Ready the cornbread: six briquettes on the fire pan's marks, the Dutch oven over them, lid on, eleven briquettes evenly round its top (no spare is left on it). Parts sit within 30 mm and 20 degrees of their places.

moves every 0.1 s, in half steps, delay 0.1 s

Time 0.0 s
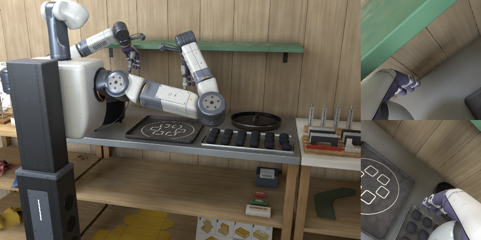C517 R508578623500600500525500597096t515488623i521606624m504606625r487607622l472604602e526581539 L439574712500600500475500403096t515512623i521394624m504394625r487393622l472396602e356557676

hold
Rm500498500
Ri498500500m500481499r500489501l500498501
Ri496500500m500456485r500458494l502476507
Ri495500500m502445462r502437467l506446496
Rm502460457r503451448l507440468
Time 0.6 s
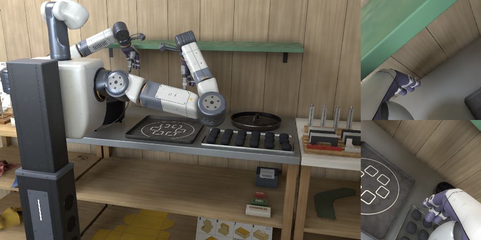C517 R508578623500600500525500597080t515488623i517606624m504560608r488561613l474575609e526581539 L439574712500600500475500403096t515512623i521394624m504394625r487393622l472396602e356557676

Ri498500500m502484470l505463455
Rl501490466
Rm500499494l500500486
Rm500500495r500500495l500501494
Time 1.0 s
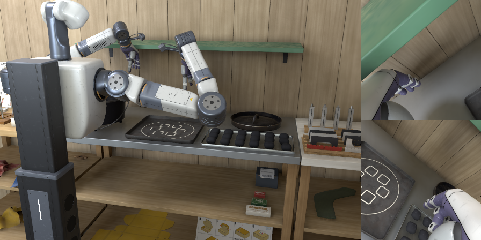C517 R508578623500600500525500597072t515488623i515605624m506544578r490540571l478538564e526581539 L439574712500600500475500403096t515512623i521394624m504394625r487393622l472396602e356557676

R500498500
R500494500
R500490500e500488500 L500502500e499496501
R500484500e499482499 Le496494501
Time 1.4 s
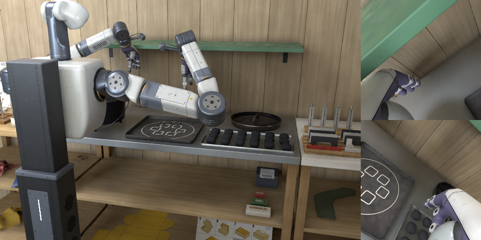C517 R508577623500600500525500597072t515488623i515606624m506544574r490540566l479539560e527581539 L439574712500600500475500403096t515512623i521394624m504394625r487393622l472396602e356557676

R500478500e499476499 Le494490503
R500472500e500474500 Le494490503
R500468500e500470500 Le494488503
R500464500e500464500 Le494486503
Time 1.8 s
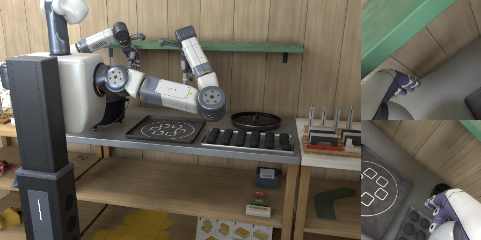C517 R508572623500600500525500597072t515488623i515606624m506544574r490540566l479539560e526575539 L439574712500600500475500403096t515512623i521394624m504394625r487393622l472396602e355555677

R500462500e499460499 Le491484503
R500460500e499458499 Le491482503
R500456500e500456500 Le493482501
R500454500e501454501 Le493482501
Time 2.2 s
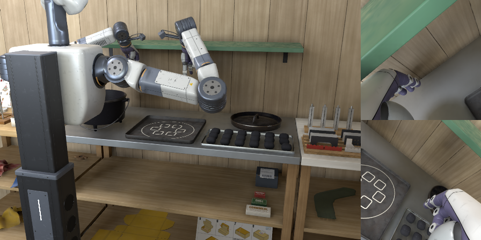C517 R508563623500600500525500597072t515488623i515606624m506544574r490540566l479539560e526566539 L439574712500600500475500403096t515512623i521394624m504394625r487393622l472396602e353551677

R500454500e503456503 Le494484500
R500452500e503456503 Le494484500
R500452500e503456503 Le494484500
R500460500e500460500 Le494484500
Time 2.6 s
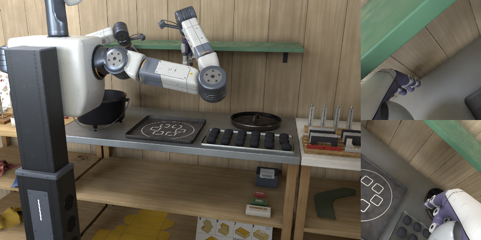C517 R508555623500600500525500597072t515488623i515606624m506544574r490540566l479539560e527560540 L439574712500600500475500403096t515512623i521394624m504394625r487393622l472396602e353549677

R500462500e499462499 Le494482500
R500462500e497460497 Le494478500
R500464500e497460497 Le493478498
R500468500e497464497 L500500500e496480498
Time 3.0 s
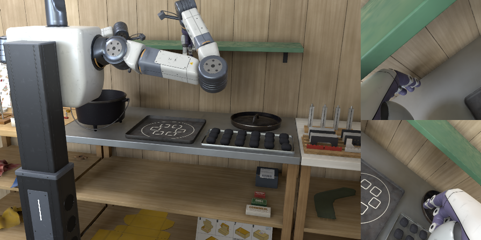C517 R508546623500600500525500597072t515488623i515606624m506544574r490540566l479539560e527549539 L439574712500600500475500403096t515512623i521394624m504394625r487393622l472396602e351544677

R500472500e499470499 Le496484498
R500476500e500474500 Le499488499
R500480500e500480500 L500500500e499490499
R500484500e500486500
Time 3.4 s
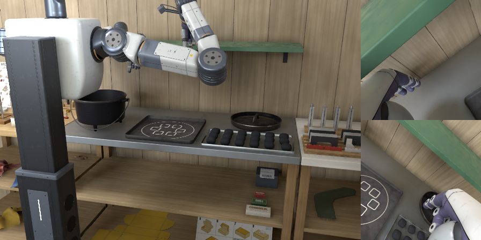C517 R508541623500600500525500597072t515488623i515606624m506544574r490540566l479539560e526545539 L439574712500600500475500403096t515512623i521394624m504394625r487393622l472396602e351541677

hold
R500498500 L500498500
hold
hold
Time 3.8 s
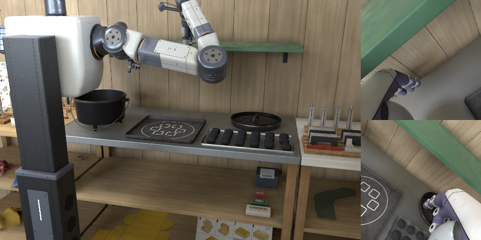C517 R508540623500600500525500597072t515488623i515606624m506544574r490540566l479539560e526543539 L439574712500600500475500403096t515512623i521394624m504394625r487393622l472396602e351541677

hold
R504514502t500510502i500490502 L487500490t500490501i500510501m500511500r500511500l500508504
R508534503t500512501i500489501 L472500477t500489501i500512501m500512500r500512500l500509505
R517568506t500514501i500486501 L444502454t500487501i500513500m500512500r500512500
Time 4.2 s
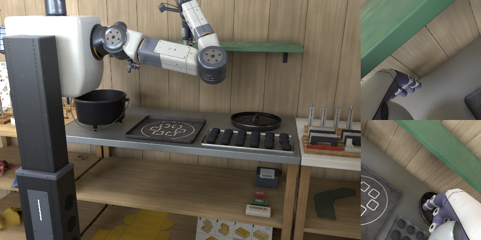C517 R509542623500600500525500597063t515493624i515599625m506544574r490540566l479539560e526544539 L437574710500600500475500403091t515506624i521401626m504400625r488400622l472400605e350541677

R525596509t500511500i500489500 L422504436t500488500i500511500m500512500r500512500l501507503
R531618512t500511500i500488500e463560455 L406506422t500488500i500511500m500512500r500512500l501509503
R535626513t500501500i500499500 L397506419t500490500i500505500m500502500r500506500
R535630513t500511500i500490500m500500499r500501498l500500499 L387508425t500497500i500503500m500504500r500503500l500502501e396510486
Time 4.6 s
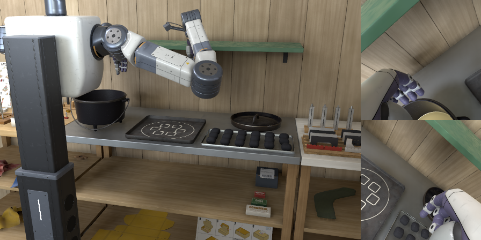C517 R515565626500600500525500597041t515508625i515584626m506544574r490540566l479539560e519556530 L419575695501600501475501403059t515490625i521416625m504415625r488416622l473412609e331545677

R535630513t500503500i500496500m500499500r500501500 L380508441t500490500i500506500m500504500r500502500l500503500e386504479
R535630513m500500501 L372512470t501477496i500514499m500509499e372502468
R536632515t500505499i500494499m500500501 L368514499t500496500i500503500m500502500r500501500e364500453
R536632515500498500500t501518497i502481497m500500497r500500497l501500498 L371516530t500510500i500495500m500498500e364492442
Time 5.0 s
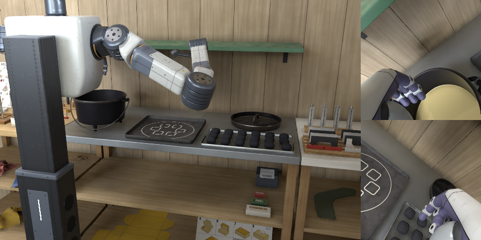C517 R522591628500600500525500597033t515513625i515578625m506544574r490541566l478539559e513563525 L394577688500600501475501403036t516474623i521426625m504421625r488417622l473415609e306546670

R536630515t500501500i500502500m501500500r500499500l500500501 L376514550
R538630514t500494501i499509501m500500501l500500501 L380516560
R539628515 L380514562i500498500
R536612515 L384516561i500499500
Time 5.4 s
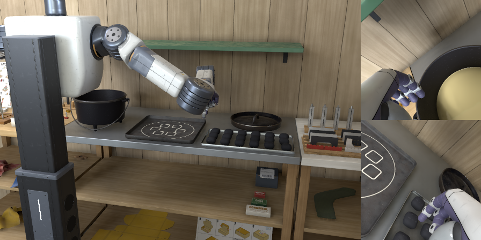C517 R529618631499600499524501597032t515514625i515579626m506544574r490540566l478539560e511567526 L369580699500600500475500403056t515489624i521418625m504418625r488417622l473415609e282543656

R532594513 L390514558
R525566509 L404512550
R517542506 L421510542
R508520503 L446506530
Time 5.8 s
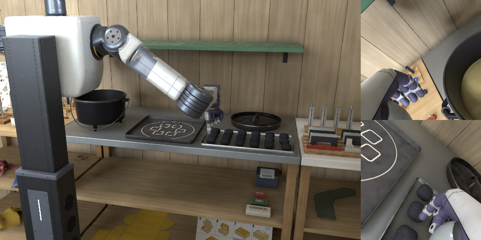C517 R534632633499600500524500597034t515513625i515580626m506544574r490540566l478539560e511571530 L351582708500600500475500403056t515489624i521418625m504418625r488417622l473415609e272541646

L466504519
L484502507
hold
hold
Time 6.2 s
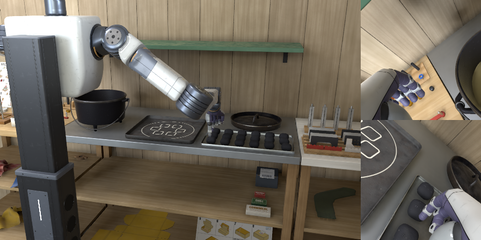C517 R534633633500600500524500597034t515513625i515580626m506544574r490540566l478539560e511572531 L345583712500600500475500403056t515489624i521418625m504418625r488417622l473415609e269539642

hold
hold
Le503512500
Le504528499
Le507536499
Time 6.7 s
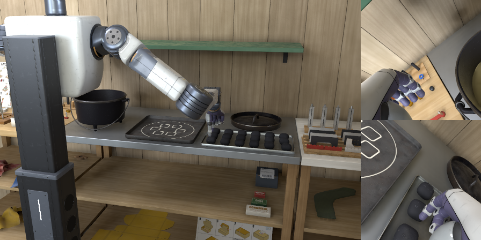C517 R534633633500600500524500597034t515513625i515580626m506544574r490540566l478539560e511572531 L345583712500600500475500403056t515489624i521418625m504418625r488417622l473415609e269540642

Le509542497
L501500501e513544499
Le511544497
Le514546497
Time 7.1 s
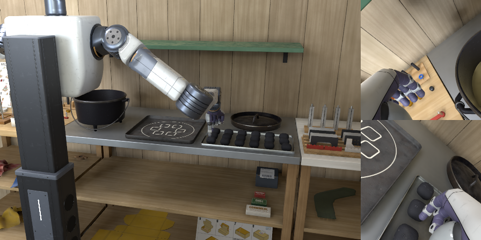C517 R534633633500600500524500597034t515513625i515580626m506544574r490540566l478539560e511572531 L345583712500600500475500403056t515489624i521418625m504418625r488417622l473415609e271550641

Le517550498
Le518550496
hold
hold
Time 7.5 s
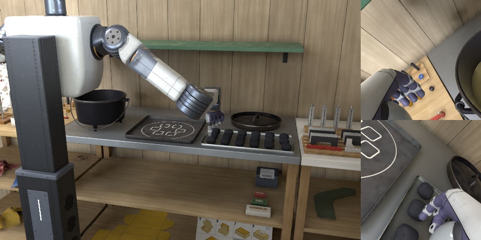C517 R534633633500600500524500597034t515513625i515580626m506544574r490540566l478539560e511572531 L345583712500600500475500403056t515489624i521418625m504418625r488417622l473415609e274557641

hold
R500522500
R499542501
R499546501 L500500500
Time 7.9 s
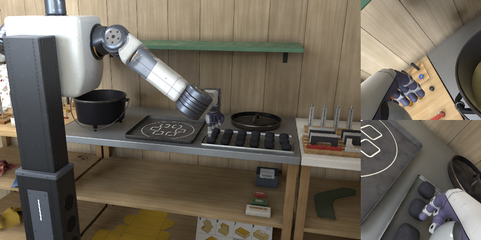C517 R534636633500600500524500597034t515513625i515580626m506544574r490540566l478539560e511572531 L345583712500600500475500403056t515489624i521418625m504418625r488417622l473415609e274559641

R501534501
R500518500
R500506500
hold
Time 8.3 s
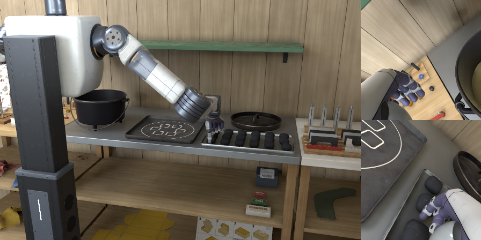C517 R534642634500600500524500597034t515513625i515580626m506544574r490540566l478539560e509575533 L345583712500600500475500403056t515489624i521418625m504418625r488417622l473415609e274558641

hold
R500502500t500515500i500488500
hold
Rt500514500i500487500
Rt500504499i501495499
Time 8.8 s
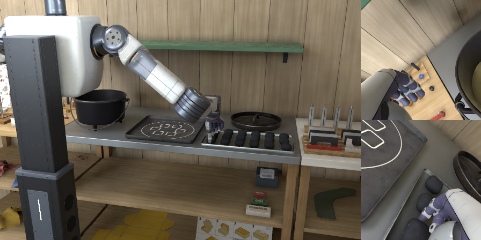C517 R534642634500600500524500597023t515521626i515574626m506544574r490540566l478539560e509575533 L345583712500600500475500403056t515489624i521418625m504418625r488417622l473415609e274558641

Rt500509497i501490497m500500498r500501498l501500498
R500500500t501515496i502484496m500500497r500500497
R500484500t502517496m500500497r500500497l501500497
R497466503m500500497r500500497
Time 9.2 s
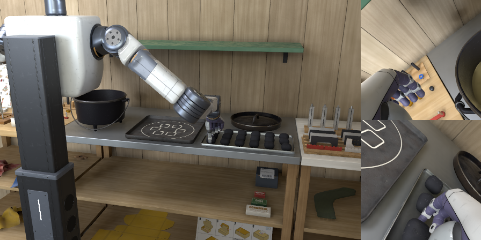C517 R534642633500600500524500597022t515521625i515573625m506544573r490540564l479539558e509575533 L345583712500600500475500403056t515489624i521418625m504418625r488417622l473415609e274558641

R481448512t501516496m500500497r500500497l501500497
R456444526i502484497m500500497r500500497
R424456545
R400476560m500500497r500500497l500500498
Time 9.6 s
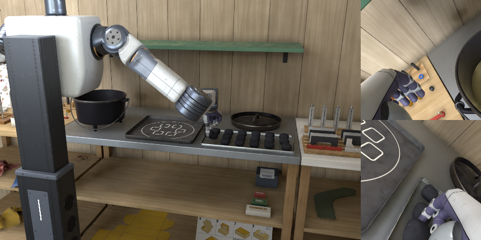C517 R530633636500600500524500597022t515522624i515573626m506544569r491540561l480539555e510574532 L345583711500600500475500403056t515489624i521418625m504418625r488417622l473415609e274558641

R384492570500502500500
R381498570m500500497r499501498l500501498
R381500570
R381500570m500501498r499501499l500501499
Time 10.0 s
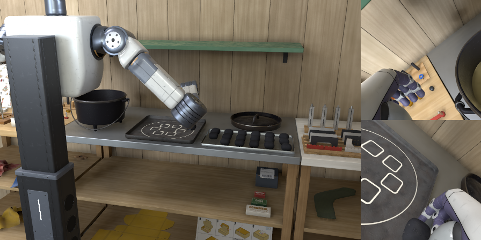C517 R506630650500600500525500597022t515522624i515573626m506544565r490540558l479540552e504588546 L345583712500600500475500403056t515489624i521418625m504418625r488417622l473415609e274558641

R384500570
R385502568
R394512563m500501499r500502499l500501499
R411526552
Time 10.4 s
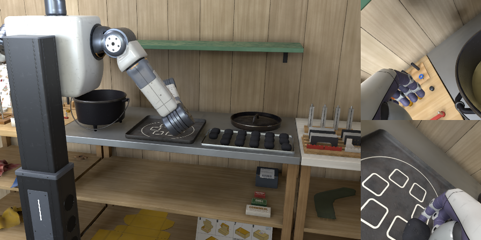C517 R485630662500600500525500597022t515522624i515573626m506545564r490541557l479541552e496597559 L345583712500600500475500403056t515489624i521418625m504418625r488417622l473415609e274558641

R441542534
R469554516
R490548504
R499534499
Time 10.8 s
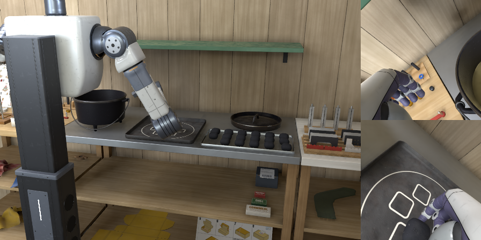C517 R472639670500600500525500597022t515522624i515573626m506546563r490542556l478541551e485603567 L345583712500600500475500403056t515489624i521418625m504418625r488417622l473415609e274558641

hold
R500504500
hold
hold
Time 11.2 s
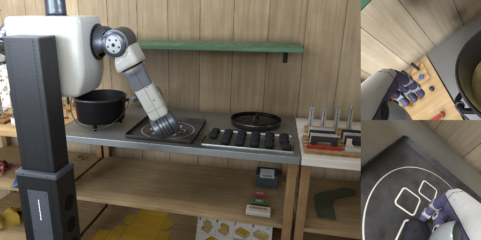C517 R472642670500600500525500597023t515522624i515573626m506546563r490542556l478541551e485603566 L345583712500600500475500403056t515489624i521418625m504418625r488417622l473415609e274558641

hold
Rt501508499i501492499
Rt499500500i500499500
Rt500498500i500502500
R500496500t500496500i500504500
R500484500t500495500i500505500m500499503r500499502l500499501
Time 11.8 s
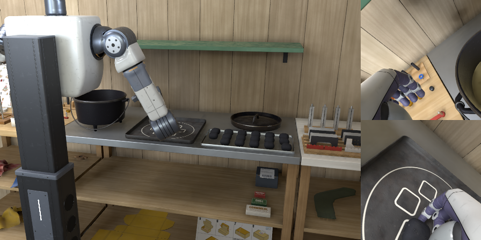C517 R472642670500600500525500597025t515520625i515575626m506546563r490542556l478541551e485603566 L345583712500600500475500403056t515489624i521418625m504418625r488417622l473415609e274558641

R503468500i500503500m500499505r500497503l501497503
R520452495t500498500i500501500m500500506r500499506l501498505
R541448488i500499500m500500506r500499504
R577460476m500499505r500500503l500500502
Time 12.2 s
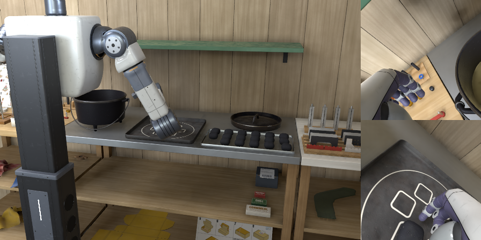C517 R474635670500600500525500597031t515515625i515579626m506545569r490540561l479539555e489601566 L345583712500600500475500403056t515489624i521418625m504418625r488417622l473415609e274558641

R605478466500498500500m500499504r500500502l500500502
R624494459500496500500r500500502
R627502459500496500500r500500502
R627508459500496500500m500500501r500500502l501500502
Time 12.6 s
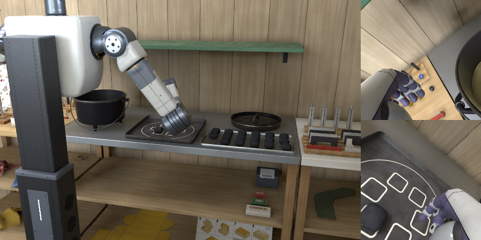C517 R495631663500600500523500597030t515515625i515578626m506544573r490540564l478539557e501592556 L345583712500600500475500403056t515489624i521418625m504418625r488417622l473415609e274558641

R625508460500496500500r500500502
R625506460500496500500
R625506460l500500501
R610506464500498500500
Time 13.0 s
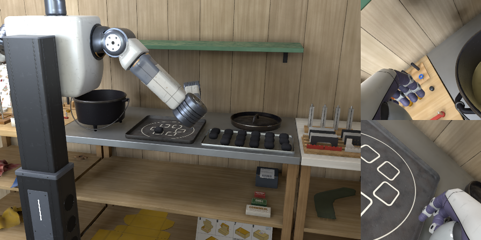C517 R517632656500600500521500598030t515515625i515578626m506544574r490540566l479539559e509583550 L345583712500600500475500403056t515489624i521418625m504418625r488417622l473415609e274558641

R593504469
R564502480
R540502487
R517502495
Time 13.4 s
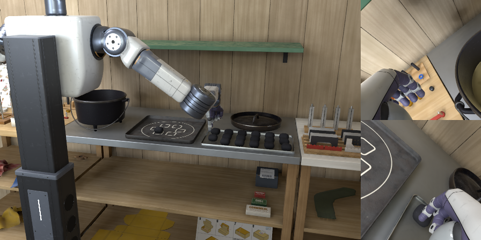C517 R537633649499600500520500598030t515515625i515578626m506544574r490540566l479539560e515575546 L345583712500600500475500403056t515489624i521418625m504418625r488417622l473415609e274558641

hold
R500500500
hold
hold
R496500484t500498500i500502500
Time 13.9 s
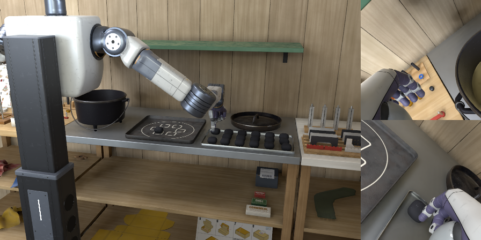C517 R539633649500600500520500598030t515515625i515578626m506544574r490540566l479539560e515575546 L345583712500600500475500403056t515489624i521418625m504418625r488417622l473415609e274558641

R492500466
R487500440500504500500e490486443
R486500428e483484430
R487502435
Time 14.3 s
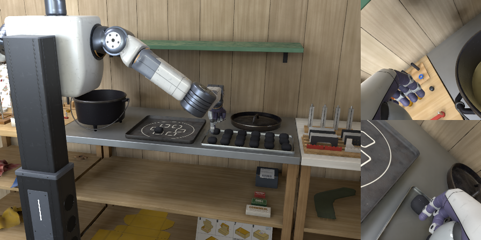C517 R537633641500600500521500598033t515514625i515580626m506544574r490540566l479539560e513572536 L345583712500600500475500403056t515489624i521418625m504418625r488417622l473415609e274558641

R491500456500502500500
R496500482
hold
R500502500
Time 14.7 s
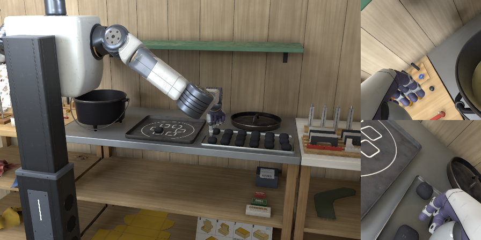C517 R536633633500600500522500597033t515514625i515580626m506544574r490540566l479539560e511571531 L345583712500600500475500403056t515489624i521418625m504418625r488417622l473415609e274558641

hold
hold
hold
R501520501500498500500
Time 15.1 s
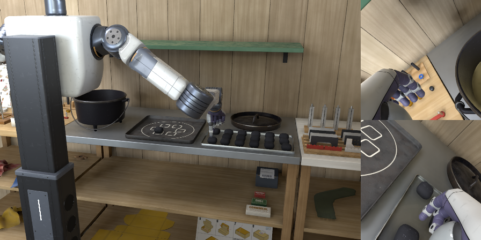C517 R535633633500600500522500597033t515514625i515580626m506544574r490540566l479539560e511571531 L345583712500600500475500403056t515489624i521418625m504418625r488417622l473415609e274558641

R504540502500496500500
R503546500
R501534501500498500500
R500518500
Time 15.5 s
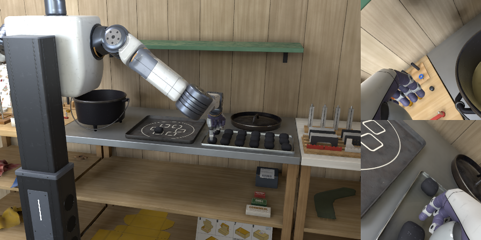C517 R536640633500600500520500598033t515514625i515580626m506544574r490540566l479539560e510574533 L345583712500600500475500403056t515489624i521418625m504418625r488417622l473415609e274558641

hold
hold
R500502500t500507500i500494500
Rt500513500i500488500
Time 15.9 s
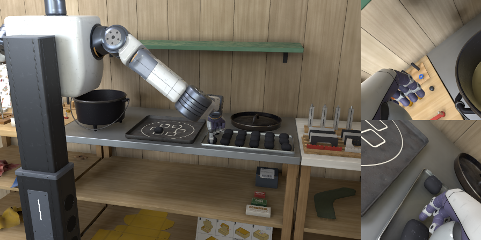C517 R536642633500600500520500598031t515515625i515579626m506544574r490540566l479539560e510574533 L345583712500600500475500403056t515489624i521418625m504418625r488417622l473415609e274558641

Rt500512500i500487500
Rt500505500
Rt501505499i501492498m500500499r500500499l500500499
R501500499t501511497i502488496m500500497r500500497l500500498
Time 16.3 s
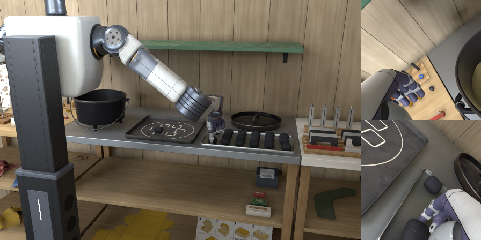C517 R536642633500600500520500598023t515520625i514573627m506544574r490540566l479539560e510574533 L345583712500600500475500403056t515489624i521418625m504418625r488417622l473415609e274558641

R501486499t501516496i502485496l501500497
R496468501m500500497r500500497
R480450514t501517497i502485497m500500497r500500497l501501497
R458442529t501516497m500500497r500500497
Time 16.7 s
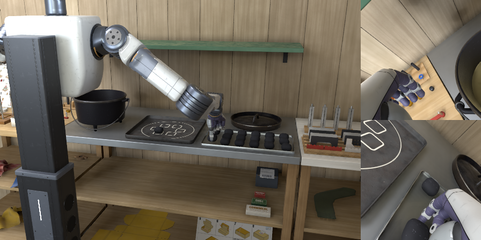C517 R535638633500600500520500598022t515520624i515572626m506544570r490540562l479539557e511573532 L345583712500600500475500403056t515489624i521418625m504418625r488417622l473415609e274558641

R427454551500502500500m500500497r500500497l500500498
R404476567500504500500m500500497r500500497l500500498
R391492577500504500500
R388496580500504500500i501484496m500500497r500501498l500501498
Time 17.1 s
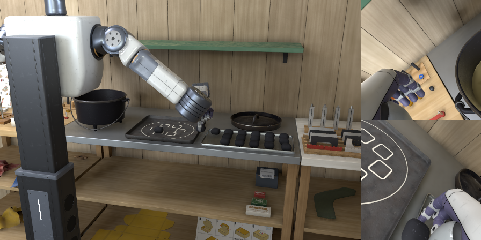C517 R517630646500600500522500598022t515521624i515572626m506544566r490540559l479540553e509579540 L345583712500600500475500403056t515489624i521418625m504418625r488417622l473415609e274558641

R387500578500504500500
R389504575500504500500
R398514570m500501498r499501499l500501499
R415526559501502501500
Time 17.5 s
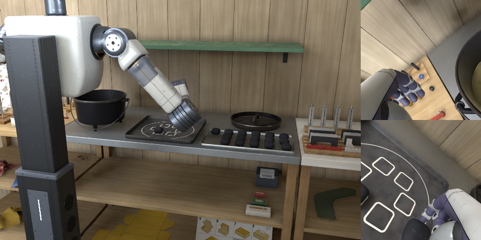C517 R495631661500600500525500597022t515520625i514572625m506544564r490541557l478541552e501593556 L345583712500600500475500403056t515489624i521418625m504418625r488417622l473415609e274558641

R444542537
R473552518r500501499l500501499
R493546504500500500500
R499532499
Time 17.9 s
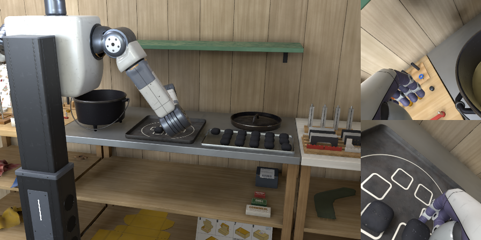C517 R488640666500600500525500597023t515520625i514572625m506545563r490542556l478542551e494598561 L345583712500600500475500403056t515489624i521418625m504418625r488417622l473415609e274558641

R501516499
hold
hold
hold
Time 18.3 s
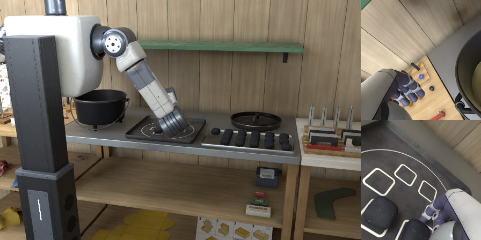C517 R488642666500600500525500597023t515520625i514572625m506545563r490542556l478542551e493599560 L345583712500600500475500403056t515489624i521418625m504418625r488417622l473415609e274558641

hold
R500500500t500508499i501492499
Rt499500500i500499500
Rt500498500i500502500
R500498500t500496500i500504500
R500484500t500495500i500505500m500499503r500499502l500499501
R503470500t501497500i501504500m500499507r500497503l501497503
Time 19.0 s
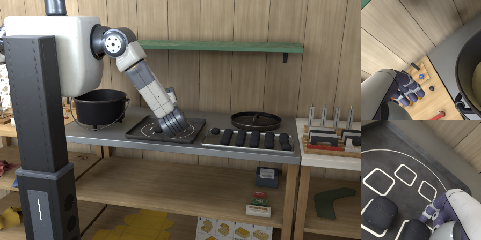C517 R488641666500600500525500597029t514516625i514576626m506544563r490542556l478542551e494598560 L345583712500600500475500403056t515489624i521418625m504418625r488417622l473415609e274558641

R518454499m500498507r500499506l500499504
R540448498500502500500t501501500i501500500m500500506r500500504l500499503
R576458499500506500500t500501500m500500505r500500503l501499505
R606478498500510500500r500500502
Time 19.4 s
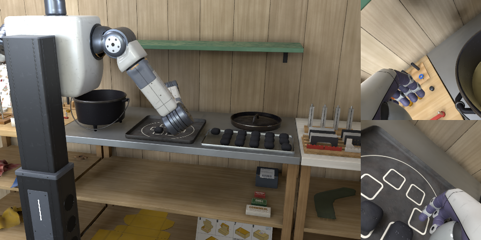C517 R493633666500600500526500597030t515515625i515578626m506543571r490540561l478540555e497596561 L345583712500600500475500403056t515489624i521418625m504418625r488417622l473415609e274558641

R626496496500514500500r500500502l501500504
R629504496500514500500r500500502l500500502
R632508496500514500500r500500502
R626508496500512500500m500500501r500500502
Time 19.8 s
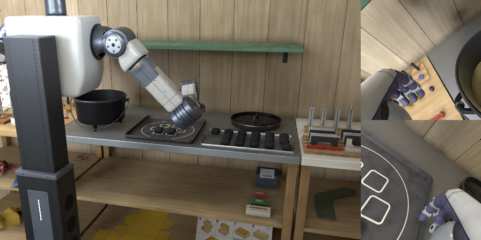C517 R518632665500600500534500594030t515516625i515578626m506543574r490540564l479539559e504590560 L345583712500600500475500403056t515489624i521418625m504418625r488417622l473415609e274558641

R612506495500510500500
R593504496
R565504499
R541502499500502497500
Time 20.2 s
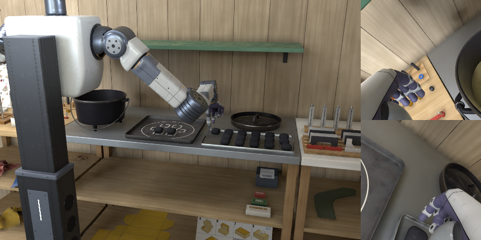C517 R539633665499600500540500592030t515516625i515578626m506543574r490540566l479539560e509585562 L345583712500600500475500403056t515489624i521418625m504418625r488417622l473415609e274558641

R518502499
hold
R499500499500500500500
hold
hold
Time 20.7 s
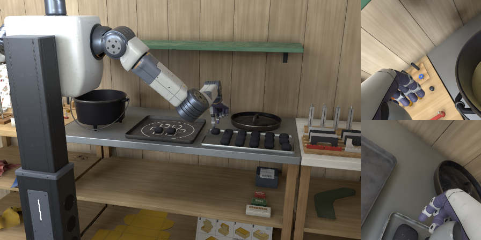C517 R543633664500600500540500592030t515516625i515578626m506543574r490540566l479539560e510584563 L345583712500600500475500403056t515489624i521418625m504418625r488417622l473415609e274558641

R499522501t500498500i500502500
R499542501500498500500
R499548501t500498500
R501534501
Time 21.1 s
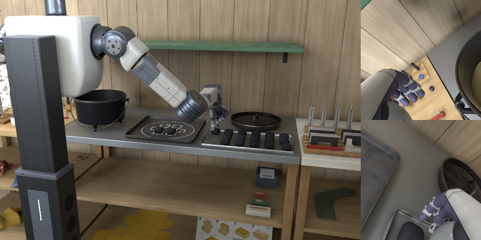C517 R542640665500600500540500592032t515514625i515580626m506543574r490540566l479539560e509586564 L345583712500600500475500403056t515489624i521418625m504418625r488417622l473415609e274558641

R500518500
hold
hold
hold
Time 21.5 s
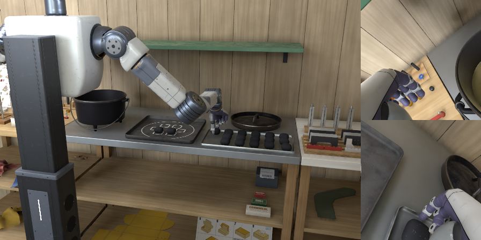C517 R542642665500600500540500592032t515514625i515580626m506543574r490540566l479539560e508586564 L345583712500600500475500403056t515489624i521418625m504418625r488417622l473415609e274558641

hold
R500502500t500512500i500488500
hold
R500502500t500512500i500487500
Rt500502499i500495499
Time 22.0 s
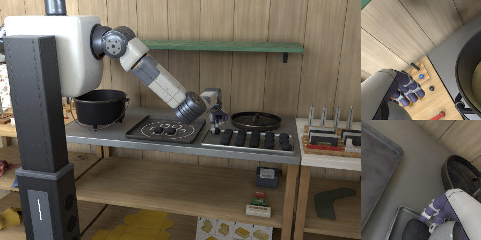C517 R542642665500600500540500592023t515520625i515573626m506543574r490540566l479539560e508587564 L345583712500600500475500403056t515489624i521418625m504418625r488417622l473415609e274558641

Rt501508498i502490498m500500498r500500498l500500498
R500500500t501514497i502485496m500500497r500500497l501500497
R500484500t501516496i502485496m500500497r500500497
R496466501t501517496i502484496m500500497r500500497l501501497
R474446508m500500497r500500497
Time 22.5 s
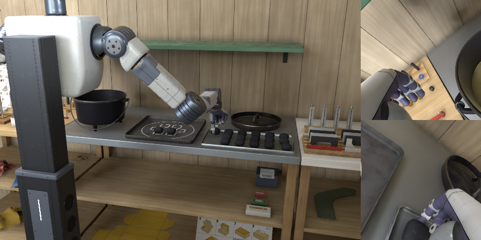C517 R542640665500600500540500592022t515520624i515571626m506543571r490540563l479539557e509586564 L345583712500600500475500403056t515489624i521418625m504418625r488417622l473415609e274558641

R443442519500498500500m500500497r500500497l500500498
R407456528500496500500m500500497r500500497l500500498
R379478536500492500500
R363494539500490500500m500500497r500501498l500501498
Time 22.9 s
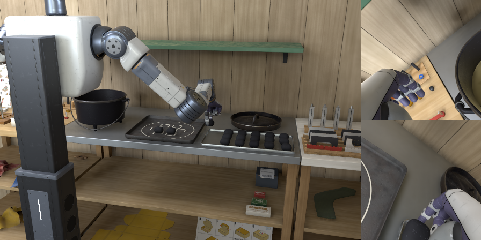C517 R532631668500600500538500592022t515520624i515571626m506543568r490540560l479540554e508586564 L345583711500600500475500403056t515489624i521418625m504418625r488417622l473415609e274558641

R362498541500490500500
R362500541499490501500m500500497r500501498l500501498
R362500541499490501500
R363500539500490500500
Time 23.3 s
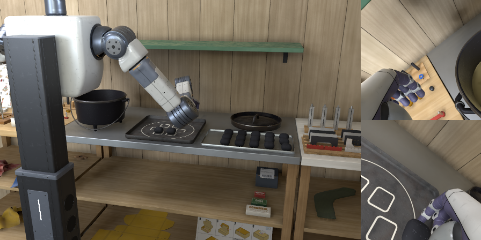C517 R501630676500600500531500595022t515520624i515571626m506543564r490541557l478541552e498595573 L345583712500600500475500403056t515489624i521418625m504418625r488417622l473415609e274558641

R365502541501490501500m500501499r499501499l500501499
R375510537
R389522532500496500500
R426542521
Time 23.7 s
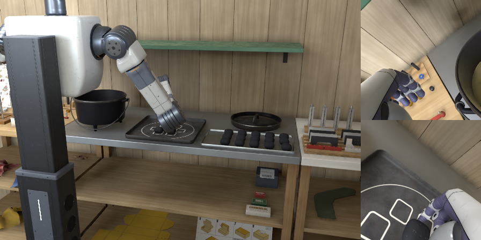C517 R475631684500600500526500596023t515520624i515571626m506544563r490542556l478542551e486601582 L345583712500600500475500403056t515489624i521418625m504418625r488417622l473415609e274558641

R460556510500498500500
R486552503
R497534500
R501516499
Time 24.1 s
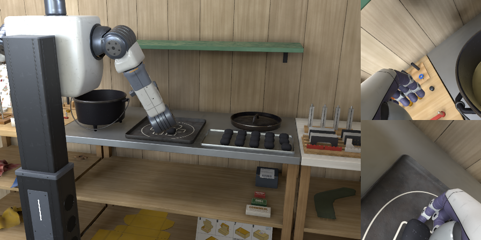C517 R467641686500600500525500597023t515520624i515571626m506544563r490542556l478542550e481603583 L345583712500600500475500403056t515489624i521418625m504418625r488417622l473415609e274558641

hold
hold
hold
hold
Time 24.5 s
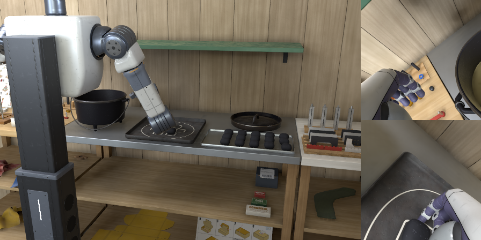C517 R467642686500600500525500597023t515520624i515571626m506544563r490542556l478542550e481603582 L345583712500600500475500403056t515489624i521418625m504418625r488417622l473415609e274558641

R500500500t501508499i500492499
Rt499500500i500499500
Rt500498500i500502500
R501498501t500496500i501504500
R501484501t500495500i500506500m500499503r500499502l500499501
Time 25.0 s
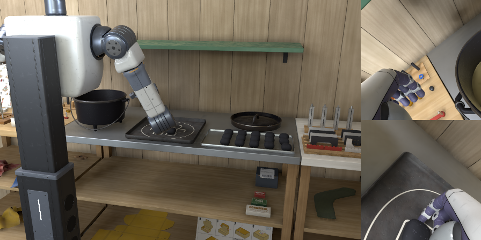C517 R467642686500600500525500597027t515518624i515574626m506544563r490542556l478542550e481603582 L345583712500600500475500403056t515489624i521418625m504418625r488417622l473415609e274558641

R504466499t500497500m500500506r500499506l501498505
R517450489t500499500i499502500m500499507r500499505l500499504
R539446474t501501500m500500506l501498504
R572460451t500501500m500500505r500500502l501499504
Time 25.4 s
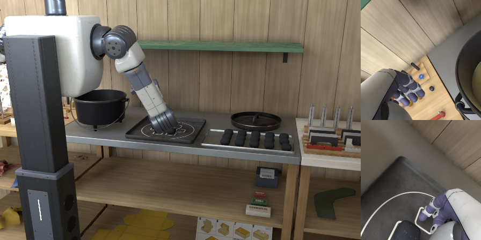C517 R469635685500600500525500597031t515515624i515579626m506543570r490541561l478540555e483603582 L345583712500600500475500403056t515489624i521418625m504418625r488417622l473415609e274558641

R596480433499502501500t500501500r500500502l501499504
R609494423m500500502r500500502
R611500425500502500500r500500502
R611504425r500500502l500500501
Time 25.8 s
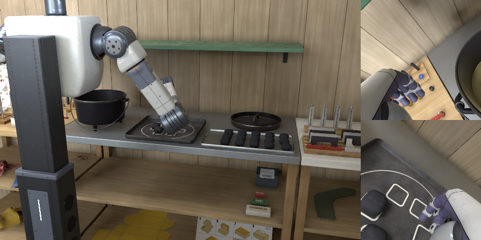C517 R488631672500600500526500596030t515516624i515578626m506543574r490541564l479539559e494598570 L345583712500600500475500403056t515489624i521418625m504418625r488417622l473415609e274558641

R613506422500502500500r500500502
R612504423
R613506422500504500500
R612504423
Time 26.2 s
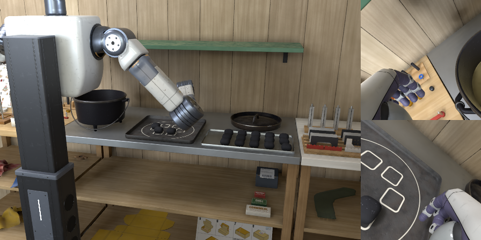C517 R514632654500600500528500596030t515516624i515578626m506543574r490540566l479539560e507585548 L345583712500600500475500403056t515489624i521418625m504418625r488417622l473415609e274558641

R612506423
R611504425500502500500
R608506425
R598504431
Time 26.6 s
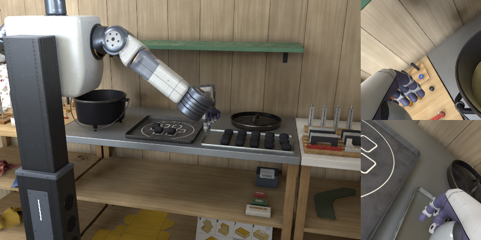C517 R534633641500600500529500596030t515516624i515578626m506543574r490540566l479539560e512575538 L345583712500600500475500403056t515489624i521418625m504418625r488417622l473415609e274558641

R583504442
R560502459
R537502475499502499500
R517502489
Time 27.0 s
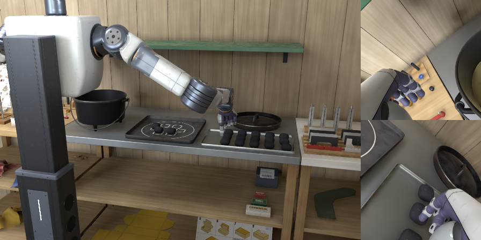C517 R549633630500600500529500596030t515516624i515578626m506543574r490540566l479539560e515567532 L345583712500600500475500403056t515489624i521418625m504418625r488417622l473415609e274558641

hold
hold
hold
R500520500t500498500i500502500
R500540500
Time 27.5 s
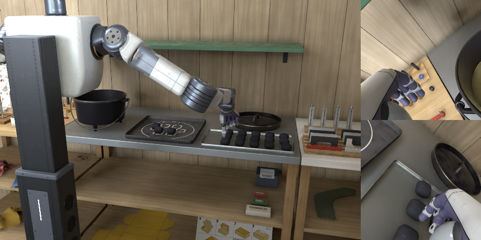C517 R550634630500600500530500595030t515516624i515578626m506543574r490540566l479539560e515567532 L345583712500600500475500403056t515489624i521418625m504418625r488417622l473415609e274558641

R499546499t500498500
R500534500
R500518500
hold
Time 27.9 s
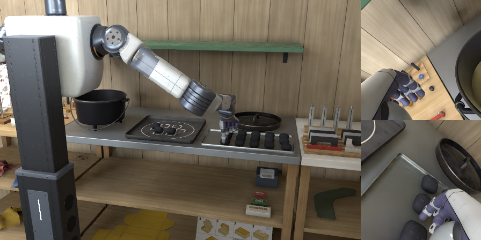C517 R550641630500600500530500595033t515514624i515580626m506543574r490540566l479539560e513570534 L345583712500600500475500403056t515489624i521418625m504418625r488417622l473415609e274558641

hold
hold
R500502500t500512500i500487500
hold
Rt500512500i501485499
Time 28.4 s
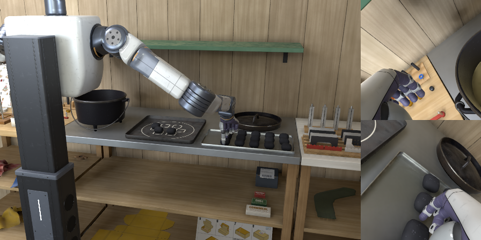C517 R550642629500600500530500595029t515516625i514577626m506543574r490540566l479539560e513570534 L345583712500600500475500403056t515489624i521418625m504418625r488417622l473415609e274558641

Rt500502499i501494498
Rt501508498i502489497m500500498r500500499l500501498
R501500499t501514497i502484496m500500497r500500497l501500497
R500486500t502517497m500500497l501501497
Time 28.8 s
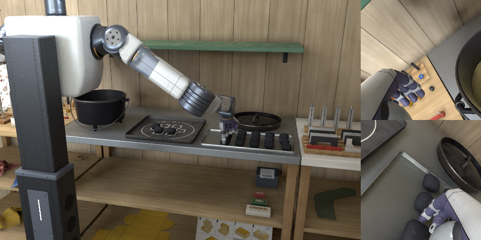C517 R550642629500600500530500595024t515518625i515571625m507543573r490540565l478539559e513570534 L345583712500600500475500403056t515489624i521418625m504418625r488417622l473415609e274558641

R497468503m500500497r500500497l501501497
R484448515m500500497r500500497
R465442533m500500497l500500498
R438454559m500500497r500500497l500500498
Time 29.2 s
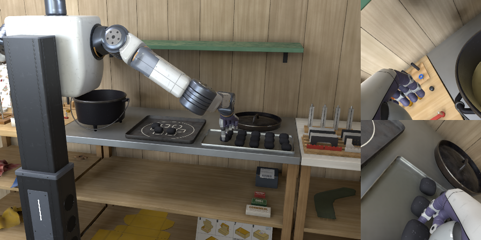C517 R549637630500600500530500595023t515519625i514571625m507543569r490541561l479540555e514568533 L345583712500600500475500403056t515489624i521418625m504418625r488417622l473415609e274558641

R418476579500498500500
R406492590500496500500m500500497r500501497l500501498
R405496594
R402500594501496501500
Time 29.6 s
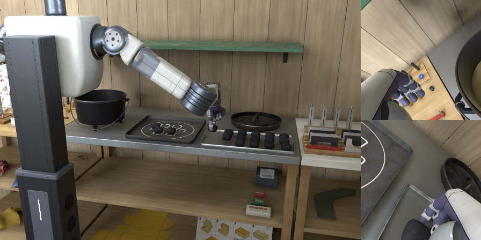C517 R534630644500600500529500596023t515519625i514571625m507543566r490541558l479541553e515572540 L345583712500600500475500403056t515489624i521418625m504418625r488417622l473415609e274558641

R403500593t501516497m500501498r500501499l500501499
R402502591500496500500
R405502591500496500500
R413514583r500501499l500500499
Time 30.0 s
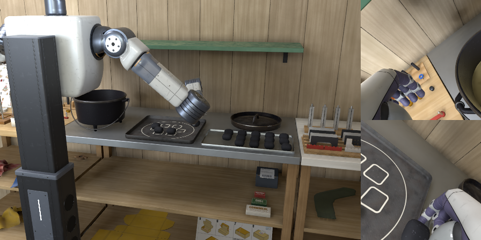C517 R515630663500600500527500596023t515519625i514571625m507544563r490542557l478542552e510584557 L345583712500600500475500403056t515489624i521418625m504418625r488417622l473415609e274558641

R428526569
R454544541
R477552519
R494546506
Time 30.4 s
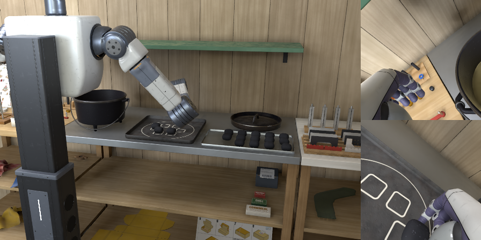C517 R500636678500600500526500597023t515519625i514571625m507545563r490543556l478542551e500594572 L345583712500600500475500403056t515489624i521418625m504418625r488417622l473415609e274558641

R500532500
hold
R500506500
hold
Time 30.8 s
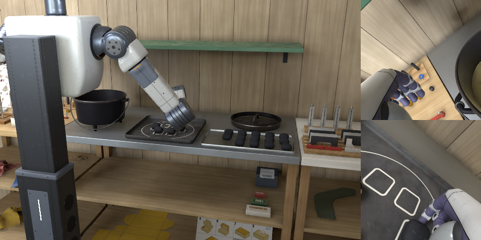C517 R499642678500600500525500597023t515519625i514571625m507545563r490543556l478542551e499595572 L345583712500600500475500403056t515489624i521418625m504418625r488417622l473415609e274558641

hold
hold
R500500500t500508499i501492499
Rt500499500i500499500
Rt500498500i500502500
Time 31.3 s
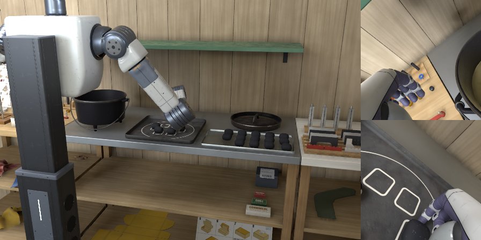C517 R499642678500600500525500597024t515519625i514572626m507544563r490543556l478542551e499595572 L345583712500600500475500403056t515489624i521418625m504418625r488417622l473415609e274558641

R500496500t500496500i500504500
R500482500t500495500i500507500m500499503r500499502l500499501
R504464499t500497500m500499506r500497503l501497503
R523450486t500500499i501502500m500499507r500498506l500499504
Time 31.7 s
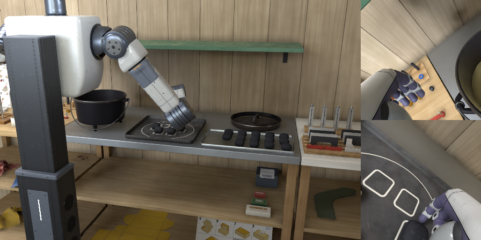C517 R499638678500600500526500597032t515514625i514578626m507543566r490541558l478540552e500594572 L345583712500600500475500403056t515489624i521418625m504418625r488417622l473415609e274558641

R549448470t500502500m500500506r500499504l501499503
R582464449500502500500m500500505l501500506
R609484434r500500502
R622500428499504501500m500500502
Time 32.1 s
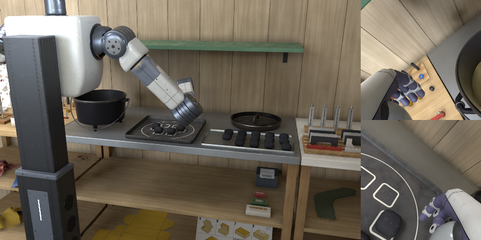C517 R511631671500600500526500596030t515516625i515578626m507543573r490540562l479539557e506589566 L345583712500600500475500403056t515489624i521418625m504418625r488417622l473415609e274558641

R623504426500504500500r500500502l500500501
R622506428500504500500r500500502
R619508428500504500500r500500502
R609508434500504500500r500500502
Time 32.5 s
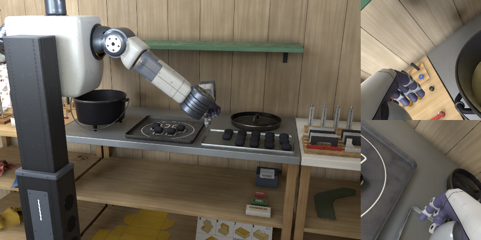C517 R539632654500600500529500596030t515516625i515578626m507543574r490540565l479539559e516576551 L345583712500600500475500403056t515489624i521418625m504418625r488417622l473415609e274558641

R595506443e513470473
R569504459
R544504474
R520502489
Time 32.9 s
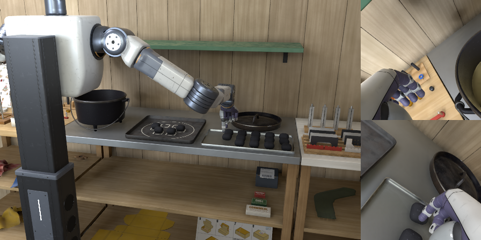C517 R554633645500600500530500595030t515516625i515578626m507543574r490540566l479539559e518571547 L345583712500600500475500403056t515489624i521418625m504418625r488417622l473415609e274558641

hold
hold
R497522500t500497500i500502500
R497542500
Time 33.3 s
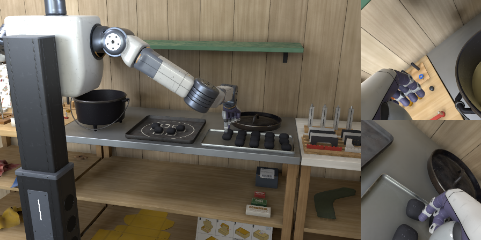C517 R554634645500600500530500595030t515515625i515578626m507543574r490540566l479539559e517571547 L345583712500600500475500403056t515489624i521418625m504418625r488417622l473415609e274558641

R497546500
R500534500
R499520499
hold
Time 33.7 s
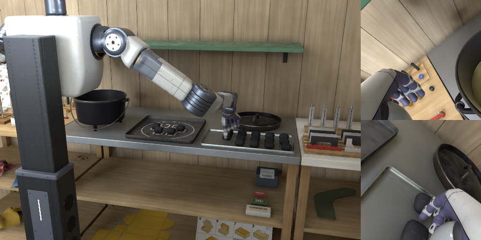C517 R554642645500600500530500595033t515513625i515580626m507543574r490540566l479539559e516575549 L345583712500600500475500403056t515489624i521418625m504418625r488417622l473415609e274558641

hold
R500500500t500507500i500494500
R501502501t500513500i500488500
Rt500512500i500487500
Rt500505500
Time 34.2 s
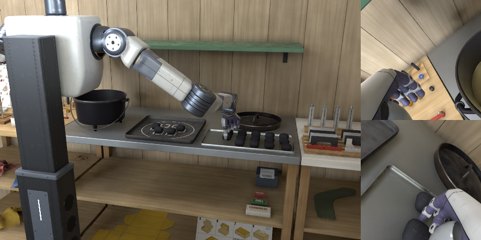C517 R554642645500600500530500595023t515520625i515573626m507543574r490540566l479539559e515575549 L345583712500600500475500403056t515489624i521418625m504418625r488417622l473415609e274558641

Rt501505498i501493498r500500499
R500500500t501511497i502489497m500500497r500500497l500500498
R500484500t501516496i502485496
R497464503i502486497m500500497r500500497l501500497
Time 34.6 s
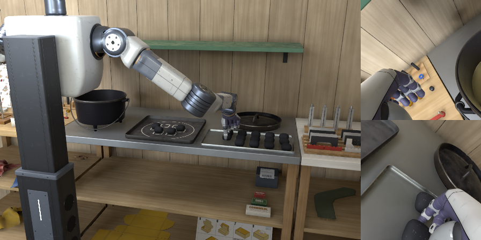C517 R554642645500600500530500595023t515519624i515572626m507543573r490540565l479539559e515575549 L345583712500600500475500403056t515489624i521418625m504418625r488417622l473415609e274558641

R477446516t501516497i502485496m500500497r500500497
R451444533m500500497l501501498
R421458556500498500500m500500497r500500497l500500498
R398476573
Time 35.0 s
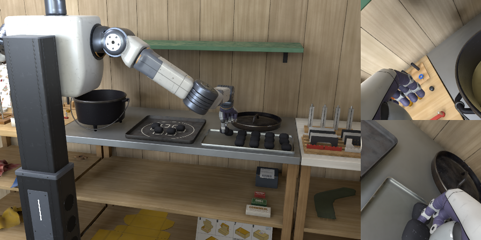C517 R548632649500600500530500595022t515520624i516571625m507543568r491540561l479540555e517573549 L345583711500600500475500403056t515489624i521418625m504418625r488417622l473415609e274558641

R385492582500498500500m500500497r500500497l500500498
R384498584500498500500
R384500584500496500500
R384500581t502516497m500501498r499501499l500501498
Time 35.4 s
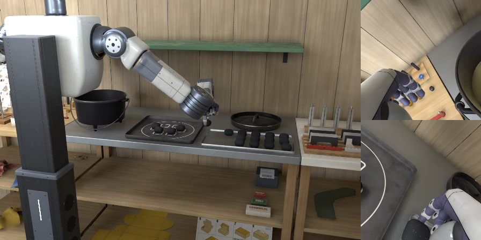C517 R525630665500600500528500596022t515520624i516571625m507543565r491540558l479540553e511583561 L345583712500600500475500403056t515489624i521418625m504418625r488417622l473415609e274558641

R382500582
R382500582500498500500
R385500582500496500500m500501499r500501499l500501499
R386504581
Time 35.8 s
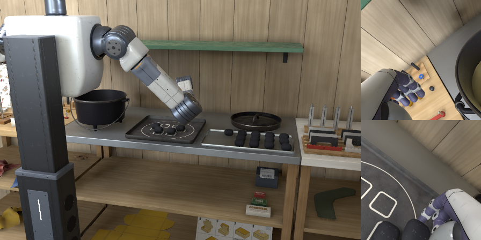C517 R502630682500600500527500596023t515520624i516571625m507544563r490541557l478541551e501592579 L345583712500600500475500403056t515489624i521418625m504418625r488417622l473415609e274558641

R394512574
R407522564500498500500r500502499
R437540544
R467554523
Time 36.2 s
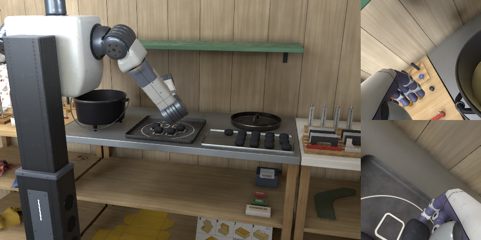C517 R481633696500600500525500597023t515520624i516571625m507545563r490542556l478542551e489596592 L345583712500600500475500403056t515489624i521418625m504418625r488417622l473415609e274558641

R490550507
R499534499
R501516499
hold
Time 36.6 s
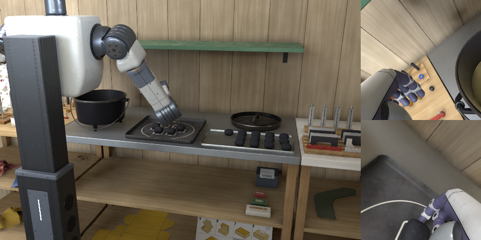C517 R479642698500600500525500597023t515520624i516571625m507545563r490543556l478542551e486598592 L345583712500600500475500403056t515489624i521418625m504418625r488417622l473415609e274558641

hold
R500500500t501512498i501489498
Rt500504499i500496499
Rt500499500i500501500
R500496500t500497500i500503500
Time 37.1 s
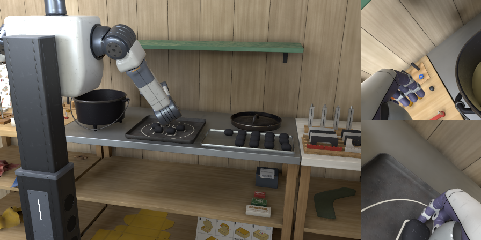C517 R479642698500600500525500597024t515519624i515572625m507545563r490543556l478542551e486598592 L345583712500600500475500403056t515489624i521418625m504418625r488417622l473415609e274558641

R500482500t500496500i500504500
R504466499
R521452491i500503500m500499504r500498504l500499503
R544448480m500499506r500499504
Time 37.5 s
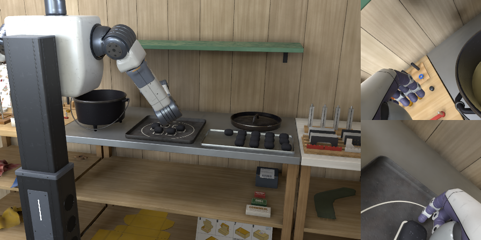C517 R479639698500600500525500597030t515516624i515576625m507545563r490543556l478542551e487597593 L345583712500600500475500403056t515489624i521418625m504418625r488417622l473415609e274558641

R580460462500498500500t500501500m500500506r500498507l501498506
R607480450500494500500m499500506l500499504
R623496440499492501500m499499505r500500503l500500503
R623502440499492501500m500499504r500500502l500500502
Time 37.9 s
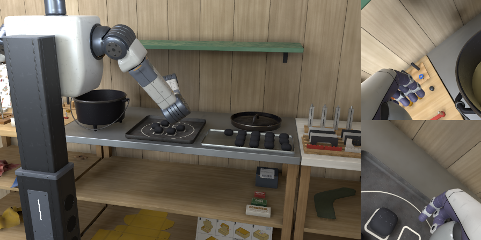C517 R493631691500600500523500597030t515516624i515577625m506544570r490541563l478540556e497593586 L345583712500600500475500403056t515489624i521418625m504418625r488417622l473415609e274558641

R623504440500492500500r500500502
R622506442500492500500
R623504443500494500500r500500502l501500501
R624506442500494500500
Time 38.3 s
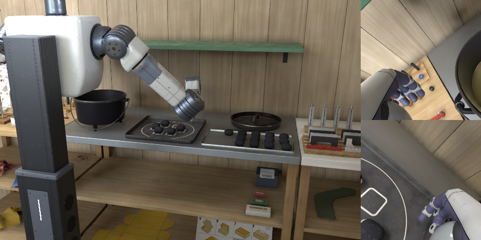C517 R518631679500600500518500598029t515516624i515577625m506543574r490541565l478540558e508586574 L345583712500600500475500403056t515489624i521418625m504418625r488417622l473415609e274558641

R624506442500494500500
R623506440500494500500
R610504447500494500500
R591504457
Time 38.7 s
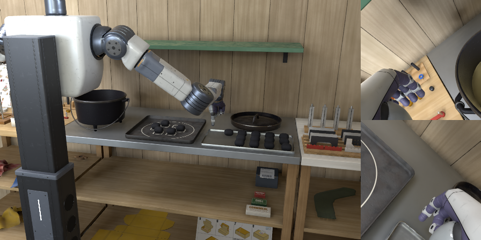C517 R543633668500600500514500599029t515516624i515577625m506543574r490541566l479540559e515578567 L345583712500600500475500403056t515489624i521418625m504418625r488417622l473415609e274558641

R564504469
R541500480
R517500492
R506500497
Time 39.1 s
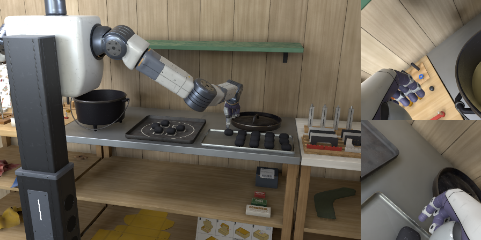C517 R558633661500600500512500599029t515516624i515577625m506543574r490541566l479540559e518575566 L345583712500600500475500403056t515489624i521418625m504418625r488417622l473415609e274558641

hold
R500502500500500500500
hold
hold
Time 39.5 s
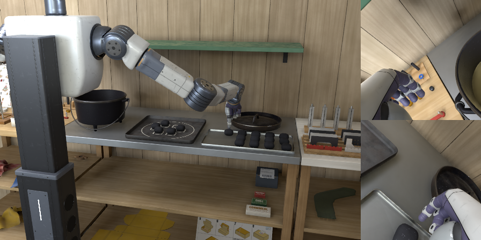C517 R558633660500600500512500599029t515516624i515577625m506543574r490541566l479540559e518575566 L345583712500600500475500403056t515489624i521418625m504418625r488417622l473415609e274558641

R499520501500498500500t500497500i500503500
R499540501
R497546500500498500500
R500534500
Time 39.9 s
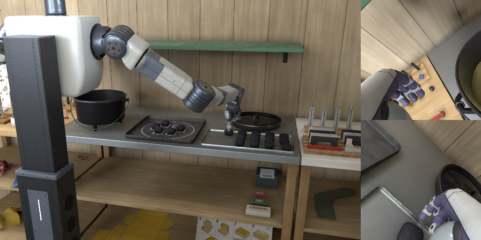C517 R558639660500600500511500599033t515514624i515580625m506543574r490541566l479540559e516577568 L345583712500600500475500403056t515489624i521418625m504418625r488417622l473415609e274558641

R500520500
R500506500
hold
hold
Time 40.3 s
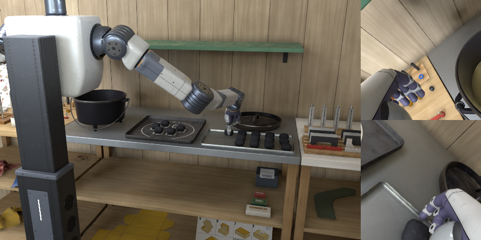C517 R558642660500600500511500599033t515513624i515580625m506543574r490541566l479540559e515578569 L345583712500600500475500403056t515489624i521418625m504418625r488417622l473415609e274558641

hold
R500502500t500513500i500488500
hold
R500502500t500512500i500488500
Rt500501499i500497499
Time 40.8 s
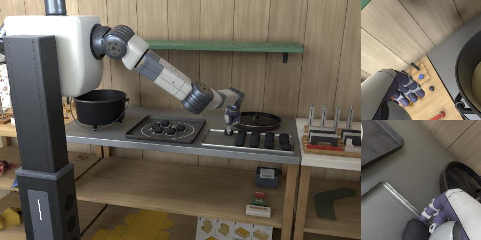C517 R558642660500600500511500599023t515521625i515573626m506543574r490541566l479540559e515578569 L345583712500600500475500403056t515489624i521418625m504418625r488417622l473415609e274558641

Rt501506498i501491498m500500498r500500498l500500499
R500500500t501512497i502486496m500500497r500500497l500500497
R500484500t501515497i502486497m500500497
R499468501t501516497i502486497m500500497r500500497l501500498
R480448511m500500497r500500497l501501498
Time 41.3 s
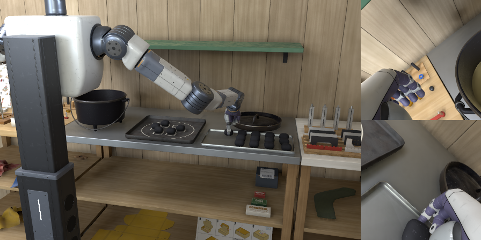C517 R558640661500600500511500599022t515520624i515571625m507543571r490541563l479540556e516577568 L345583712500600500475500403056t515489624i521418625m504418625r488417622l473415609e274558641

R457444522500502500500m500500497l500500498
R423456541500504500500m500500497r500500497l500500498
R398474556500506500500
R381490564500508500500m500500497r500500497l500501498
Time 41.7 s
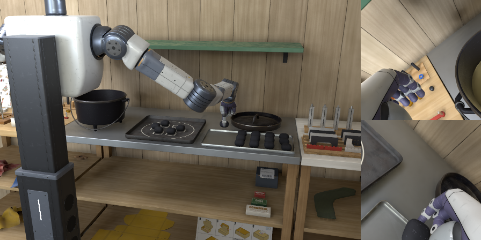C517 R550631665500600500512500599022t515520624i515572625m507543567r490540561l479540554e517576566 L345583711500600500475500403056t515489624i521418625m504418625r488417622l473415609e274558641

R381496564500510500500
R378500564499510501500
R381500564501510501500m500501498r499501498l500501498
R381502564501510501500
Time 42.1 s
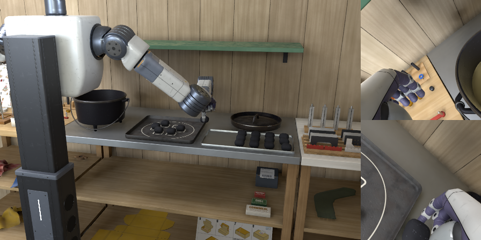C517 R526630677500600499518501598022t515520624i515572625m507543565r491540558l479541552e512582572 L345583712500600500475500403056t515489624i521418625m504418625r488417622l473415609e274558641

R383504563500510500500
R391514557t502515497m500501499r500502499
R410526548500504500500
R441544531
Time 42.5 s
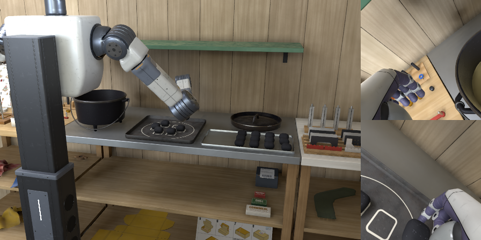C517 R501632691500600500524500597023t515520624i515572625m507545563r490542556l478542551e499592586 L345583712500600500475500403056t515489624i521418625m504418625r488417622l473415609e274558641

R471552516
R493546504
R499532499
R500516497
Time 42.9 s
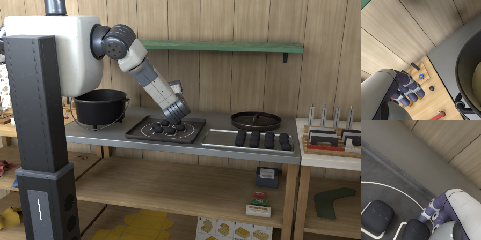C517 R495641694500600500525500597023t515520624i515572625m507545562r490543556l478542551e494594588 L345583712500600500475500403056t515489624i521418625m504418625r488417622l473415609e274558641

hold
hold
Rt501508499i501493499
R500500500t500499500i500499500
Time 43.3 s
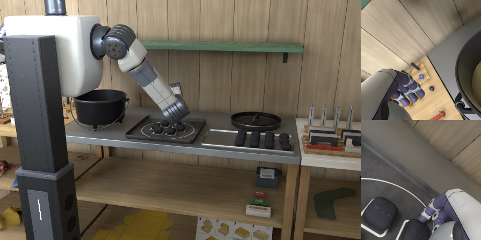C517 R495642694500600500525500597023t515520624i516572625m507545562r490543556l478542551e494594588 L345583712500600500475500403056t515489624i521418625m504418625r488417622l473415609e274558641

Rt500498500i500502500
R500496500t500496500i500504500 L500500500500502500500
R500484500 L504506502503510500500
R500464500m500500501 L507514502507520502500
R494430500501498499500i500502500m500499505r500499502l500499501 L508518500511534503500
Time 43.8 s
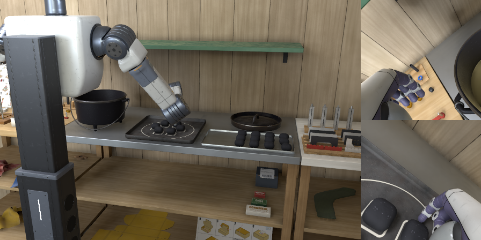C517 R495639694500600500525500597029t515516624i515576625m507545562r490543556l478542551e495594588 L346584712500600502469502405056t515489624i521418625m504418625r488417622l473415609e274558640

R483404500503490497500m500499506r500498506l500498505 L507516499514542500500
R466400496506472494500m500500506r500499505l500499504 L506512500516546499500
R453410495511456492500m500500506r500499503l501499506 L504512499516548499500
R444428493516444490500m500499505r500498503 L504512502516548499500
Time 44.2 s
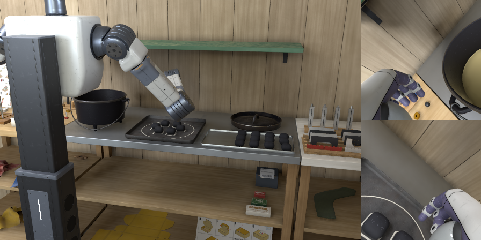C517 R489620693503600505508495600030t515516624i515578625m507544570r490541561l478540556e500590587 L347587712501599512441510420056t515489624i521418625m504418625r488417622l473415609e270556635

R439444492517440492500m500499504r500498503l501499504 L504514502516546496500
R435456490516440493500r500499503l500500502 L506512500514546495500
R431460491518440496500l500500501 L503512500514546495500
R429462493520440498500r500501501 L503512500514548492500
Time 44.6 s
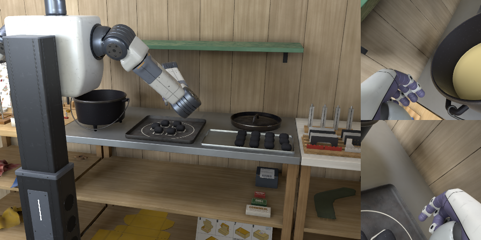C517 R478611692505599517472485595030t515516624i515578625m507543574r490539564l479539559e504587585 L348589712508598520421518441056t515489624i521418625m504418625r488417622l473415609e267554633

R432464493520442500500r500501501 L501514501514546492500
R432464493520442503500r500501501 L503514503513546490500
R434466491518442505500 L504514502512548489500
R432468493518440507500 L506512503510548487500
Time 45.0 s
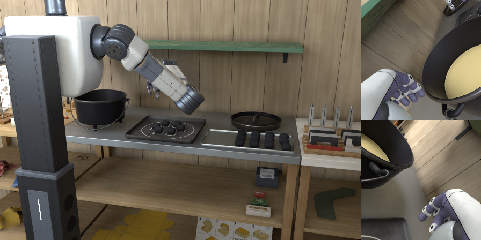C517 R463603691495595530437474573030t515516624i515578625m507543574r490540566l479539559e508583585 L349592713521595524409528471056t515489624i521418625m504418625r488417622l473415609e267556632

R431470497518440507500 L503512503510546487500
R424476501518442510500 L503514503510546487500
R419482505514446512500 L504516504507546487500
R419496511510460510500 L507520507506542489500
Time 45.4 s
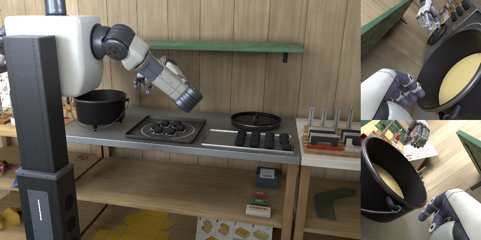C517 R448597690477590536416462539030t515516624i515578625m507543574r490540566l479539559e507583591 L351594713537591521407537503056t515489624i521418625m504418625r488417622l473415609e273564635

R426510515507474507500 L510524507504534490500
R446516516 L511524506503522494500
R467514512501496501500 L510518502
R486508505 L506510500
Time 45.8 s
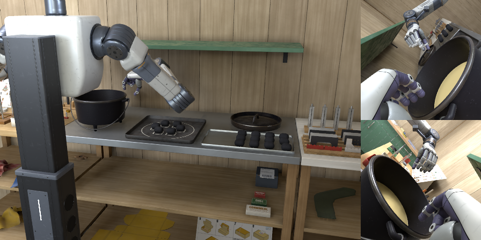C517 R434599694467588535412458523030t515516624i515578625m507543574r490540566l479539559e498586600 L353599714546588514412542523056t515489624i521418625m504418625r488417622l473415609e282570641

L501504499500498500500
hold
L500500500
hold
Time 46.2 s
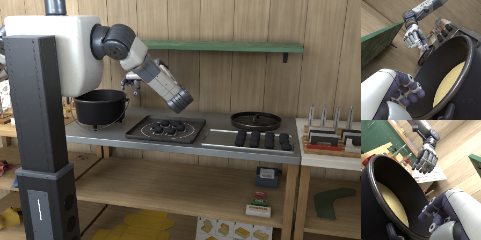C517 R433599694467587535412458523030t515516624i515578625m507543574r490540566l479539559e498586600 L353600714546588515412542523056t515489624i521418625m504418625r488417622l473415609e282571641

Rt500499500i500502500m500500501
Rt500493501i501509501m499501511r500500503l500499501
Rt500484501i503518501m498512532r499501525l502497513
Rt500477499i505520500m498541546r496527551l499509538
Rt500479498i504518498m499554538r497555550l495542546
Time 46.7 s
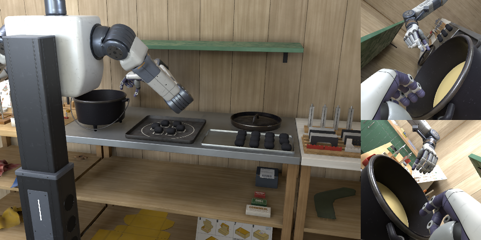C517 R433599694467587535412458523051t515505626i517592627m505549599r490539583l480536569e498586600 L353599714546588515412542523056t515489624i521418625m504418625r488417622l473415609e282571641

Rm500544516r498558527l491561529
Rm500526502r501539505l495550505
Rm500512499r501518498l499527493
Rr500508498l500511495
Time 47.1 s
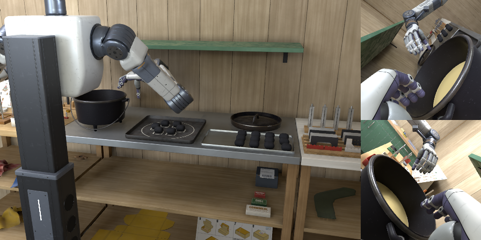C517 R433599694467587535412458523096t515488623i520603625m504603626r488601623l472597606e498586600 L353599714546588515412542523056t515489624i521418625m504418625r488417622l473415609e282571641

hold
hold
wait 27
R494516506t500513502i501492501m500492500r500491500l500494503 L508516503
R488532511t500517502i501489501m500488500r500487500l500491505 L517532506
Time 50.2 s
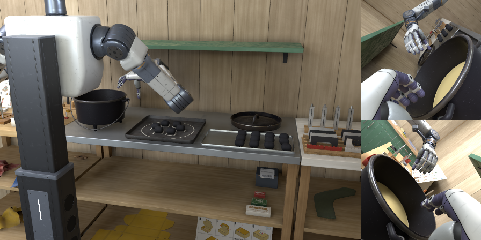C517 R433599694467587535412458523096t515488623i520604625m504606625r487607621l472604603e498586600 L353599714546588515412542523056t515489624i521418625m504418625r488417622l473415609e282571641

R483550517t500514501i500491500m500489500r500487500 L525548509500502500500
R480554519t500510500i500495498m500488500r500487500l501494503 L527552510
R483546517t500508500i500494499m500488500r500489500l501492503 L522544506
R490528510t500504500i500491500m500490500r500494500l500490502 L514528503
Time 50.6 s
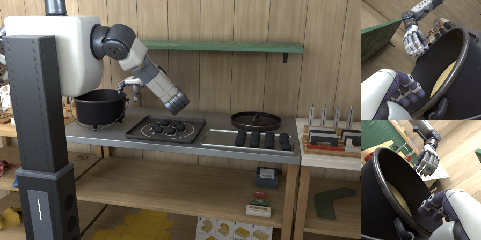C517 R430608697467588535412458523071t515505625i521591626m504592626r487590621l472595607e493589601 L358608716546588514412542523056t515489624i521418625m504418625r488417622l473415609e287575643

Rt500503500i500496500r500497500l500495501 L506512500
R499504499i500496500l500498499 L503504500
R500500500i500500499l499501498
Ri500498500l499503498
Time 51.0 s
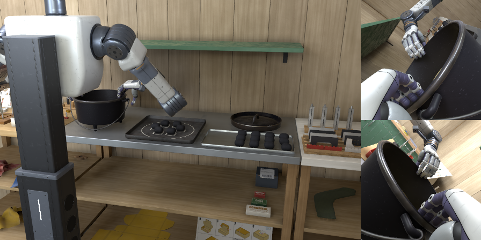C517 R429611698467587535412458523058t515510625i521584626m504583626r487584621l473583611e491590602 L359611716546588514412542523056t515489624i521418625m504418625r488417622l473415609e289576643

Rt500504500i500498500m500498500l499501498
Rt500499499i500499500m500500499
Rt500504500i500495500m500494500r500494500l500494500 Lt500493500i500506500m500506500r500506500l500505500
Rt500511500i500488500m500488500r500488500l500487500 Lt500487500i500512500m500512500r500512500l500511500
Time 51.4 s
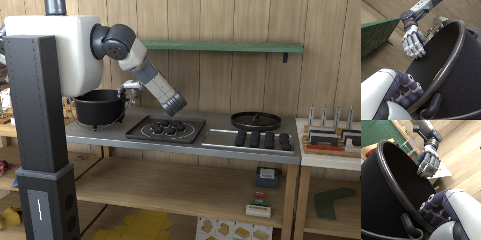C517 R429612698467588535412458523054t515512624i521582625m504581625r487583621l472584609e491590602 L360611716546588515412542523056t515489624i521418625m504418625r488417622l473415609e289576643

Ri500488500r500488500l500487500 Li500512500m500512500r500512500l500511500
Rt500511500i500488500m500488500r500499500l500487500 Lt500490500i500512500m500512500r500502500l500510500
Rt500511500i500488500m499500500r500502500l500488500 Lt500491500i500512500m500509500r500498499l500511500
Rt500511500i500492500m500502499l501495500 Lt500491500i500510500m500499499l500511500
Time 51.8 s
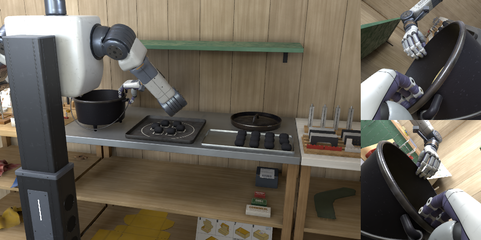C517 R429611698467587535412457523029t515525625i521567626m504570626r487577622l472567609e491590602 L360611716546587515413542524029t515475624i521433626m504430626r488424622l473429610e289576643

Rt500502499i500498499m500496499r500499500l501498500 Lt500499500i500502500m500503499r500501500l500506500
Rt501515494i499490496m500490497r500497499 Lt501488496i499508497m500507498r500502500
Rt503525489i499483493m500486496r500496499 Lt502474489i499517493m500513496r500504500
Rt503527489i499482494r500495499 Lt504464483i499523490m500515494r500506499
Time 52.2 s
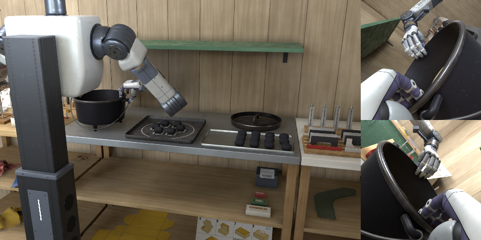C517 R429612698467587535412457523022t515530624i521566625m504570626r487577621l473563609e491590602 L360611716546588514413542524024t516471624i521435626m504430626r488424622l473437610e289577643

Rt503529488i499481493m501487496 Lt504467485i499522491r500506499
Rt504531486i499479492m501485495r501495499 Lt503467485i499523491m501516495r500506499l500501500
Lm501515495
hold
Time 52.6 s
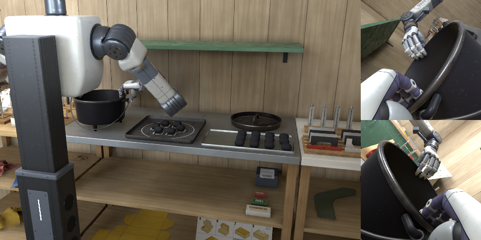C517 R429612698466587535412457522020t516532623i520565625m505570625r488576621l473563609e491590602 L360612716547587514413543524021t516469623i522436625m504431626r487425622l473438610e289577643

hold
R501490499 L496492498
R502482496 L496484496
R499468487 L493468487
R496450479 L491452479
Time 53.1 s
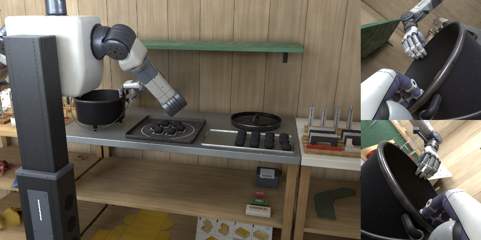C517 R429612698466588534412458523021t515531623i520565625m505569626r488576621l473563609e492590601 L360611716546588513413542524022t516471623i522436625m504431626r487426622l473438610e288576642

R495428472t504533484i500480492m500487495 L489430474t504465484i498521492m500514495
R499410473 L492410474
R510404479 L500404480
R526400481 L510400485e483470508
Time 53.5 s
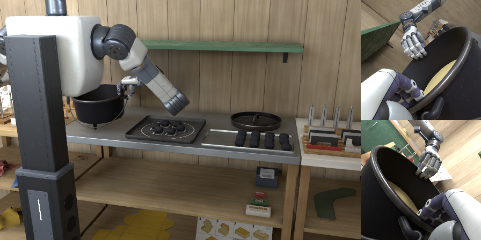C517 R428603694467588534412458522022t516529624i522564625m505569625r488575621l473563609e495588601 L359603712546588513413542524023t515473624i521437625m504432626r488426621l473438610e284574640

R547418480 L533418485e494480511
R567432477 L553432483e504490516
R587454472 L573456472e515502516
R600460468 L586460471e522506517
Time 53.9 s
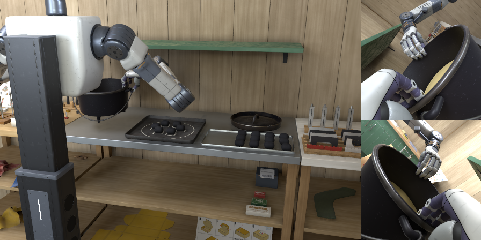C517 R438596691467588534412458522022t516529624i522564625m505569625r488575621l473563609e501585597 L370596709546588513412542524023t516473624i521437625m504432626r488426622l473438610e286573643

R604462467 L590464469e528508520
R604464464 L590464469e532508522
R601464464 L588464468e535508525
R601464467 L587462469e539506526
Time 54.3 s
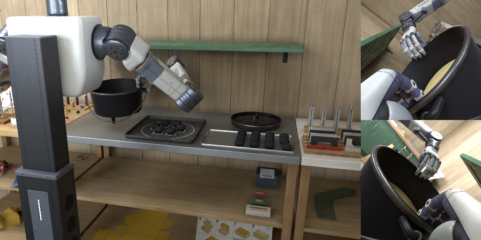C517 R457596686466588534412458522022t516530624i522564625m505569625r488575621l473563609e508582589 L389596704546588513412542524023t516473624i521437625m504432626r488426622l473438610e293577647

R601464467 L587466469e542506526
R603464468 L588464471e546504528
R603464465 L590464469e549504528
R603464465 L588462468e555504528
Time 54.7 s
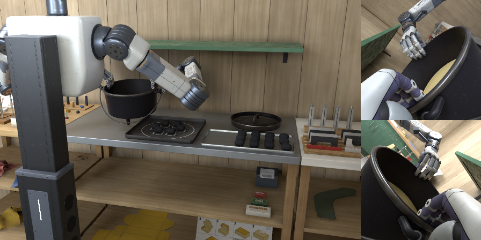C517 R477596682466588534412458522022t516530624i522564625m505569625r488575621l473563609e513578583 L408596699545588513412542524023t516473624i521437625m504432626r488426622l473438610e303580651

R601464464 L588462468e557502528
R601464467 L587464469503496497500e560500528
R597462468 L584464472e560498525
R593462469 L580464473e560498523
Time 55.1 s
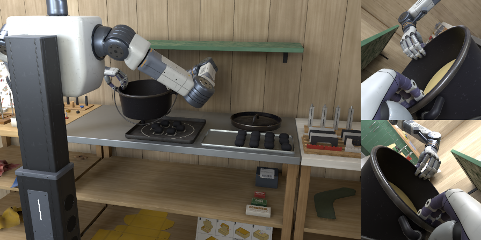C517 R496596677466588534412457522022t516529624i522564625m505569625r488575621l473563609e517574579 L427596694545588513412542524023t516473624i521437625m504432626r488426622l473438610e316582655

R586462471 L573462475e558496520
R577466471 L564464475e555496517
R568468473 L556468477e549496514
R560474476 L547476480e542496509
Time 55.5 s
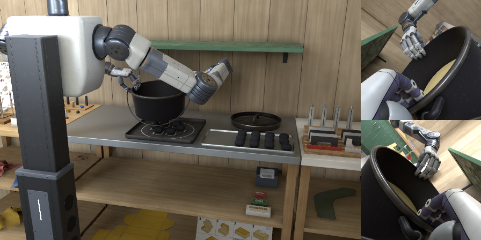C517 R511597673466588534412457522022t516529624i522564625m505569625r488575621l473563609e519571579 L442597690545588513412542524023t516473624i521437625m504432626r488426622l473438610e328583657

R544488480 L530488485e531500504
R529498486 L516498490e518504499
R514510495 L503510500e510506496
R508510503 L494512508e507504496
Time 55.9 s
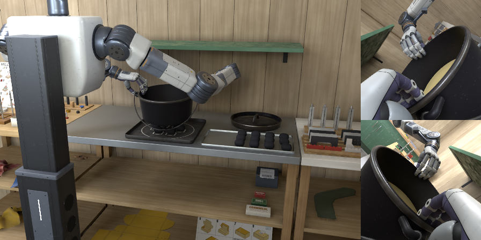C517 R517602671466588533412457522022t516529624i522564625m505569625r488575621l473563609e519570580 L449602688545588513412541524023t516473624i521437625m504432626r488426622l473438610e332585656

R507506510 L493506515e507500499
R507498513 L494498517e508498503
R508492509 L495490513e508496506
R507490502 L494488506e504496504
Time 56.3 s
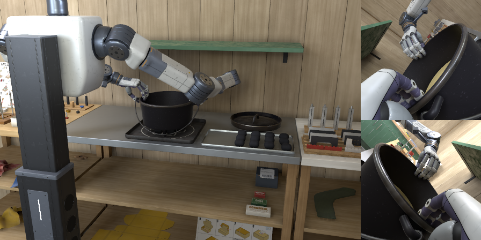C517 R518610675466588534412457523021t516530623i522564625m505569626r488575621l473563609e517572585 L449610692546588513412542523023t516473624i521437625m504432626r487426622l473438610e334587655

R506484497 L493486501e501496504
R504484496 L492488500e500498503
R504486496 Lr500506499e497498503
hold
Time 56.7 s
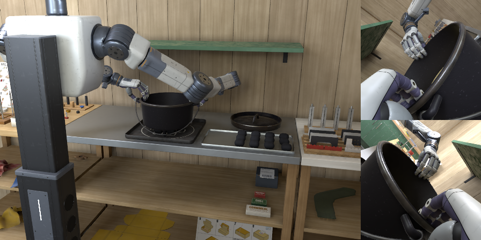C517 R518611675466587534412457522021t516531623i522565625m505569626r488576621l473563609e516572588 L449610692546587514413543524022t516471623i521436625m504432626r487426622l473438610e336587654

hold
R501498499t501517494i499490497m500493498r500498500 L496502501t502481494i499511497m501507498r500503499
Rt500499500i500499500m500499500r500499500 Lt501500500i500501500m500501500r501500500
Rt500498500i500502500m500502500r500502500l500502500 Lt500502500i500498500m500498500r500498500l500498500
Rt501496500i500504500m500504500r500504500l500505500 Lt500504500i500497499m500497499r500496500l500495500
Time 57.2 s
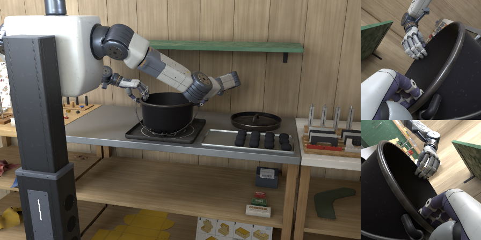C517 R518611675467587535412457522025t515529623i522566625m505571626r488576621l473564609e516572588 L449611692547587514413543523026t516472624i521434626m504430627r488424622l473438610e336587654

Rt500489500i500510500m500510499r500509500l500513501 Lt500511500i500490499m500491499r500492500l500486500
R501496499t500482501i500518500m500514499r500516500l500515500 L497496500t500517501i500481499m500486499r500484500l498479500
R503486494t499486501i499513500m500509499r500510500l500513500 L492484497t500513500m500487499r500488500l500484500
R507474490i499506500m499503500r500501500l500509499 L483468494t500507500i500493500m500496499r500497499l501491499e477488511
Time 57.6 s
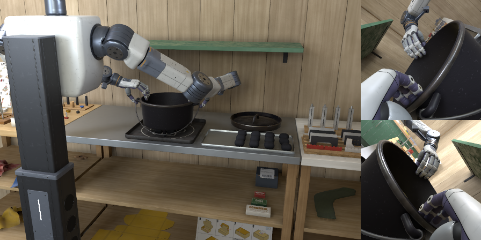C517 R519610674467588535412458523054t515514624i522583625m505584625r488591621l473580610e516572587 L448610693546587515412542523056t516487624i521417625m504416625r487410622l471417610e335587654

R516452479m499499500r500494500 L465442489i500501500m500501500r500506499
R525434468i500499500r500493500 L444424487m500503500r500507500
R525436457500504500500m500499500 L413426490r500505500
R522450451497510500500 L386444490
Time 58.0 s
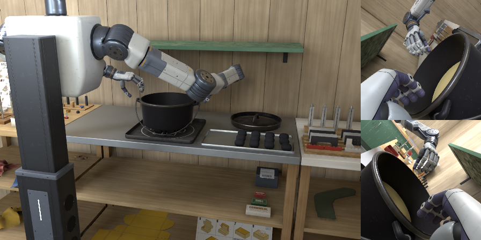C517 R523601670467588535412458523056t515511624i521583625m504583625r488584621l473585609e519570584 L440599691546587515412542523057t515489624i521417625m504417625r487416621l473415609e328584656

R514470454492524497500 L370466494
R508482462486540494500e523472400 L367480497
R504490469482548493500 L366488498
R505492470482550495500 L366488498
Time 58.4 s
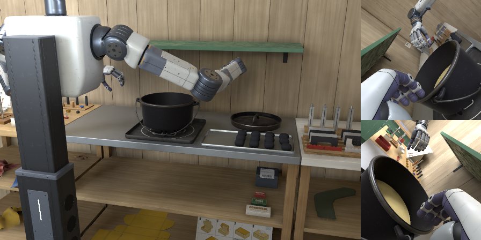C517 R526595661477591535418463543056t515511624i521582625m504583625r488583621l473585609e523566568 L415592690546587515412542523057t515489624i521417625m504418625r487417621l473415609e307581652

R503492472482550498500 L364490500
R503494472482552498500 L363490501
R505496473480552500500 L366490501
R502498473480552502500e503446445 L373490500e418448443
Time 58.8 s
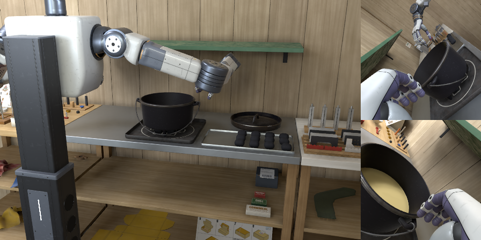C517 R527594655490596528438472574056t515511624i521582625m504583625r488583621l473585609e526555550 L388590689546587515412542523057t515489624i521417625m504418625r487417621l473415609e286574642

R503500472480552505500e493478452 L390492500
R505502470483550505500e487498454 L411494502
R508502473489536505500e487510466 L438496501
R506500478493520504500e489512477 L462498501
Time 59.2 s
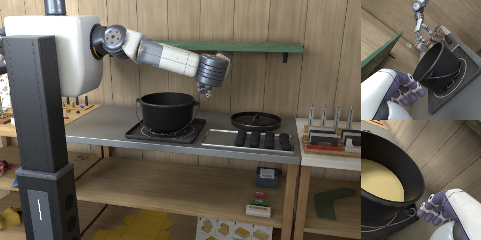C517 R528594649496598518468481593056t515511624i521582625m504583625r488583621l473585609e526548540 L367588689546587515413543523057t515489624i521418625m504418625r487417621l473415609e272565631

R505500487497508503500e493508487 L483500502
L494500503
R500502500
hold
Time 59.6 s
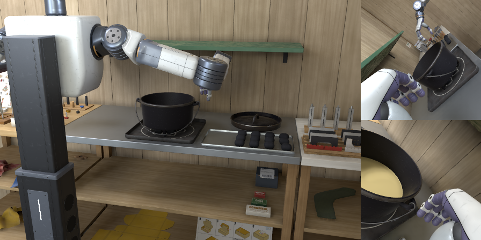C517 R528594647495598517474482595056t515511624i521582625m504583625r488583621l473585609e524549537 L363588689546587515412543523057t515489624i521418625m504418625r487417621l473415609e269563629

hold
B500497503
B500488513
B500476527
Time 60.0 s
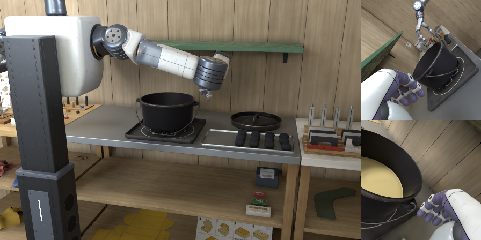C517 R528594648495598517472483594056t515511624i521582625m504583625r488583621l473585609e526550538 L363588688546587515412543522057t515489624i521418625m504418625r487417621l473415609e270563627

B499463542
B498451554
B496443562
B493438568
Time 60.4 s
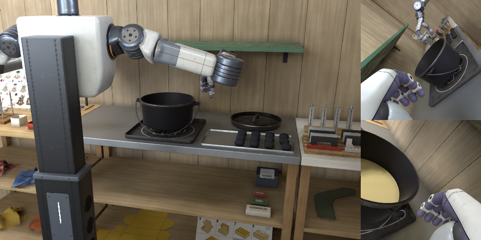C517 R532594661493598516461483590056t515511624i521582625m504583625r488583621l473585609e540549549 L363588680544587521410543511057t515489624i521418625m504418625r487417621l473415609e276563611

B490437570
B487438570
B484442566
B483451558
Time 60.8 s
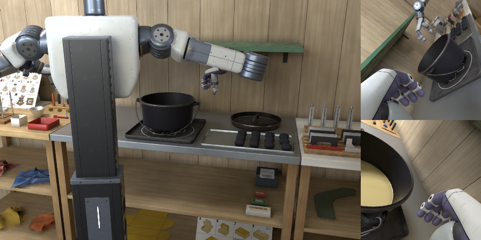C517 R535594678490598514443483580056t515511624i521582625m504583625r488583621l473585609e565549570 L365588662539587529410542492057t515489624i521418625m504418625r487417621l473415609e294563578

B485460549
B488471536
B492483521
B497494508
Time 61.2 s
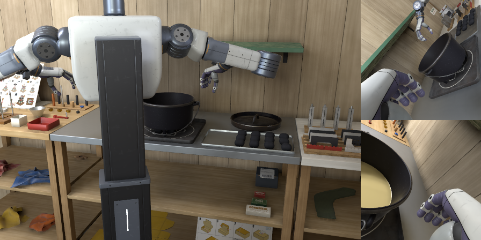C517 R534594686488598513433482572056t515511624i521582625m504583625r488583621l473585609e580549586 L368588648534587534411542480057t515489624i521418625m504418625r487417621l473415609e310563553

hold
hold
hold
hold
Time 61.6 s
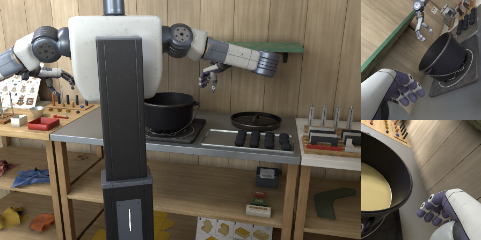C517 R533594687488598513433483572056t515511624i521582625m504583625r488583621l473585609e580549587 L367588648534587534412543480057t515489624i521418625m504418625r487417621l473415609e312563551

hold
hold
hold
hold
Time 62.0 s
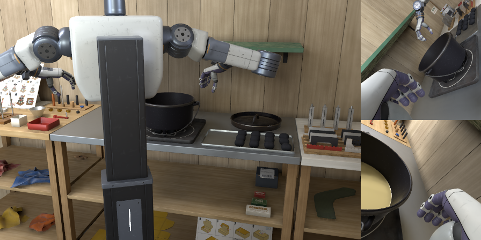C517 R534594687488598513433482572056t515511624i521582625m504583625r488583621l473585609e581550587 L368588648534588534412542480057t515489624i521418625m504418625r487417621l473415609e312563551

Re499508499
Re490532498
Re480560497
Re472574499
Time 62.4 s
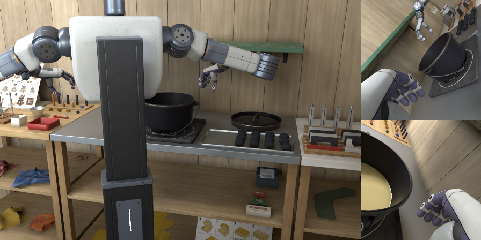C517 R534594687488598513433482572056t515511624i521582625m504583625r488583621l473585609e579555586 L368588648534587534412542480057t515489624i521418625m504418625r487417621l473415609e312563551

Re466580502
Re462580506
Re455580510
Re450576514
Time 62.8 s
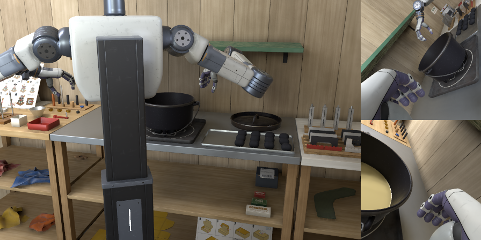C517 R534594687488598513433482572056t515511624i521582625m504583625r488583621l473585609e571571588 L368588648534587534412542480057t515489624i521418625m504418625r487417621l473415609e312563551

Re444574520
Re453556517
hold
hold
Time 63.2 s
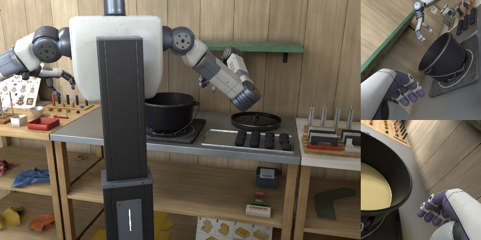C517 R533594687488598513433482572056t515511624i521582625m504583625r488583621l473585609e563582590 L368588648534587534412542480057t515489624i521418625m504418625r487417621l473415609e312563551

hold
hold
hold
R514508500500502500500t500505500i500495500m500495500r499495500l500495500
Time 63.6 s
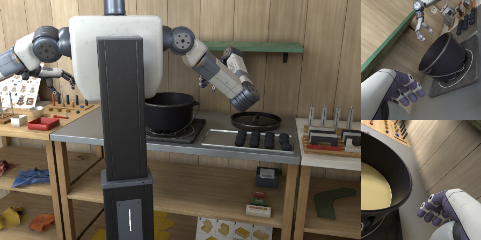C517 R534594687488598513433482572056t515511624i521582625m504583625r488583621l473585609e562582591 L368588648534587534412542480057t515489624i521418625m504418625r487417621l473415609e312563551

R532516502499510501500
R555526503496530501500i500496500m500496500r500495500
R569530506496548501500t501509500i500496500
R566530506494562503500t500500501i500499500
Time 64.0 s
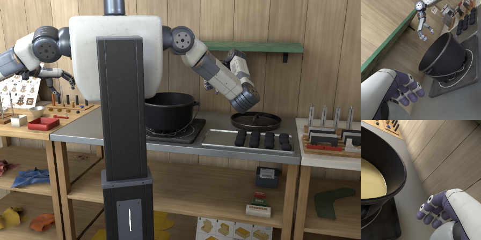C517 R543599687489599513447484583045t515518624i521577625m504578625r488578621l472580609e562584587 L368588648534587534412542480057t515489624i521418625m504418625r487417621l473415609e312563551

R556526504494566503500t501510499i500494500m500496500e478526474
R548522504494570503500t500497500i500501500m500499500e475530480
R548522504496570504500e472530488
R548522504494570506500
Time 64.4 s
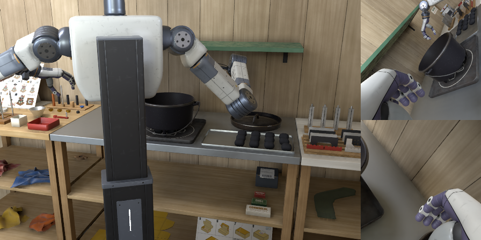C517 R554604688492599513492486599042t515519624i521576625m504576625r488577621l472580609e557589582 L368588648534587534412542480057t515489624i521418625m504418625r487417621l473415609e312563551

R548520504496568507500m500501500
R548522504497568506500
R548522504497570506500
R548522504497570506500
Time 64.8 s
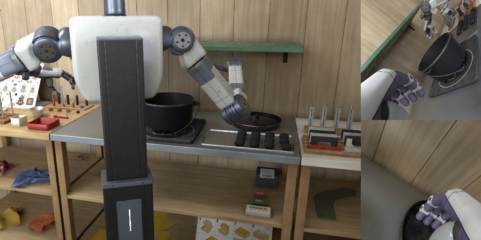C517 R564608689494599514539490591045t515517624i521577625m504577625r488577621l472580609e551595584 L368588648534587534412542480057t515489624i521418625m504418625r487417621l473415609e312563551

R547522505500570506500
R547522505500568506500
R545522504501568507500
R547522505503568506500
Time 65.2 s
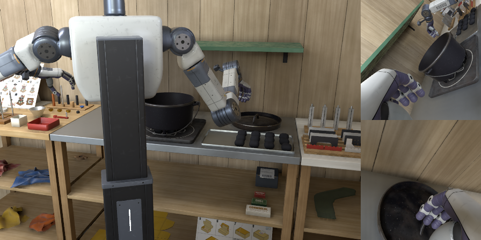C517 R574612690496599517577493563045t515517624i521577625m504577625r488577621l472580609e543599591 L368588648534587534412542480057t515489624i521418625m504418625r487417621l473415609e312563551

R547524508503570506500
R546524511503570506500
R544524514504570504500
R542524518504570504500
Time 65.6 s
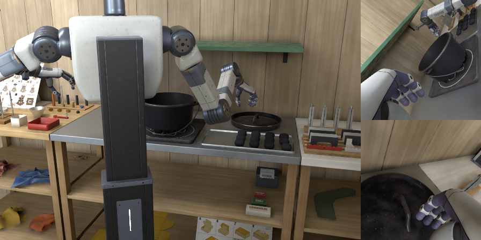C517 R584617692500598520598496519045t515517624i521577625m504577625r488577621l472580609e535600602 L368588648534588534412542480057t515489624i521418625m504418625r487417621l473415609e312563551

R541524522506570503500
R543526528506570503500
R545528535507568502500
R547530546507556502500
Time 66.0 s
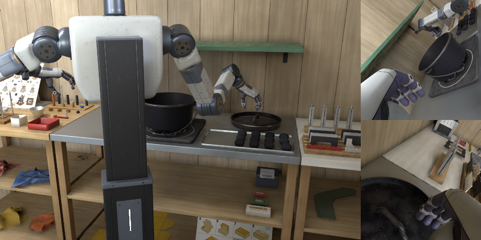C517 R592622696507597522597498477045t515517624i521577625m504577625r488577621l472580609e531597615 L368588648534587534412542480057t515489624i521418625m504418625r487417621l473415609e312563551

R546530553506540500500
R534524545503522500500
R521516530
R508508514
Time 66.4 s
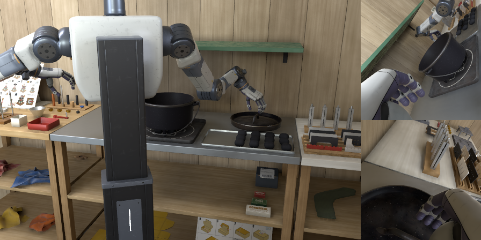C517 R600627705512597523588500453045t515517624i521577625m504577625r488577621l472580609e532584631 L368588648534588534412542480057t515489624i521418625m504418625r487417621l473415609e312563551

hold
hold
hold
R500502500
hold
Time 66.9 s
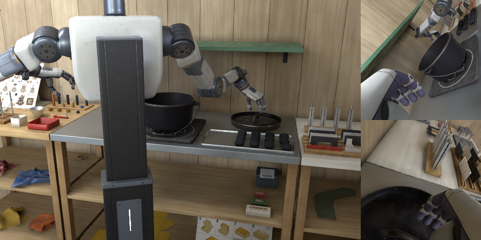C517 R600627707512596523588500453045t515517624i521577625m504577625r488577621l472580609e532581633 L368588648534587534412542480057t515489624i521418625m504418625r487417621l473415609e312563551

R500504500t500505500i500495500m500495500r500495500l500494500
R501518499
R501534499t500505500i500495500m500495500r500495500l500494500
R501544499t500504500i500495500m500495500r500495500l500495500
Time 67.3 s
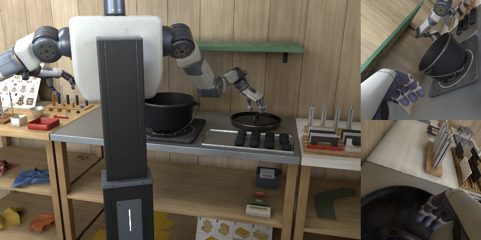C517 R600629707512596523588500453038t515520624i521573625m504573625r488573621l472575609e532581633 L368588648534587534412542480057t515489624i521418625m504418625r487417621l473415609e312563551

R500544500t500504500i500495500m500495500r500495500l500495500
R500534500t500504500i500495500m500495500r500495500l500495500
R500524500t500504500i500495500m500495500r500495500l500495500
R500512500t500504500i500495500m500495500r500495500l500495500
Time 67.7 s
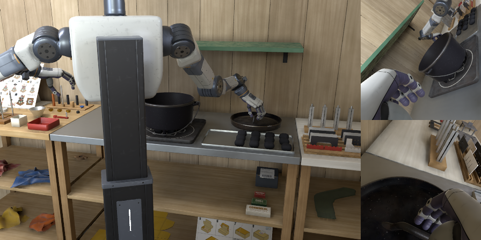C517 R601637706512597523589500453027t515525624i521567625m504567625r488567621l472569609e533581634 L368588648534587534412542480057t515489624i521418625m504418625r487417621l473415609e312563551

R500506500t499505500i500495500m500495500r500495500l500495500
Rt499505500i500495500m500495500r500495500l500495500
Rt500505500i500495500m500495500r500495500l500495500
Rt500505500i500495500m500495500r500495500l500495500
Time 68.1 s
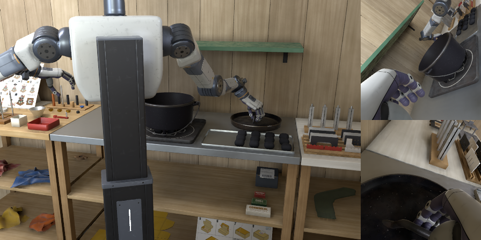C517 R601639706512596523588500453014t515531625i521560626m504560625r488560622l472562609e533580634 L368588648534587534412542480057t515489624i521418625m504418625r487417621l473415609e312563551

Rt500505500i500494500m500495500r500495500l501495500
Rt500505500i500494500m500495500r500495500l501495500
Rt500505500i500494500m500495500r500495500l500495500
Rt500505500i500498500m500496500r500496500l500497500
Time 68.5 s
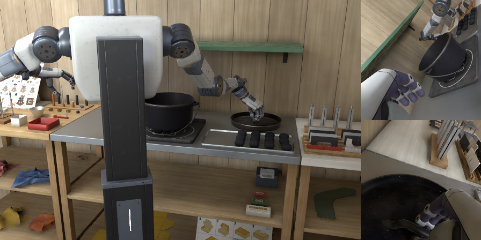C517 R601639706512596523588500453003t515536625i521555626m504555625r488555622l473556609e533580634 L368588648534587534412542480057t515489624i521418625m504418625r487417621l473415609e312563551

Ri500499499l500499500
Rt501515494i499488495m500497498r500495500l501499500
R497496503t504530486i498481492m501494496
R497486503t506540477i498475488m501491495r501495497l501498499
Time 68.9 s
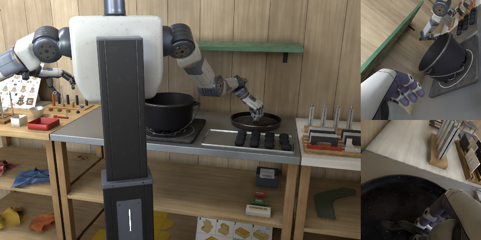C517 R601639706512597523588500453000t515538625i521553626m504549624r488550622l472553609e533580634 L368588648534587534412542480057t515489624i521418625m504418625r487417621l473415609e312563551

R494466500r501495497l500498499
R494436497t505538478m500496497
R486408480r501495497
R474390453503500497500i498476488
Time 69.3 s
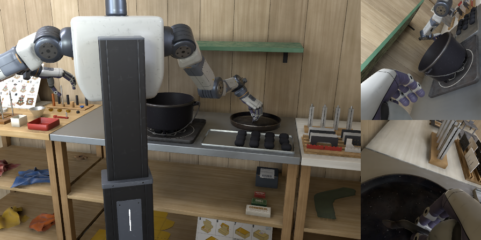C517 R600636706511597522589500454000t515541624i521553626m505547623r488549622l472552609e531584631 L369588649534588534412542480057t515489624i521418625m504418625r487417621l473415609e312563551

R456384423501494499500
R448402408501482499500e489570411
R450420415503470497500e496564401
R455442427501462499500e499550404
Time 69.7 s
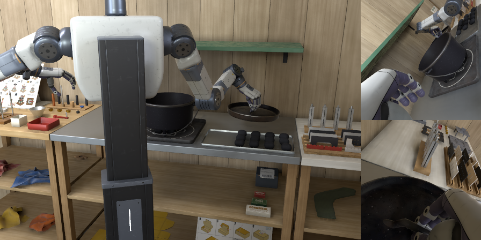C517 R592620692510597523592500460000t515542623i521553626m504547622r488549621l472552608e529598615 L368588648534588534412542480057t515489624i521418625m504418625r487417621l473415609e312563551

R460448441501456499500e503536414
R463446450503454500500e510526421
R463448455503452500500e513520427
R464444460501454499500e516512435
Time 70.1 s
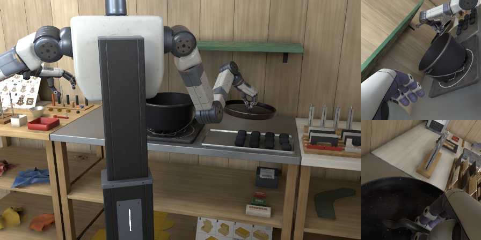C517 R585615682504597525599500485000t515542623i521553626m504547622r488549621l472552609e529603602 L368588649534588534412542480057t515489624i521418625m504418625r487417621l473415609e312563551

R463442461501454499500e517506442
R463436467503454500500e519504451
R462434469503454500500e522500457
R461432474503454500500e525496465
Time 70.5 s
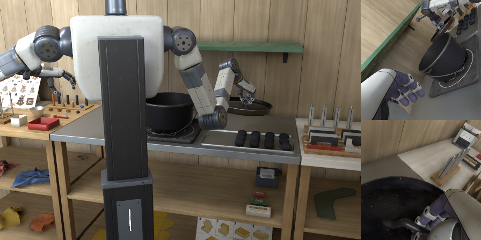C517 R577607674495597525598500521000t515542623i521553626m504547622r488549621l472552609e533605588 L368588648534588534412542480057t515489624i521418625m504418625r487417621l473415609e312563551

R460432475500454500500e527494474
R457434478500454500500e529494481
R454436483500454500500e526492486
R451440486501454501500e524492491
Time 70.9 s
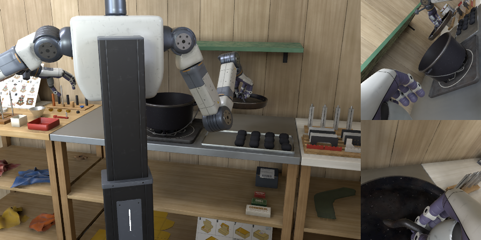C517 R569598670487597522586500551000t515542623i521553626m504547622r488549621l472552609e537603583 L368588648534588534412542480057t515489624i521418625m504418625r487417621l473415609e312563551

R446444490501454501500e523492495
R442452492500454500500e521494499
R441456496500454500500e520494503
R439462497500454500500e518494505
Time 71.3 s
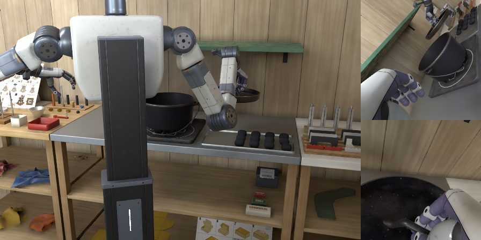C517 R558591669481597517566500575000t515542623i521553626m504547622r488549621l472552609e541601583 L368588648534588534412542480057t515489624i521418625m504418625r487417621l473415609e312563551

R438468501500456500500e517494509
R436472506500454500500e514496512
R426476510500456500500e511496517
R413478514500458503500e507498524
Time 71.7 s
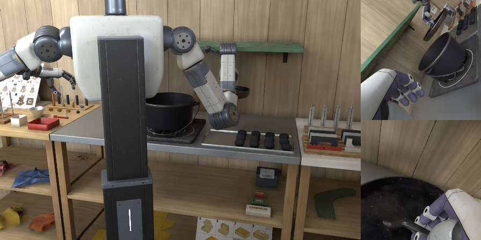C517 R547589669477597511542500591000t515542623i521553626m504547622r488549621l472552609e542600583 L368588648534588534412542480057t515489624i521418625m504418625r487417621l473415609e312563551

R398482518499468501500e496502531
R388482519500482500500e486508538
R381482520500492500500e478510543
R379482519e473512550
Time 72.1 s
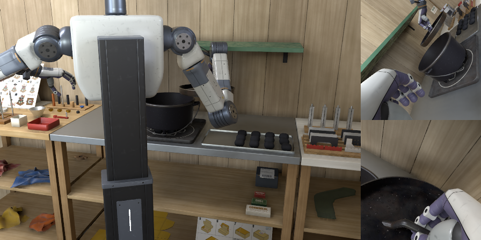C517 R528589673475597505521500598000t515542623i521553626m504547622r488550621l471552609e541600589 L368588648534588534412542480057t515489624i521418625m504418625r487417621l473415609e312562551

R381480520e468510556
R382482519e461510560
R389482517e455508557
R399484513e455508551
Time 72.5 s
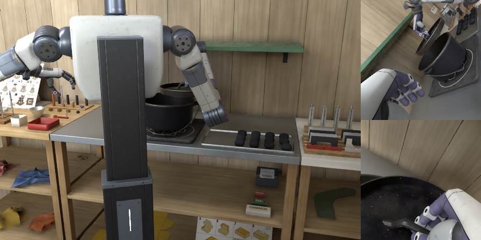C517 R501589678475597505520500598000t515542623i521553626m504547622r488550621l471552609e531602601 L368588648534588534412542480057t515489624i521418625m504418625r487417621l473415609e312562551

R415486512e459506544
R433488508e465506533
R456492506e477506519
R479494501e490506507
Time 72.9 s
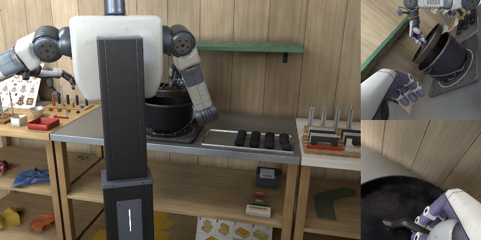C517 R486590681475597505520500598000t515542623i521553626m504547622r488550621l472552609e525603606 L368588648534588534412542480057t515489624i521418625m504418625r487417621l473415609e312563551

R492494497e499506501
Re500502500
hold
hold
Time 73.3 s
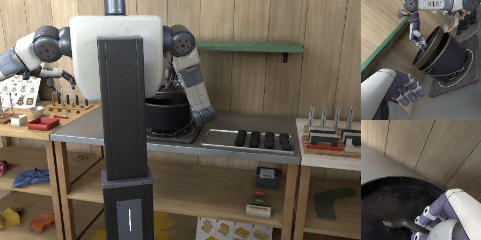C517 R483592682475597505520500598000t515542623i521553626m504547622r488549621l471552609e523603606 L368588648534588534412542480057t515489624i521418625m504418625r487417621l473415609e312563551

R502482496
hold
hold
R502482493
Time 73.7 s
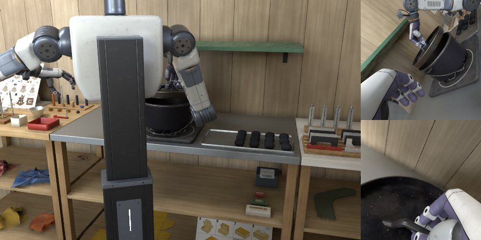C517 R483591682475597505520500598000t515542623i521553626m504547622r488549621l471552609e523603606 L368588649534588534412542480057t515489624i521418625m504418625r487417621l473415609e312563551

R500480492
R500480492
hold
R500482494
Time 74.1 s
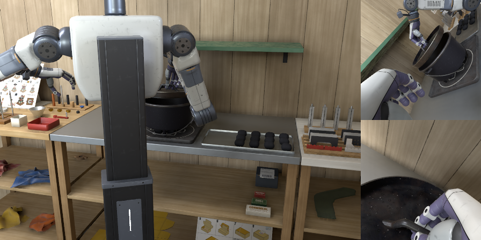C517 R483591681475597505520500598000t515542623i521553626m504547622r488550621l471552609e523603606 L368588648534588534412542480057t515489624i521418625m504418625r487417621l473415609e312563551

hold
hold
R500486494
R500492494
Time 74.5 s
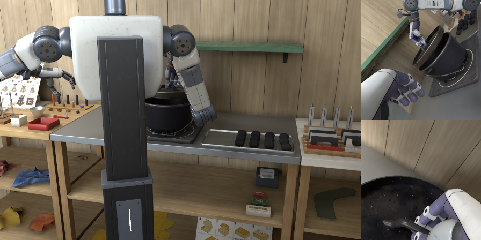C517 R483591681475597505520500598000t515542623i521553626m504547622r488549621l471552609e523603606 L368588649534588534412542480057t515489624i521418625m504418625r487417621l473415609e312563551

R500500494
R500510494
R500512494
R500510494
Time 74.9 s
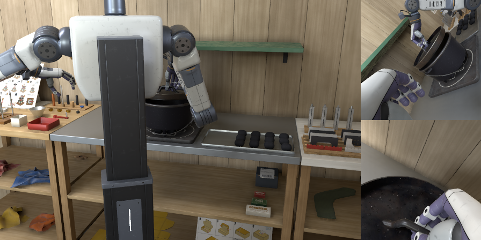C517 R483594681475597505520500598000t515542623i521553626m504547622r488550621l471552609e524604604 L368588648534588534412542480057t515489624i521418625m504418625r487417621l473415609e312563551

R500500494
R500494494
R500490494
hold
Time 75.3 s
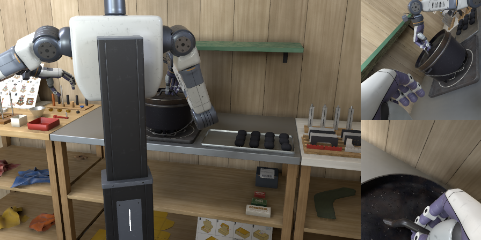C517 R483598681475597505520500598000t515542623i521553626m504547622r488549621l471552609e524605600 L368588648534588534412542480057t515489624i521418625m504418625r487417621l473415609e312563551

hold
R499500496t504526487i498483492m500497498r500497499
R499498496t501508497i499495498m500499499r500499500l501500500
Rt500499500i499502500m500502500r500502500l500502500
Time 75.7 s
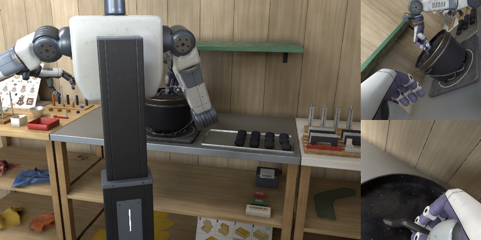C517 R483598681475597506520499598000t516541623i523553626m504546622r488549621l472552608e524605600 L368588648534588534412542480057t515489624i521418625m504418625r487417621l473415609e312563551

Rt499497500i498503500m500504500r500504500l500503500
R500498497t500495500i500506500m500506501r500508501l500506500
R500496497t500481500i500516498m500520502r500518501l500517500
R501484499t500479501i500522499m500527502r500519500l500518501
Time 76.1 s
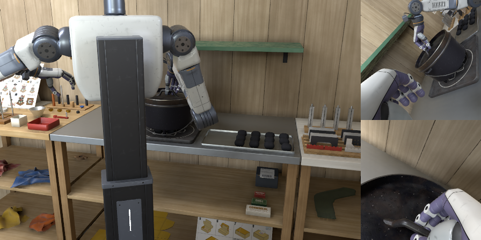C517 R483598681475597505520500598004t515537624i521559626m504553623r488556622l471557609e524605600 L368588648534587534412542480057t515489624i521418625m504418625r487417621l473415609e312563551

R506468497t500486500i500514499m500520501r500512499
R528452495500498500500t500495500i500505500m500507501r500508499l501509500
R557448493500496503500i500499500r500504500
R597462485500492506500
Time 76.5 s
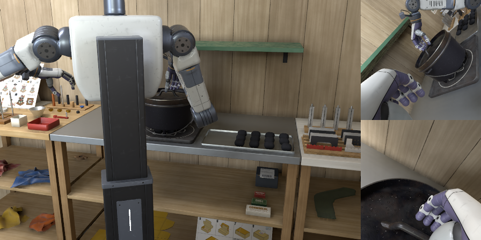C517 R486591680475597505519499598041t515519624i521575625m504575625r488574621l472575609e527603604 L368588648534587534412542480057t515489624i521418625m504418625r487417621l473415609e312563551

R626482482500488508500
R640498479501486510500
R639502480501488510500
R619504483501492507500
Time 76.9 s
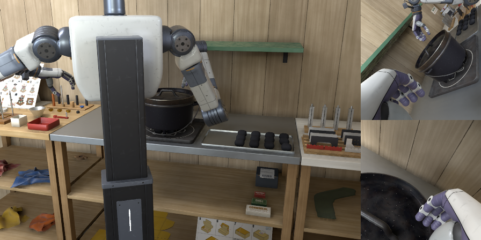C517 R508587677469595504512500599040t515519624i521575625m504574625r488575622l472577609e536601597 L368588648534587534412543480057t515489624i521418625m504418625r487417621l473415609e312563551

R598504487
R568504490500498500500
R543500492e509498495
R518500496
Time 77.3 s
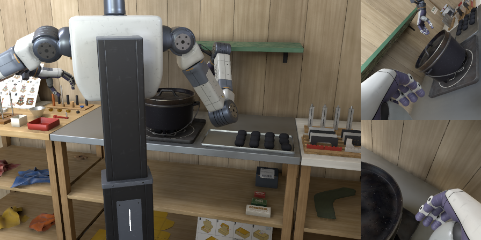C517 R529588674466594503508500600040t515519624i521575625m504574625r488575622l472577609e543599589 L368588648534587534412543480057t515489624i521418625m504418625r487417621l473415609e312563551

R506500500
hold
hold
hold
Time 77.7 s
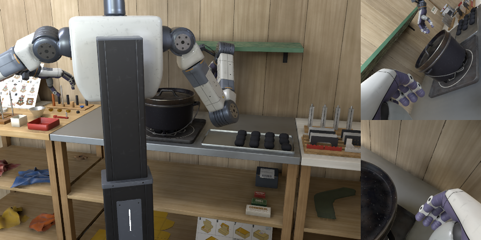C517 R531588674466594503508500600040t515519624i521575625m504574625r488575622l472577609e543599589 L368588648534587534412542480057t515489624i521418625m504418625r487417621l473415609e312563551

hold
hold
R498502504
R498504504
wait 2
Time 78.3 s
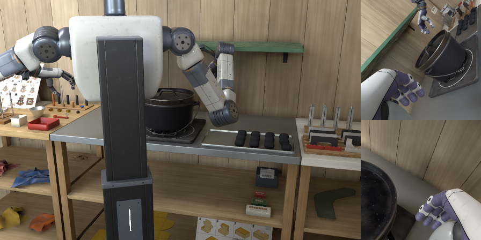C517 R531588674466594503508500600040t515519624i521575625m504574625r488575622l472577609e543599589 L368588648534587534412542480057t515489624i521418625m504418625r487417621l473415609e312563551

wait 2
Rt500496501i499505501m500495497r500498499
Rt499486502i497516502m501480485r500484492l502492499
Rt500476500i496524500m501473469r501468473l505472489
Rt500475498i495522498m502477457r502469455l507464471
Rt501482497i497515497m501489470r502483459l505473458
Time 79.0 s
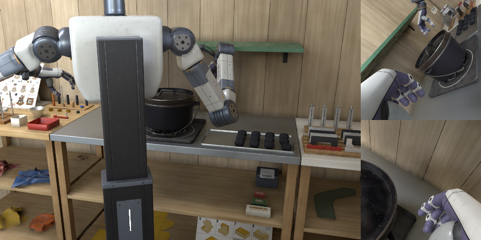C517 R530588674466594503508500600056t515501626i518595627m505549600r489548602l476556603e543599589 L368588648534587534412542480057t515489624i521418625m504418625r487417621l473415609e312563551

Rt500491498i498507498r500498476l502490467
Rm500500494r500500493
Rr500500498
Rr501500498l501500498 B500500498
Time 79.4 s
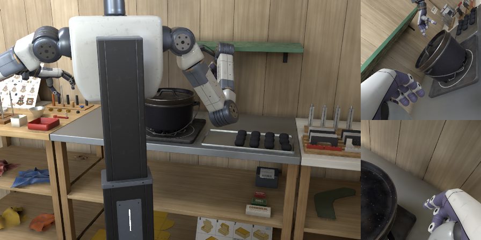C517 R530588674466594503508500600071t515488623i515605624m506543576r490539570l479538564e543599589 L368588648534587534412542480057t515489624i521418625m504418625r487417621l473415609e312563551

Rm500500499l501500498 B500500488
Rr500500498 B500500471
Rl500500498 B500500453
Rr500501499 B500500443
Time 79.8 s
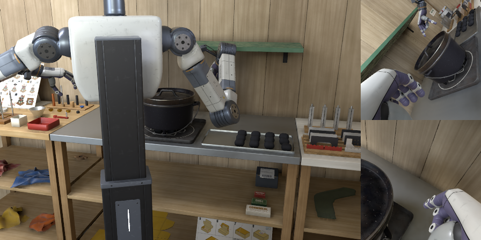C517 R537588669467594505513500599072t515488623i515606624m506543575r490539567l479538562e546599582 L373588652536587532411543485057t515489624i521418625m504418625r487417621l473415609e313563561

Rr500501499 B500500443
Rl500501499 B500500451
B500500467
B500500486
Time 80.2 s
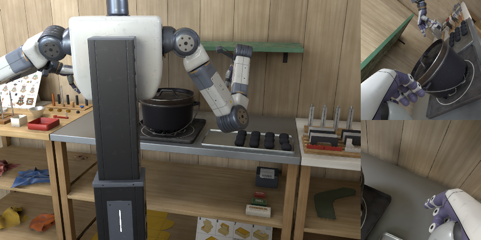C517 R554588656467594509527500596072t515488623i515606624m506543575r490540566l479538560e549599570 L390588662540588527409542498057t515489624i521418625m504418625r487417621l473415609e315563578

hold
hold
hold
hold
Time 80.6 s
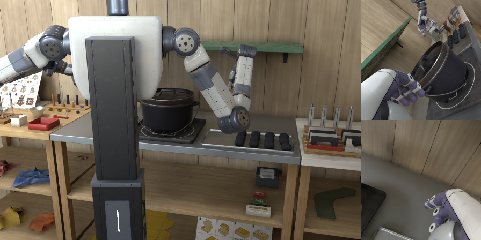C517 R556588653468594510530500595072t515488623i515606624m506543575r490540566l479539560e550599567 L392588663541587526409542500057t515489624i521418625m504418625r487417621l473415609e316563581

R501502499t500501500i500499500
R504514490t500512502i500489502
R506528480500498500500t500513501i500488501
R509544469499488493500t500514501i500485501
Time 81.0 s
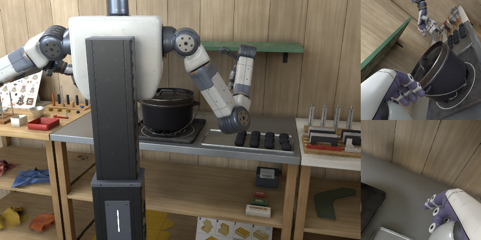C517 R557590652468594510530500596061t515495624i515598625m506543575r490540566l479539560e548600565 L392588663541587526409542500057t515489624i521418625m504418625r487417621l473415609e316563581

R511552462496474484500t500511500i500488500
R509550466496462476500t500512500i500489500
R508538473496456473500t500506500i500495500m500500499
R505532479498454472500t501518498i501483498m500500497r500500498l500500498
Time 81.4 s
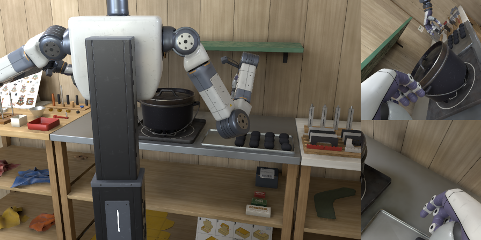C517 R559599646476597504514500599040t515508625i515584625m506543575r490540566l479539560e548600557 L392588663541587526409542500057t515489624i521418625m504418625r487417621l473415609e316563581

R503530480501454472500t500503500i500495500m501500500r499500500l500500499
R502530479503454472500t501517497i501483497m500500499r500500498l500500498
R503530477506454472500t499494501i499507501m500500501r500500501l500500501
R503532475508454473500m500500501
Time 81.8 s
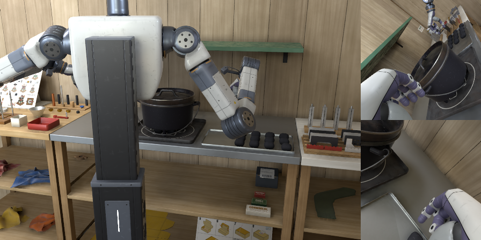C517 R561606641498600499478500598017t516523623i516568624m506543573r490540565l478539558e552596548 L392588663541587526409542500057t515489624i521418625m504418625r487417621l473415609e316563581

R505532476510454473500
R503532477512454475500t500496500e490494457
R503532477515454475500e485496459
R505532476517454478500
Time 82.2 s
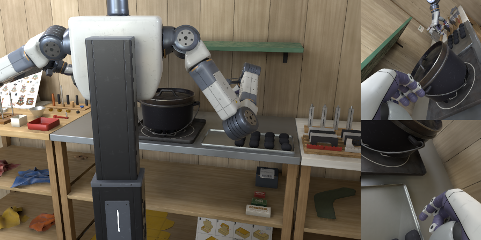C517 R562612636515598509449500586033t515513625i515580626m506543574r490540566l478539559e550595539 L392588663541587526409542500057t515489624i521418625m504418625r487417621l473415609e316563581

R505534473517454478500
R506534475519454479500
R506536475520454481500
R508536476523452484500
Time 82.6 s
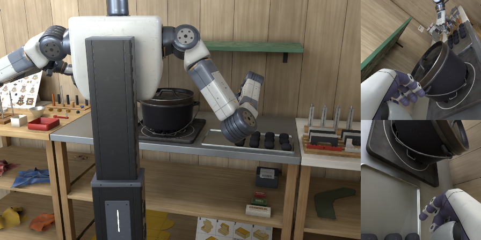C517 R563618632523594525427500568033t515513625i515580626m506543574r490540566l478539559e548593532 L392588663541587526409542500057t515489624i521418625m504418625r487417621l473415609e316563581

R508538476524454485500
R510546473526456486500
R511554471523462489500
R508550476514476495500
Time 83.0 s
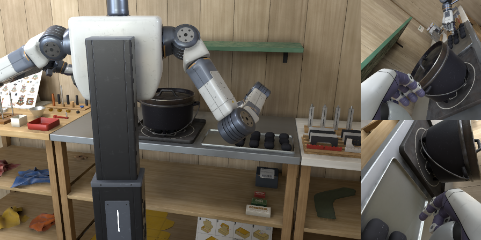C517 R565626628521586547409500542033t515513625i515580626m506543574r490540566l478539559e545591526 L392588663541587526409542500057t515489624i521418625m504418625r487417621l473415609e316563581

R505538485506490497500
R503520494
hold
R500500500
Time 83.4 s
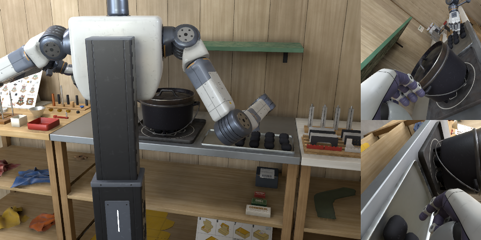C517 R566633625518582555405500532033t515513625i515580626m506543574r490540566l478539559e542592524 L392588663541587526409542500057t515489624i521418625m504418625r487417621l473415609e316563581

hold
hold
R500522497500496500500
R500540497500492500500
R500546497
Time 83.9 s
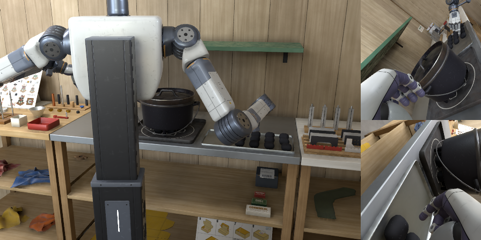C517 R566636625517582555405500530033t515513625i515580626m506543574r490540566l478539559e542592524 L392588663541587526409542500057t515489624i521418625m504418625r487417621l473415609e316563581

R500534500
R500520500
hold
hold
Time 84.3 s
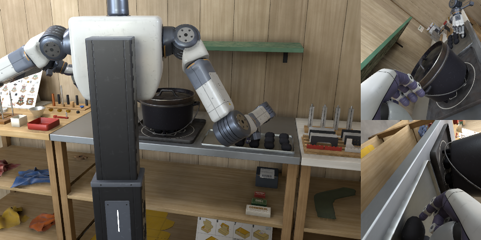C517 R566642625516582555404500528033t515513625i515580626m506543574r490540566l478539559e542593525 L392588663541587526409542500057t515489624i521418625m504418625r487417621l473415609e316563581

hold
Rt500513500i500488500
R500502500
Rt500513500i500486500
Rt501502499i501495499
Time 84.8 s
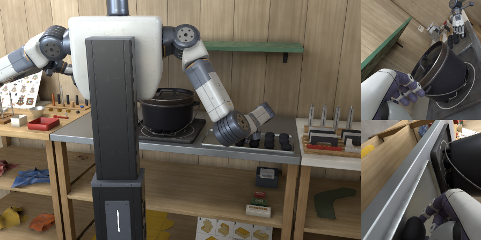C517 R566642625516582555404500528022t514520625i514573626m506543574r490540566l478539559e542593525 L392588663541587526409542500057t515489624i521418625m504418625r487417621l473415609e316563581

Rt502508498i502490498m500500498r500500498l501500499
R501498501t502514497i503485496m500500497r500500497l501500497
R500484500t501517496i502485496m500500497
R499464501t501517496i502484496m500500497r500500497l501500497
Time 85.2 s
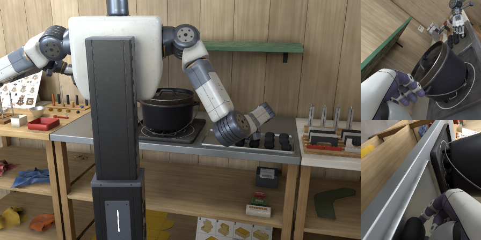C517 R566641625516582555404500529022t515520625i515571626m507543571r490540563l479539557e542593525 L392588663541587526409542500057t515489624i521418625m504418625r487417621l473415609e316563581

R487432518500498500500m500500497r500500497e514494503
R475410538m500500497l501500498
R458402563500496500500m500500497r500500497l500500498
R443408579500494500500
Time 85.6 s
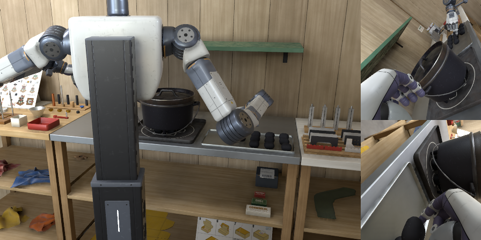C517 R561625631516582555404500527021t515521624i515571626m507543568r490540560l479539554e546592528 L392588663541587526409542500057t515489624i521418625m504418625r487417621l473415609e316563581

R437414591500490500500t501516497m500500497r500501497l500500498
R436416592500490500500
R436418592500488500500
R433418592501488501500m500501498r499501499l500501499e548490611
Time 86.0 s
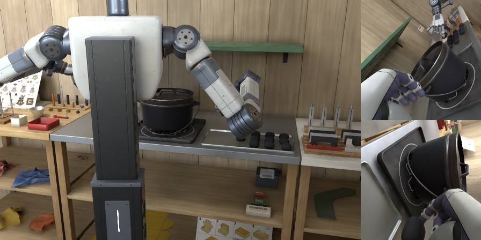C517 R548608649512582556402501521022t515520624i515571626m507543565r490541558l479539553e558591545 L392588663541588526409542500057t515489624i521418625m504418625r487417621l473415609e316563581

R433420592501488501500e541486618
R432422590501488501500e534480625
R426430590500488500500m500501499r500501499l500501499e523478628
R417442590500488500500e504482629
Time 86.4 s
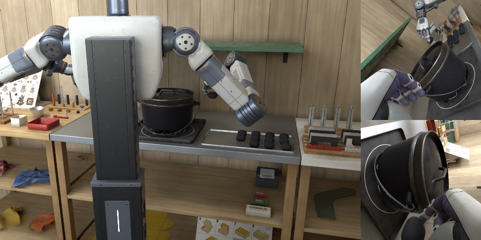C517 R534593668507582557401500512022t515520624i515571626m507545563r490542557l478541552e565587570 L392588663541588526409542500057t515489624i521418625m504418625r487417621l473415609e316563581

R406460590501488501500e482490625
R395474587501488501500e462500622
R388486582501488501500e445506613
R385494580501488501500e434506605
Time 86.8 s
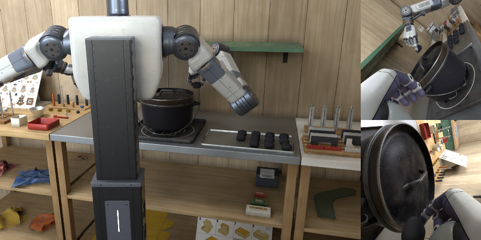C517 R514587685503582557400500504022t515520624i515571626m507545563r490542556l478541551e559586594 L392588663541588526409542500057t515489624i521418625m504418625r487417621l473415609e316563581

R384500578501488501500e426502599
R384504578501490501500e420498590
R394512571501492501500e423498573
R408524560e431502555
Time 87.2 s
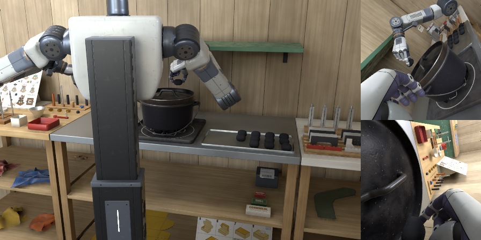C517 R491587701499582557400500498022t515520624i515571626m507545563r490542556l478541551e544585613 L392588663541588526409542500057t515489624i521418625m504418625r487417621l473415609e316563581

R440544541
R468554522
R490550507
R497534500
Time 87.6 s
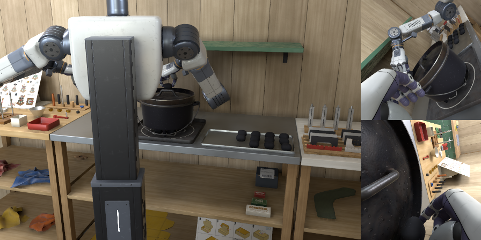C517 R482596707498582557400500497022t515520624i515571626m507545563r490542556l478541551e537588615 L392588663541587526409542500057t515489624i521418625m504418625r487417621l473415609e316563581

R500518497
hold
hold
hold
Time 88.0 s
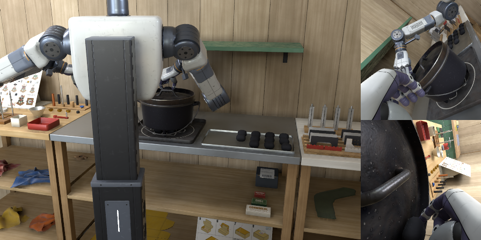C517 R482598706498582557400500497023t514520624i515571626m507545563r490542556l478541551e537589614 L392588663541587526409542500057t515489624i521418625m504418625r487417621l473415609e316563581

hold
R500500500t502508499i501492499
R500498500t500499500i500499500
Rt500498500i500502500
R500496500t500496500i500504500
R501484501t500495500i500507500m500499503r500499502l500499501
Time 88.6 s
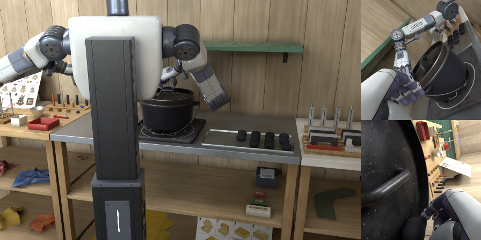C517 R482598706498582557400500497026t515518625i515573626m507545563r490542556l478541551e537589614 L392588663541587526409542500057t515489624i521418625m504418625r487417621l473415609e316563581

R503466500t500497500i500505500m500499506r500497503l501497503
R517450489t500499500r500499506l501499505
R539446474t500501500m500500506r500500504l501499504
R572456451499502499500i500499500m500500505r500500503
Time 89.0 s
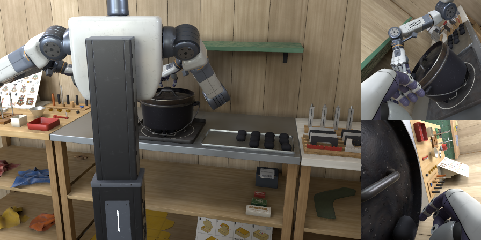C517 R484591705498582557400500497031t515515625i515579626m507544568r490540561l479539555e540586615 L392588663541587526409542500057t515489624i521418625m504418625r487417621l473415609e316563581

R598474434497504500500m500499505r500500502l500500502e568498443
R611490425494508500500r500500502l500500502e571502427
R613496425493508501500r500500502
R611502425492508500500r500500502l501500502
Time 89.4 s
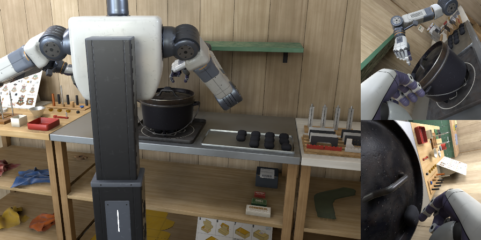C517 R501586694500583556400500500030t515515625i515578626m507543574r490540563l478539557e551586606 L392588663541587526409543500057t515489624i521418625m504418625r487417621l473415609e316563581

R609506426492508500500r500500502
R609518423492510500500l500500501e554492401
R605528424493510501500e539496396
R602546424493508501500e528500393
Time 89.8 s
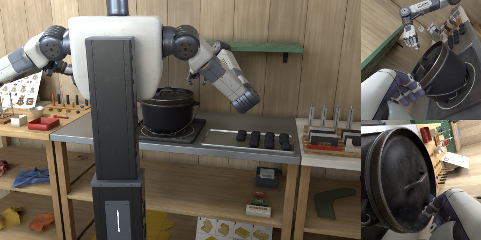C517 R526588677503586551400500507030t515515625i515578626m507543574r490540566l479539559e566584582 L392588663541587526410543500057t515489624i521418625m504418625r487417621l473415609e316563581

R595558426493508498500e515504397
R591570427493510498500
R584576431492510500500
R584582431493510501500
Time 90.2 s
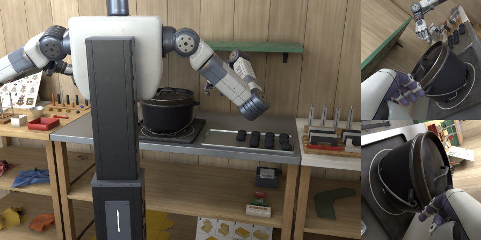C517 R545600662506588547401500513030t515515625i515578626m507543574r490540566l478539559e567585562 L392588663541587526409543500057t515489624i521418625m504418625r487417621l473415609e316563581

R582582432493508501500
R579586435494508500500
R573590438494506500500
R559590449
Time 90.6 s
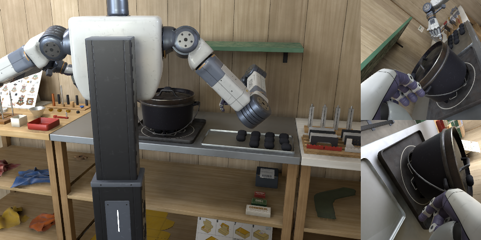C517 R561617648507590543402499518030t515515625i515578626m507543574r490540566l478539559e563587548 L392588663541587526409543500057t515489624i521418625m504418625r487417621l473415609e316563581

R546582461497502500500
R529562478499502499500
R516540488
R506518494
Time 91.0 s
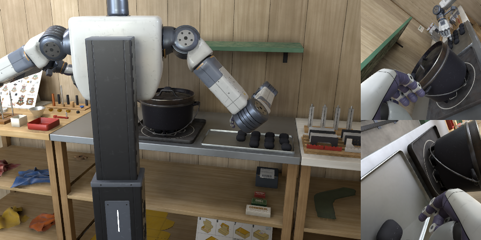C517 R570632641508590542402499520030t515515625i515578626m507543574r490540566l478539559e560589545 L392588663541587526409542500057t515489624i521418625m504418625r487417621l473415609e316563581

hold
R500500500
hold
hold
R500520500t500498500i500503500
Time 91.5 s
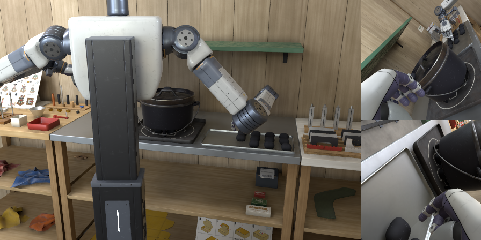C517 R570633640508590542402500520030t515515625i515578626m507543574r490540566l478539559e560589545 L392588663541587526409542500057t515489624i521418625m504418625r487417621l473415609e316563581

R499540499
R499546499
R500534500
R500518500
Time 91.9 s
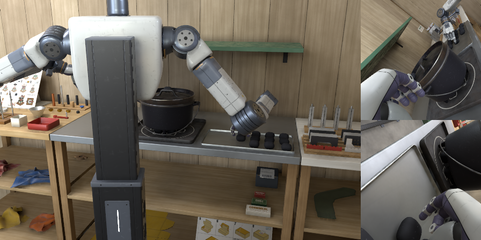C517 R570640640508590542402500520033t515514625i515580626m507543574r490540566l478539559e558591546 L392588663541587526409542500057t515489624i521418625m504418625r487417621l473415609e316563581

hold
hold
R500502500t500507500i500494500
Rt500513500i500488500
Rt500512500i500487500
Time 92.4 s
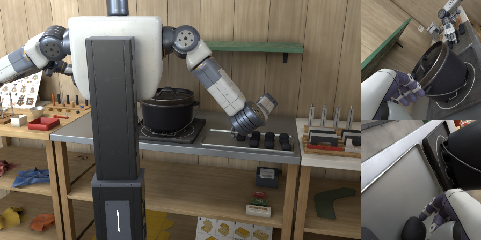C517 R570642640508590542402500520024t515520625i515575626m507543574r490540566l478539559e558591546 L392588663541587526409542500057t515489624i521418625m504418625r487417621l473415609e316563581

Ri500489500
Rt501504499i501492498
R500498500t501510497i502487496m500500497r500500497l501501498
R500486500t502516496i503484495
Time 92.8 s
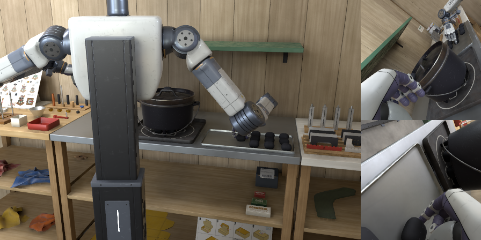C517 R570642640508590542402500520023t515519625i515571626m507543573r490540565l479539559e558591546 L392588663541587526409542500057t515489624i521418625m504418625r487417621l473415609e316563581

R497466503i502486496m500500497r500500497l501501497
R487434512500502500500t502518496i502485497m500500497r500500497
R471410525m500500497l500500498
R451400541500504500500t501516497m500500497r500500497l500500498
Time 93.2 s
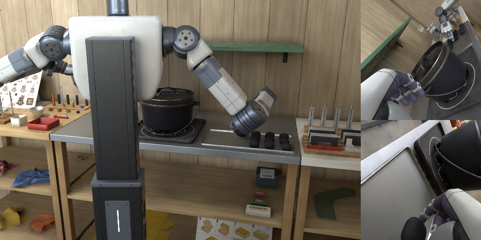C517 R568633642509590542402500521022t515521624i515572626m507543570r490540562l479540556e559590545 L392588663541587526409542500057t515489624i521418625m504418625r487417621l473415609e316563581

R434406555500508500500
R424410565500512500500m500500497r500501497l500501498e512500550
R421412568500514500500e511502561
R421412568499514501500m500500497r500501498l500501498e513498571
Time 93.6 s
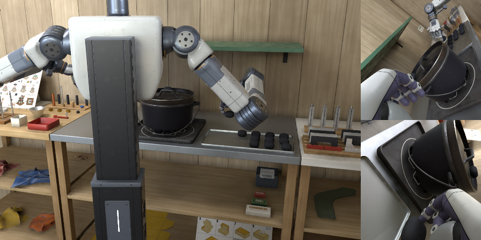C517 R555614653512591541404500527022t515521624i515572626m507543566r490541559l479540554e563588551 L392588663541588526409542500057t515489624i521418625m504418625r487417621l473415609e316563581

R421414568500514503500
R419416569501514501500m500501498r500501498l500501498
R418422570501514501500
R412432576500514500500e488494611
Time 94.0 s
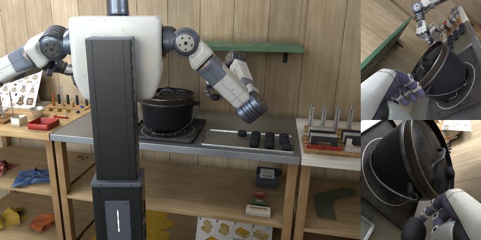C517 R537595668516591539407500537022t515521624i515572626m507544563r490542556l478542551e566586572 L392588663541588526409542500057t515489624i521418625m504418625r487417621l473415609e316563581

R405446580500514500500e471500620
R399464586501514501500e452506618
R401480587501514501500e440508610
R398492587501514501500e427508603
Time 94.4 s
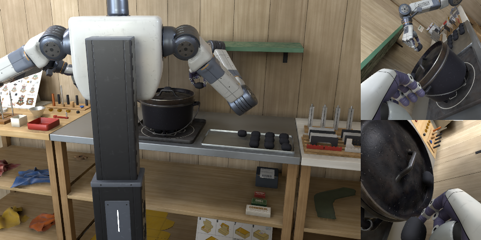C517 R518587685519591537411500546022t515521624i515572626m507544563r490542556l478542551e557586596 L392588663541588526409542500057t515489624i521418625m504418625r487417621l473415609e316563581

R399502586500512500500e420504593
R408514577e425504575
R424526565503504500500
R451544541
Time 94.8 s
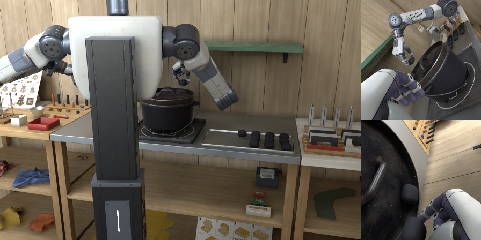C517 R501588699522591536414501551022t515521624i515572626m507544563r490542556l478542551e545586610 L392588663541588526409542500057t515489624i521418625m504418625r487417621l473415609e316563581

R476554521501500501500
R494550506
R501534501
R501518499
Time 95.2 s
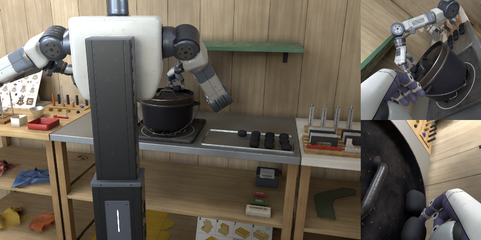C517 R496597703522591536414500551022t515521624i515572626m507544563r490542556l478542551e540589612 L392588663541587526409542500057t515489624i521418625m504418625r487417621l473415609e316563581

hold
hold
hold
hold
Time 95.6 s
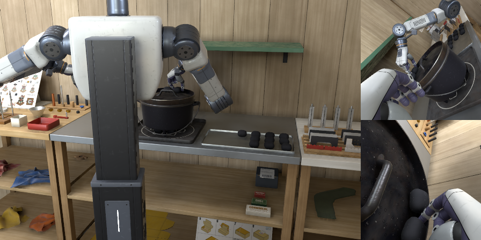C517 R496598703521591537414499551022t515520624i515572626m507544563r490542556l478542551e540590611 L392588663541587526409542500057t515489624i521418625m504418625r487417621l473415609e316563581

Rt501508499i501492499
R500500500t500499500i500499500
Rt500498500i500502500
R500496500t500496500i500504500
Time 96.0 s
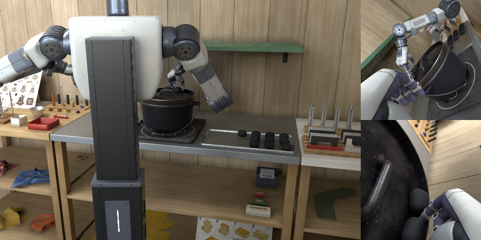C517 R496598703521591536414499551024t515519625i515572626m507544563r490542556l478542551e540590611 L392588663541587526409542500057t515489624i521418625m504418625r487417621l473415609e316563581

R501484501t500495500i500506500m500499503r500499502l500499501
R504468499t500497500m500500506r500498506l501497503
R516452488t500499500m500500506r500500505l500499504
R533444471499498501500i500500499m500500506r500499503l500499503
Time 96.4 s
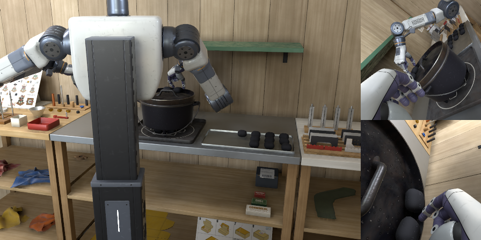C517 R497594703521591536414500551031t515515625i515578626m507544567r491540560l479540553e540589612 L392588663541587526409542500057t515489624i521418625m504418625r487417621l473415609e316563581

R561456448496494501500t500501500m500500505r500500502
R586472428493492504500l500500503
R601490417489488505500m500500502r500500502e571492429
R605500416487484507500r500500502l500501503e567490422
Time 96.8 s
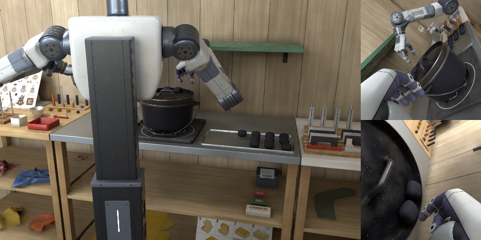C517 R510586692519592535412500548030t515516625i515578625m507544573r491541563l478540557e550586607 L392588663541587526410543500057t515489624i521418625m504418625r487417621l473415609e316563581

R606514420484482507500l501500502e564488419
R606526426484482507500r499500502l501499502e557488418
R606542434484484507500l501499501e546490423
R605556441486484505500e534490431
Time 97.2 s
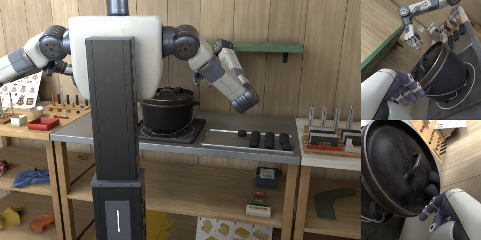C517 R530590676510596527407500537030t515516625i515578625m507543574r490540565l479539559e562584591 L392588663541587526410543500057t515489624i521418625m504418625r487417621l473415609e316563581

R602570450484484504500r500500501e525492445
R599578458484482504500
R596584464484482504500
R596586464486484503500
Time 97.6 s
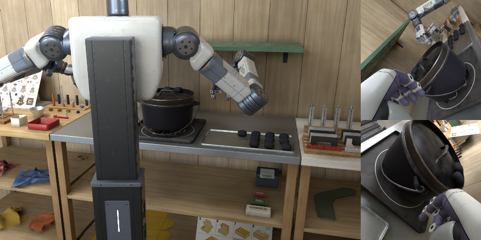C517 R553606665504598517403499524030t515516625i515578625m507543574r490540566l479539560e569582578 L392588663541587526409542500057t515489624i521418625m504418625r487417621l473415609e316563581

R591590465487486501500
R584592466487488501500
R566588473492490500500
R550580480
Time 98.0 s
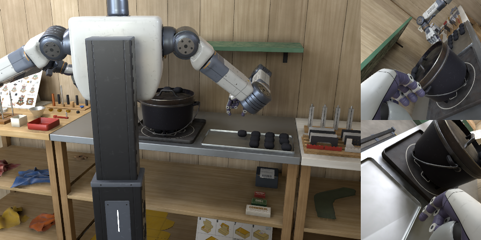C517 R570624658501600509401499516030t515516625i515578625m507543574r490540566l479539560e570580577 L392588663541587526409542500057t515489624i521418625m504418625r487417621l473415609e316563581

R530560488499498499500
R517538492
R506516497
hold
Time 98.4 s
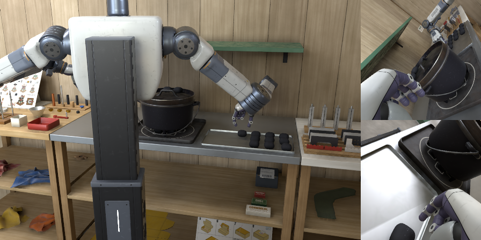C517 R574633656501600509401500515030t515516625i515578625m507543574r490540566l479539560e569581578 L392588663541587526409542500057t515489624i521418625m504418625r487417621l473415609e316563581

R500500500
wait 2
R503520500t500498500i500502501
R503540500500498500500
R501546499i500502500
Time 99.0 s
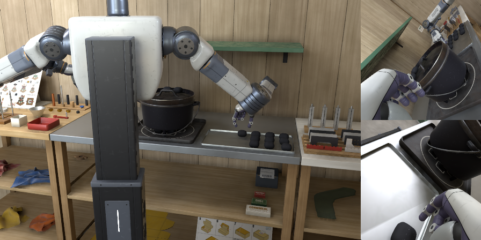C517 R574634656501600509401500515030t515515625i515579625m507543574r490540566l479539560e569581578 L392588663541587526409542500057t515489624i521418625m504418625r487417621l473415609e316563581

R500536500
R500520500
hold
hold
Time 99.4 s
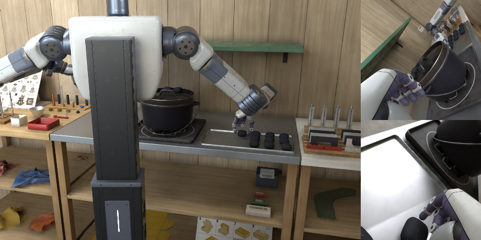C517 R574642656501600509401500514033t515514625i515580625m507543574r490540566l479539560e567583580 L392588663541587526409542500057t515489624i521418625m504418625r487417621l473415609e316563581

Rt500506500i500494500
R500502500t500512500i500488500
Rt500512500i500488500
Ri500488500
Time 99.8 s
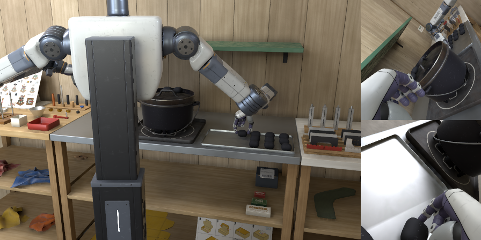C517 R574642656501600509401500514023t514521625i515573626m507543574r490540566l479539560e567583580 L392588663541587526409542500057t515489624i521418625m504418625r487417621l473415609e316563581

Rt501504499i501495499
R500498500t501510497i502491497m500500497r500500497l500500498
R500484500t501515496i502486496
R497462503m500500497r500500497l501500497
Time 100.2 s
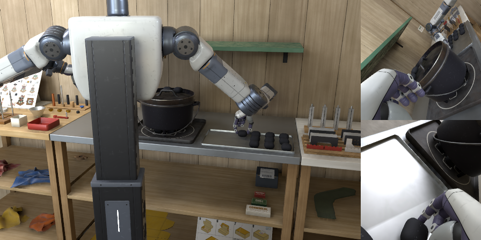C517 R574641656501600509401500514022t515521624i515572625m507544571r490540564l479539558e567583579 L392588663541587526409542500057t515489624i521418625m504418625r487417621l473415609e316563581

R480428508500504500500t501515497m500500497r500500497
R459400517500510500500i502485497m500500497l501501497
R432390527500522500500m500500497r500500497
R417396535500536500500
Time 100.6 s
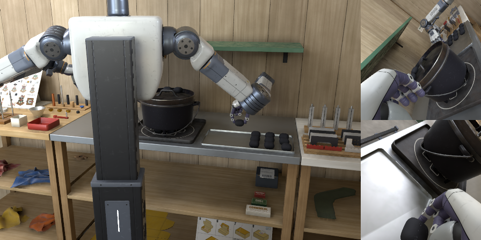C517 R567623659502600509402500521021t515521624i515572625m507544568r490540561l479540555e570581577 L392588663541587526409542500057t515489624i521418625m504418625r487417621l473415609e316563581

R404400539499546501500m500500497r500501497l500500498
R401402542499552501500
R401404542501552501500m500500497r500501498l500500498e481514526
R400406543501554501500
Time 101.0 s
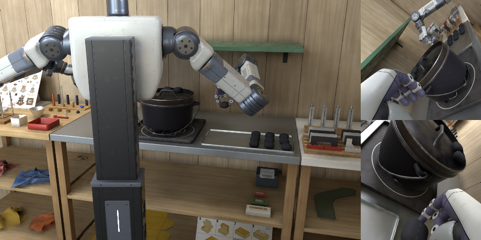C517 R550606666505600507413501549021t515521624i515572625m507544565r490541558l479540553e568582577 L392588663541588526409542500057t515489624i521418625m504418625r487417621l473415609e316563581

R396414550501554501500
R391424557499554501500m500501499r500501499l500501499
R388446568499552501500e447510598
R388470577501548501500e428514602
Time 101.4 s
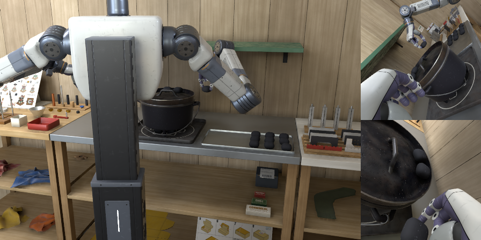C517 R526588678507600505439501579022t515521624i515572625m507544563r490542557l478541552e561584594 L392588663541588526409542500057t515489624i521418625m504418625r487417621l473415609e316563581

R392496578501536501500r499501499l500501499
R408516572500524500500
R437542550500512500500
R468556525
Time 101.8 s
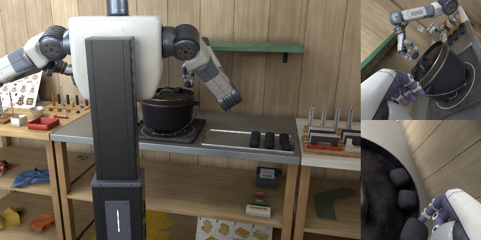C517 R509589691508600504455500589022t515521624i515572625m507545563r490543556l478542551e549586607 L392588663541588526409542500057t515489624i521418625m504418625r487417621l473415609e316563581

R493554507
R500536500
R501520499
hold
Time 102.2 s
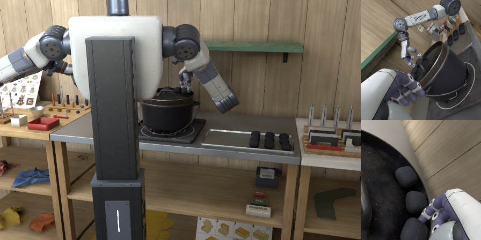C517 R506598693508600504455500590022t515521624i515572625m507545563r490543556l478542551e545589607 L392588663541588526409542500057t515489624i521418625m504418625r487417621l473415609e316563581

hold
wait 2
R500500500t501508499i501493499
Rt500499500i500499500
Rt500498500i500502500
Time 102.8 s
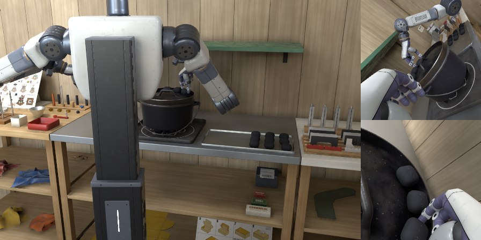C517 R506598693508600504455500590023t514520624i515573625m507545563r490543556l478542551e546590606 L392588663541587526409542500057t515489624i521418625m504418625r487417621l473415609e316563581

R500496500t500496500i500504500
R500482500t500496500i500504500
R504464499m500500501r500500501l500500501
R520448486500502500500m500499505r500500503l500498504
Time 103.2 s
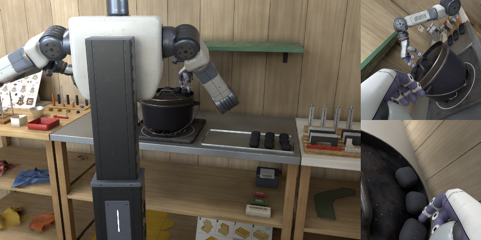C517 R506595693508600504455500589030t514516624i515577625m507545563r490543556l478542551e546588607 L392588663541587526409542500057t515489624i521418625m504418625r487417621l473415609e316563581

R542442468499506501500t501500500m500500506r500499503l500499503
R572456445497512506500m500500506r500498507l501498505
R596482424497518508500m499500506l501500503
R609506412497526511500r500500504l500500503e553514396
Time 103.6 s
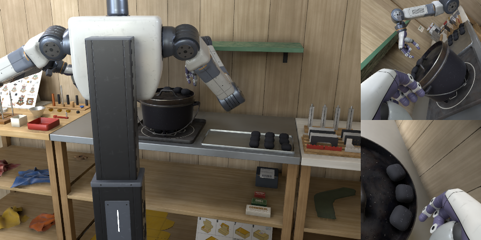C517 R519587683505600502462500593029t515516624i515577625m506544571r490540563l478540556e555586600 L392588663541587526410543500057t515489624i521418625m504418625r487417621l473415609e316563581

R607522409495530513500m500500503r500500502l500500502e539520382
R601538409494532514500r500500502e524522375
R597548410494534514500m500500501e510524369
R594558410497534514500l501500501e489528370
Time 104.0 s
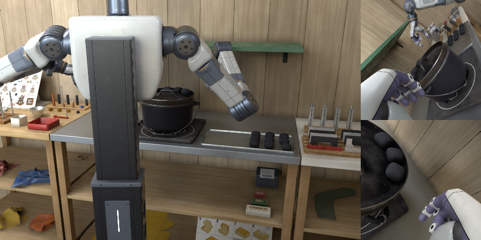C517 R537592667496600500480499598029t515516624i515577625m506544574r490540565l478540558e560589582 L392588663541587526409543500057t515489624i521418625m504418625r487417621l473415609e316563581

R591562410497532514500e472530372
R590566409500532514500
R590566409500534514500l500499501
R588566407500534514500
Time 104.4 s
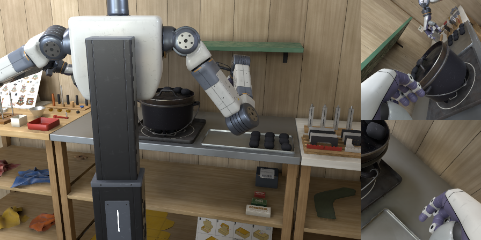C517 R555604649486599501503499600029t515516624i515577625m506544574r490541566l479540559e555595556 L392588663541587526409543500057t515489624i521418625m504418625r487417621l473415609e316563581

R587566409500532514500
R585570413503530511500
R581578417501526510500
R567582431501518507500
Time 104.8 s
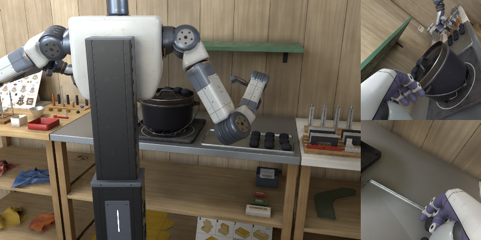C517 R574619629477597507527500596029t515516624i515577625m506544574r490541566l478539560e542598535 L392588663541587526409543500057t515489624i521418625m504418625r487417621l473415609e316563581

R551580449500510503500
R532562470500504500500
R515542483e484508498
R506520494
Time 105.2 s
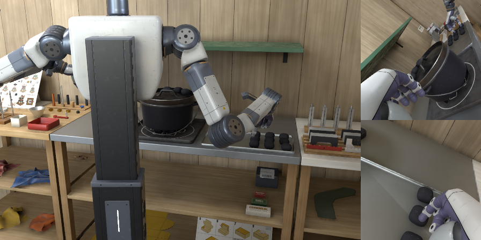C517 R582632621475597508532500595029t515516624i515577625m506544574r490541566l478539560e537599532 L392588663541587526409542500057t515489624i521418625m504418625r487417621l473415609e316563581

hold
hold
hold
R497522500500498500500t500497500i500503500
R497540500500496500500
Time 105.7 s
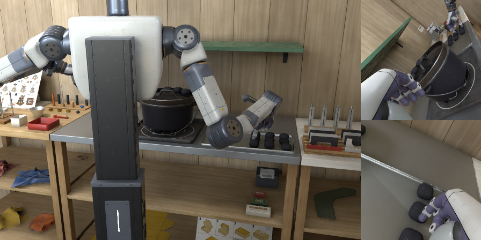C517 R582633621476597508532500595029t515516624i515577625m506544574r490541566l478539560e537599532 L392588663541587526409542500057t515489624i521418625m504418625r487417621l473415609e316563581

R499544499t500498500
R500534500500498500500
R500520500
hold
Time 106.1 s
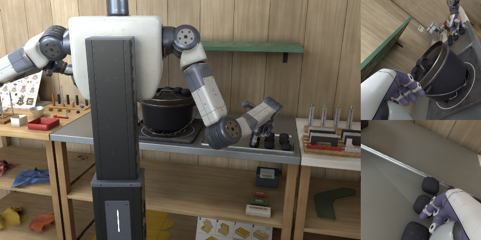C517 R582641621475597508530500596033t515514624i515580625m506544574r490541566l478539560e535600533 L392588663541587526409542500057t515489624i521418625m504418625r487417621l473415609e316563581

hold
hold
Rt500513500i500488500
R500502500
Rt500512500i500488500
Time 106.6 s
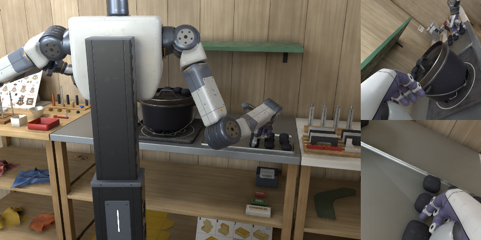C517 R582642621475597508530500596029t515516625i515577626m506544574r490541566l478539560e535600533 L392588663541587526409542500057t515489624i521418625m504418625r487417621l473415609e316563581

Rt500501499i500496499
Rt500507498i501491498m500500499r500500499l501500498
R500500500t501513497i502486497m500500497r500500497
R500484500t501515497i502485497l501501497
R497462503t501516497i502485497m500500497r500500497
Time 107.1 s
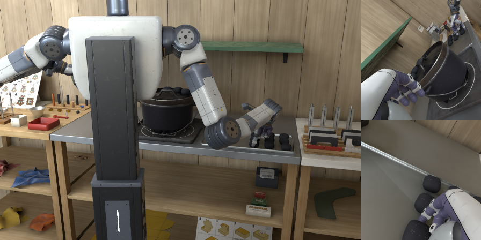C517 R582642621475597508530500596022t515520624i515572625m506544573r490540565l479539558e535600533 L392588663541587526409542500057t515489624i521418625m504418625r487417621l473415609e316563581

R483430519m500500497r500500497l501501497
R462408539500498500500m500500497
R441406562500496500500m500500497r500500497l500500498
R428416578500494500500m500500497l500500498
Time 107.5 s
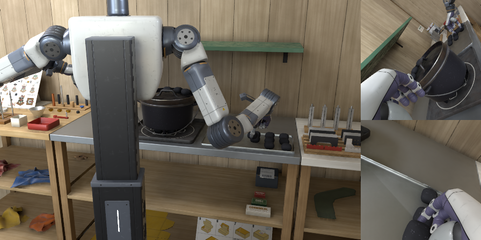C517 R578630625475597508529500596022t515521624i515572626m506544569r490540561l479540555e538599533 L392588663541587526409542500057t515489624i521418625m504418625r487417621l473415609e316563581

R416422589500492500500m500500497r500501497l500500498e527510566
R415426590500492500500e528510578
R415428590500492500500m500501497r500501498l500501498e531506587
R415428590501490501500e535498597
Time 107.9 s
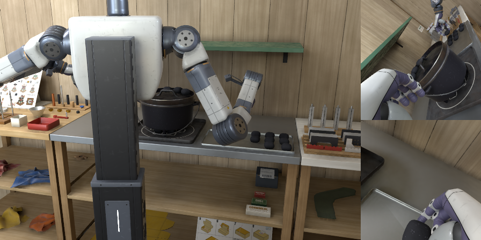C517 R560612643475597506524500597022t515521624i515572626m506544565r490541558l479540553e545601549 L392588663541588526409542500057t515489624i521418625m504418625r487417621l473415609e316563581

R416428589501490501500e532494605
R416428589500492500500t502516497r500501499l500501499e527488615
R412428587500492500500e519484623
R408432586500490500500e506482625
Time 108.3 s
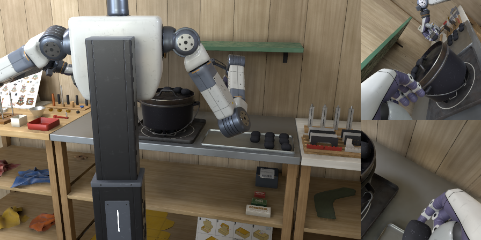C517 R545599659475597505519500598022t515521624i515572626m506545563r490542557l478541551e550600565 L392588663541588526409542500057t515489624i521418625m504418625r487417621l473415609e316563581

R396444577500490503500
R388460565501492501500
R384486547
R396510530500498500500
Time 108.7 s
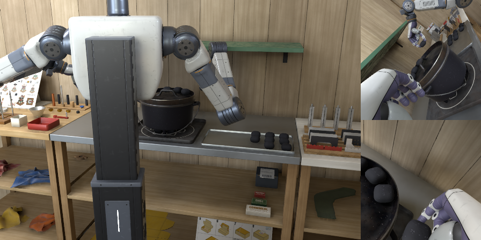C517 R522587676475597503512500599022t515521625i515572626m506545563r490542556l478542551e546596592 L392588663541588526409542500057t515489624i521418625m504418625r487417621l473415609e316563581

R427538517
R463556508
R489552500
R499536499
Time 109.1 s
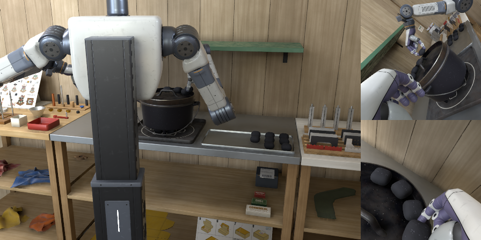C517 R509593679475597503512500599022t515521625i515572626m506545563r490542556l478542551e541599593 L392588663541587526409542500057t515489624i521418625m504418625r487417621l473415609e316563581

R500518500
hold
hold
R500500500t501511498i501488498r500501500
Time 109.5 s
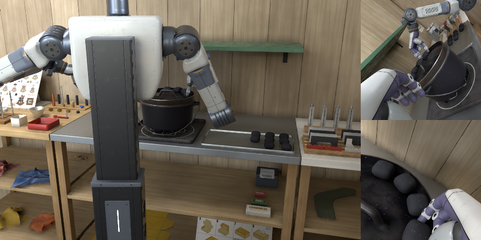C517 R509598679474597503512500599022t515521625i515572626m506545563r490542556l478542551e540600590 L392588663541587526409542500057t515489624i521418625m504418625r487417621l473415609e316563581

Rt500504499i500496499r500501500
Rt500499500i500501500r500499500
R500496500t500497500i500503500r500499500
R500482500t500495500i500505500
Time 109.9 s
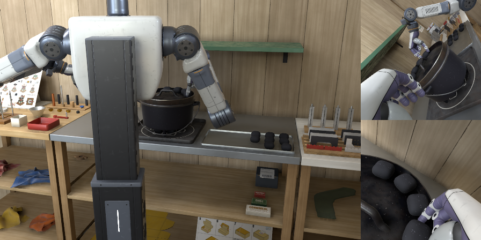C517 R509598679474597503512500599024t515520624i515573626m506545563r490543556l478542551e540600590 L392588663541587526409542500057t515489624i521418625m504418625r487417621l473415609e316563581

R503464500t500495500i500505500m500499505r500499504l500498504
R521446496t500497500i500503500m500498507l500499503
R547442488501500501500t500499500m500498507r500499507l501498506
R585460479501504504500t500501500i500499500m500500506l501500503
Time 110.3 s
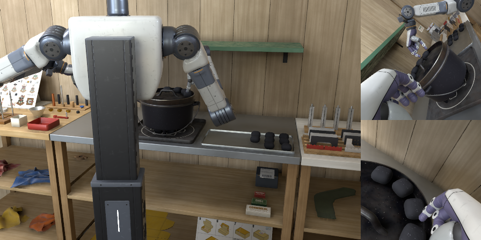C517 R511590678474597503512500599031t515515625i515578626m506543569r490541560l478540554e543597594 L392588663541587526409542500057t515489624i521418625m504418625r487417621l473415609e316563581

R614490466500508506500m500501504r500500504l500500503e539494449
R626522452500512508500m500501503l500500502e532506417
R622542442501512507500r500500502e519514401
R612558437501512507500
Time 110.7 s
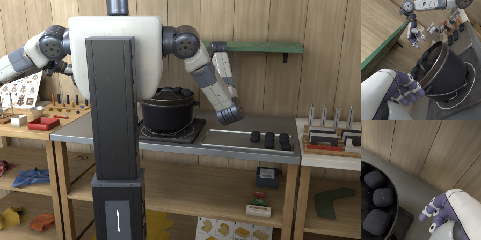C517 R530588673471595505516500599030t515516625i515578626m506543573r490541565l478540558e549597585 L392588663541587526409542500057t515489624i521418625m504418625r487417621l473415609e316563581

R608564433501514507500l500500501
R602568430501514507500
R602570430501514507500
R602572430503514509500l501499501
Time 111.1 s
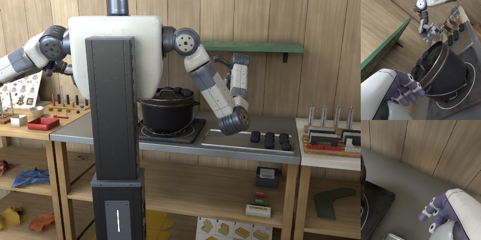C517 R552601660466594509525500597030t515516625i515578626m506544574r490541566l478540559e549600564 L392588663541587526410543500057t515489624i521418625m504418625r487417621l473415609e316563581

R602572430503514509500
R598576431503512506500e477504450
R590580438501510504500
R576586449501508504500
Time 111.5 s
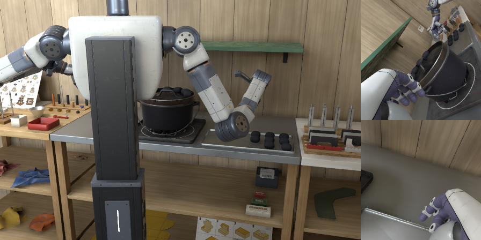C517 R573615646462591514534500594030t515516625i515578626m506544574r490540566l479539560e545601550 L392588663541587526409543500057t515489624i521418625m504418625r487417621l473415609e316563581

R559582460
R534564475500502500500
R517540486
R507520496
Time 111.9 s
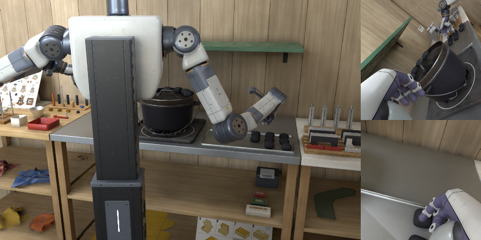C517 R585631637460590516537500593030t515516625i515578626m506544574r491540566l479539560e543601547 L392588663541587526409542500057t515489624i521418625m504418625r487417621l473415609e316563581

hold
hold
hold
R500500500
R500504500t500497500i500503500
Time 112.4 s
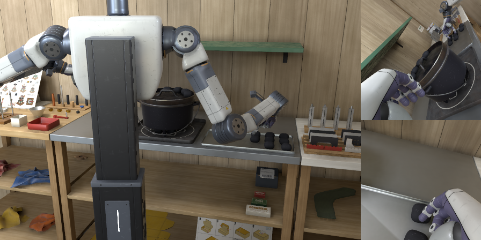C517 R586633637461591516537500593030t515516625i515578626m506544574r491540566l479539560e543601547 L392588663541587526409542500057t515489624i521418625m504418625r487417621l473415609e316563581

R501522499500498500500
R501540499500494500500t500498500i500502500
R501542499
R500532500
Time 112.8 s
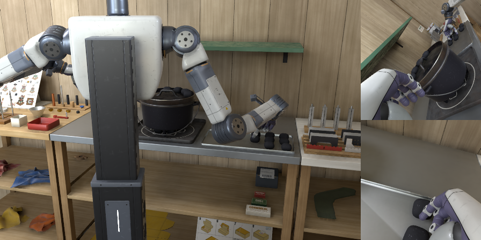C517 R586639636460591515535500594033t515513625i515580626m506544574r491540566l479539560e542602548 L392588663541587526409542500057t515489624i521418625m504418625r487417621l473415609e316563581

R500518500
hold
hold
R499502501t500507500i500494500
Rt500513500i500488500
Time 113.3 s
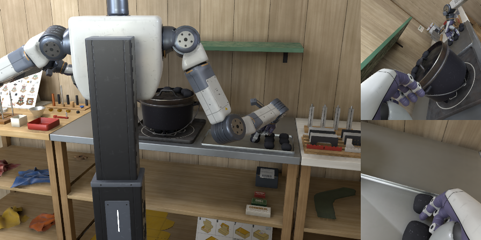C517 R586642636460591515535500594033t515513625i515580626m506544574r491540566l479539560e542602548 L392588663541587526409542500057t515489624i521418625m504418625r487417621l473415609e316563581

R500502500t500512500i500487500
Ri501489500
Rt500504498i501493498l500500499
R500498500t501510497i502488496m500500497r500500497l500500498
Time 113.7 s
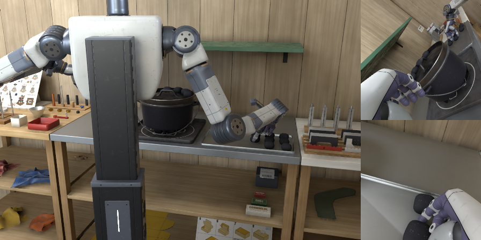C517 R586642637460591515535500594023t515520625i515573627m506544574r491540566l479539560e542602548 L392588663541587526409542500057t515489624i521418625m504418625r487417621l473415609e316563581

R500484500t501515496i502485496l501500497
R496462501t501516497i501487497m500500497r500500497
R480432514t501516497i501486497m500500497r499500497l501500497
R458410529500502500500i502486497m500500497
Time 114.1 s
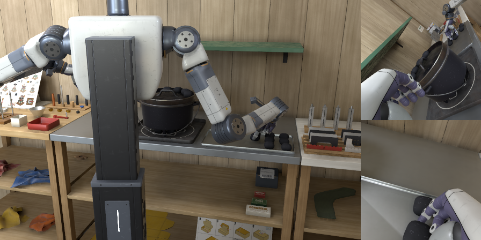C517 R585637637460591515535500594022t515520624i515572625m506544571r491540563l480539557e543601547 L392588663541588526409542500057t515489624i521418625m504418625r487417621l473415609e316563581

R433404545500506500500m500500497r500500497l500500498e493508513
R415412556500510500500m500500497r500501497l500500498e484514527
R404420564500512500500e481518538
R402422566500514500500m500500497r500501497l500501498e483514546
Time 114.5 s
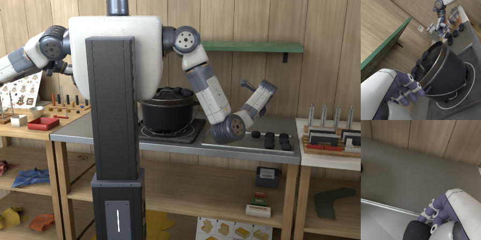C517 R572619646462591517540500592022t515520624i515572625m506544567r490541559l479539554e540604551 L392588663541588526409542500057t515489624i521418625m504418625r487417621l473415609e316563581

R402422566501516501500e485514559
R404422567500516503500e489510572
R402424566500514503500t502515497m500501498r499501499l500501499e490508585
R401424564500514500500e487504593
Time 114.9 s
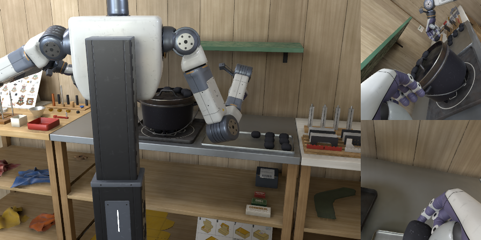C517 R554605658463591521548500588022t515520624i515572625m506544564r490541557l479540552e538606561 L392588663541588526409542500057t515489624i521418625m504418625r487417621l473415609e316563581

R393428558500514500500
R386436546500514500500
R376452521500514500500r500501499l500501499
R370470497500514500500
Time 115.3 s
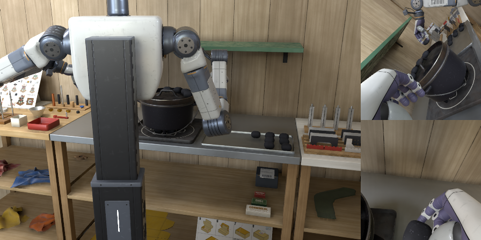C517 R530589670466591525558500582023t515520624i515572625m506545563r490542557l478541551e532606583 L392588663541588526409542500057t515489624i521418625m504418625r487417621l473415609e316563581

R377496479
R393518472501506501500e458514482
R430542476e480514456
R465556487e493512446
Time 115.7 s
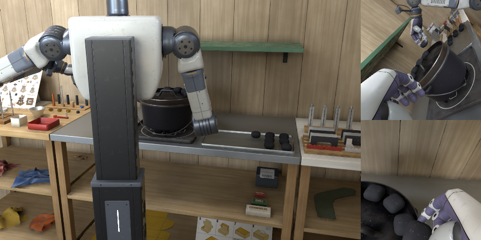C517 R508588667467591527563499578023t515520624i515572625m506545563r490543556l478542551e524608583 L392588663541587526409542500057t515489624i521418625m504418625r487417621l473415609e316563581

R489552494499498501500e497508453
R497536500e498502469
R500516500
R500506500
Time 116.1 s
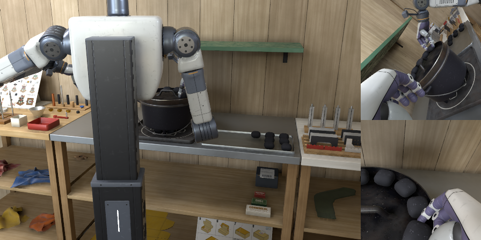C517 R504598665467590527563500578023t515520624i515572625m506545563r490543556l478542551e523610574 L392588663541587526409542500057t515489624i521418625m504418625r487417621l473415609e316563581

hold
hold
Rt501512498i501489498
R500498500t500504499i500496499
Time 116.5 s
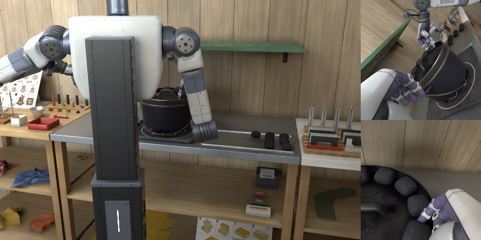C517 R504598665467590527563500578023t515520624i515572625m506545563r490543556l478542551e523610573 L392588663541587526409542500057t515489624i521418625m504418625r487417621l473415609e316563581

Rt500499500i500501500
R499496501t500497500i500503500
R501482501t500496500i500504500
R504466502
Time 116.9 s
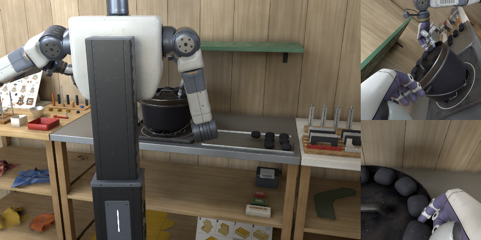C517 R504598665467590527563500578026t515518624i515574625m506545563r490543556l478542551e522610574 L392588663541587526409542500057t515489624i521418625m504418625r487417621l473415609e316563581

R521448508499496499500i500503500m500499504r500499504l500499503
R543442517496488496500m500498507
R572456526495474491500m500499508r500497504l501498506
R590480530492460489500m500500506r500499505l501500503
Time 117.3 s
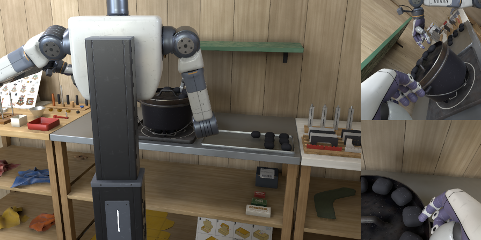C517 R509588668467591524558500581030t515516624i515578625m506543568r490542559l478541553e528606585 L392588663541587526409542500057t515489624i521418625m504418625r487417621l473415609e316563581

R590498525493450487500m500501504r500499505l500500503
R579504516495448486500m500500503r500500504l500500502
R571512507496450484500m500500502
R566518503498450483500r500500502l501500501
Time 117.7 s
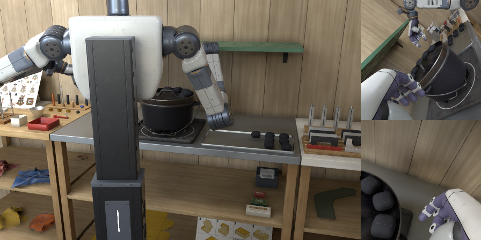C517 R525587671470595510532500595030t515515624i515578625m506543573r490540564l478540557e541601587 L392588663541587526409542500057t515489624i521418625m504418625r487417621l473415609e316563581

R564524497499450484500r500500501l501500501
R564528491500448483500
R564532486502448482500
R560534481503450483500l500499501
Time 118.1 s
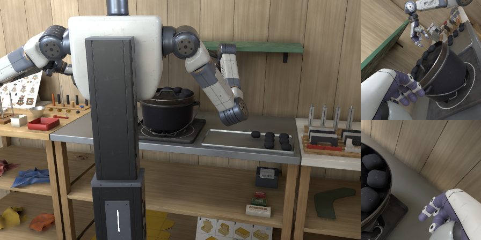C517 R540592670481598499493500600030t515515624i515578625m506543574r490540566l479540559e555594581 L392588663541587526409542500057t515489624i521418625m504418625r487417621l473415609e316563581

R557536479503448483500
R554536479506448483500
R556538477507450485500
R557538479510450485500
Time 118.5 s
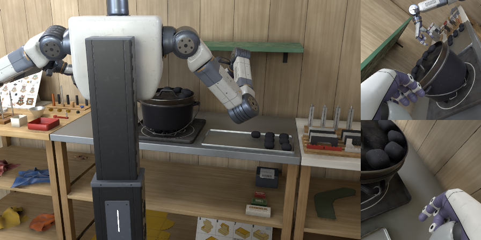C517 R551599667493600497462500592030t515515624i515578625m506543574r490540566l479539560e560591576 L392588663541587526409542500057t515489624i521418625m504418625r487417621l473415609e316563581

R557538476510448485500
R557538476512448486500e517486483
R559538474513448488500e514488486
R557538476513448488500
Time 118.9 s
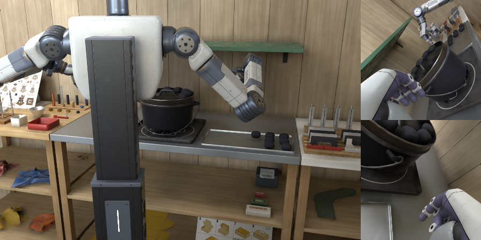C517 R564607662503600505429499570030t515515624i515578625m506543574r490540566l478539560e565587571 L392588663541587526409542500057t515489624i521418625m504418625r487417621l473415609e316563581

R557538476514450489500
R559542474513448490500
R563550473514448492500
R566560473516450493500
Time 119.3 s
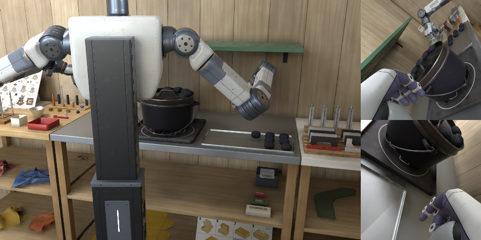C517 R576616657507598516409500541030t515515624i515578625m506543574r490540566l478539560e569583570 L392588663541587526409542500057t515489624i521418625m504418625r487417621l473415609e316563581

R564570475513462496500
R557574479509474497500
R539562485504486499500
R520542492
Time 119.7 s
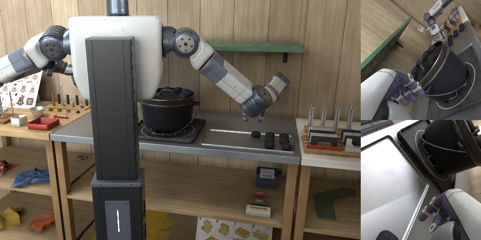C517 R587628653504597525402499519030t515515624i515578625m506543574r490540566l478539560e570582571 L392588663541587526409542500057t515489624i521418625m504418625r487417621l473415609e316563581

R506520497
R501506499
hold
hold
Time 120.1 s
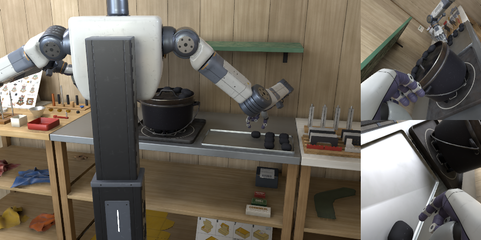C517 R590633652504597525401499517030t515515624i515578625m506543574r490540566l478539560e569582572 L392588663541587526409542500057t515489624i521418625m504418625r487417621l473415609e316563581

R501520501t500498500i500502500
R503540500
R501546499i500502500
R501534499
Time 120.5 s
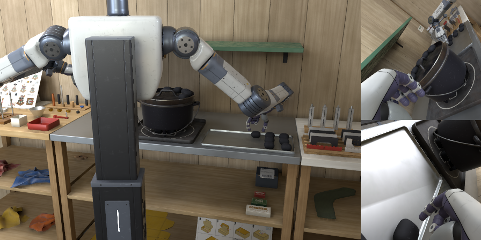C517 R590639652504597525401499517032t515514624i515580625m506543574r490540566l478539560e568583574 L392588663541587526409542500057t515489624i521418625m504418625r487417621l473415609e316563581

R500518500
hold
hold
hold
Rt500512500i500488500
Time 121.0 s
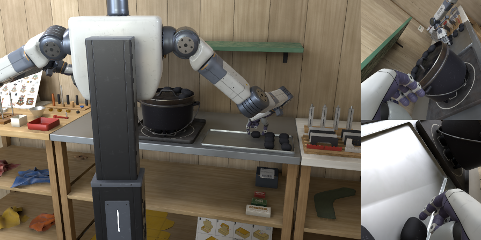C517 R590642652504597525401500517033t515514624i515580625m506543574r490540566l478539560e568584574 L392588663541587526409542500057t515489624i521418625m504418625r487417621l473415609e316563581

R500502500
Rt500512500i500488500
Rt500501499i500497499
Rt501506499i502491498m500500498r500500498l500500499
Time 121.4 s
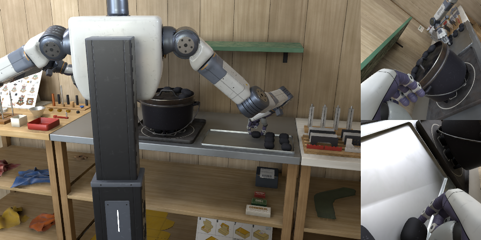C517 R590642652504597525401500517022t515521625i515573626m506543574r490540566l478539560e568584574 L392588663541587526409542500057t515489624i521418625m504418625r487417621l473415609e316563581

R500500500t501512497i502486496m500500497r500500497l501500497
R500484500t502514497i502486497m500500497r500500497
R499464501t501516497i501486497m500500497r500500497l501501497
R480432508t501515497m500500497r500500497
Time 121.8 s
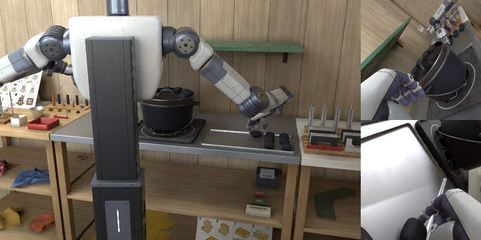C517 R590639652504597525401500517022t515521624i515571625m506543571r490540563l479539556e568583573 L392588663541587526409542500057t515489624i521418625m504418625r487417621l473415609e316563581

R457410516500498500500m500500497r500500497l501501498
R429404527500492500500m500500497r500500497l500500498
R409410535500488500500
R394418540500484500500m500500497r500501497l500500498
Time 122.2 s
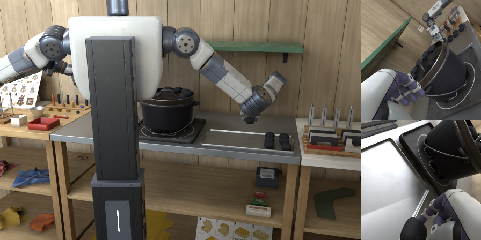C517 R580623656504597526401500514021t515521624i515571625m507543567r490540560l479540554e569582571 L392588663541587526409542500057t515489624i521418625m504418625r487417621l473415609e316563581

R393420542500482500500
R393422542501480501500m500500497l500501498
R394420540500478503500e500484555
R393422542500478503500m500501498r500501499l500501499e504474562
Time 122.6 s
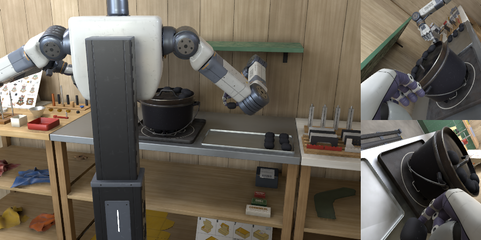C517 R558607664501596526400500501021t515521624i515571625m507544564r490541557l478540552e568582578 L392588663541588526409542500057t515489624i521418625m504418625r487417621l473415609e316563581

R393422539500480500500e507464565
R388430530500480500500e501470562
R382438516501480501500m500501500r499502499l500501500
R376456494500480503500
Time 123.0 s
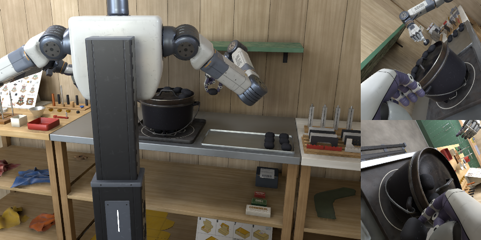C517 R532590671497597526401501485022t515521624i515571625m507545563r490542556l478541551e568576594 L392588663541588526409542500057t515489624i521418625m504418625r487417621l473415609e316563581

R369470476500480503500
R369488459500482500500
R372498451500484500500
R385512449500488503500
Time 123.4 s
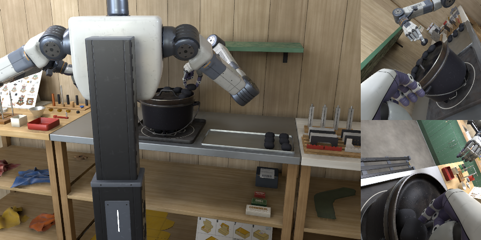C517 R506587664494597525404501472022t515521624i515571625m507545563r490543556l478542551e562580600 L392588663541588526409542500057t515489624i521418625m504418625r487417621l473415609e316563581

R403524457500492503500
R436544470
R466554485
R489548494
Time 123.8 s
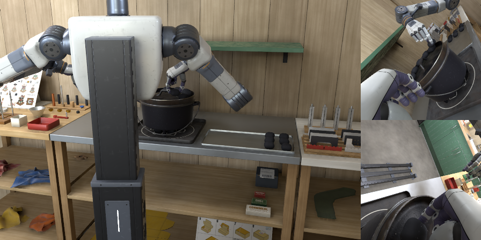C517 R491594657492597525405500469022t515521624i515571625m507545563r490543556l478542551e557586598 L392588663541587526409542500057t515489624i521418625m504418625r487417621l473415609e316563581

R497532500
R501516501
hold
R500502500
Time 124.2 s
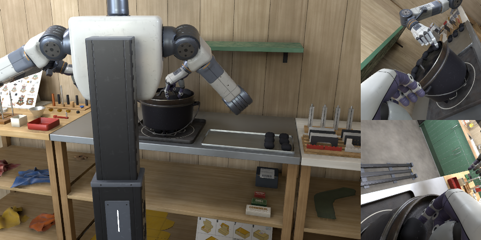C517 R491598657492597525405500469022t515521624i515571625m507545563r490543556l478542551e557587596 L392588663541587526409542500057t515489624i521418625m504418625r487417621l473415609e316563581

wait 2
R500500500t500507499i501493499
Rt500499500i500499500
Rt500498500i500502500
R501496501t500496500i500504500
R501484501t500496500i500504500
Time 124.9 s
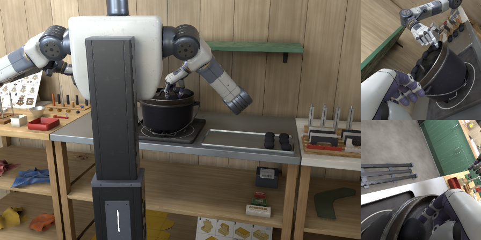C517 R491598657492597525405500469026t515518624i514574625m507545563r490543556l478542551e557587596 L392588663541587526409542500057t515489624i521418625m504418625r487417621l473415609e316563581

R503468503t500498500i500504500m500500501r500499501l500500501e495494515
R520452509t500499500m500499505r500498504l501498503
R542444518500502500500m500498507r500499503l501497504
R578456533500504500500m500498508r500499506l500499504
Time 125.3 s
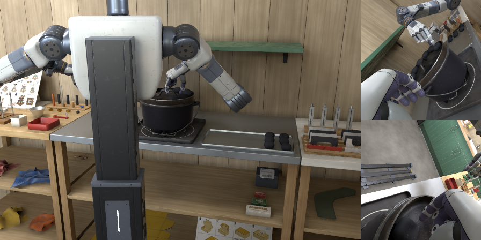C517 R494591658492596525405500469030t515516624i514578625m507544566r490542558l478541553e557585599 L392588663541587526409542500057t515489624i521418625m504418625r487417621l473415609e316563581

R607474545501506501500i501500500m500500506l500500503
R623492548503510500500l500500503
R626502542503514500500m500500502r500500502
R627514523503514500500r500500502l501500502e536480463
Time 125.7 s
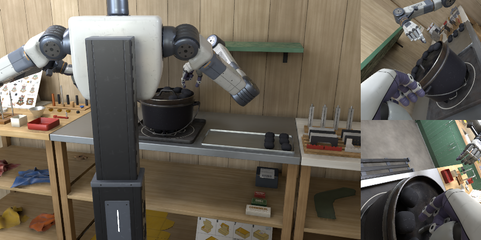C517 R515586667493596526403500474030t515516624i515578625m507544573r490541563l478540557e563578598 L392588663541587526409542500057t515489624i521418625m504418625r487417621l473415609e316563581

R626524498503514500500e535488444
R620536469503514500500r500500502l501500501
R613542444504516499500r500499501
R602548427503516497500l500499501
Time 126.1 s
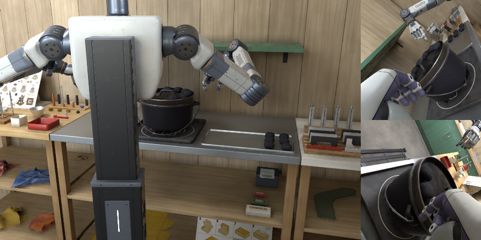C517 R542593663495596529401499486030t515516624i515578625m507543574r490541566l479540559e573575582 L392588663541587526410543500057t515489624i521418625m504418625r487417621l473415609e316563581

R595550420501514499500e512508391
R592552420503514500500
R594554419503514500500
R594554419501516499500
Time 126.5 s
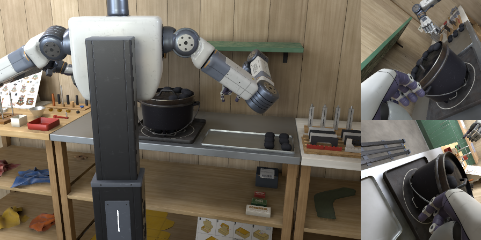C517 R560602650498595532400499495030t515516624i515578625m507543574r490540566l478539560e574577566 L392588663541587526410543500057t515489624i521418625m504418625r487417621l473415609e316563581

R592554417501516499500
R592556417501514499500
R591556419501514499500
R589562423501512499500
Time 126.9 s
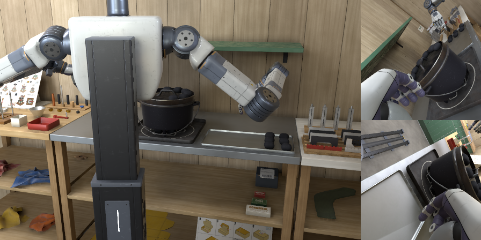C517 R581614631502594534400500506030t515516624i515578625m507543574r490540566l478539560e569580547 L392588663541587526409543500057t515489624i521418625m504418625r487417621l473415609e316563581

R584570428501510499500
R568576441500506500500
R552574456
R529558475
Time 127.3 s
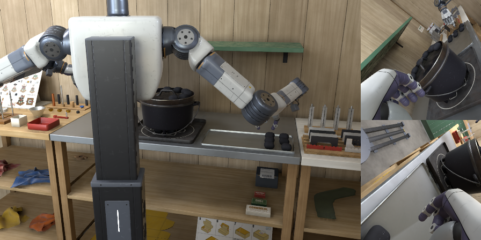C517 R594626619503594534401499511030t515516624i515578625m507543574r490540566l478539560e567581543 L392588663541587526409542500057t515489624i521418625m504418625r487417621l473415609e316563581

R514538489
R504518496
hold
hold
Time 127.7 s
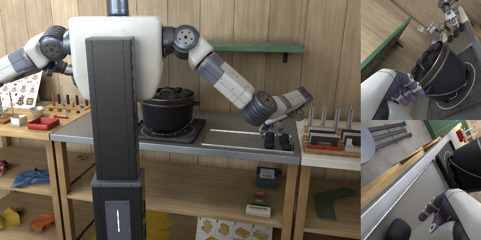C517 R598633617503594534401500511030t515516624i515578625m507543574r490540566l478539560e567581543 L392588663541587526409542500057t515489624i521418625m504418625r487417621l473415609e316563581

hold
R500522500t500498500i500503500
R500544497500498500500
R500548497
R500534500
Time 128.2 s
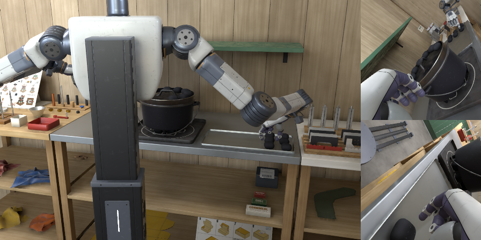C517 R597639616503594534401500510032t515514624i515580625m507543574r490540566l478539560e566583545 L392588663541587526409542500057t515489624i521418625m504418625r487417621l473415609e316563581

R500518500
R500506500
hold
hold
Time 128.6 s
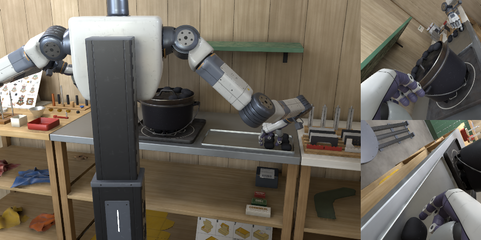C517 R597642616503594534400500510033t515514624i515580625m507543574r490540566l478539560e566584545 L392588663541587526409542500057t515489624i521418625m504418625r487417621l473415609e316563581

hold
R500502500t500507500i500494500
Rt500513500i500488500
R500502500t500512500i500488500
Ri500494500
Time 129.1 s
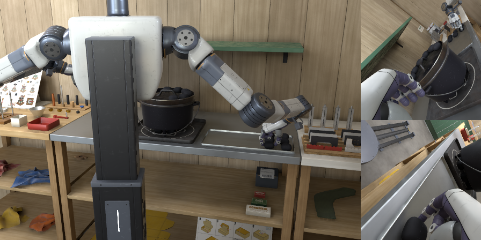C517 R597642617503594534400500510022t515521625i515574626m507543574r490540566l478539560e566584545 L392588663541587526409542500057t515489624i521418625m504418625r487417621l473415609e316563581

Rt501503499i501495499l501500499
R500498500t501509498i501489498m500500497r500500497l501500497
R500484500t502514496i502485496
R497462503t501514497m500500497r500500497l501500497
R480434519t501516497i502484497m500500497r500500497l501501497
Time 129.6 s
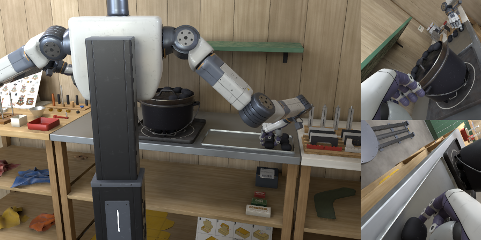C517 R597641617503594534400500510022t515521624i515572626m507543572r490540564l479539557e566583545 L392588663541587526409542500057t515489624i521418625m504418625r487417621l473415609e316563581

R457414539m500500497
R432414559500502500500m500500497r500500497l500500498
R415424573m500500497r500501497l500500498
R403432581500504500500
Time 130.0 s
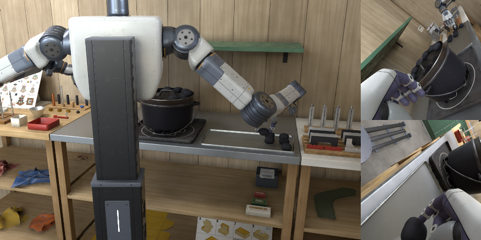C517 R590626623504594534401500510021t515521625i515572626m507543568r490540561l479540554e566582544 L392588663541587526409542500057t515489624i521418625m504418625r487417621l473415609e316563581

R402434586500504500500m500500497r500501498l500501498
R403436584501506501500
R403436584
R401436584501506501500m500501499r500501499l500501499
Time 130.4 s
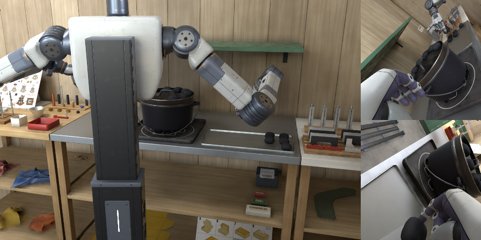C517 R571613640505594534401501513021t515521625i515572626m507543564r490541558l478540552e567584551 L392588663541588526409542500057t515489624i521418625m504418625r487417621l473415609e316563581

R403438584
R402438586501506501500
R402436586501506501500m500501499r499501499
R395438578501506501500
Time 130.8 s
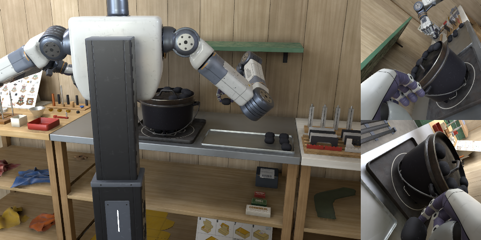C517 R548598659506594534402500517022t515521625i515572626m507544563r490542557l478541551e570582570 L392588663541588526409542500057t515489624i521418625m504418625r487417621l473415609e316563581

R388444565500504500500
R376456541500504500500
R368470516501506501500e463518563
R363484487501506501500e457530544
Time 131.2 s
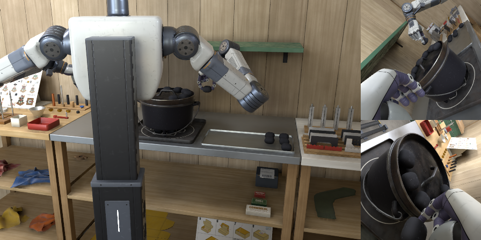C517 R525588670508594533402501521022t515521625i515572626m507545563r489542556l478541551e566582587 L392588663541588526409542500057t515489624i521418625m504418625r487417621l473415609e316563581

R361492467501506501500e454534533
R361498456e451534533
R365502457501504501500e443534536
R374512460e438536534
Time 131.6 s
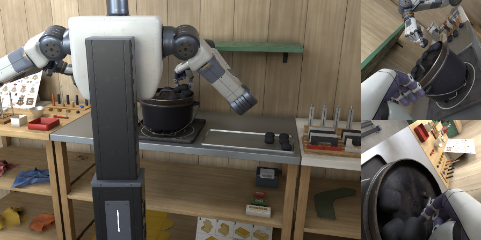C517 R497586663509594533403500524022t515521625i515572626m507545563r489542556l478541551e556588594 L392588663541588526409542500057t515489624i521418625m504418625r487417621l473415609e316563581

R389522465e439534523
R424542476e456532498
R459554486
R489550494
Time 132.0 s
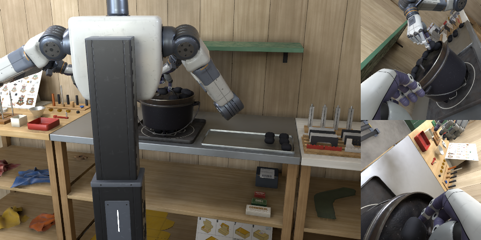C517 R477592657509594533403500525022t515521625i515572626m507545563r489542556l478541551e547595595 L392588663541587526409542500057t515489624i521418625m504418625r487417621l473415609e316563581

R499534499
R501518501
hold
R500502500
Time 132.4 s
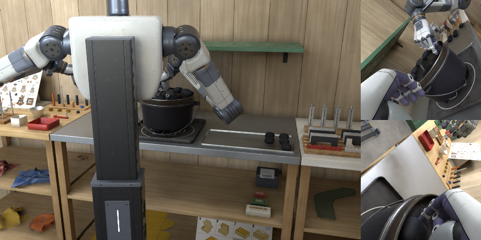C517 R477598657508594534403500525022t515521625i515572626m507545563r489542556l478541551e547596592 L392588663541587526409542500057t515489624i521418625m504418625r487417621l473415609e316563581

hold
hold
Rt501508499i501492499
R501500501t500499500i500499500
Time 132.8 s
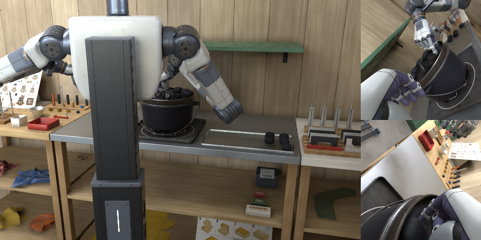C517 R477598657508594534403500525023t515520625i515573626m507545563r489542556l478541551e547596592 L392588663541587526409542500057t515489624i521418625m504418625r487417621l473415609e316563581

Rt500498500i500502500
R501498501t500496500i500504500
R501482501t500495500i500506500m500499503r500499502l500499501
R504464502m500499507r501497503l501497503
R525448509t501499500i500502500m500498507r500499506l501498505
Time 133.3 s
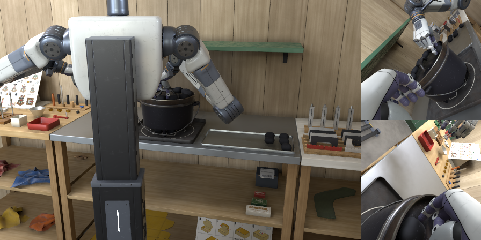C517 R477595657508594534403500525031t515515625i515579626m507544566r490541558l478540552e547595594 L392588663541587526409542500057t515489624i521418625m504418625r487417621l473415609e316563581

R553446518497500500500m500500506r500500504l501499503
R593458530496502501500t500501500i500499500m500500505r500500503l500500502e545466501
R621476539493502501500r500500502l500500502e556466480
R635492543491504503500r500500502e556466472
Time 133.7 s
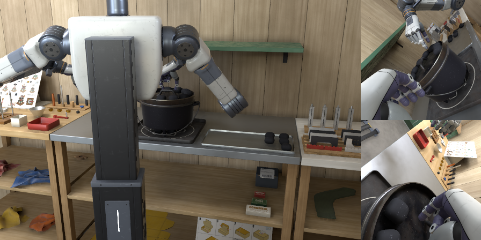C517 R493587662508595531403500526030t515516625i515578626m507543573r490540563l478539556e556588595 L392588663541587526409543500057t515489624i521418625m504418625r487417621l473415609e316563581

R636498544491504503500r500500502l501500502e550464474
R636504538489504503500r500500502l501500502e546466476
R637508530489504503500r500500502e540468475
R637520510489506503500l500500501e538474464
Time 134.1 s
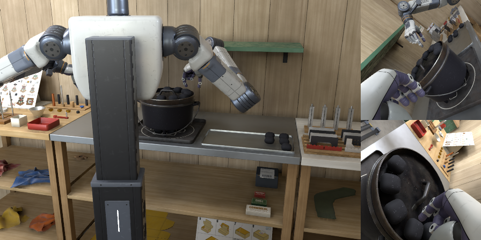C517 R517587669507597525404499528030t515516625i515578626m507543574r490540565l479539559e563583591 L392588663541587526409542500057t515489624i521418625m504418625r487417621l473415609e316563581

R635532490489506503500e535480453
R629542467489506503500e530486438
R621550450489504503500e524490433
R614554440489504503500e519492430
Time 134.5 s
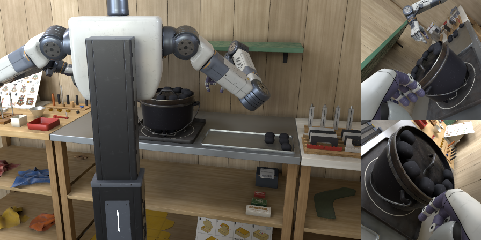C517 R547595664504599516405499532030t515516625i515578626m507543574r490540566l479539559e571578578 L392588663541587526409542500057t515489624i521418625m504418625r487417621l473415609e316563581

R612558437489504503500e514494437
R612558437489506503500
R613558436489506503500
R613558436489504503500
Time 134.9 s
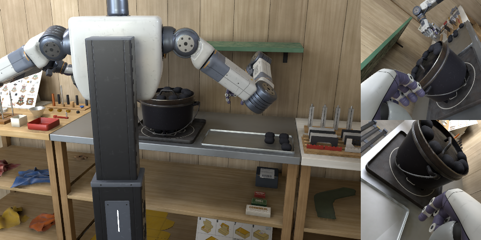C517 R570607651502600508407499536030t515516625i515578626m507543574r490540566l479539559e574577566 L392588663541587526409543500057t515489624i521418625m504418625r487417621l473415609e316563581

R610558436489504503500
R606564437490504501500
R602572441492504500500
R586580451494502500500
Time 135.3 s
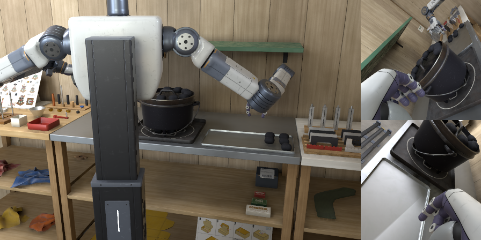C517 R592620638500600502408499538030t515516625i515578626m507543574r490540566l479539559e575575563 L392588663541587526409543500057t515489624i521418625m504418625r487417621l473415609e316563581

R564578463
R540562478497500500500
R520542489
R507520496
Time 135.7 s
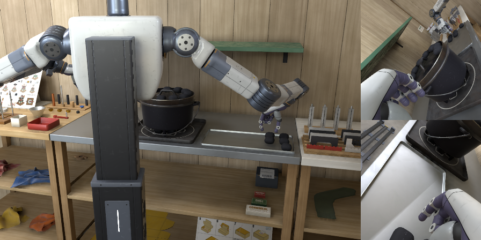C517 R601632633499600500408499539030t515516625i515578626m507543574r490540566l479539559e575575565 L392588663541587526409542500057t515489624i521418625m504418625r487417621l473415609e316563581

hold
R500500500
hold
hold
hold
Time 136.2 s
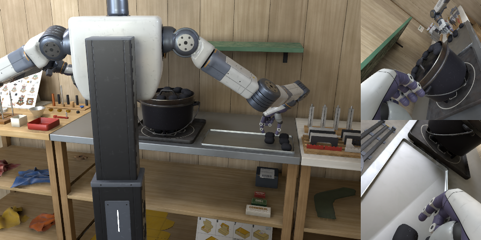C517 R601633632500600500408500538030t515516625i515578626m507543574r490540566l479539559e575575566 L392588663541587526409542500057t515489624i521418625m504418625r487417621l473415609e316563581

R500522500t500497500i500502500
R501540499
R499546499
R500534500
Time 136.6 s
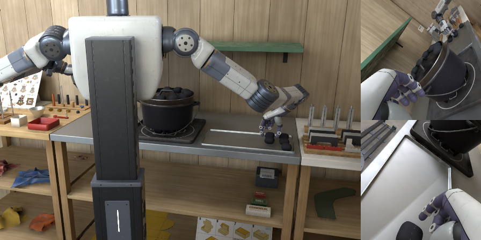C517 R602639632500600500408500538033t515513625i515580626m507543574r490540566l479539559e574577568 L392588663541587526409542500057t515489624i521418625m504418625r487417621l473415609e316563581

R500520500
hold
hold
hold
R500500500t500513500i500488500
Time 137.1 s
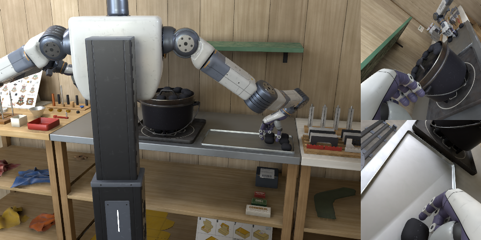C517 R602642632500600500408500538033t515513625i515580626m507543574r490540566l479539559e573577569 L392588663541587526409542500057t515489624i521418625m504418625r487417621l473415609e316563581

R500502500
Rt500512499i500485499
Rt500502499i500493498
Rt501508498i501488497m500500499r500500498l500501499
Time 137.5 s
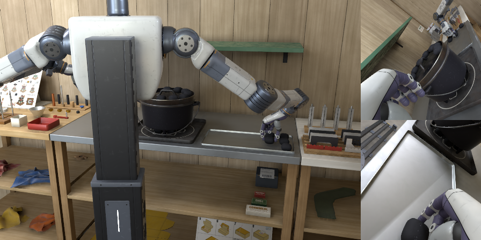C517 R602642632500600500408500538023t515520625i514572627m507543574r490540566l479539559e573577569 L392588663541587526409542500057t515489624i521418625m504418625r487417621l473415609e316563581

R500498500t501515497i502484496m500500497r500500497l501500497
R501484501t502517496r500500497l501501497
R497464503t501517496i502485496m500500497r500500497
R480436511m500500497r500500497l501501498
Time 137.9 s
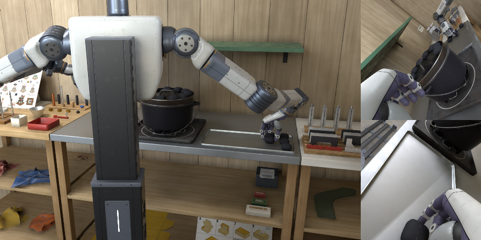C517 R602641632500600500408500538022t515520624i514571626m507544571r490540563l479539557e573577568 L392588663541587526409542500057t515489624i521418625m504418625r487417621l473415609e316563581

R457416525t501516497m500500497r500500497l500500498
R428412541500502500500
R408420555500506500500i503484496m500500497r500501497l500500498
R397430560500508500500
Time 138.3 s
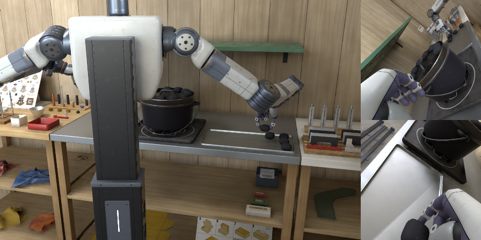C517 R591624638500600500408500539022t515520624i514571625m507544568r490540560l479540554e574577564 L392588663541587526409542500057t515489624i521418625m504418625r487417621l473415609e316563581

R397436563500512500500m500500497r500501498l500501498
R395436564501514501500
R394436563500514503500m500501498r500501498l500501499
R395436561500514503500
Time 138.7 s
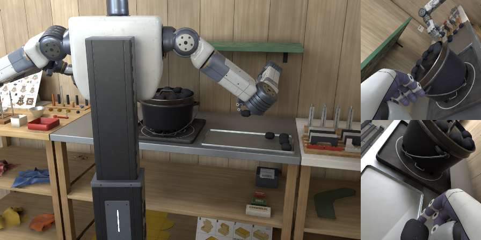C517 R573612649501600500411501546022t515520624i515571625m507544565r490541557l478541552e573578566 L392588663541588526409542500057t515489624i521418625m504418625r487417621l473415609e316563581

R394436563501514501500
R395436564501514501500
R395436561500514500500
R391440557500514500500
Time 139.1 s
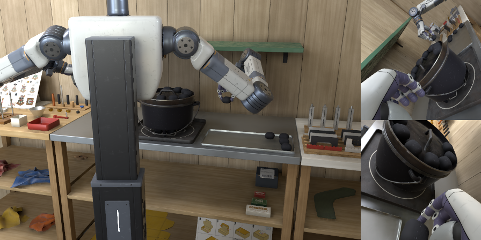C517 R552599662500600500416500554023t515520624i515571625m507545563r490542556l478541552e571579576 L392588663541588526409542500057t515489624i521418625m504418625r487417621l473415609e316563581

R384448547501514501500
R376458533500514503500
R369470517501512501500
R366484501500512500500e451528547
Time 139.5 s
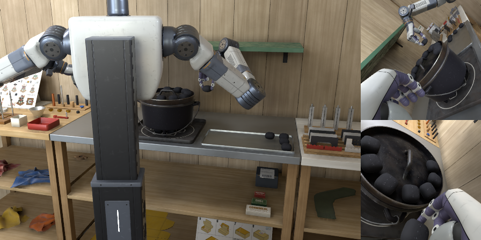C517 R525588672500600500422500563023t515520624i515571625m507545563r490542556l478541552e565580593 L392588663541588526409542500057t515489624i521418625m504418625r487417621l473415609e316563581

R363492487500514500500e444534543
R362498480501514501500
R365500480501514501500
R365500480500512500500
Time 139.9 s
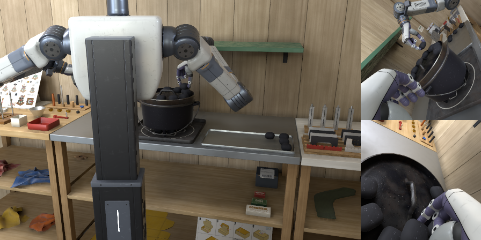C517 R497586670500600500428500569023t515520624i515571625m507545563r490542556l478541552e553587602 L392588663541588526409542500057t515489624i521418625m504418625r487417621l473415609e316563581

R366502482500508500500
R375512482500506503500
R394526485e427528520
R431542489
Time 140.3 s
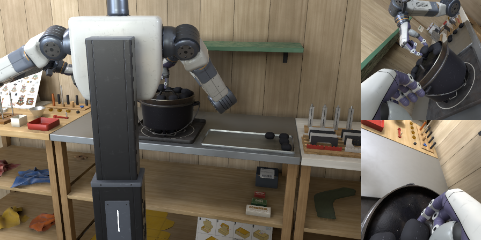C517 R471588666500600500432500574023t515520624i515571625m507545563r490542556l478541552e538591610 L392588663541588526409542500057t515489624i521418625m504418625r487417621l473415609e316563581

R466554494500500500500
R492548497
R500534500
R500516500
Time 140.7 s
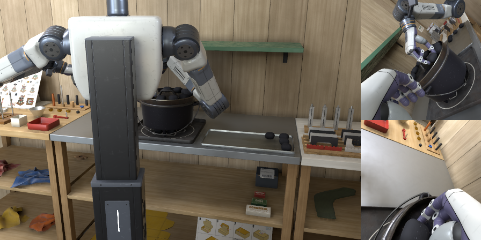C517 R465597665500600500432500574023t515520624i515571625m507545563r490542556l478541552e536595606 L392588663541587526409542500057t515489624i521418625m504418625r487417621l473415609e316563581

hold
hold
hold
hold
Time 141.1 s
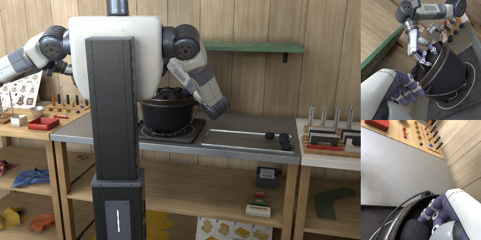C517 R464598665500600500432500574023t515520624i516571625m507545563r490542556l478541552e536595606 L392588663541587526409542500057t515489624i521418625m504418625r487417621l473415609e316563581

Rt501508499i501492499
R500498500t500499500i500499500
Rt500498500i500502500
R501496501t500496500i500504500
R501484501t500496500i500506500m500499503r500499502l500500502
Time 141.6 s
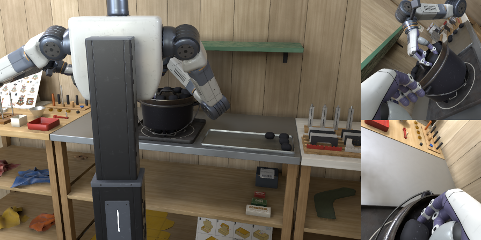C517 R464598665500600500432500574027t514517624i515573626m507545563r490542556l478541552e536595606 L392588663541587526409542500057t515489624i521418625m504418625r487417621l473415609e316563581

R504466502t501498500m500499506r500497503l500499504
R523450503m500499507r500499506l500499503
R549444508500504500500t500501500m499500506r500500504l501498503
R590458513499510501500t500501500m499500505r500499503l501499503
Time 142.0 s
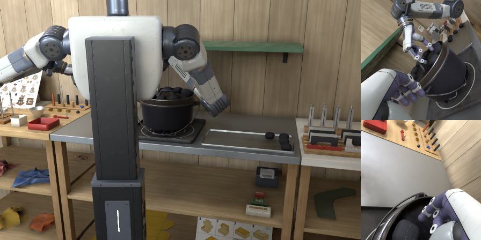C517 R467591665500600500432499574030t515515624i515578626m507543570r490540561l478540555e536593609 L392588663541587526409542500057t515489624i521418625m504418625r487417621l473415609e316563581

R621476517499516501500r500500502l501499503
R638490520497522503500r500500502e572484451
R638496520497528503500r500500502l500500502e563488445
R638500520497534503500r500500502
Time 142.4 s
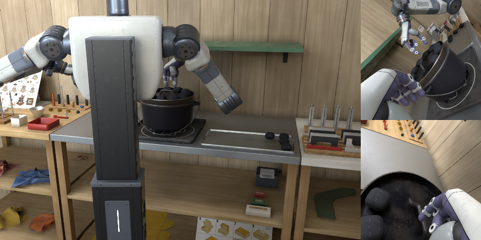C517 R495586669497600499444499583030t515516624i515578626m506543574r491540564l479539558e551588601 L392588663541587526409542500057t515489624i521418625m504418625r487417621l473415609e316563581

R637502519497536503500
R637506516497536506500
R638512509497536506500
R637522496498536504500e531496431
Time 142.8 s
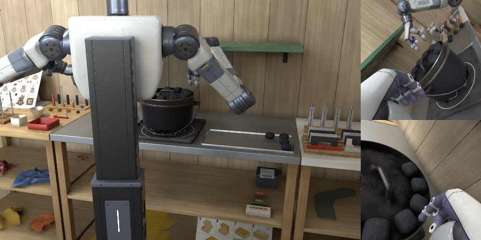C517 R522587672493600498467500594030t515516624i515578626m506543574r491540565l479539559e562585589 L392588663541587526410543500057t515489624i521418625m504418625r487417621l473415609e316563581

R633532486500534503500e523504426
R629544476498536504500e513510418
R624552467498536504500e505512418
R621556462498536504500e495516419
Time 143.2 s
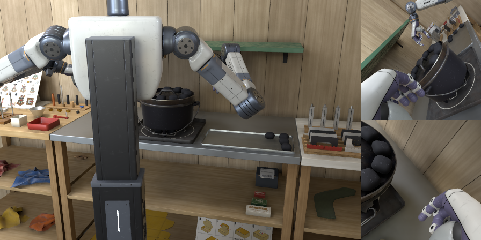C517 R548595668489599499491500600030t515516624i515578626m506543574r491540565l479539559e565587574 L392588663541587526409543500057t515489624i521418625m504418625r487417621l473415609e316563581

R620558457500536503500
R620558457501536504500
R617560457501534504500
R617560457501534504500
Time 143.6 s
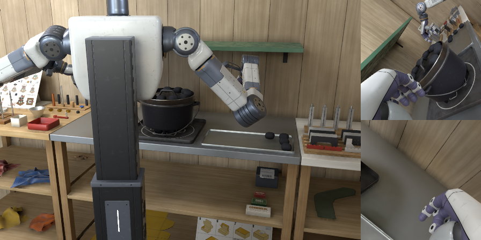C517 R570605661486599502513500599030t515516624i515578626m506543574r491540565l479539559e563589563 L392588663541587526409543500057t515489624i521418625m504418625r487417621l473415609e316563581

R615560459500532503500
R614566460500528503500
R607574461500524503500
R588578468501516501500
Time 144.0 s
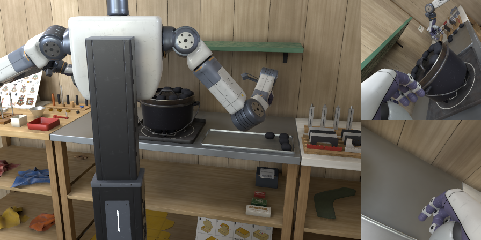C517 R593618653484599506533500594030t515516624i515578626m506543574r491540565l479539559e560591556 L392588663541587526409543500057t515489624i521418625m504418625r487417621l473415609e316563581

R567576477500508500500
R540562487
R520540495
R507520499
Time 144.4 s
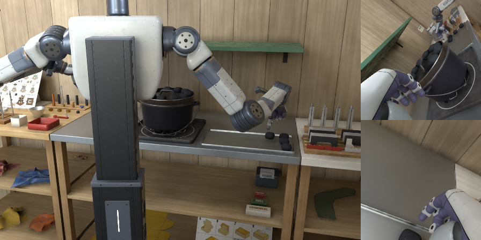C517 R605632648483598507538500592030t515516624i515578626m506543574r491540565l479539559e559592555 L392588663541587526409542500057t515489624i521418625m504418625r487417621l473415609e316563581

hold
hold
hold
R497522500t500498500i500502500
R497540500
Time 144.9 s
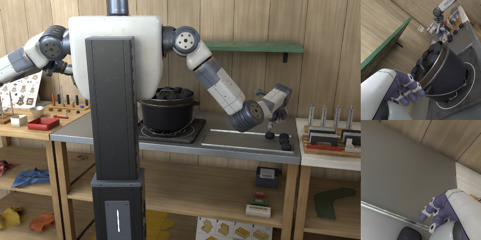C517 R606633648484598507538500592030t515516624i515578626m506543574r491540565l479539559e559592556 L392588663541587526409542500057t515489624i521418625m504418625r487417621l473415609e316563581

R499546499t500498500
R500532500
R500520500
hold
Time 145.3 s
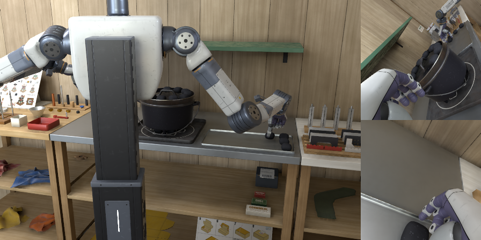C517 R605641648484598507538500592032t515514624i515580626m506543574r491540565l479539559e557594557 L392588663541587526409542500057t515489624i521418625m504418625r487417621l473415609e316563581

hold
hold
Rt500512500i500488500
R500502500
Rt500512500i500487500
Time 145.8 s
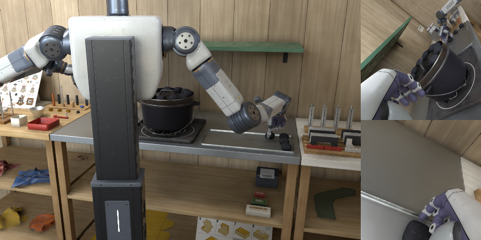C517 R605642648484598507538500592029t515516625i515577626m506543574r491540565l479539559e557594557 L392588663541587526409542500057t515489624i521418625m504418625r487417621l473415609e316563581

Rt500501499i500495499
Rt501507498i501490497m500500499r499501499l500500499
R500500500t501513497i502485496m501500497r500500497l501500497
R500484500t501516497r500500497
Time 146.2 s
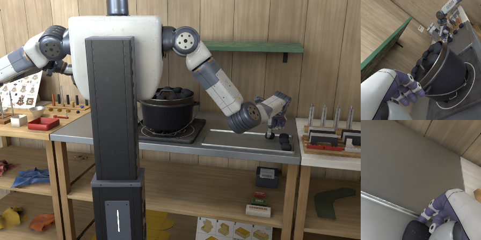C517 R605642648484598507538500592023t515519624i515571626m506543573r490540565l479539559e557594557 L392588663541587526409542500057t515489624i521418625m504418625r487417621l473415609e316563581

R496462501t501517497i501486497m500500497r500500497l501501497
R477432508t501516497m500500497r500500497l501500497
R450412517500498500500m500500497r500500497l500500498
R422410528500494500500i502485497m500500497r500500497l500500498
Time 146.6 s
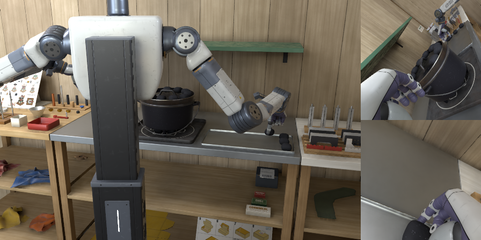C517 R604635649484598507538500592022t515520624i515571626m506543570r490540561l479540555e558593555 L392588663541588526409542500057t515489624i521418625m504418625r487417621l473415609e316563581

R399418536500492500500e493506507
R387428541500488500500i502485496m500500497r500501498l500501498
R383430543500486500500
R383432543500484500500
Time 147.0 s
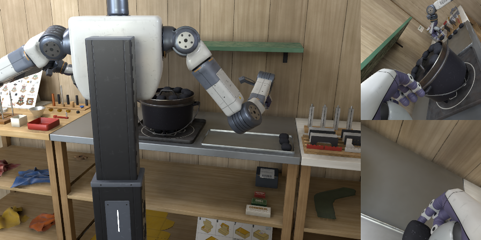C517 R582616656484599506532500595022t515520624i515571625m507543566r491540558l479540553e557594557 L392588663541587526409542500057t515489624i521418625m504418625r487417621l473415609e316563581

R385434541499482501500m500501498r499501499l500501499
R385432541500482503500
R385432541500482503500
R383434543500482500500m500501499r500501499l500501499
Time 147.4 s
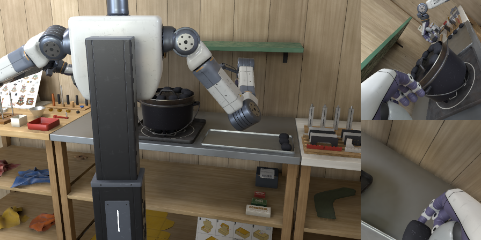C517 R559603664483598504521500598022t515520624i515571625m507544563r490541557l478541552e559593567 L392588663541588526409542500057t515489624i521418625m504418625r487417621l473415609e316563581

R382434541500482500500
R379442538500482500500e487496587
R375452531500482503500e474500589
R368466524500482503500e463504583
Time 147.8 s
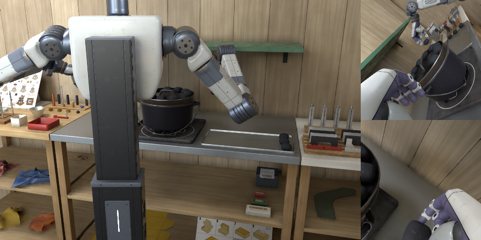C517 R535590672483599502509500600023t515520624i515571625m506545563r490542556l478542551e557591585 L392588663541588526409542500057t515489624i521418625m504418625r487417621l473415609e316563581

R364476520501482501500e454506577
R361488514500482500500
R360496510500482500500
R360500507500484500500
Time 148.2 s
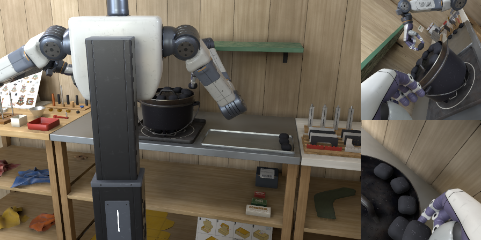C517 R507586676483599499496500600023t515520624i515571625m506545563r490542556l478542551e547593599 L392588663541588526409542500057t515489624i521418625m504418625r487417621l473415609e316563581

R360500507501484501500
R360500507500486503500
R363502507499488501500
R370512506500492500500
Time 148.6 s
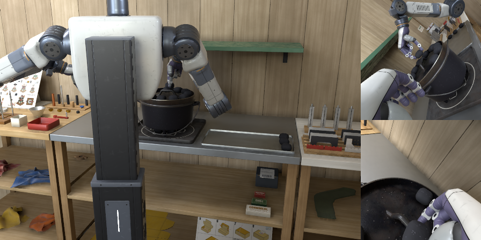C517 R479586677483598497486500599023t515520624i515571625m506545563r490542556l478542551e531594611 L392588663541588526409542500057t515489624i521418625m504418625r487417621l473415609e316563581

R388524505
R425542503501498501500
R463554502
R489550500t500515497r500501500
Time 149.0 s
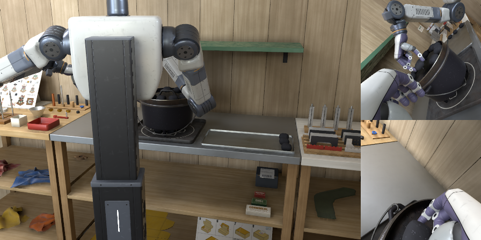C517 R460591678483599497483500599023t515520624i515571625m506545563r490542556l478542551e522595613 L392588663541587526409542500057t515489624i521418625m504418625r487417621l473415609e316563581

R499534499
R503516500
hold
hold
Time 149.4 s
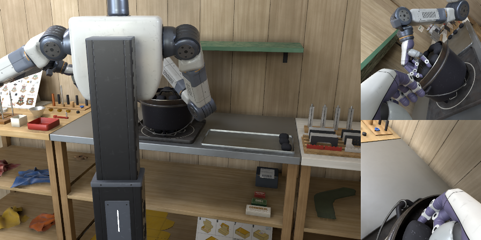C517 R458598678483598497483500599023t514520624i515571625m506545563r490543556l478542551e522598609 L392588663541587526409542500057t515489624i521418625m504418625r487417621l473415609e316563581

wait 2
R500500500t500508499i501493499
Rt499500500i500499500
Rt500498500i500502500
R500496500t500496500i500504500
R500482500t500495500i500506500m500499503r500499502l500499501
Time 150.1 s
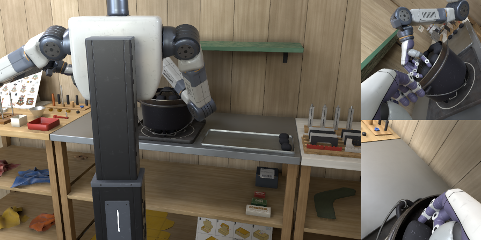C517 R458598678483598497483500599027t514517624i514574625m506545563r490543556l478542551e522598609 L392588663541587526409542500057t515489624i521418625m504418625r487417621l473415609e316563581

R504462502t500497500m500499506r500500504l501497503
R527448499t501500500r500499503l500499504
R558446497m500500506r500498506l500499503
R599458496500504500500i501500500m500500505r500498505l501499505
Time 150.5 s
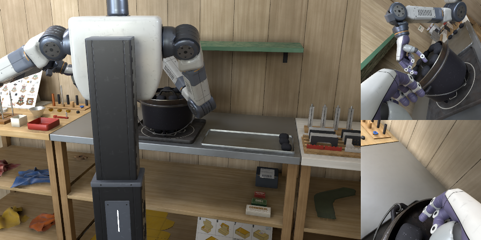C517 R461590678483598497483500599031t514515625i514578625m506544568r490542560l478540554e522596612 L392588663541587526409543500057t515489624i521418625m504418625r487417621l473415609e316563581

R627476494499506501500m500500505r500499505
R642492492499508501500r500500502l501500504
R644498492499512501500r500500502
R643500493499514501500l500500501
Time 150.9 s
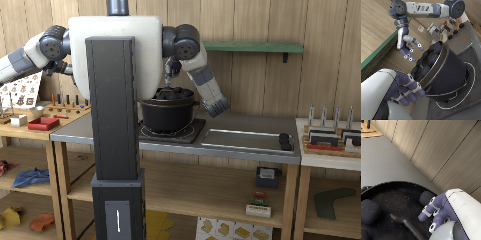C517 R487586676482598498488500599030t515516625i515578625m506544574r490540565l479539559e536594608 L392588663541587526409542500057t515489624i521418625m504418625r487417621l473415609e316563581

R642500492500514503500
R640504490500514503500e562490432
R642508489500514503500e552492430
R642516483500514500500e547492427
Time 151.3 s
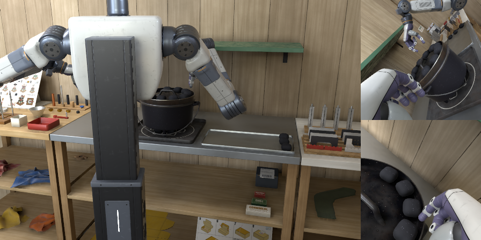C517 R515586675479598500497500600030t515516625i515578625m506544574r490540566l479539560e551592594 L392588663541587526410543500057t515489624i521418625m504418625r487417621l473415609e316563581

R641524476500514500500e540494423
R635534468499514501500
R631540463500514503500
R628548460500516503500
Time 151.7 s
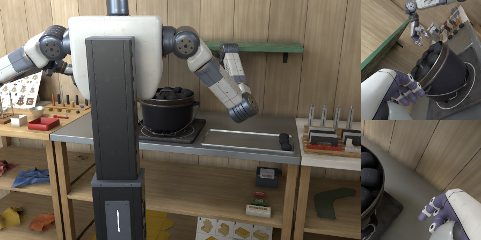C517 R543592670478598501507500600030t515516625i515578625m506544574r490540566l479539560e559591579 L392588663541587526409543500057t515489624i521418625m504418625r487417621l473415609e316563581

R628550458501516501500
R627552456500514500500
R627552456500514500500
R625552457500514503500e498502466
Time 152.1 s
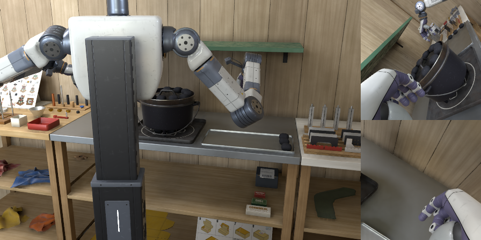C517 R572603660477597504518500598030t515516625i515578625m506544574r490540566l479539560e561591563 L392588663541587526409543500057t515489624i521418625m504418625r487417621l473415609e316563581

R625552457500516503500
R625552457501514501500
R625552457500514500500
R624558456500512500500
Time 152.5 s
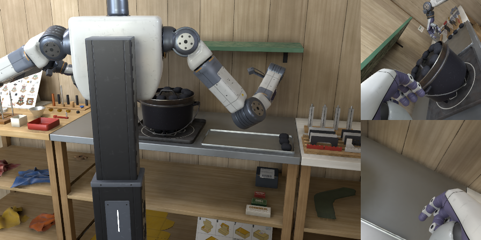C517 R595612653475597507527500596030t515516625i515578625m506544574r490540566l479539560e561590559 L392588663541587526409542500057t515489624i521418625m504418625r487417621l473415609e316563581

R615564461500508500500
R597574468500506500500
R574576476
R544562485
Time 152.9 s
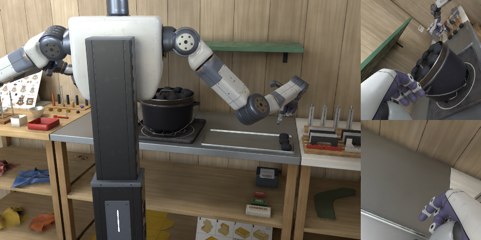C517 R617626645475596509532500595030t515516625i515578625m506544574r490540566l479539560e565587561 L392588663541587526409542500057t515489624i521418625m504418625r487417621l473415609e316563581

R521542493
R509520497
hold
hold
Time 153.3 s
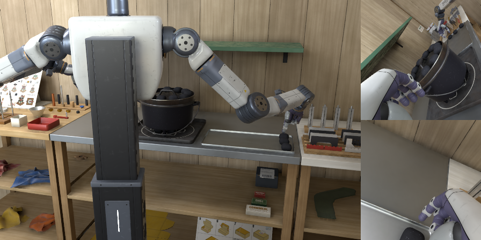C517 R621633644475597508532500595030t515516625i515578625m506544574r490540566l479539560e566587564 L392588663541587526409542500057t515489624i521418625m504418625r487417621l473415609e316563581

hold
hold
R500522500500502500500t500498500i499502500
R500542500500504500500
R500548500500504500500t500498500i500502500
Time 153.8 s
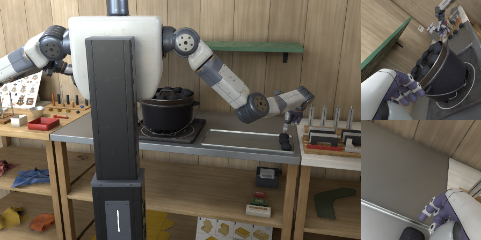C517 R621637644475597509534500594032t515515625i515579625m506544574r490540566l479539560e565588565 L392588663541587526409542500057t515489624i521418625m504418625r487417621l473415609e316563581

R500536500
R500518500
R500506500
hold
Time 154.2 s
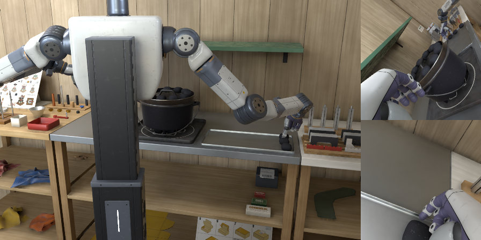C517 R621642644476597509535500594033t515514624i515580625m506544574r490540566l479539560e564588566 L392588663541587526409542500057t515489624i521418625m504418625r487417621l473415609e316563581

hold
R500500500t500512500i500488500
R500502500
Rt500512500i500487500
Rt500502499i500496499
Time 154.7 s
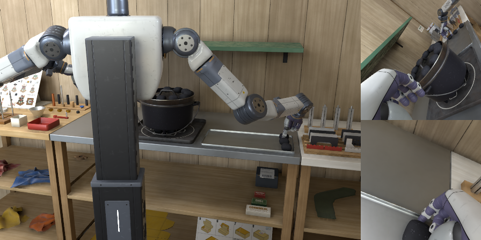C517 R621642644476597509535500594023t515521625i515573626m507544574r490540566l479539560e564588566 L392588663541587526409542500057t515489624i521418625m504418625r487417621l473415609e316563581

Rt501507498i501491498m500499498r500500498l500500499
R500500500t501513497i502486496m500500497r500500497l500500497
R500484500t501515497i502485497m500500497l501500497
R496464501t501516497i502485497m500500497r500500497
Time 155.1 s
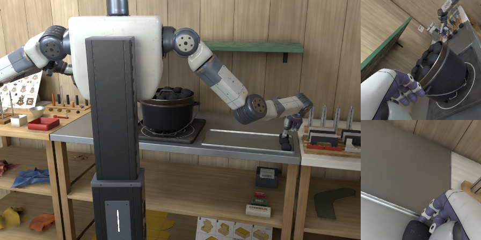C517 R621641644475597509535500594022t515520624i515571625m507544571r490540564l479539557e564588566 L392588663541587526409542500057t515489624i521418625m504418625r487417621l473415609e316563581

R476434509m500500497r500500497l501501497
R447416517m500500497r500500497
R416416528m500500497r500500497l500500498
R393428536m500500497r500500497l500500498
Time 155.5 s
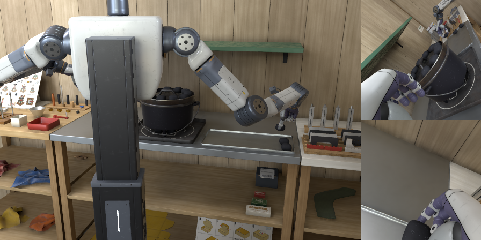C517 R612626647476597509535500594022t515520624i515572626m507544568r490540560l479540554e563589560 L392588663541587526409542500057t515489624i521418625m504418625r487417621l473415609e316563581

R380436540
R379440541m500500497r500501498l500501498
R377442543501502501500e474522508
R377442543e477520519
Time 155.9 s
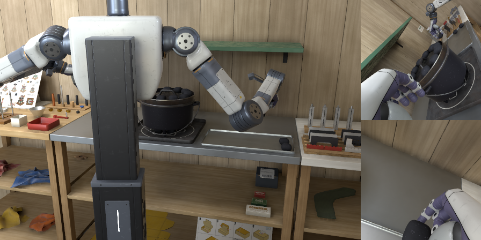C517 R588614655476597509535500594022t515520624i515571626m507544564r491541558l479540552e557594558 L392588663541588526409542500057t515489624i521418625m504418625r487417621l473415609e316563581

R379440541m500501499r499501499l500501499e484514529
R379442541499500501500e489510538
R379442541
R380442543r500501499
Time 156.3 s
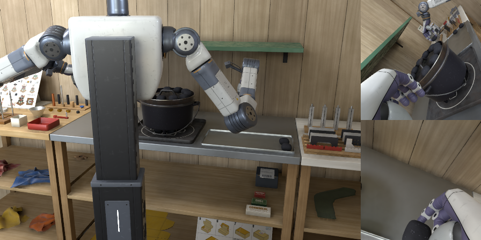C517 R566604662476597509536500593022t515520624i515571626m507545563r490542557l478541551e555596563 L392588663541588526409542500057t515489624i521418625m504418625r487417621l473415609e316563581

R379442541500502500500
R379444541
R373450541
R370458541
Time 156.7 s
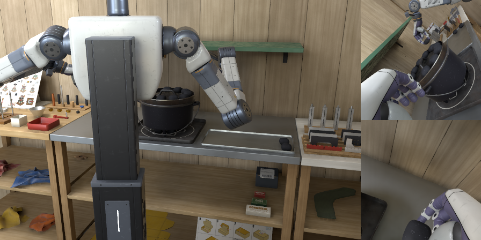C517 R542592671477597510537500593023t515520624i515571626m507545563r490542556l478541551e553596576 L392588663541588526409542500057t515489624i521418625m504418625r487417621l473415609e316563581

R366470540
R366480537500502503500e434508585
R365492535
R362496535
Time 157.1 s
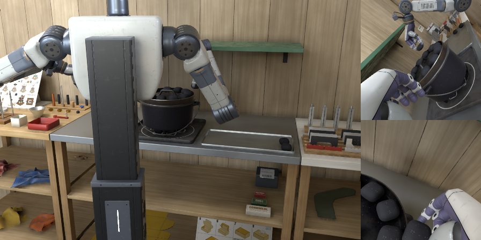C517 R511587679476596510538500592023t515520624i515572626m507545563r490542556l478541551e540597597 L392588663541588526409542500057t515489624i521418625m504418625r487417621l473415609e316563581

R362500535500500500500
R363500534
R363502534
R363502534e436476561
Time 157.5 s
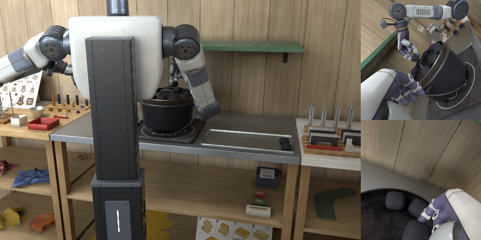C517 R484587686476597510538500592023t515520624i515572626m507545563r490542556l478541551e523597610 L392588663541588526409542500057t515489624i521418625m504418625r487417621l473415609e316563581

R375510531e472462560
R395522529500502500500e490460554
R430544520e495482524
R464556509e499504496
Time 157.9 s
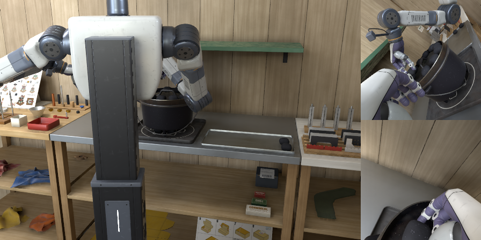C517 R463589691476597510539500592023t515520624i515571626m507545563r490542556l478541551e519591619 L392588663541588526409542500057t515489624i521418625m504418625r487417621l473415609e316563581

R489550503
R500534500
R501516499
hold
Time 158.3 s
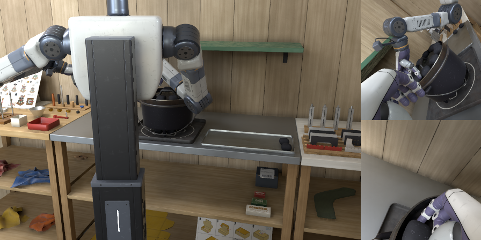C517 R460598692476597510539500592023t515520624i515572626m507545563r490542556l478541551e518592618 L392588663541587526409542500057t515489624i521418625m504418625r487417621l473415609e316563581

R500502500
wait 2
Rt501508499i501492499
R500500500t499500500i500499500
Rt500498500i500502500
R500498500t500496500i500504500
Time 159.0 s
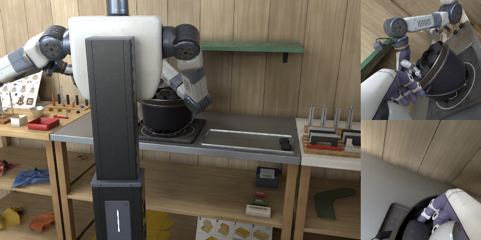C517 R460598692476597510539500592024t515519625i515573626m507545563r490542556l478541551e519593618 L392588663541587526409542500057t515489624i521418625m504418625r487417621l473415609e316563581

R500484500t500495500i500506500m500499503r500499502l500499501
R504466499m500499506r500497503l501497503e511480520
R523450495t501499500i500502500m500500506r500499506l500498505e533468526
R548444490m500500506r500499504l500499503e549470517
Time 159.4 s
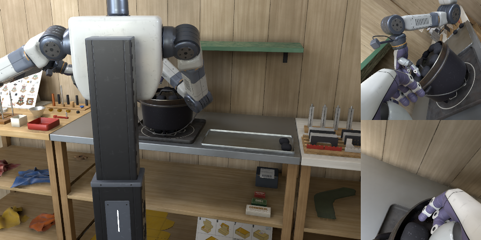C517 R461594692476597510539500592031t514515625i515579626m507544567r490540559l479539553e519591619 L392588663541587526409542500057t515489624i521418625m504418625r487417621l473415609e316563581

R584456481500498500500m500500505r500500503l500500502e568486490
R614474471501498501500t500501500r500500502l501500502e590498461
R631490466500496503500m500500502r500500502
R634496466501494504500r500500502
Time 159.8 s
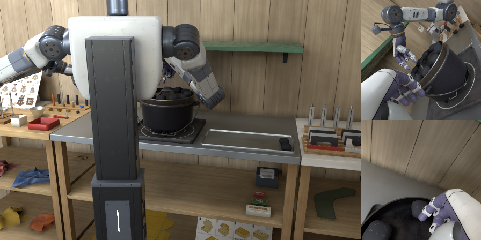C517 R482586686475596510538500593030t515516625i515578626m507544573r490540563l479539557e538588615 L392588663541587526410543500057t515489624i521418625m504418625r487417621l473415609e316563581

R632500468501494504500r500500502l500500502
R631502466501494504500r500500502
R631502466501494504500
R631502466501492504500l500500501e581476397
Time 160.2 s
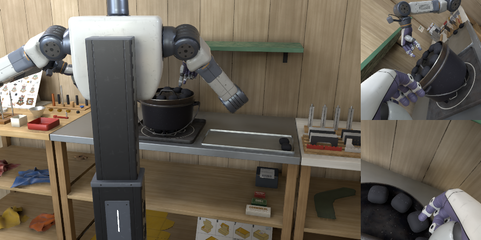C517 R509586680471595510533500594030t515516625i515578626m507544574r490540566l479539559e558586596 L392588663541587526410543500057t515489624i521418625m504418625r487417621l473415609e316563581

R630508462501492504500e567478391
R628516458501494504500e556478388
R626526452501494504500e544478384
R623532449501494504500e525484387
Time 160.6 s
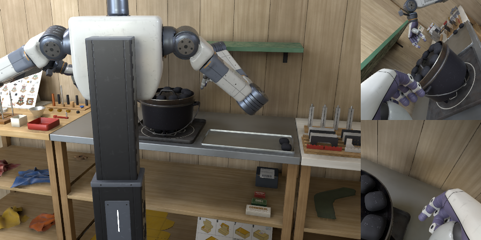C517 R534589671468594509528500596030t515516625i515578626m507544574r490540566l478539559e570581574 L392588663541587526410543500057t515489624i521418625m504418625r487417621l473415609e316563581

R619538445501494504500e507494394
R616544442501494504500e494504406
R614548440500494503500
R614550440500494503500
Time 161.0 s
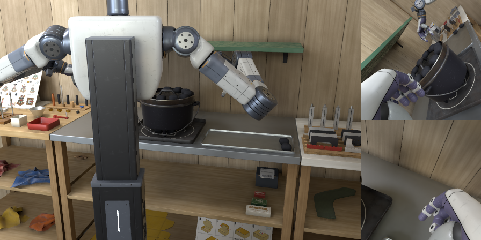C517 R558598660464593509524500597030t515516625i515578626m507544574r490540566l478539559e570581554 L392588663541587526410543500057t515489624i521418625m504418625r487417621l473415609e316563581

R614548440501492504500
R613548442501492504500
R613548442500494503500
R613548442500494503500
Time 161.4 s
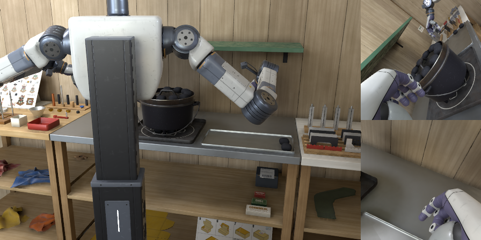C517 R578606650461592508520500598030t515516625i515578626m507544574r490540566l478539559e568581547 L392588663541587526409543500057t515489624i521418625m504418625r487417621l473415609e316563581

R612548440500492503500
R612550440501494501500
R609558443501494501500
R602566447
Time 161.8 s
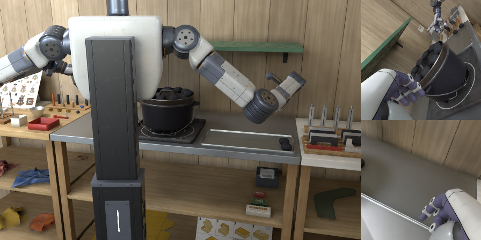C517 R603617636459591507515500599030t515516625i515578626m507544574r490540566l478539559e569580547 L392588663541587526409542500057t515489624i521418625m504418625r487417621l473415609e316563581

R583572457
R563570467
R537558481
R520538489499500499500
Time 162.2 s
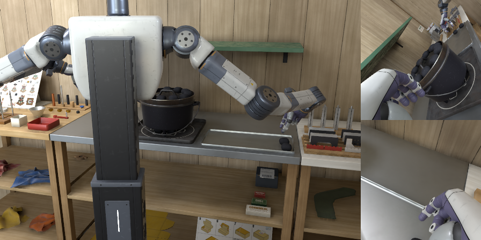C517 R616630629458591507514500599030t515516625i515578626m507544574r490540566l478539559e571579552 L392588663541587526409542500057t515489624i521418625m504418625r487417621l473415609e316563581

R507518496
R501506499
R500500500500500500500
hold
R500500500
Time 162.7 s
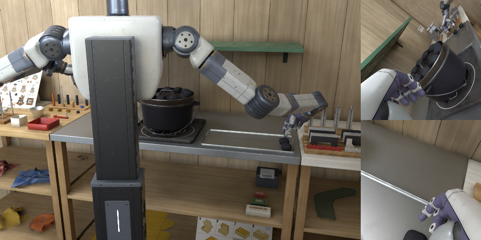C517 R618633628458591506514500599030t515516625i515578626m507544574r490540566l478539559e572579555 L392588663541587526409542500057t515489624i521418625m504418625r487417621l473415609e316563581

R500512500t500497500i500502500
R499532499500498500500
R499544499t500498500
R499540499
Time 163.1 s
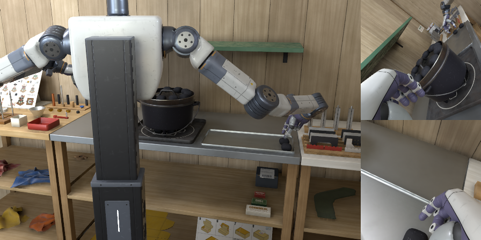C517 R617637628458591506513500599033t515514625i515580626m507544574r490540566l478539559e571580558 L392588663541587526409542500057t515489624i521418625m504418625r487417621l473415609e316563581

R500526500
hold
hold
hold
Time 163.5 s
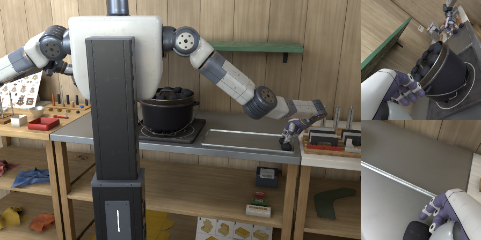C517 R617642628458591506513500599033t515514625i515580626m507544574r490540566l478539559e571581559 L392588663541587526409542500057t515489624i521418625m504418625r487417621l473415609e316563581

R501502499t500512500i500488500
hold
Rt500512500i500486500
Rt500502499i500495499
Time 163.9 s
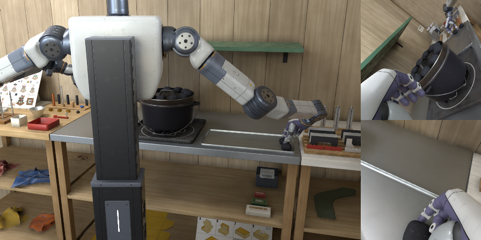C517 R617642628458591506513500599023t515520625i515573627m507544574r490540566l478539559e571581559 L392588663541587526409542500057t515489624i521418625m504418625r487417621l473415609e316563581

Rt500508498i501490497m500500499r500501499l501500499
R500500500t501514497i502485496m500500497r500500497l501500497
R500484500t501517496i502485496
R497464503i502484496m500500497r500500497l501500497
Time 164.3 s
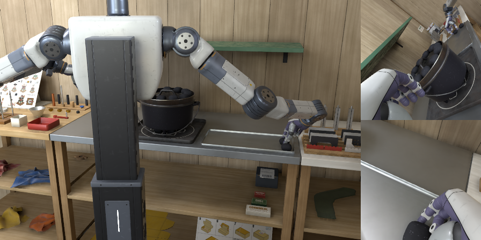C517 R617641628458591506513500599022t515520625i515571626m507544571r490540563l479539557e571580559 L392588663541587526409542500057t515489624i521418625m504418625r487417621l473415609e316563581

R479436512m500500497r500500497l501501497
R451418524500502500500m500500497r500500497
R421418539500506500500
R401428550500510500500m500500497r500500497l500500498
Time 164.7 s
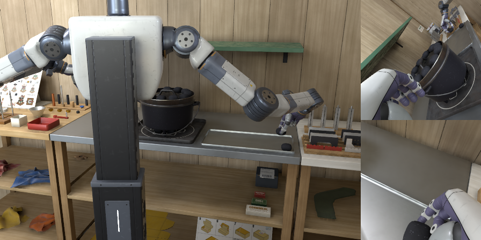C517 R609627633459591506515500599022t515520624i515571626m507544568r491540560l480540554e569581550 L392588663541587526409542500057t515489624i521418625m504418625r487417621l473415609e316563581

R390438558500514500500e480512461
R387440561501518501500m500500497l500500498
R386444560500520503500m500500497r499501498l500501499
R386442560500522503500
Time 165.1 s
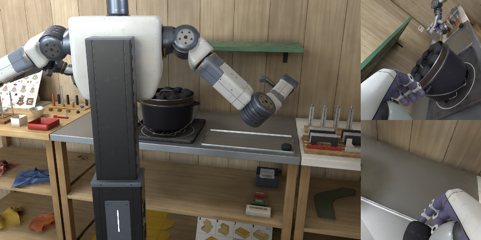C517 R587615644460591511526500596022t515520624i515571626m507544564r490540557l479540552e565583543 L392588663541588526409542500057t515489624i521418625m504418625r487417621l473415609e316563581

R386442560501524501500
R387442561501524501500m500501499r500502499l500501499
R386442560501524501500e495518544
R387444558500524500500e497520561
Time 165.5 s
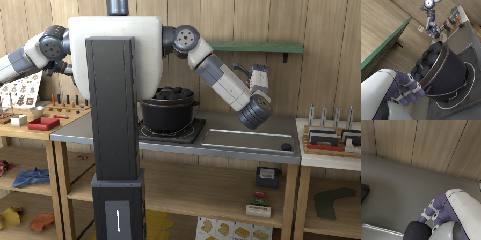C517 R564603657462591517542500591022t515520624i515571626m507545563r490542556l478541551e564586548 L392588663541588526409542500057t515489624i521418625m504418625r487417621l473415609e316563581

R387444558501524501500
R387444561500524503500
R386448560500524503500
R383454560500524500500
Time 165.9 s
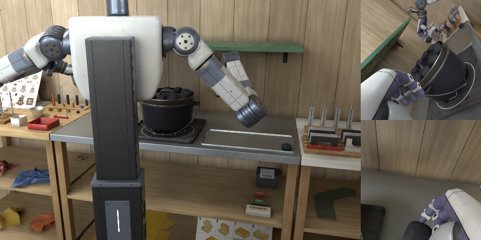C517 R541592669465591524556500583023t515520624i515571626m507545562r490542556l478542551e563589566 L392588663541588526409542500057t515489624i521418625m504418625r487417621l473415609e316563581

R378466561500524500500
R377476560500524500500
R374486560500524500500
R371494559500524500500
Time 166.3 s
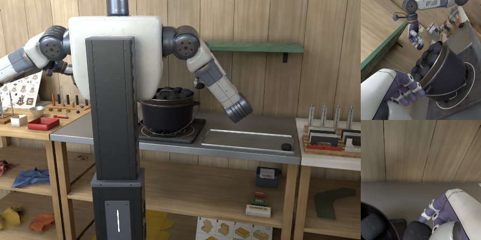C517 R517587681470591530570500572023t515520624i515571626m507545562r490542556l478542551e551593593 L392588663541588526409542500057t515489624i521418625m504418625r487417621l473415609e316563581

R371498559500522500500
R370500558500522500500
R373500558500518500500
R374504557500514500500
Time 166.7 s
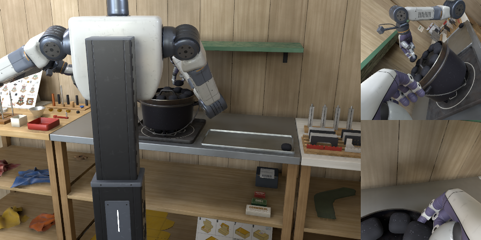C517 R491586693474591534580500560023t515520624i515571626m507545562r490542556l478542551e527594612 L392588663541588526409542500057t515489624i521418625m504418625r487417621l473415609e316563581

R386512551500508500500
R401524545500506500500e424486534
R437542530e457496510
R469554516
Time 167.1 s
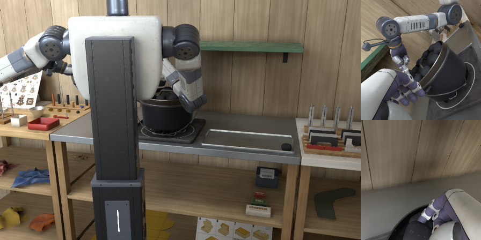C517 R472590701476591535582500557023t515520624i515571626m507545562r490542556l478542551e513592620 L392588663541588526409542500057t515489624i521418625m504418625r487417621l473415609e316563581

R490550504
R500534500
R501516499
hold
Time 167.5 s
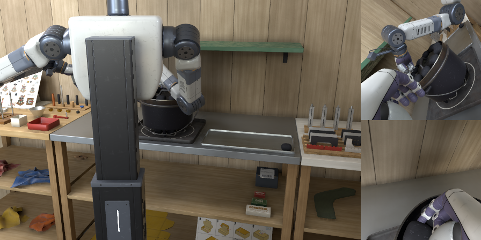C517 R470598703476591535582500557023t515520624i515571626m507545562r490542556l478542551e511594618 L392588663541587526409542500057t515489624i521418625m504418625r487417621l473415609e316563581

hold
R501500501t501508499i501492499
Rt500499500i500499500
Rt500498500i500502500
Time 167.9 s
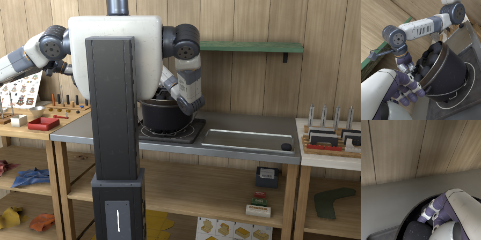C517 R470598703476591535582500557023t515520624i515571626m507545562r490542556l478542551e511594617 L392588663541587526409542500057t515489624i521418625m504418625r487417621l473415609e316563581

R500496500t500496500i500504500
R500482500t500495500i500507500m500499503r500499502l500499501
R503464497t500496500m500499507r500497503l501497503
R523448486t500499500i500502500m500498507r500499506l500498505
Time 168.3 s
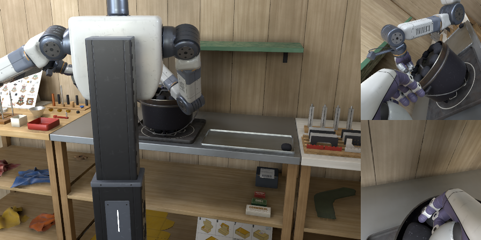C517 R470595702476591535582500557032t515514624i515578626m507544566r490541558l478540552e510593619 L392588663541587526409542500057t515489624i521418625m504418625r487417621l473415609e316563581

R547442474500498503500t500501500m499500506r500499504
R583456457498494507500t500502500m499500505r500500503l500500502e567504480
R610474442497492511500r500500502l501500502e590516455
R626488432495492513500r500500502e599520436
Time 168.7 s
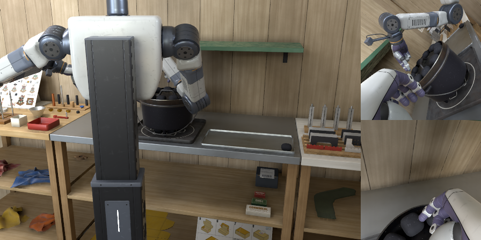C517 R481587696473590534581503558030t515515624i515578626m506543573r490540562l478539556e517593618 L392588663541587526410543500057t515489624i521418625m504418625r487417621l473415609e316563581

R627492431494490514500m500500501r500500502e595518426
R625496433494490514500r500500502l500500502e589512420
R623496435494490514500r500500502e584508414
R623496435494490514500l500500502e578502411
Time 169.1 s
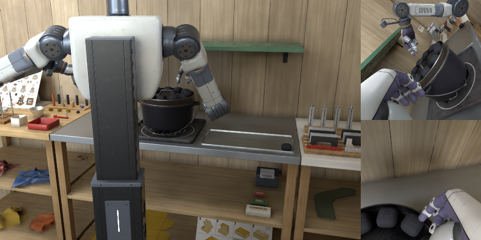C517 R509585681460588528576514564030t515516624i515578626m506543574r490540565l479539559e540597599 L392588663541587526410543500057t515489624i521418625m504418625r487417621l473415609e316563581

R626496432494490514500
R625498433493492513500
R619498436494492511500e570476408
R604496444497494508500e563472418
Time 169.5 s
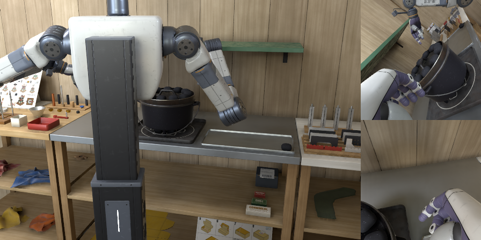C517 R534584667451585521570523568030t515516624i515578626m506543574r490540566l479539560e554595581 L392588663541587526410543500057t515489624i521418625m504418625r487417621l473415609e316563581

R586494454497496506500e541480436
R559498469
R534500481
R514500492
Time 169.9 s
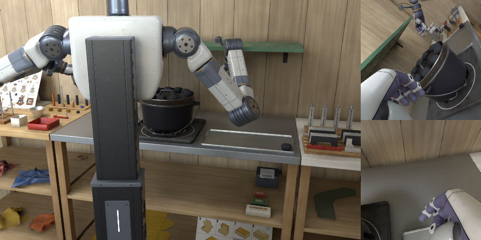C517 R547584660448583519568526569030t515516624i515578626m506543574r490540566l479539560e559592571 L392588663541587526409542500057t515489624i521418625m504418625r487417621l473415609e316563581

hold
hold
hold
hold
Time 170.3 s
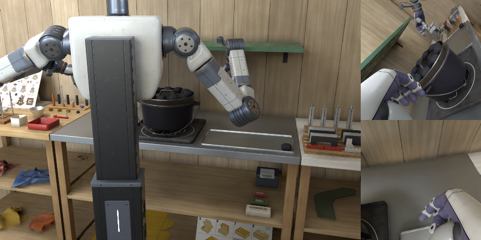C517 R547583659449584519568526569030t515516624i515578626m506543574r490540566l479539560e559592571 L392588663541587526409542500057t515489624i521418625m504418625r487417621l473415609e316563581

R500500500
hold
hold
hold
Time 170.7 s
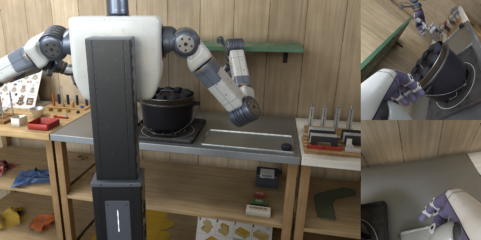C517 R547583659449584519568526569030t515516624i515578626m506543574r490540566l479539560e559592571 L392588663541587526409542500057t515489624i521418625m504418625r487417621l473415609e316563581

done
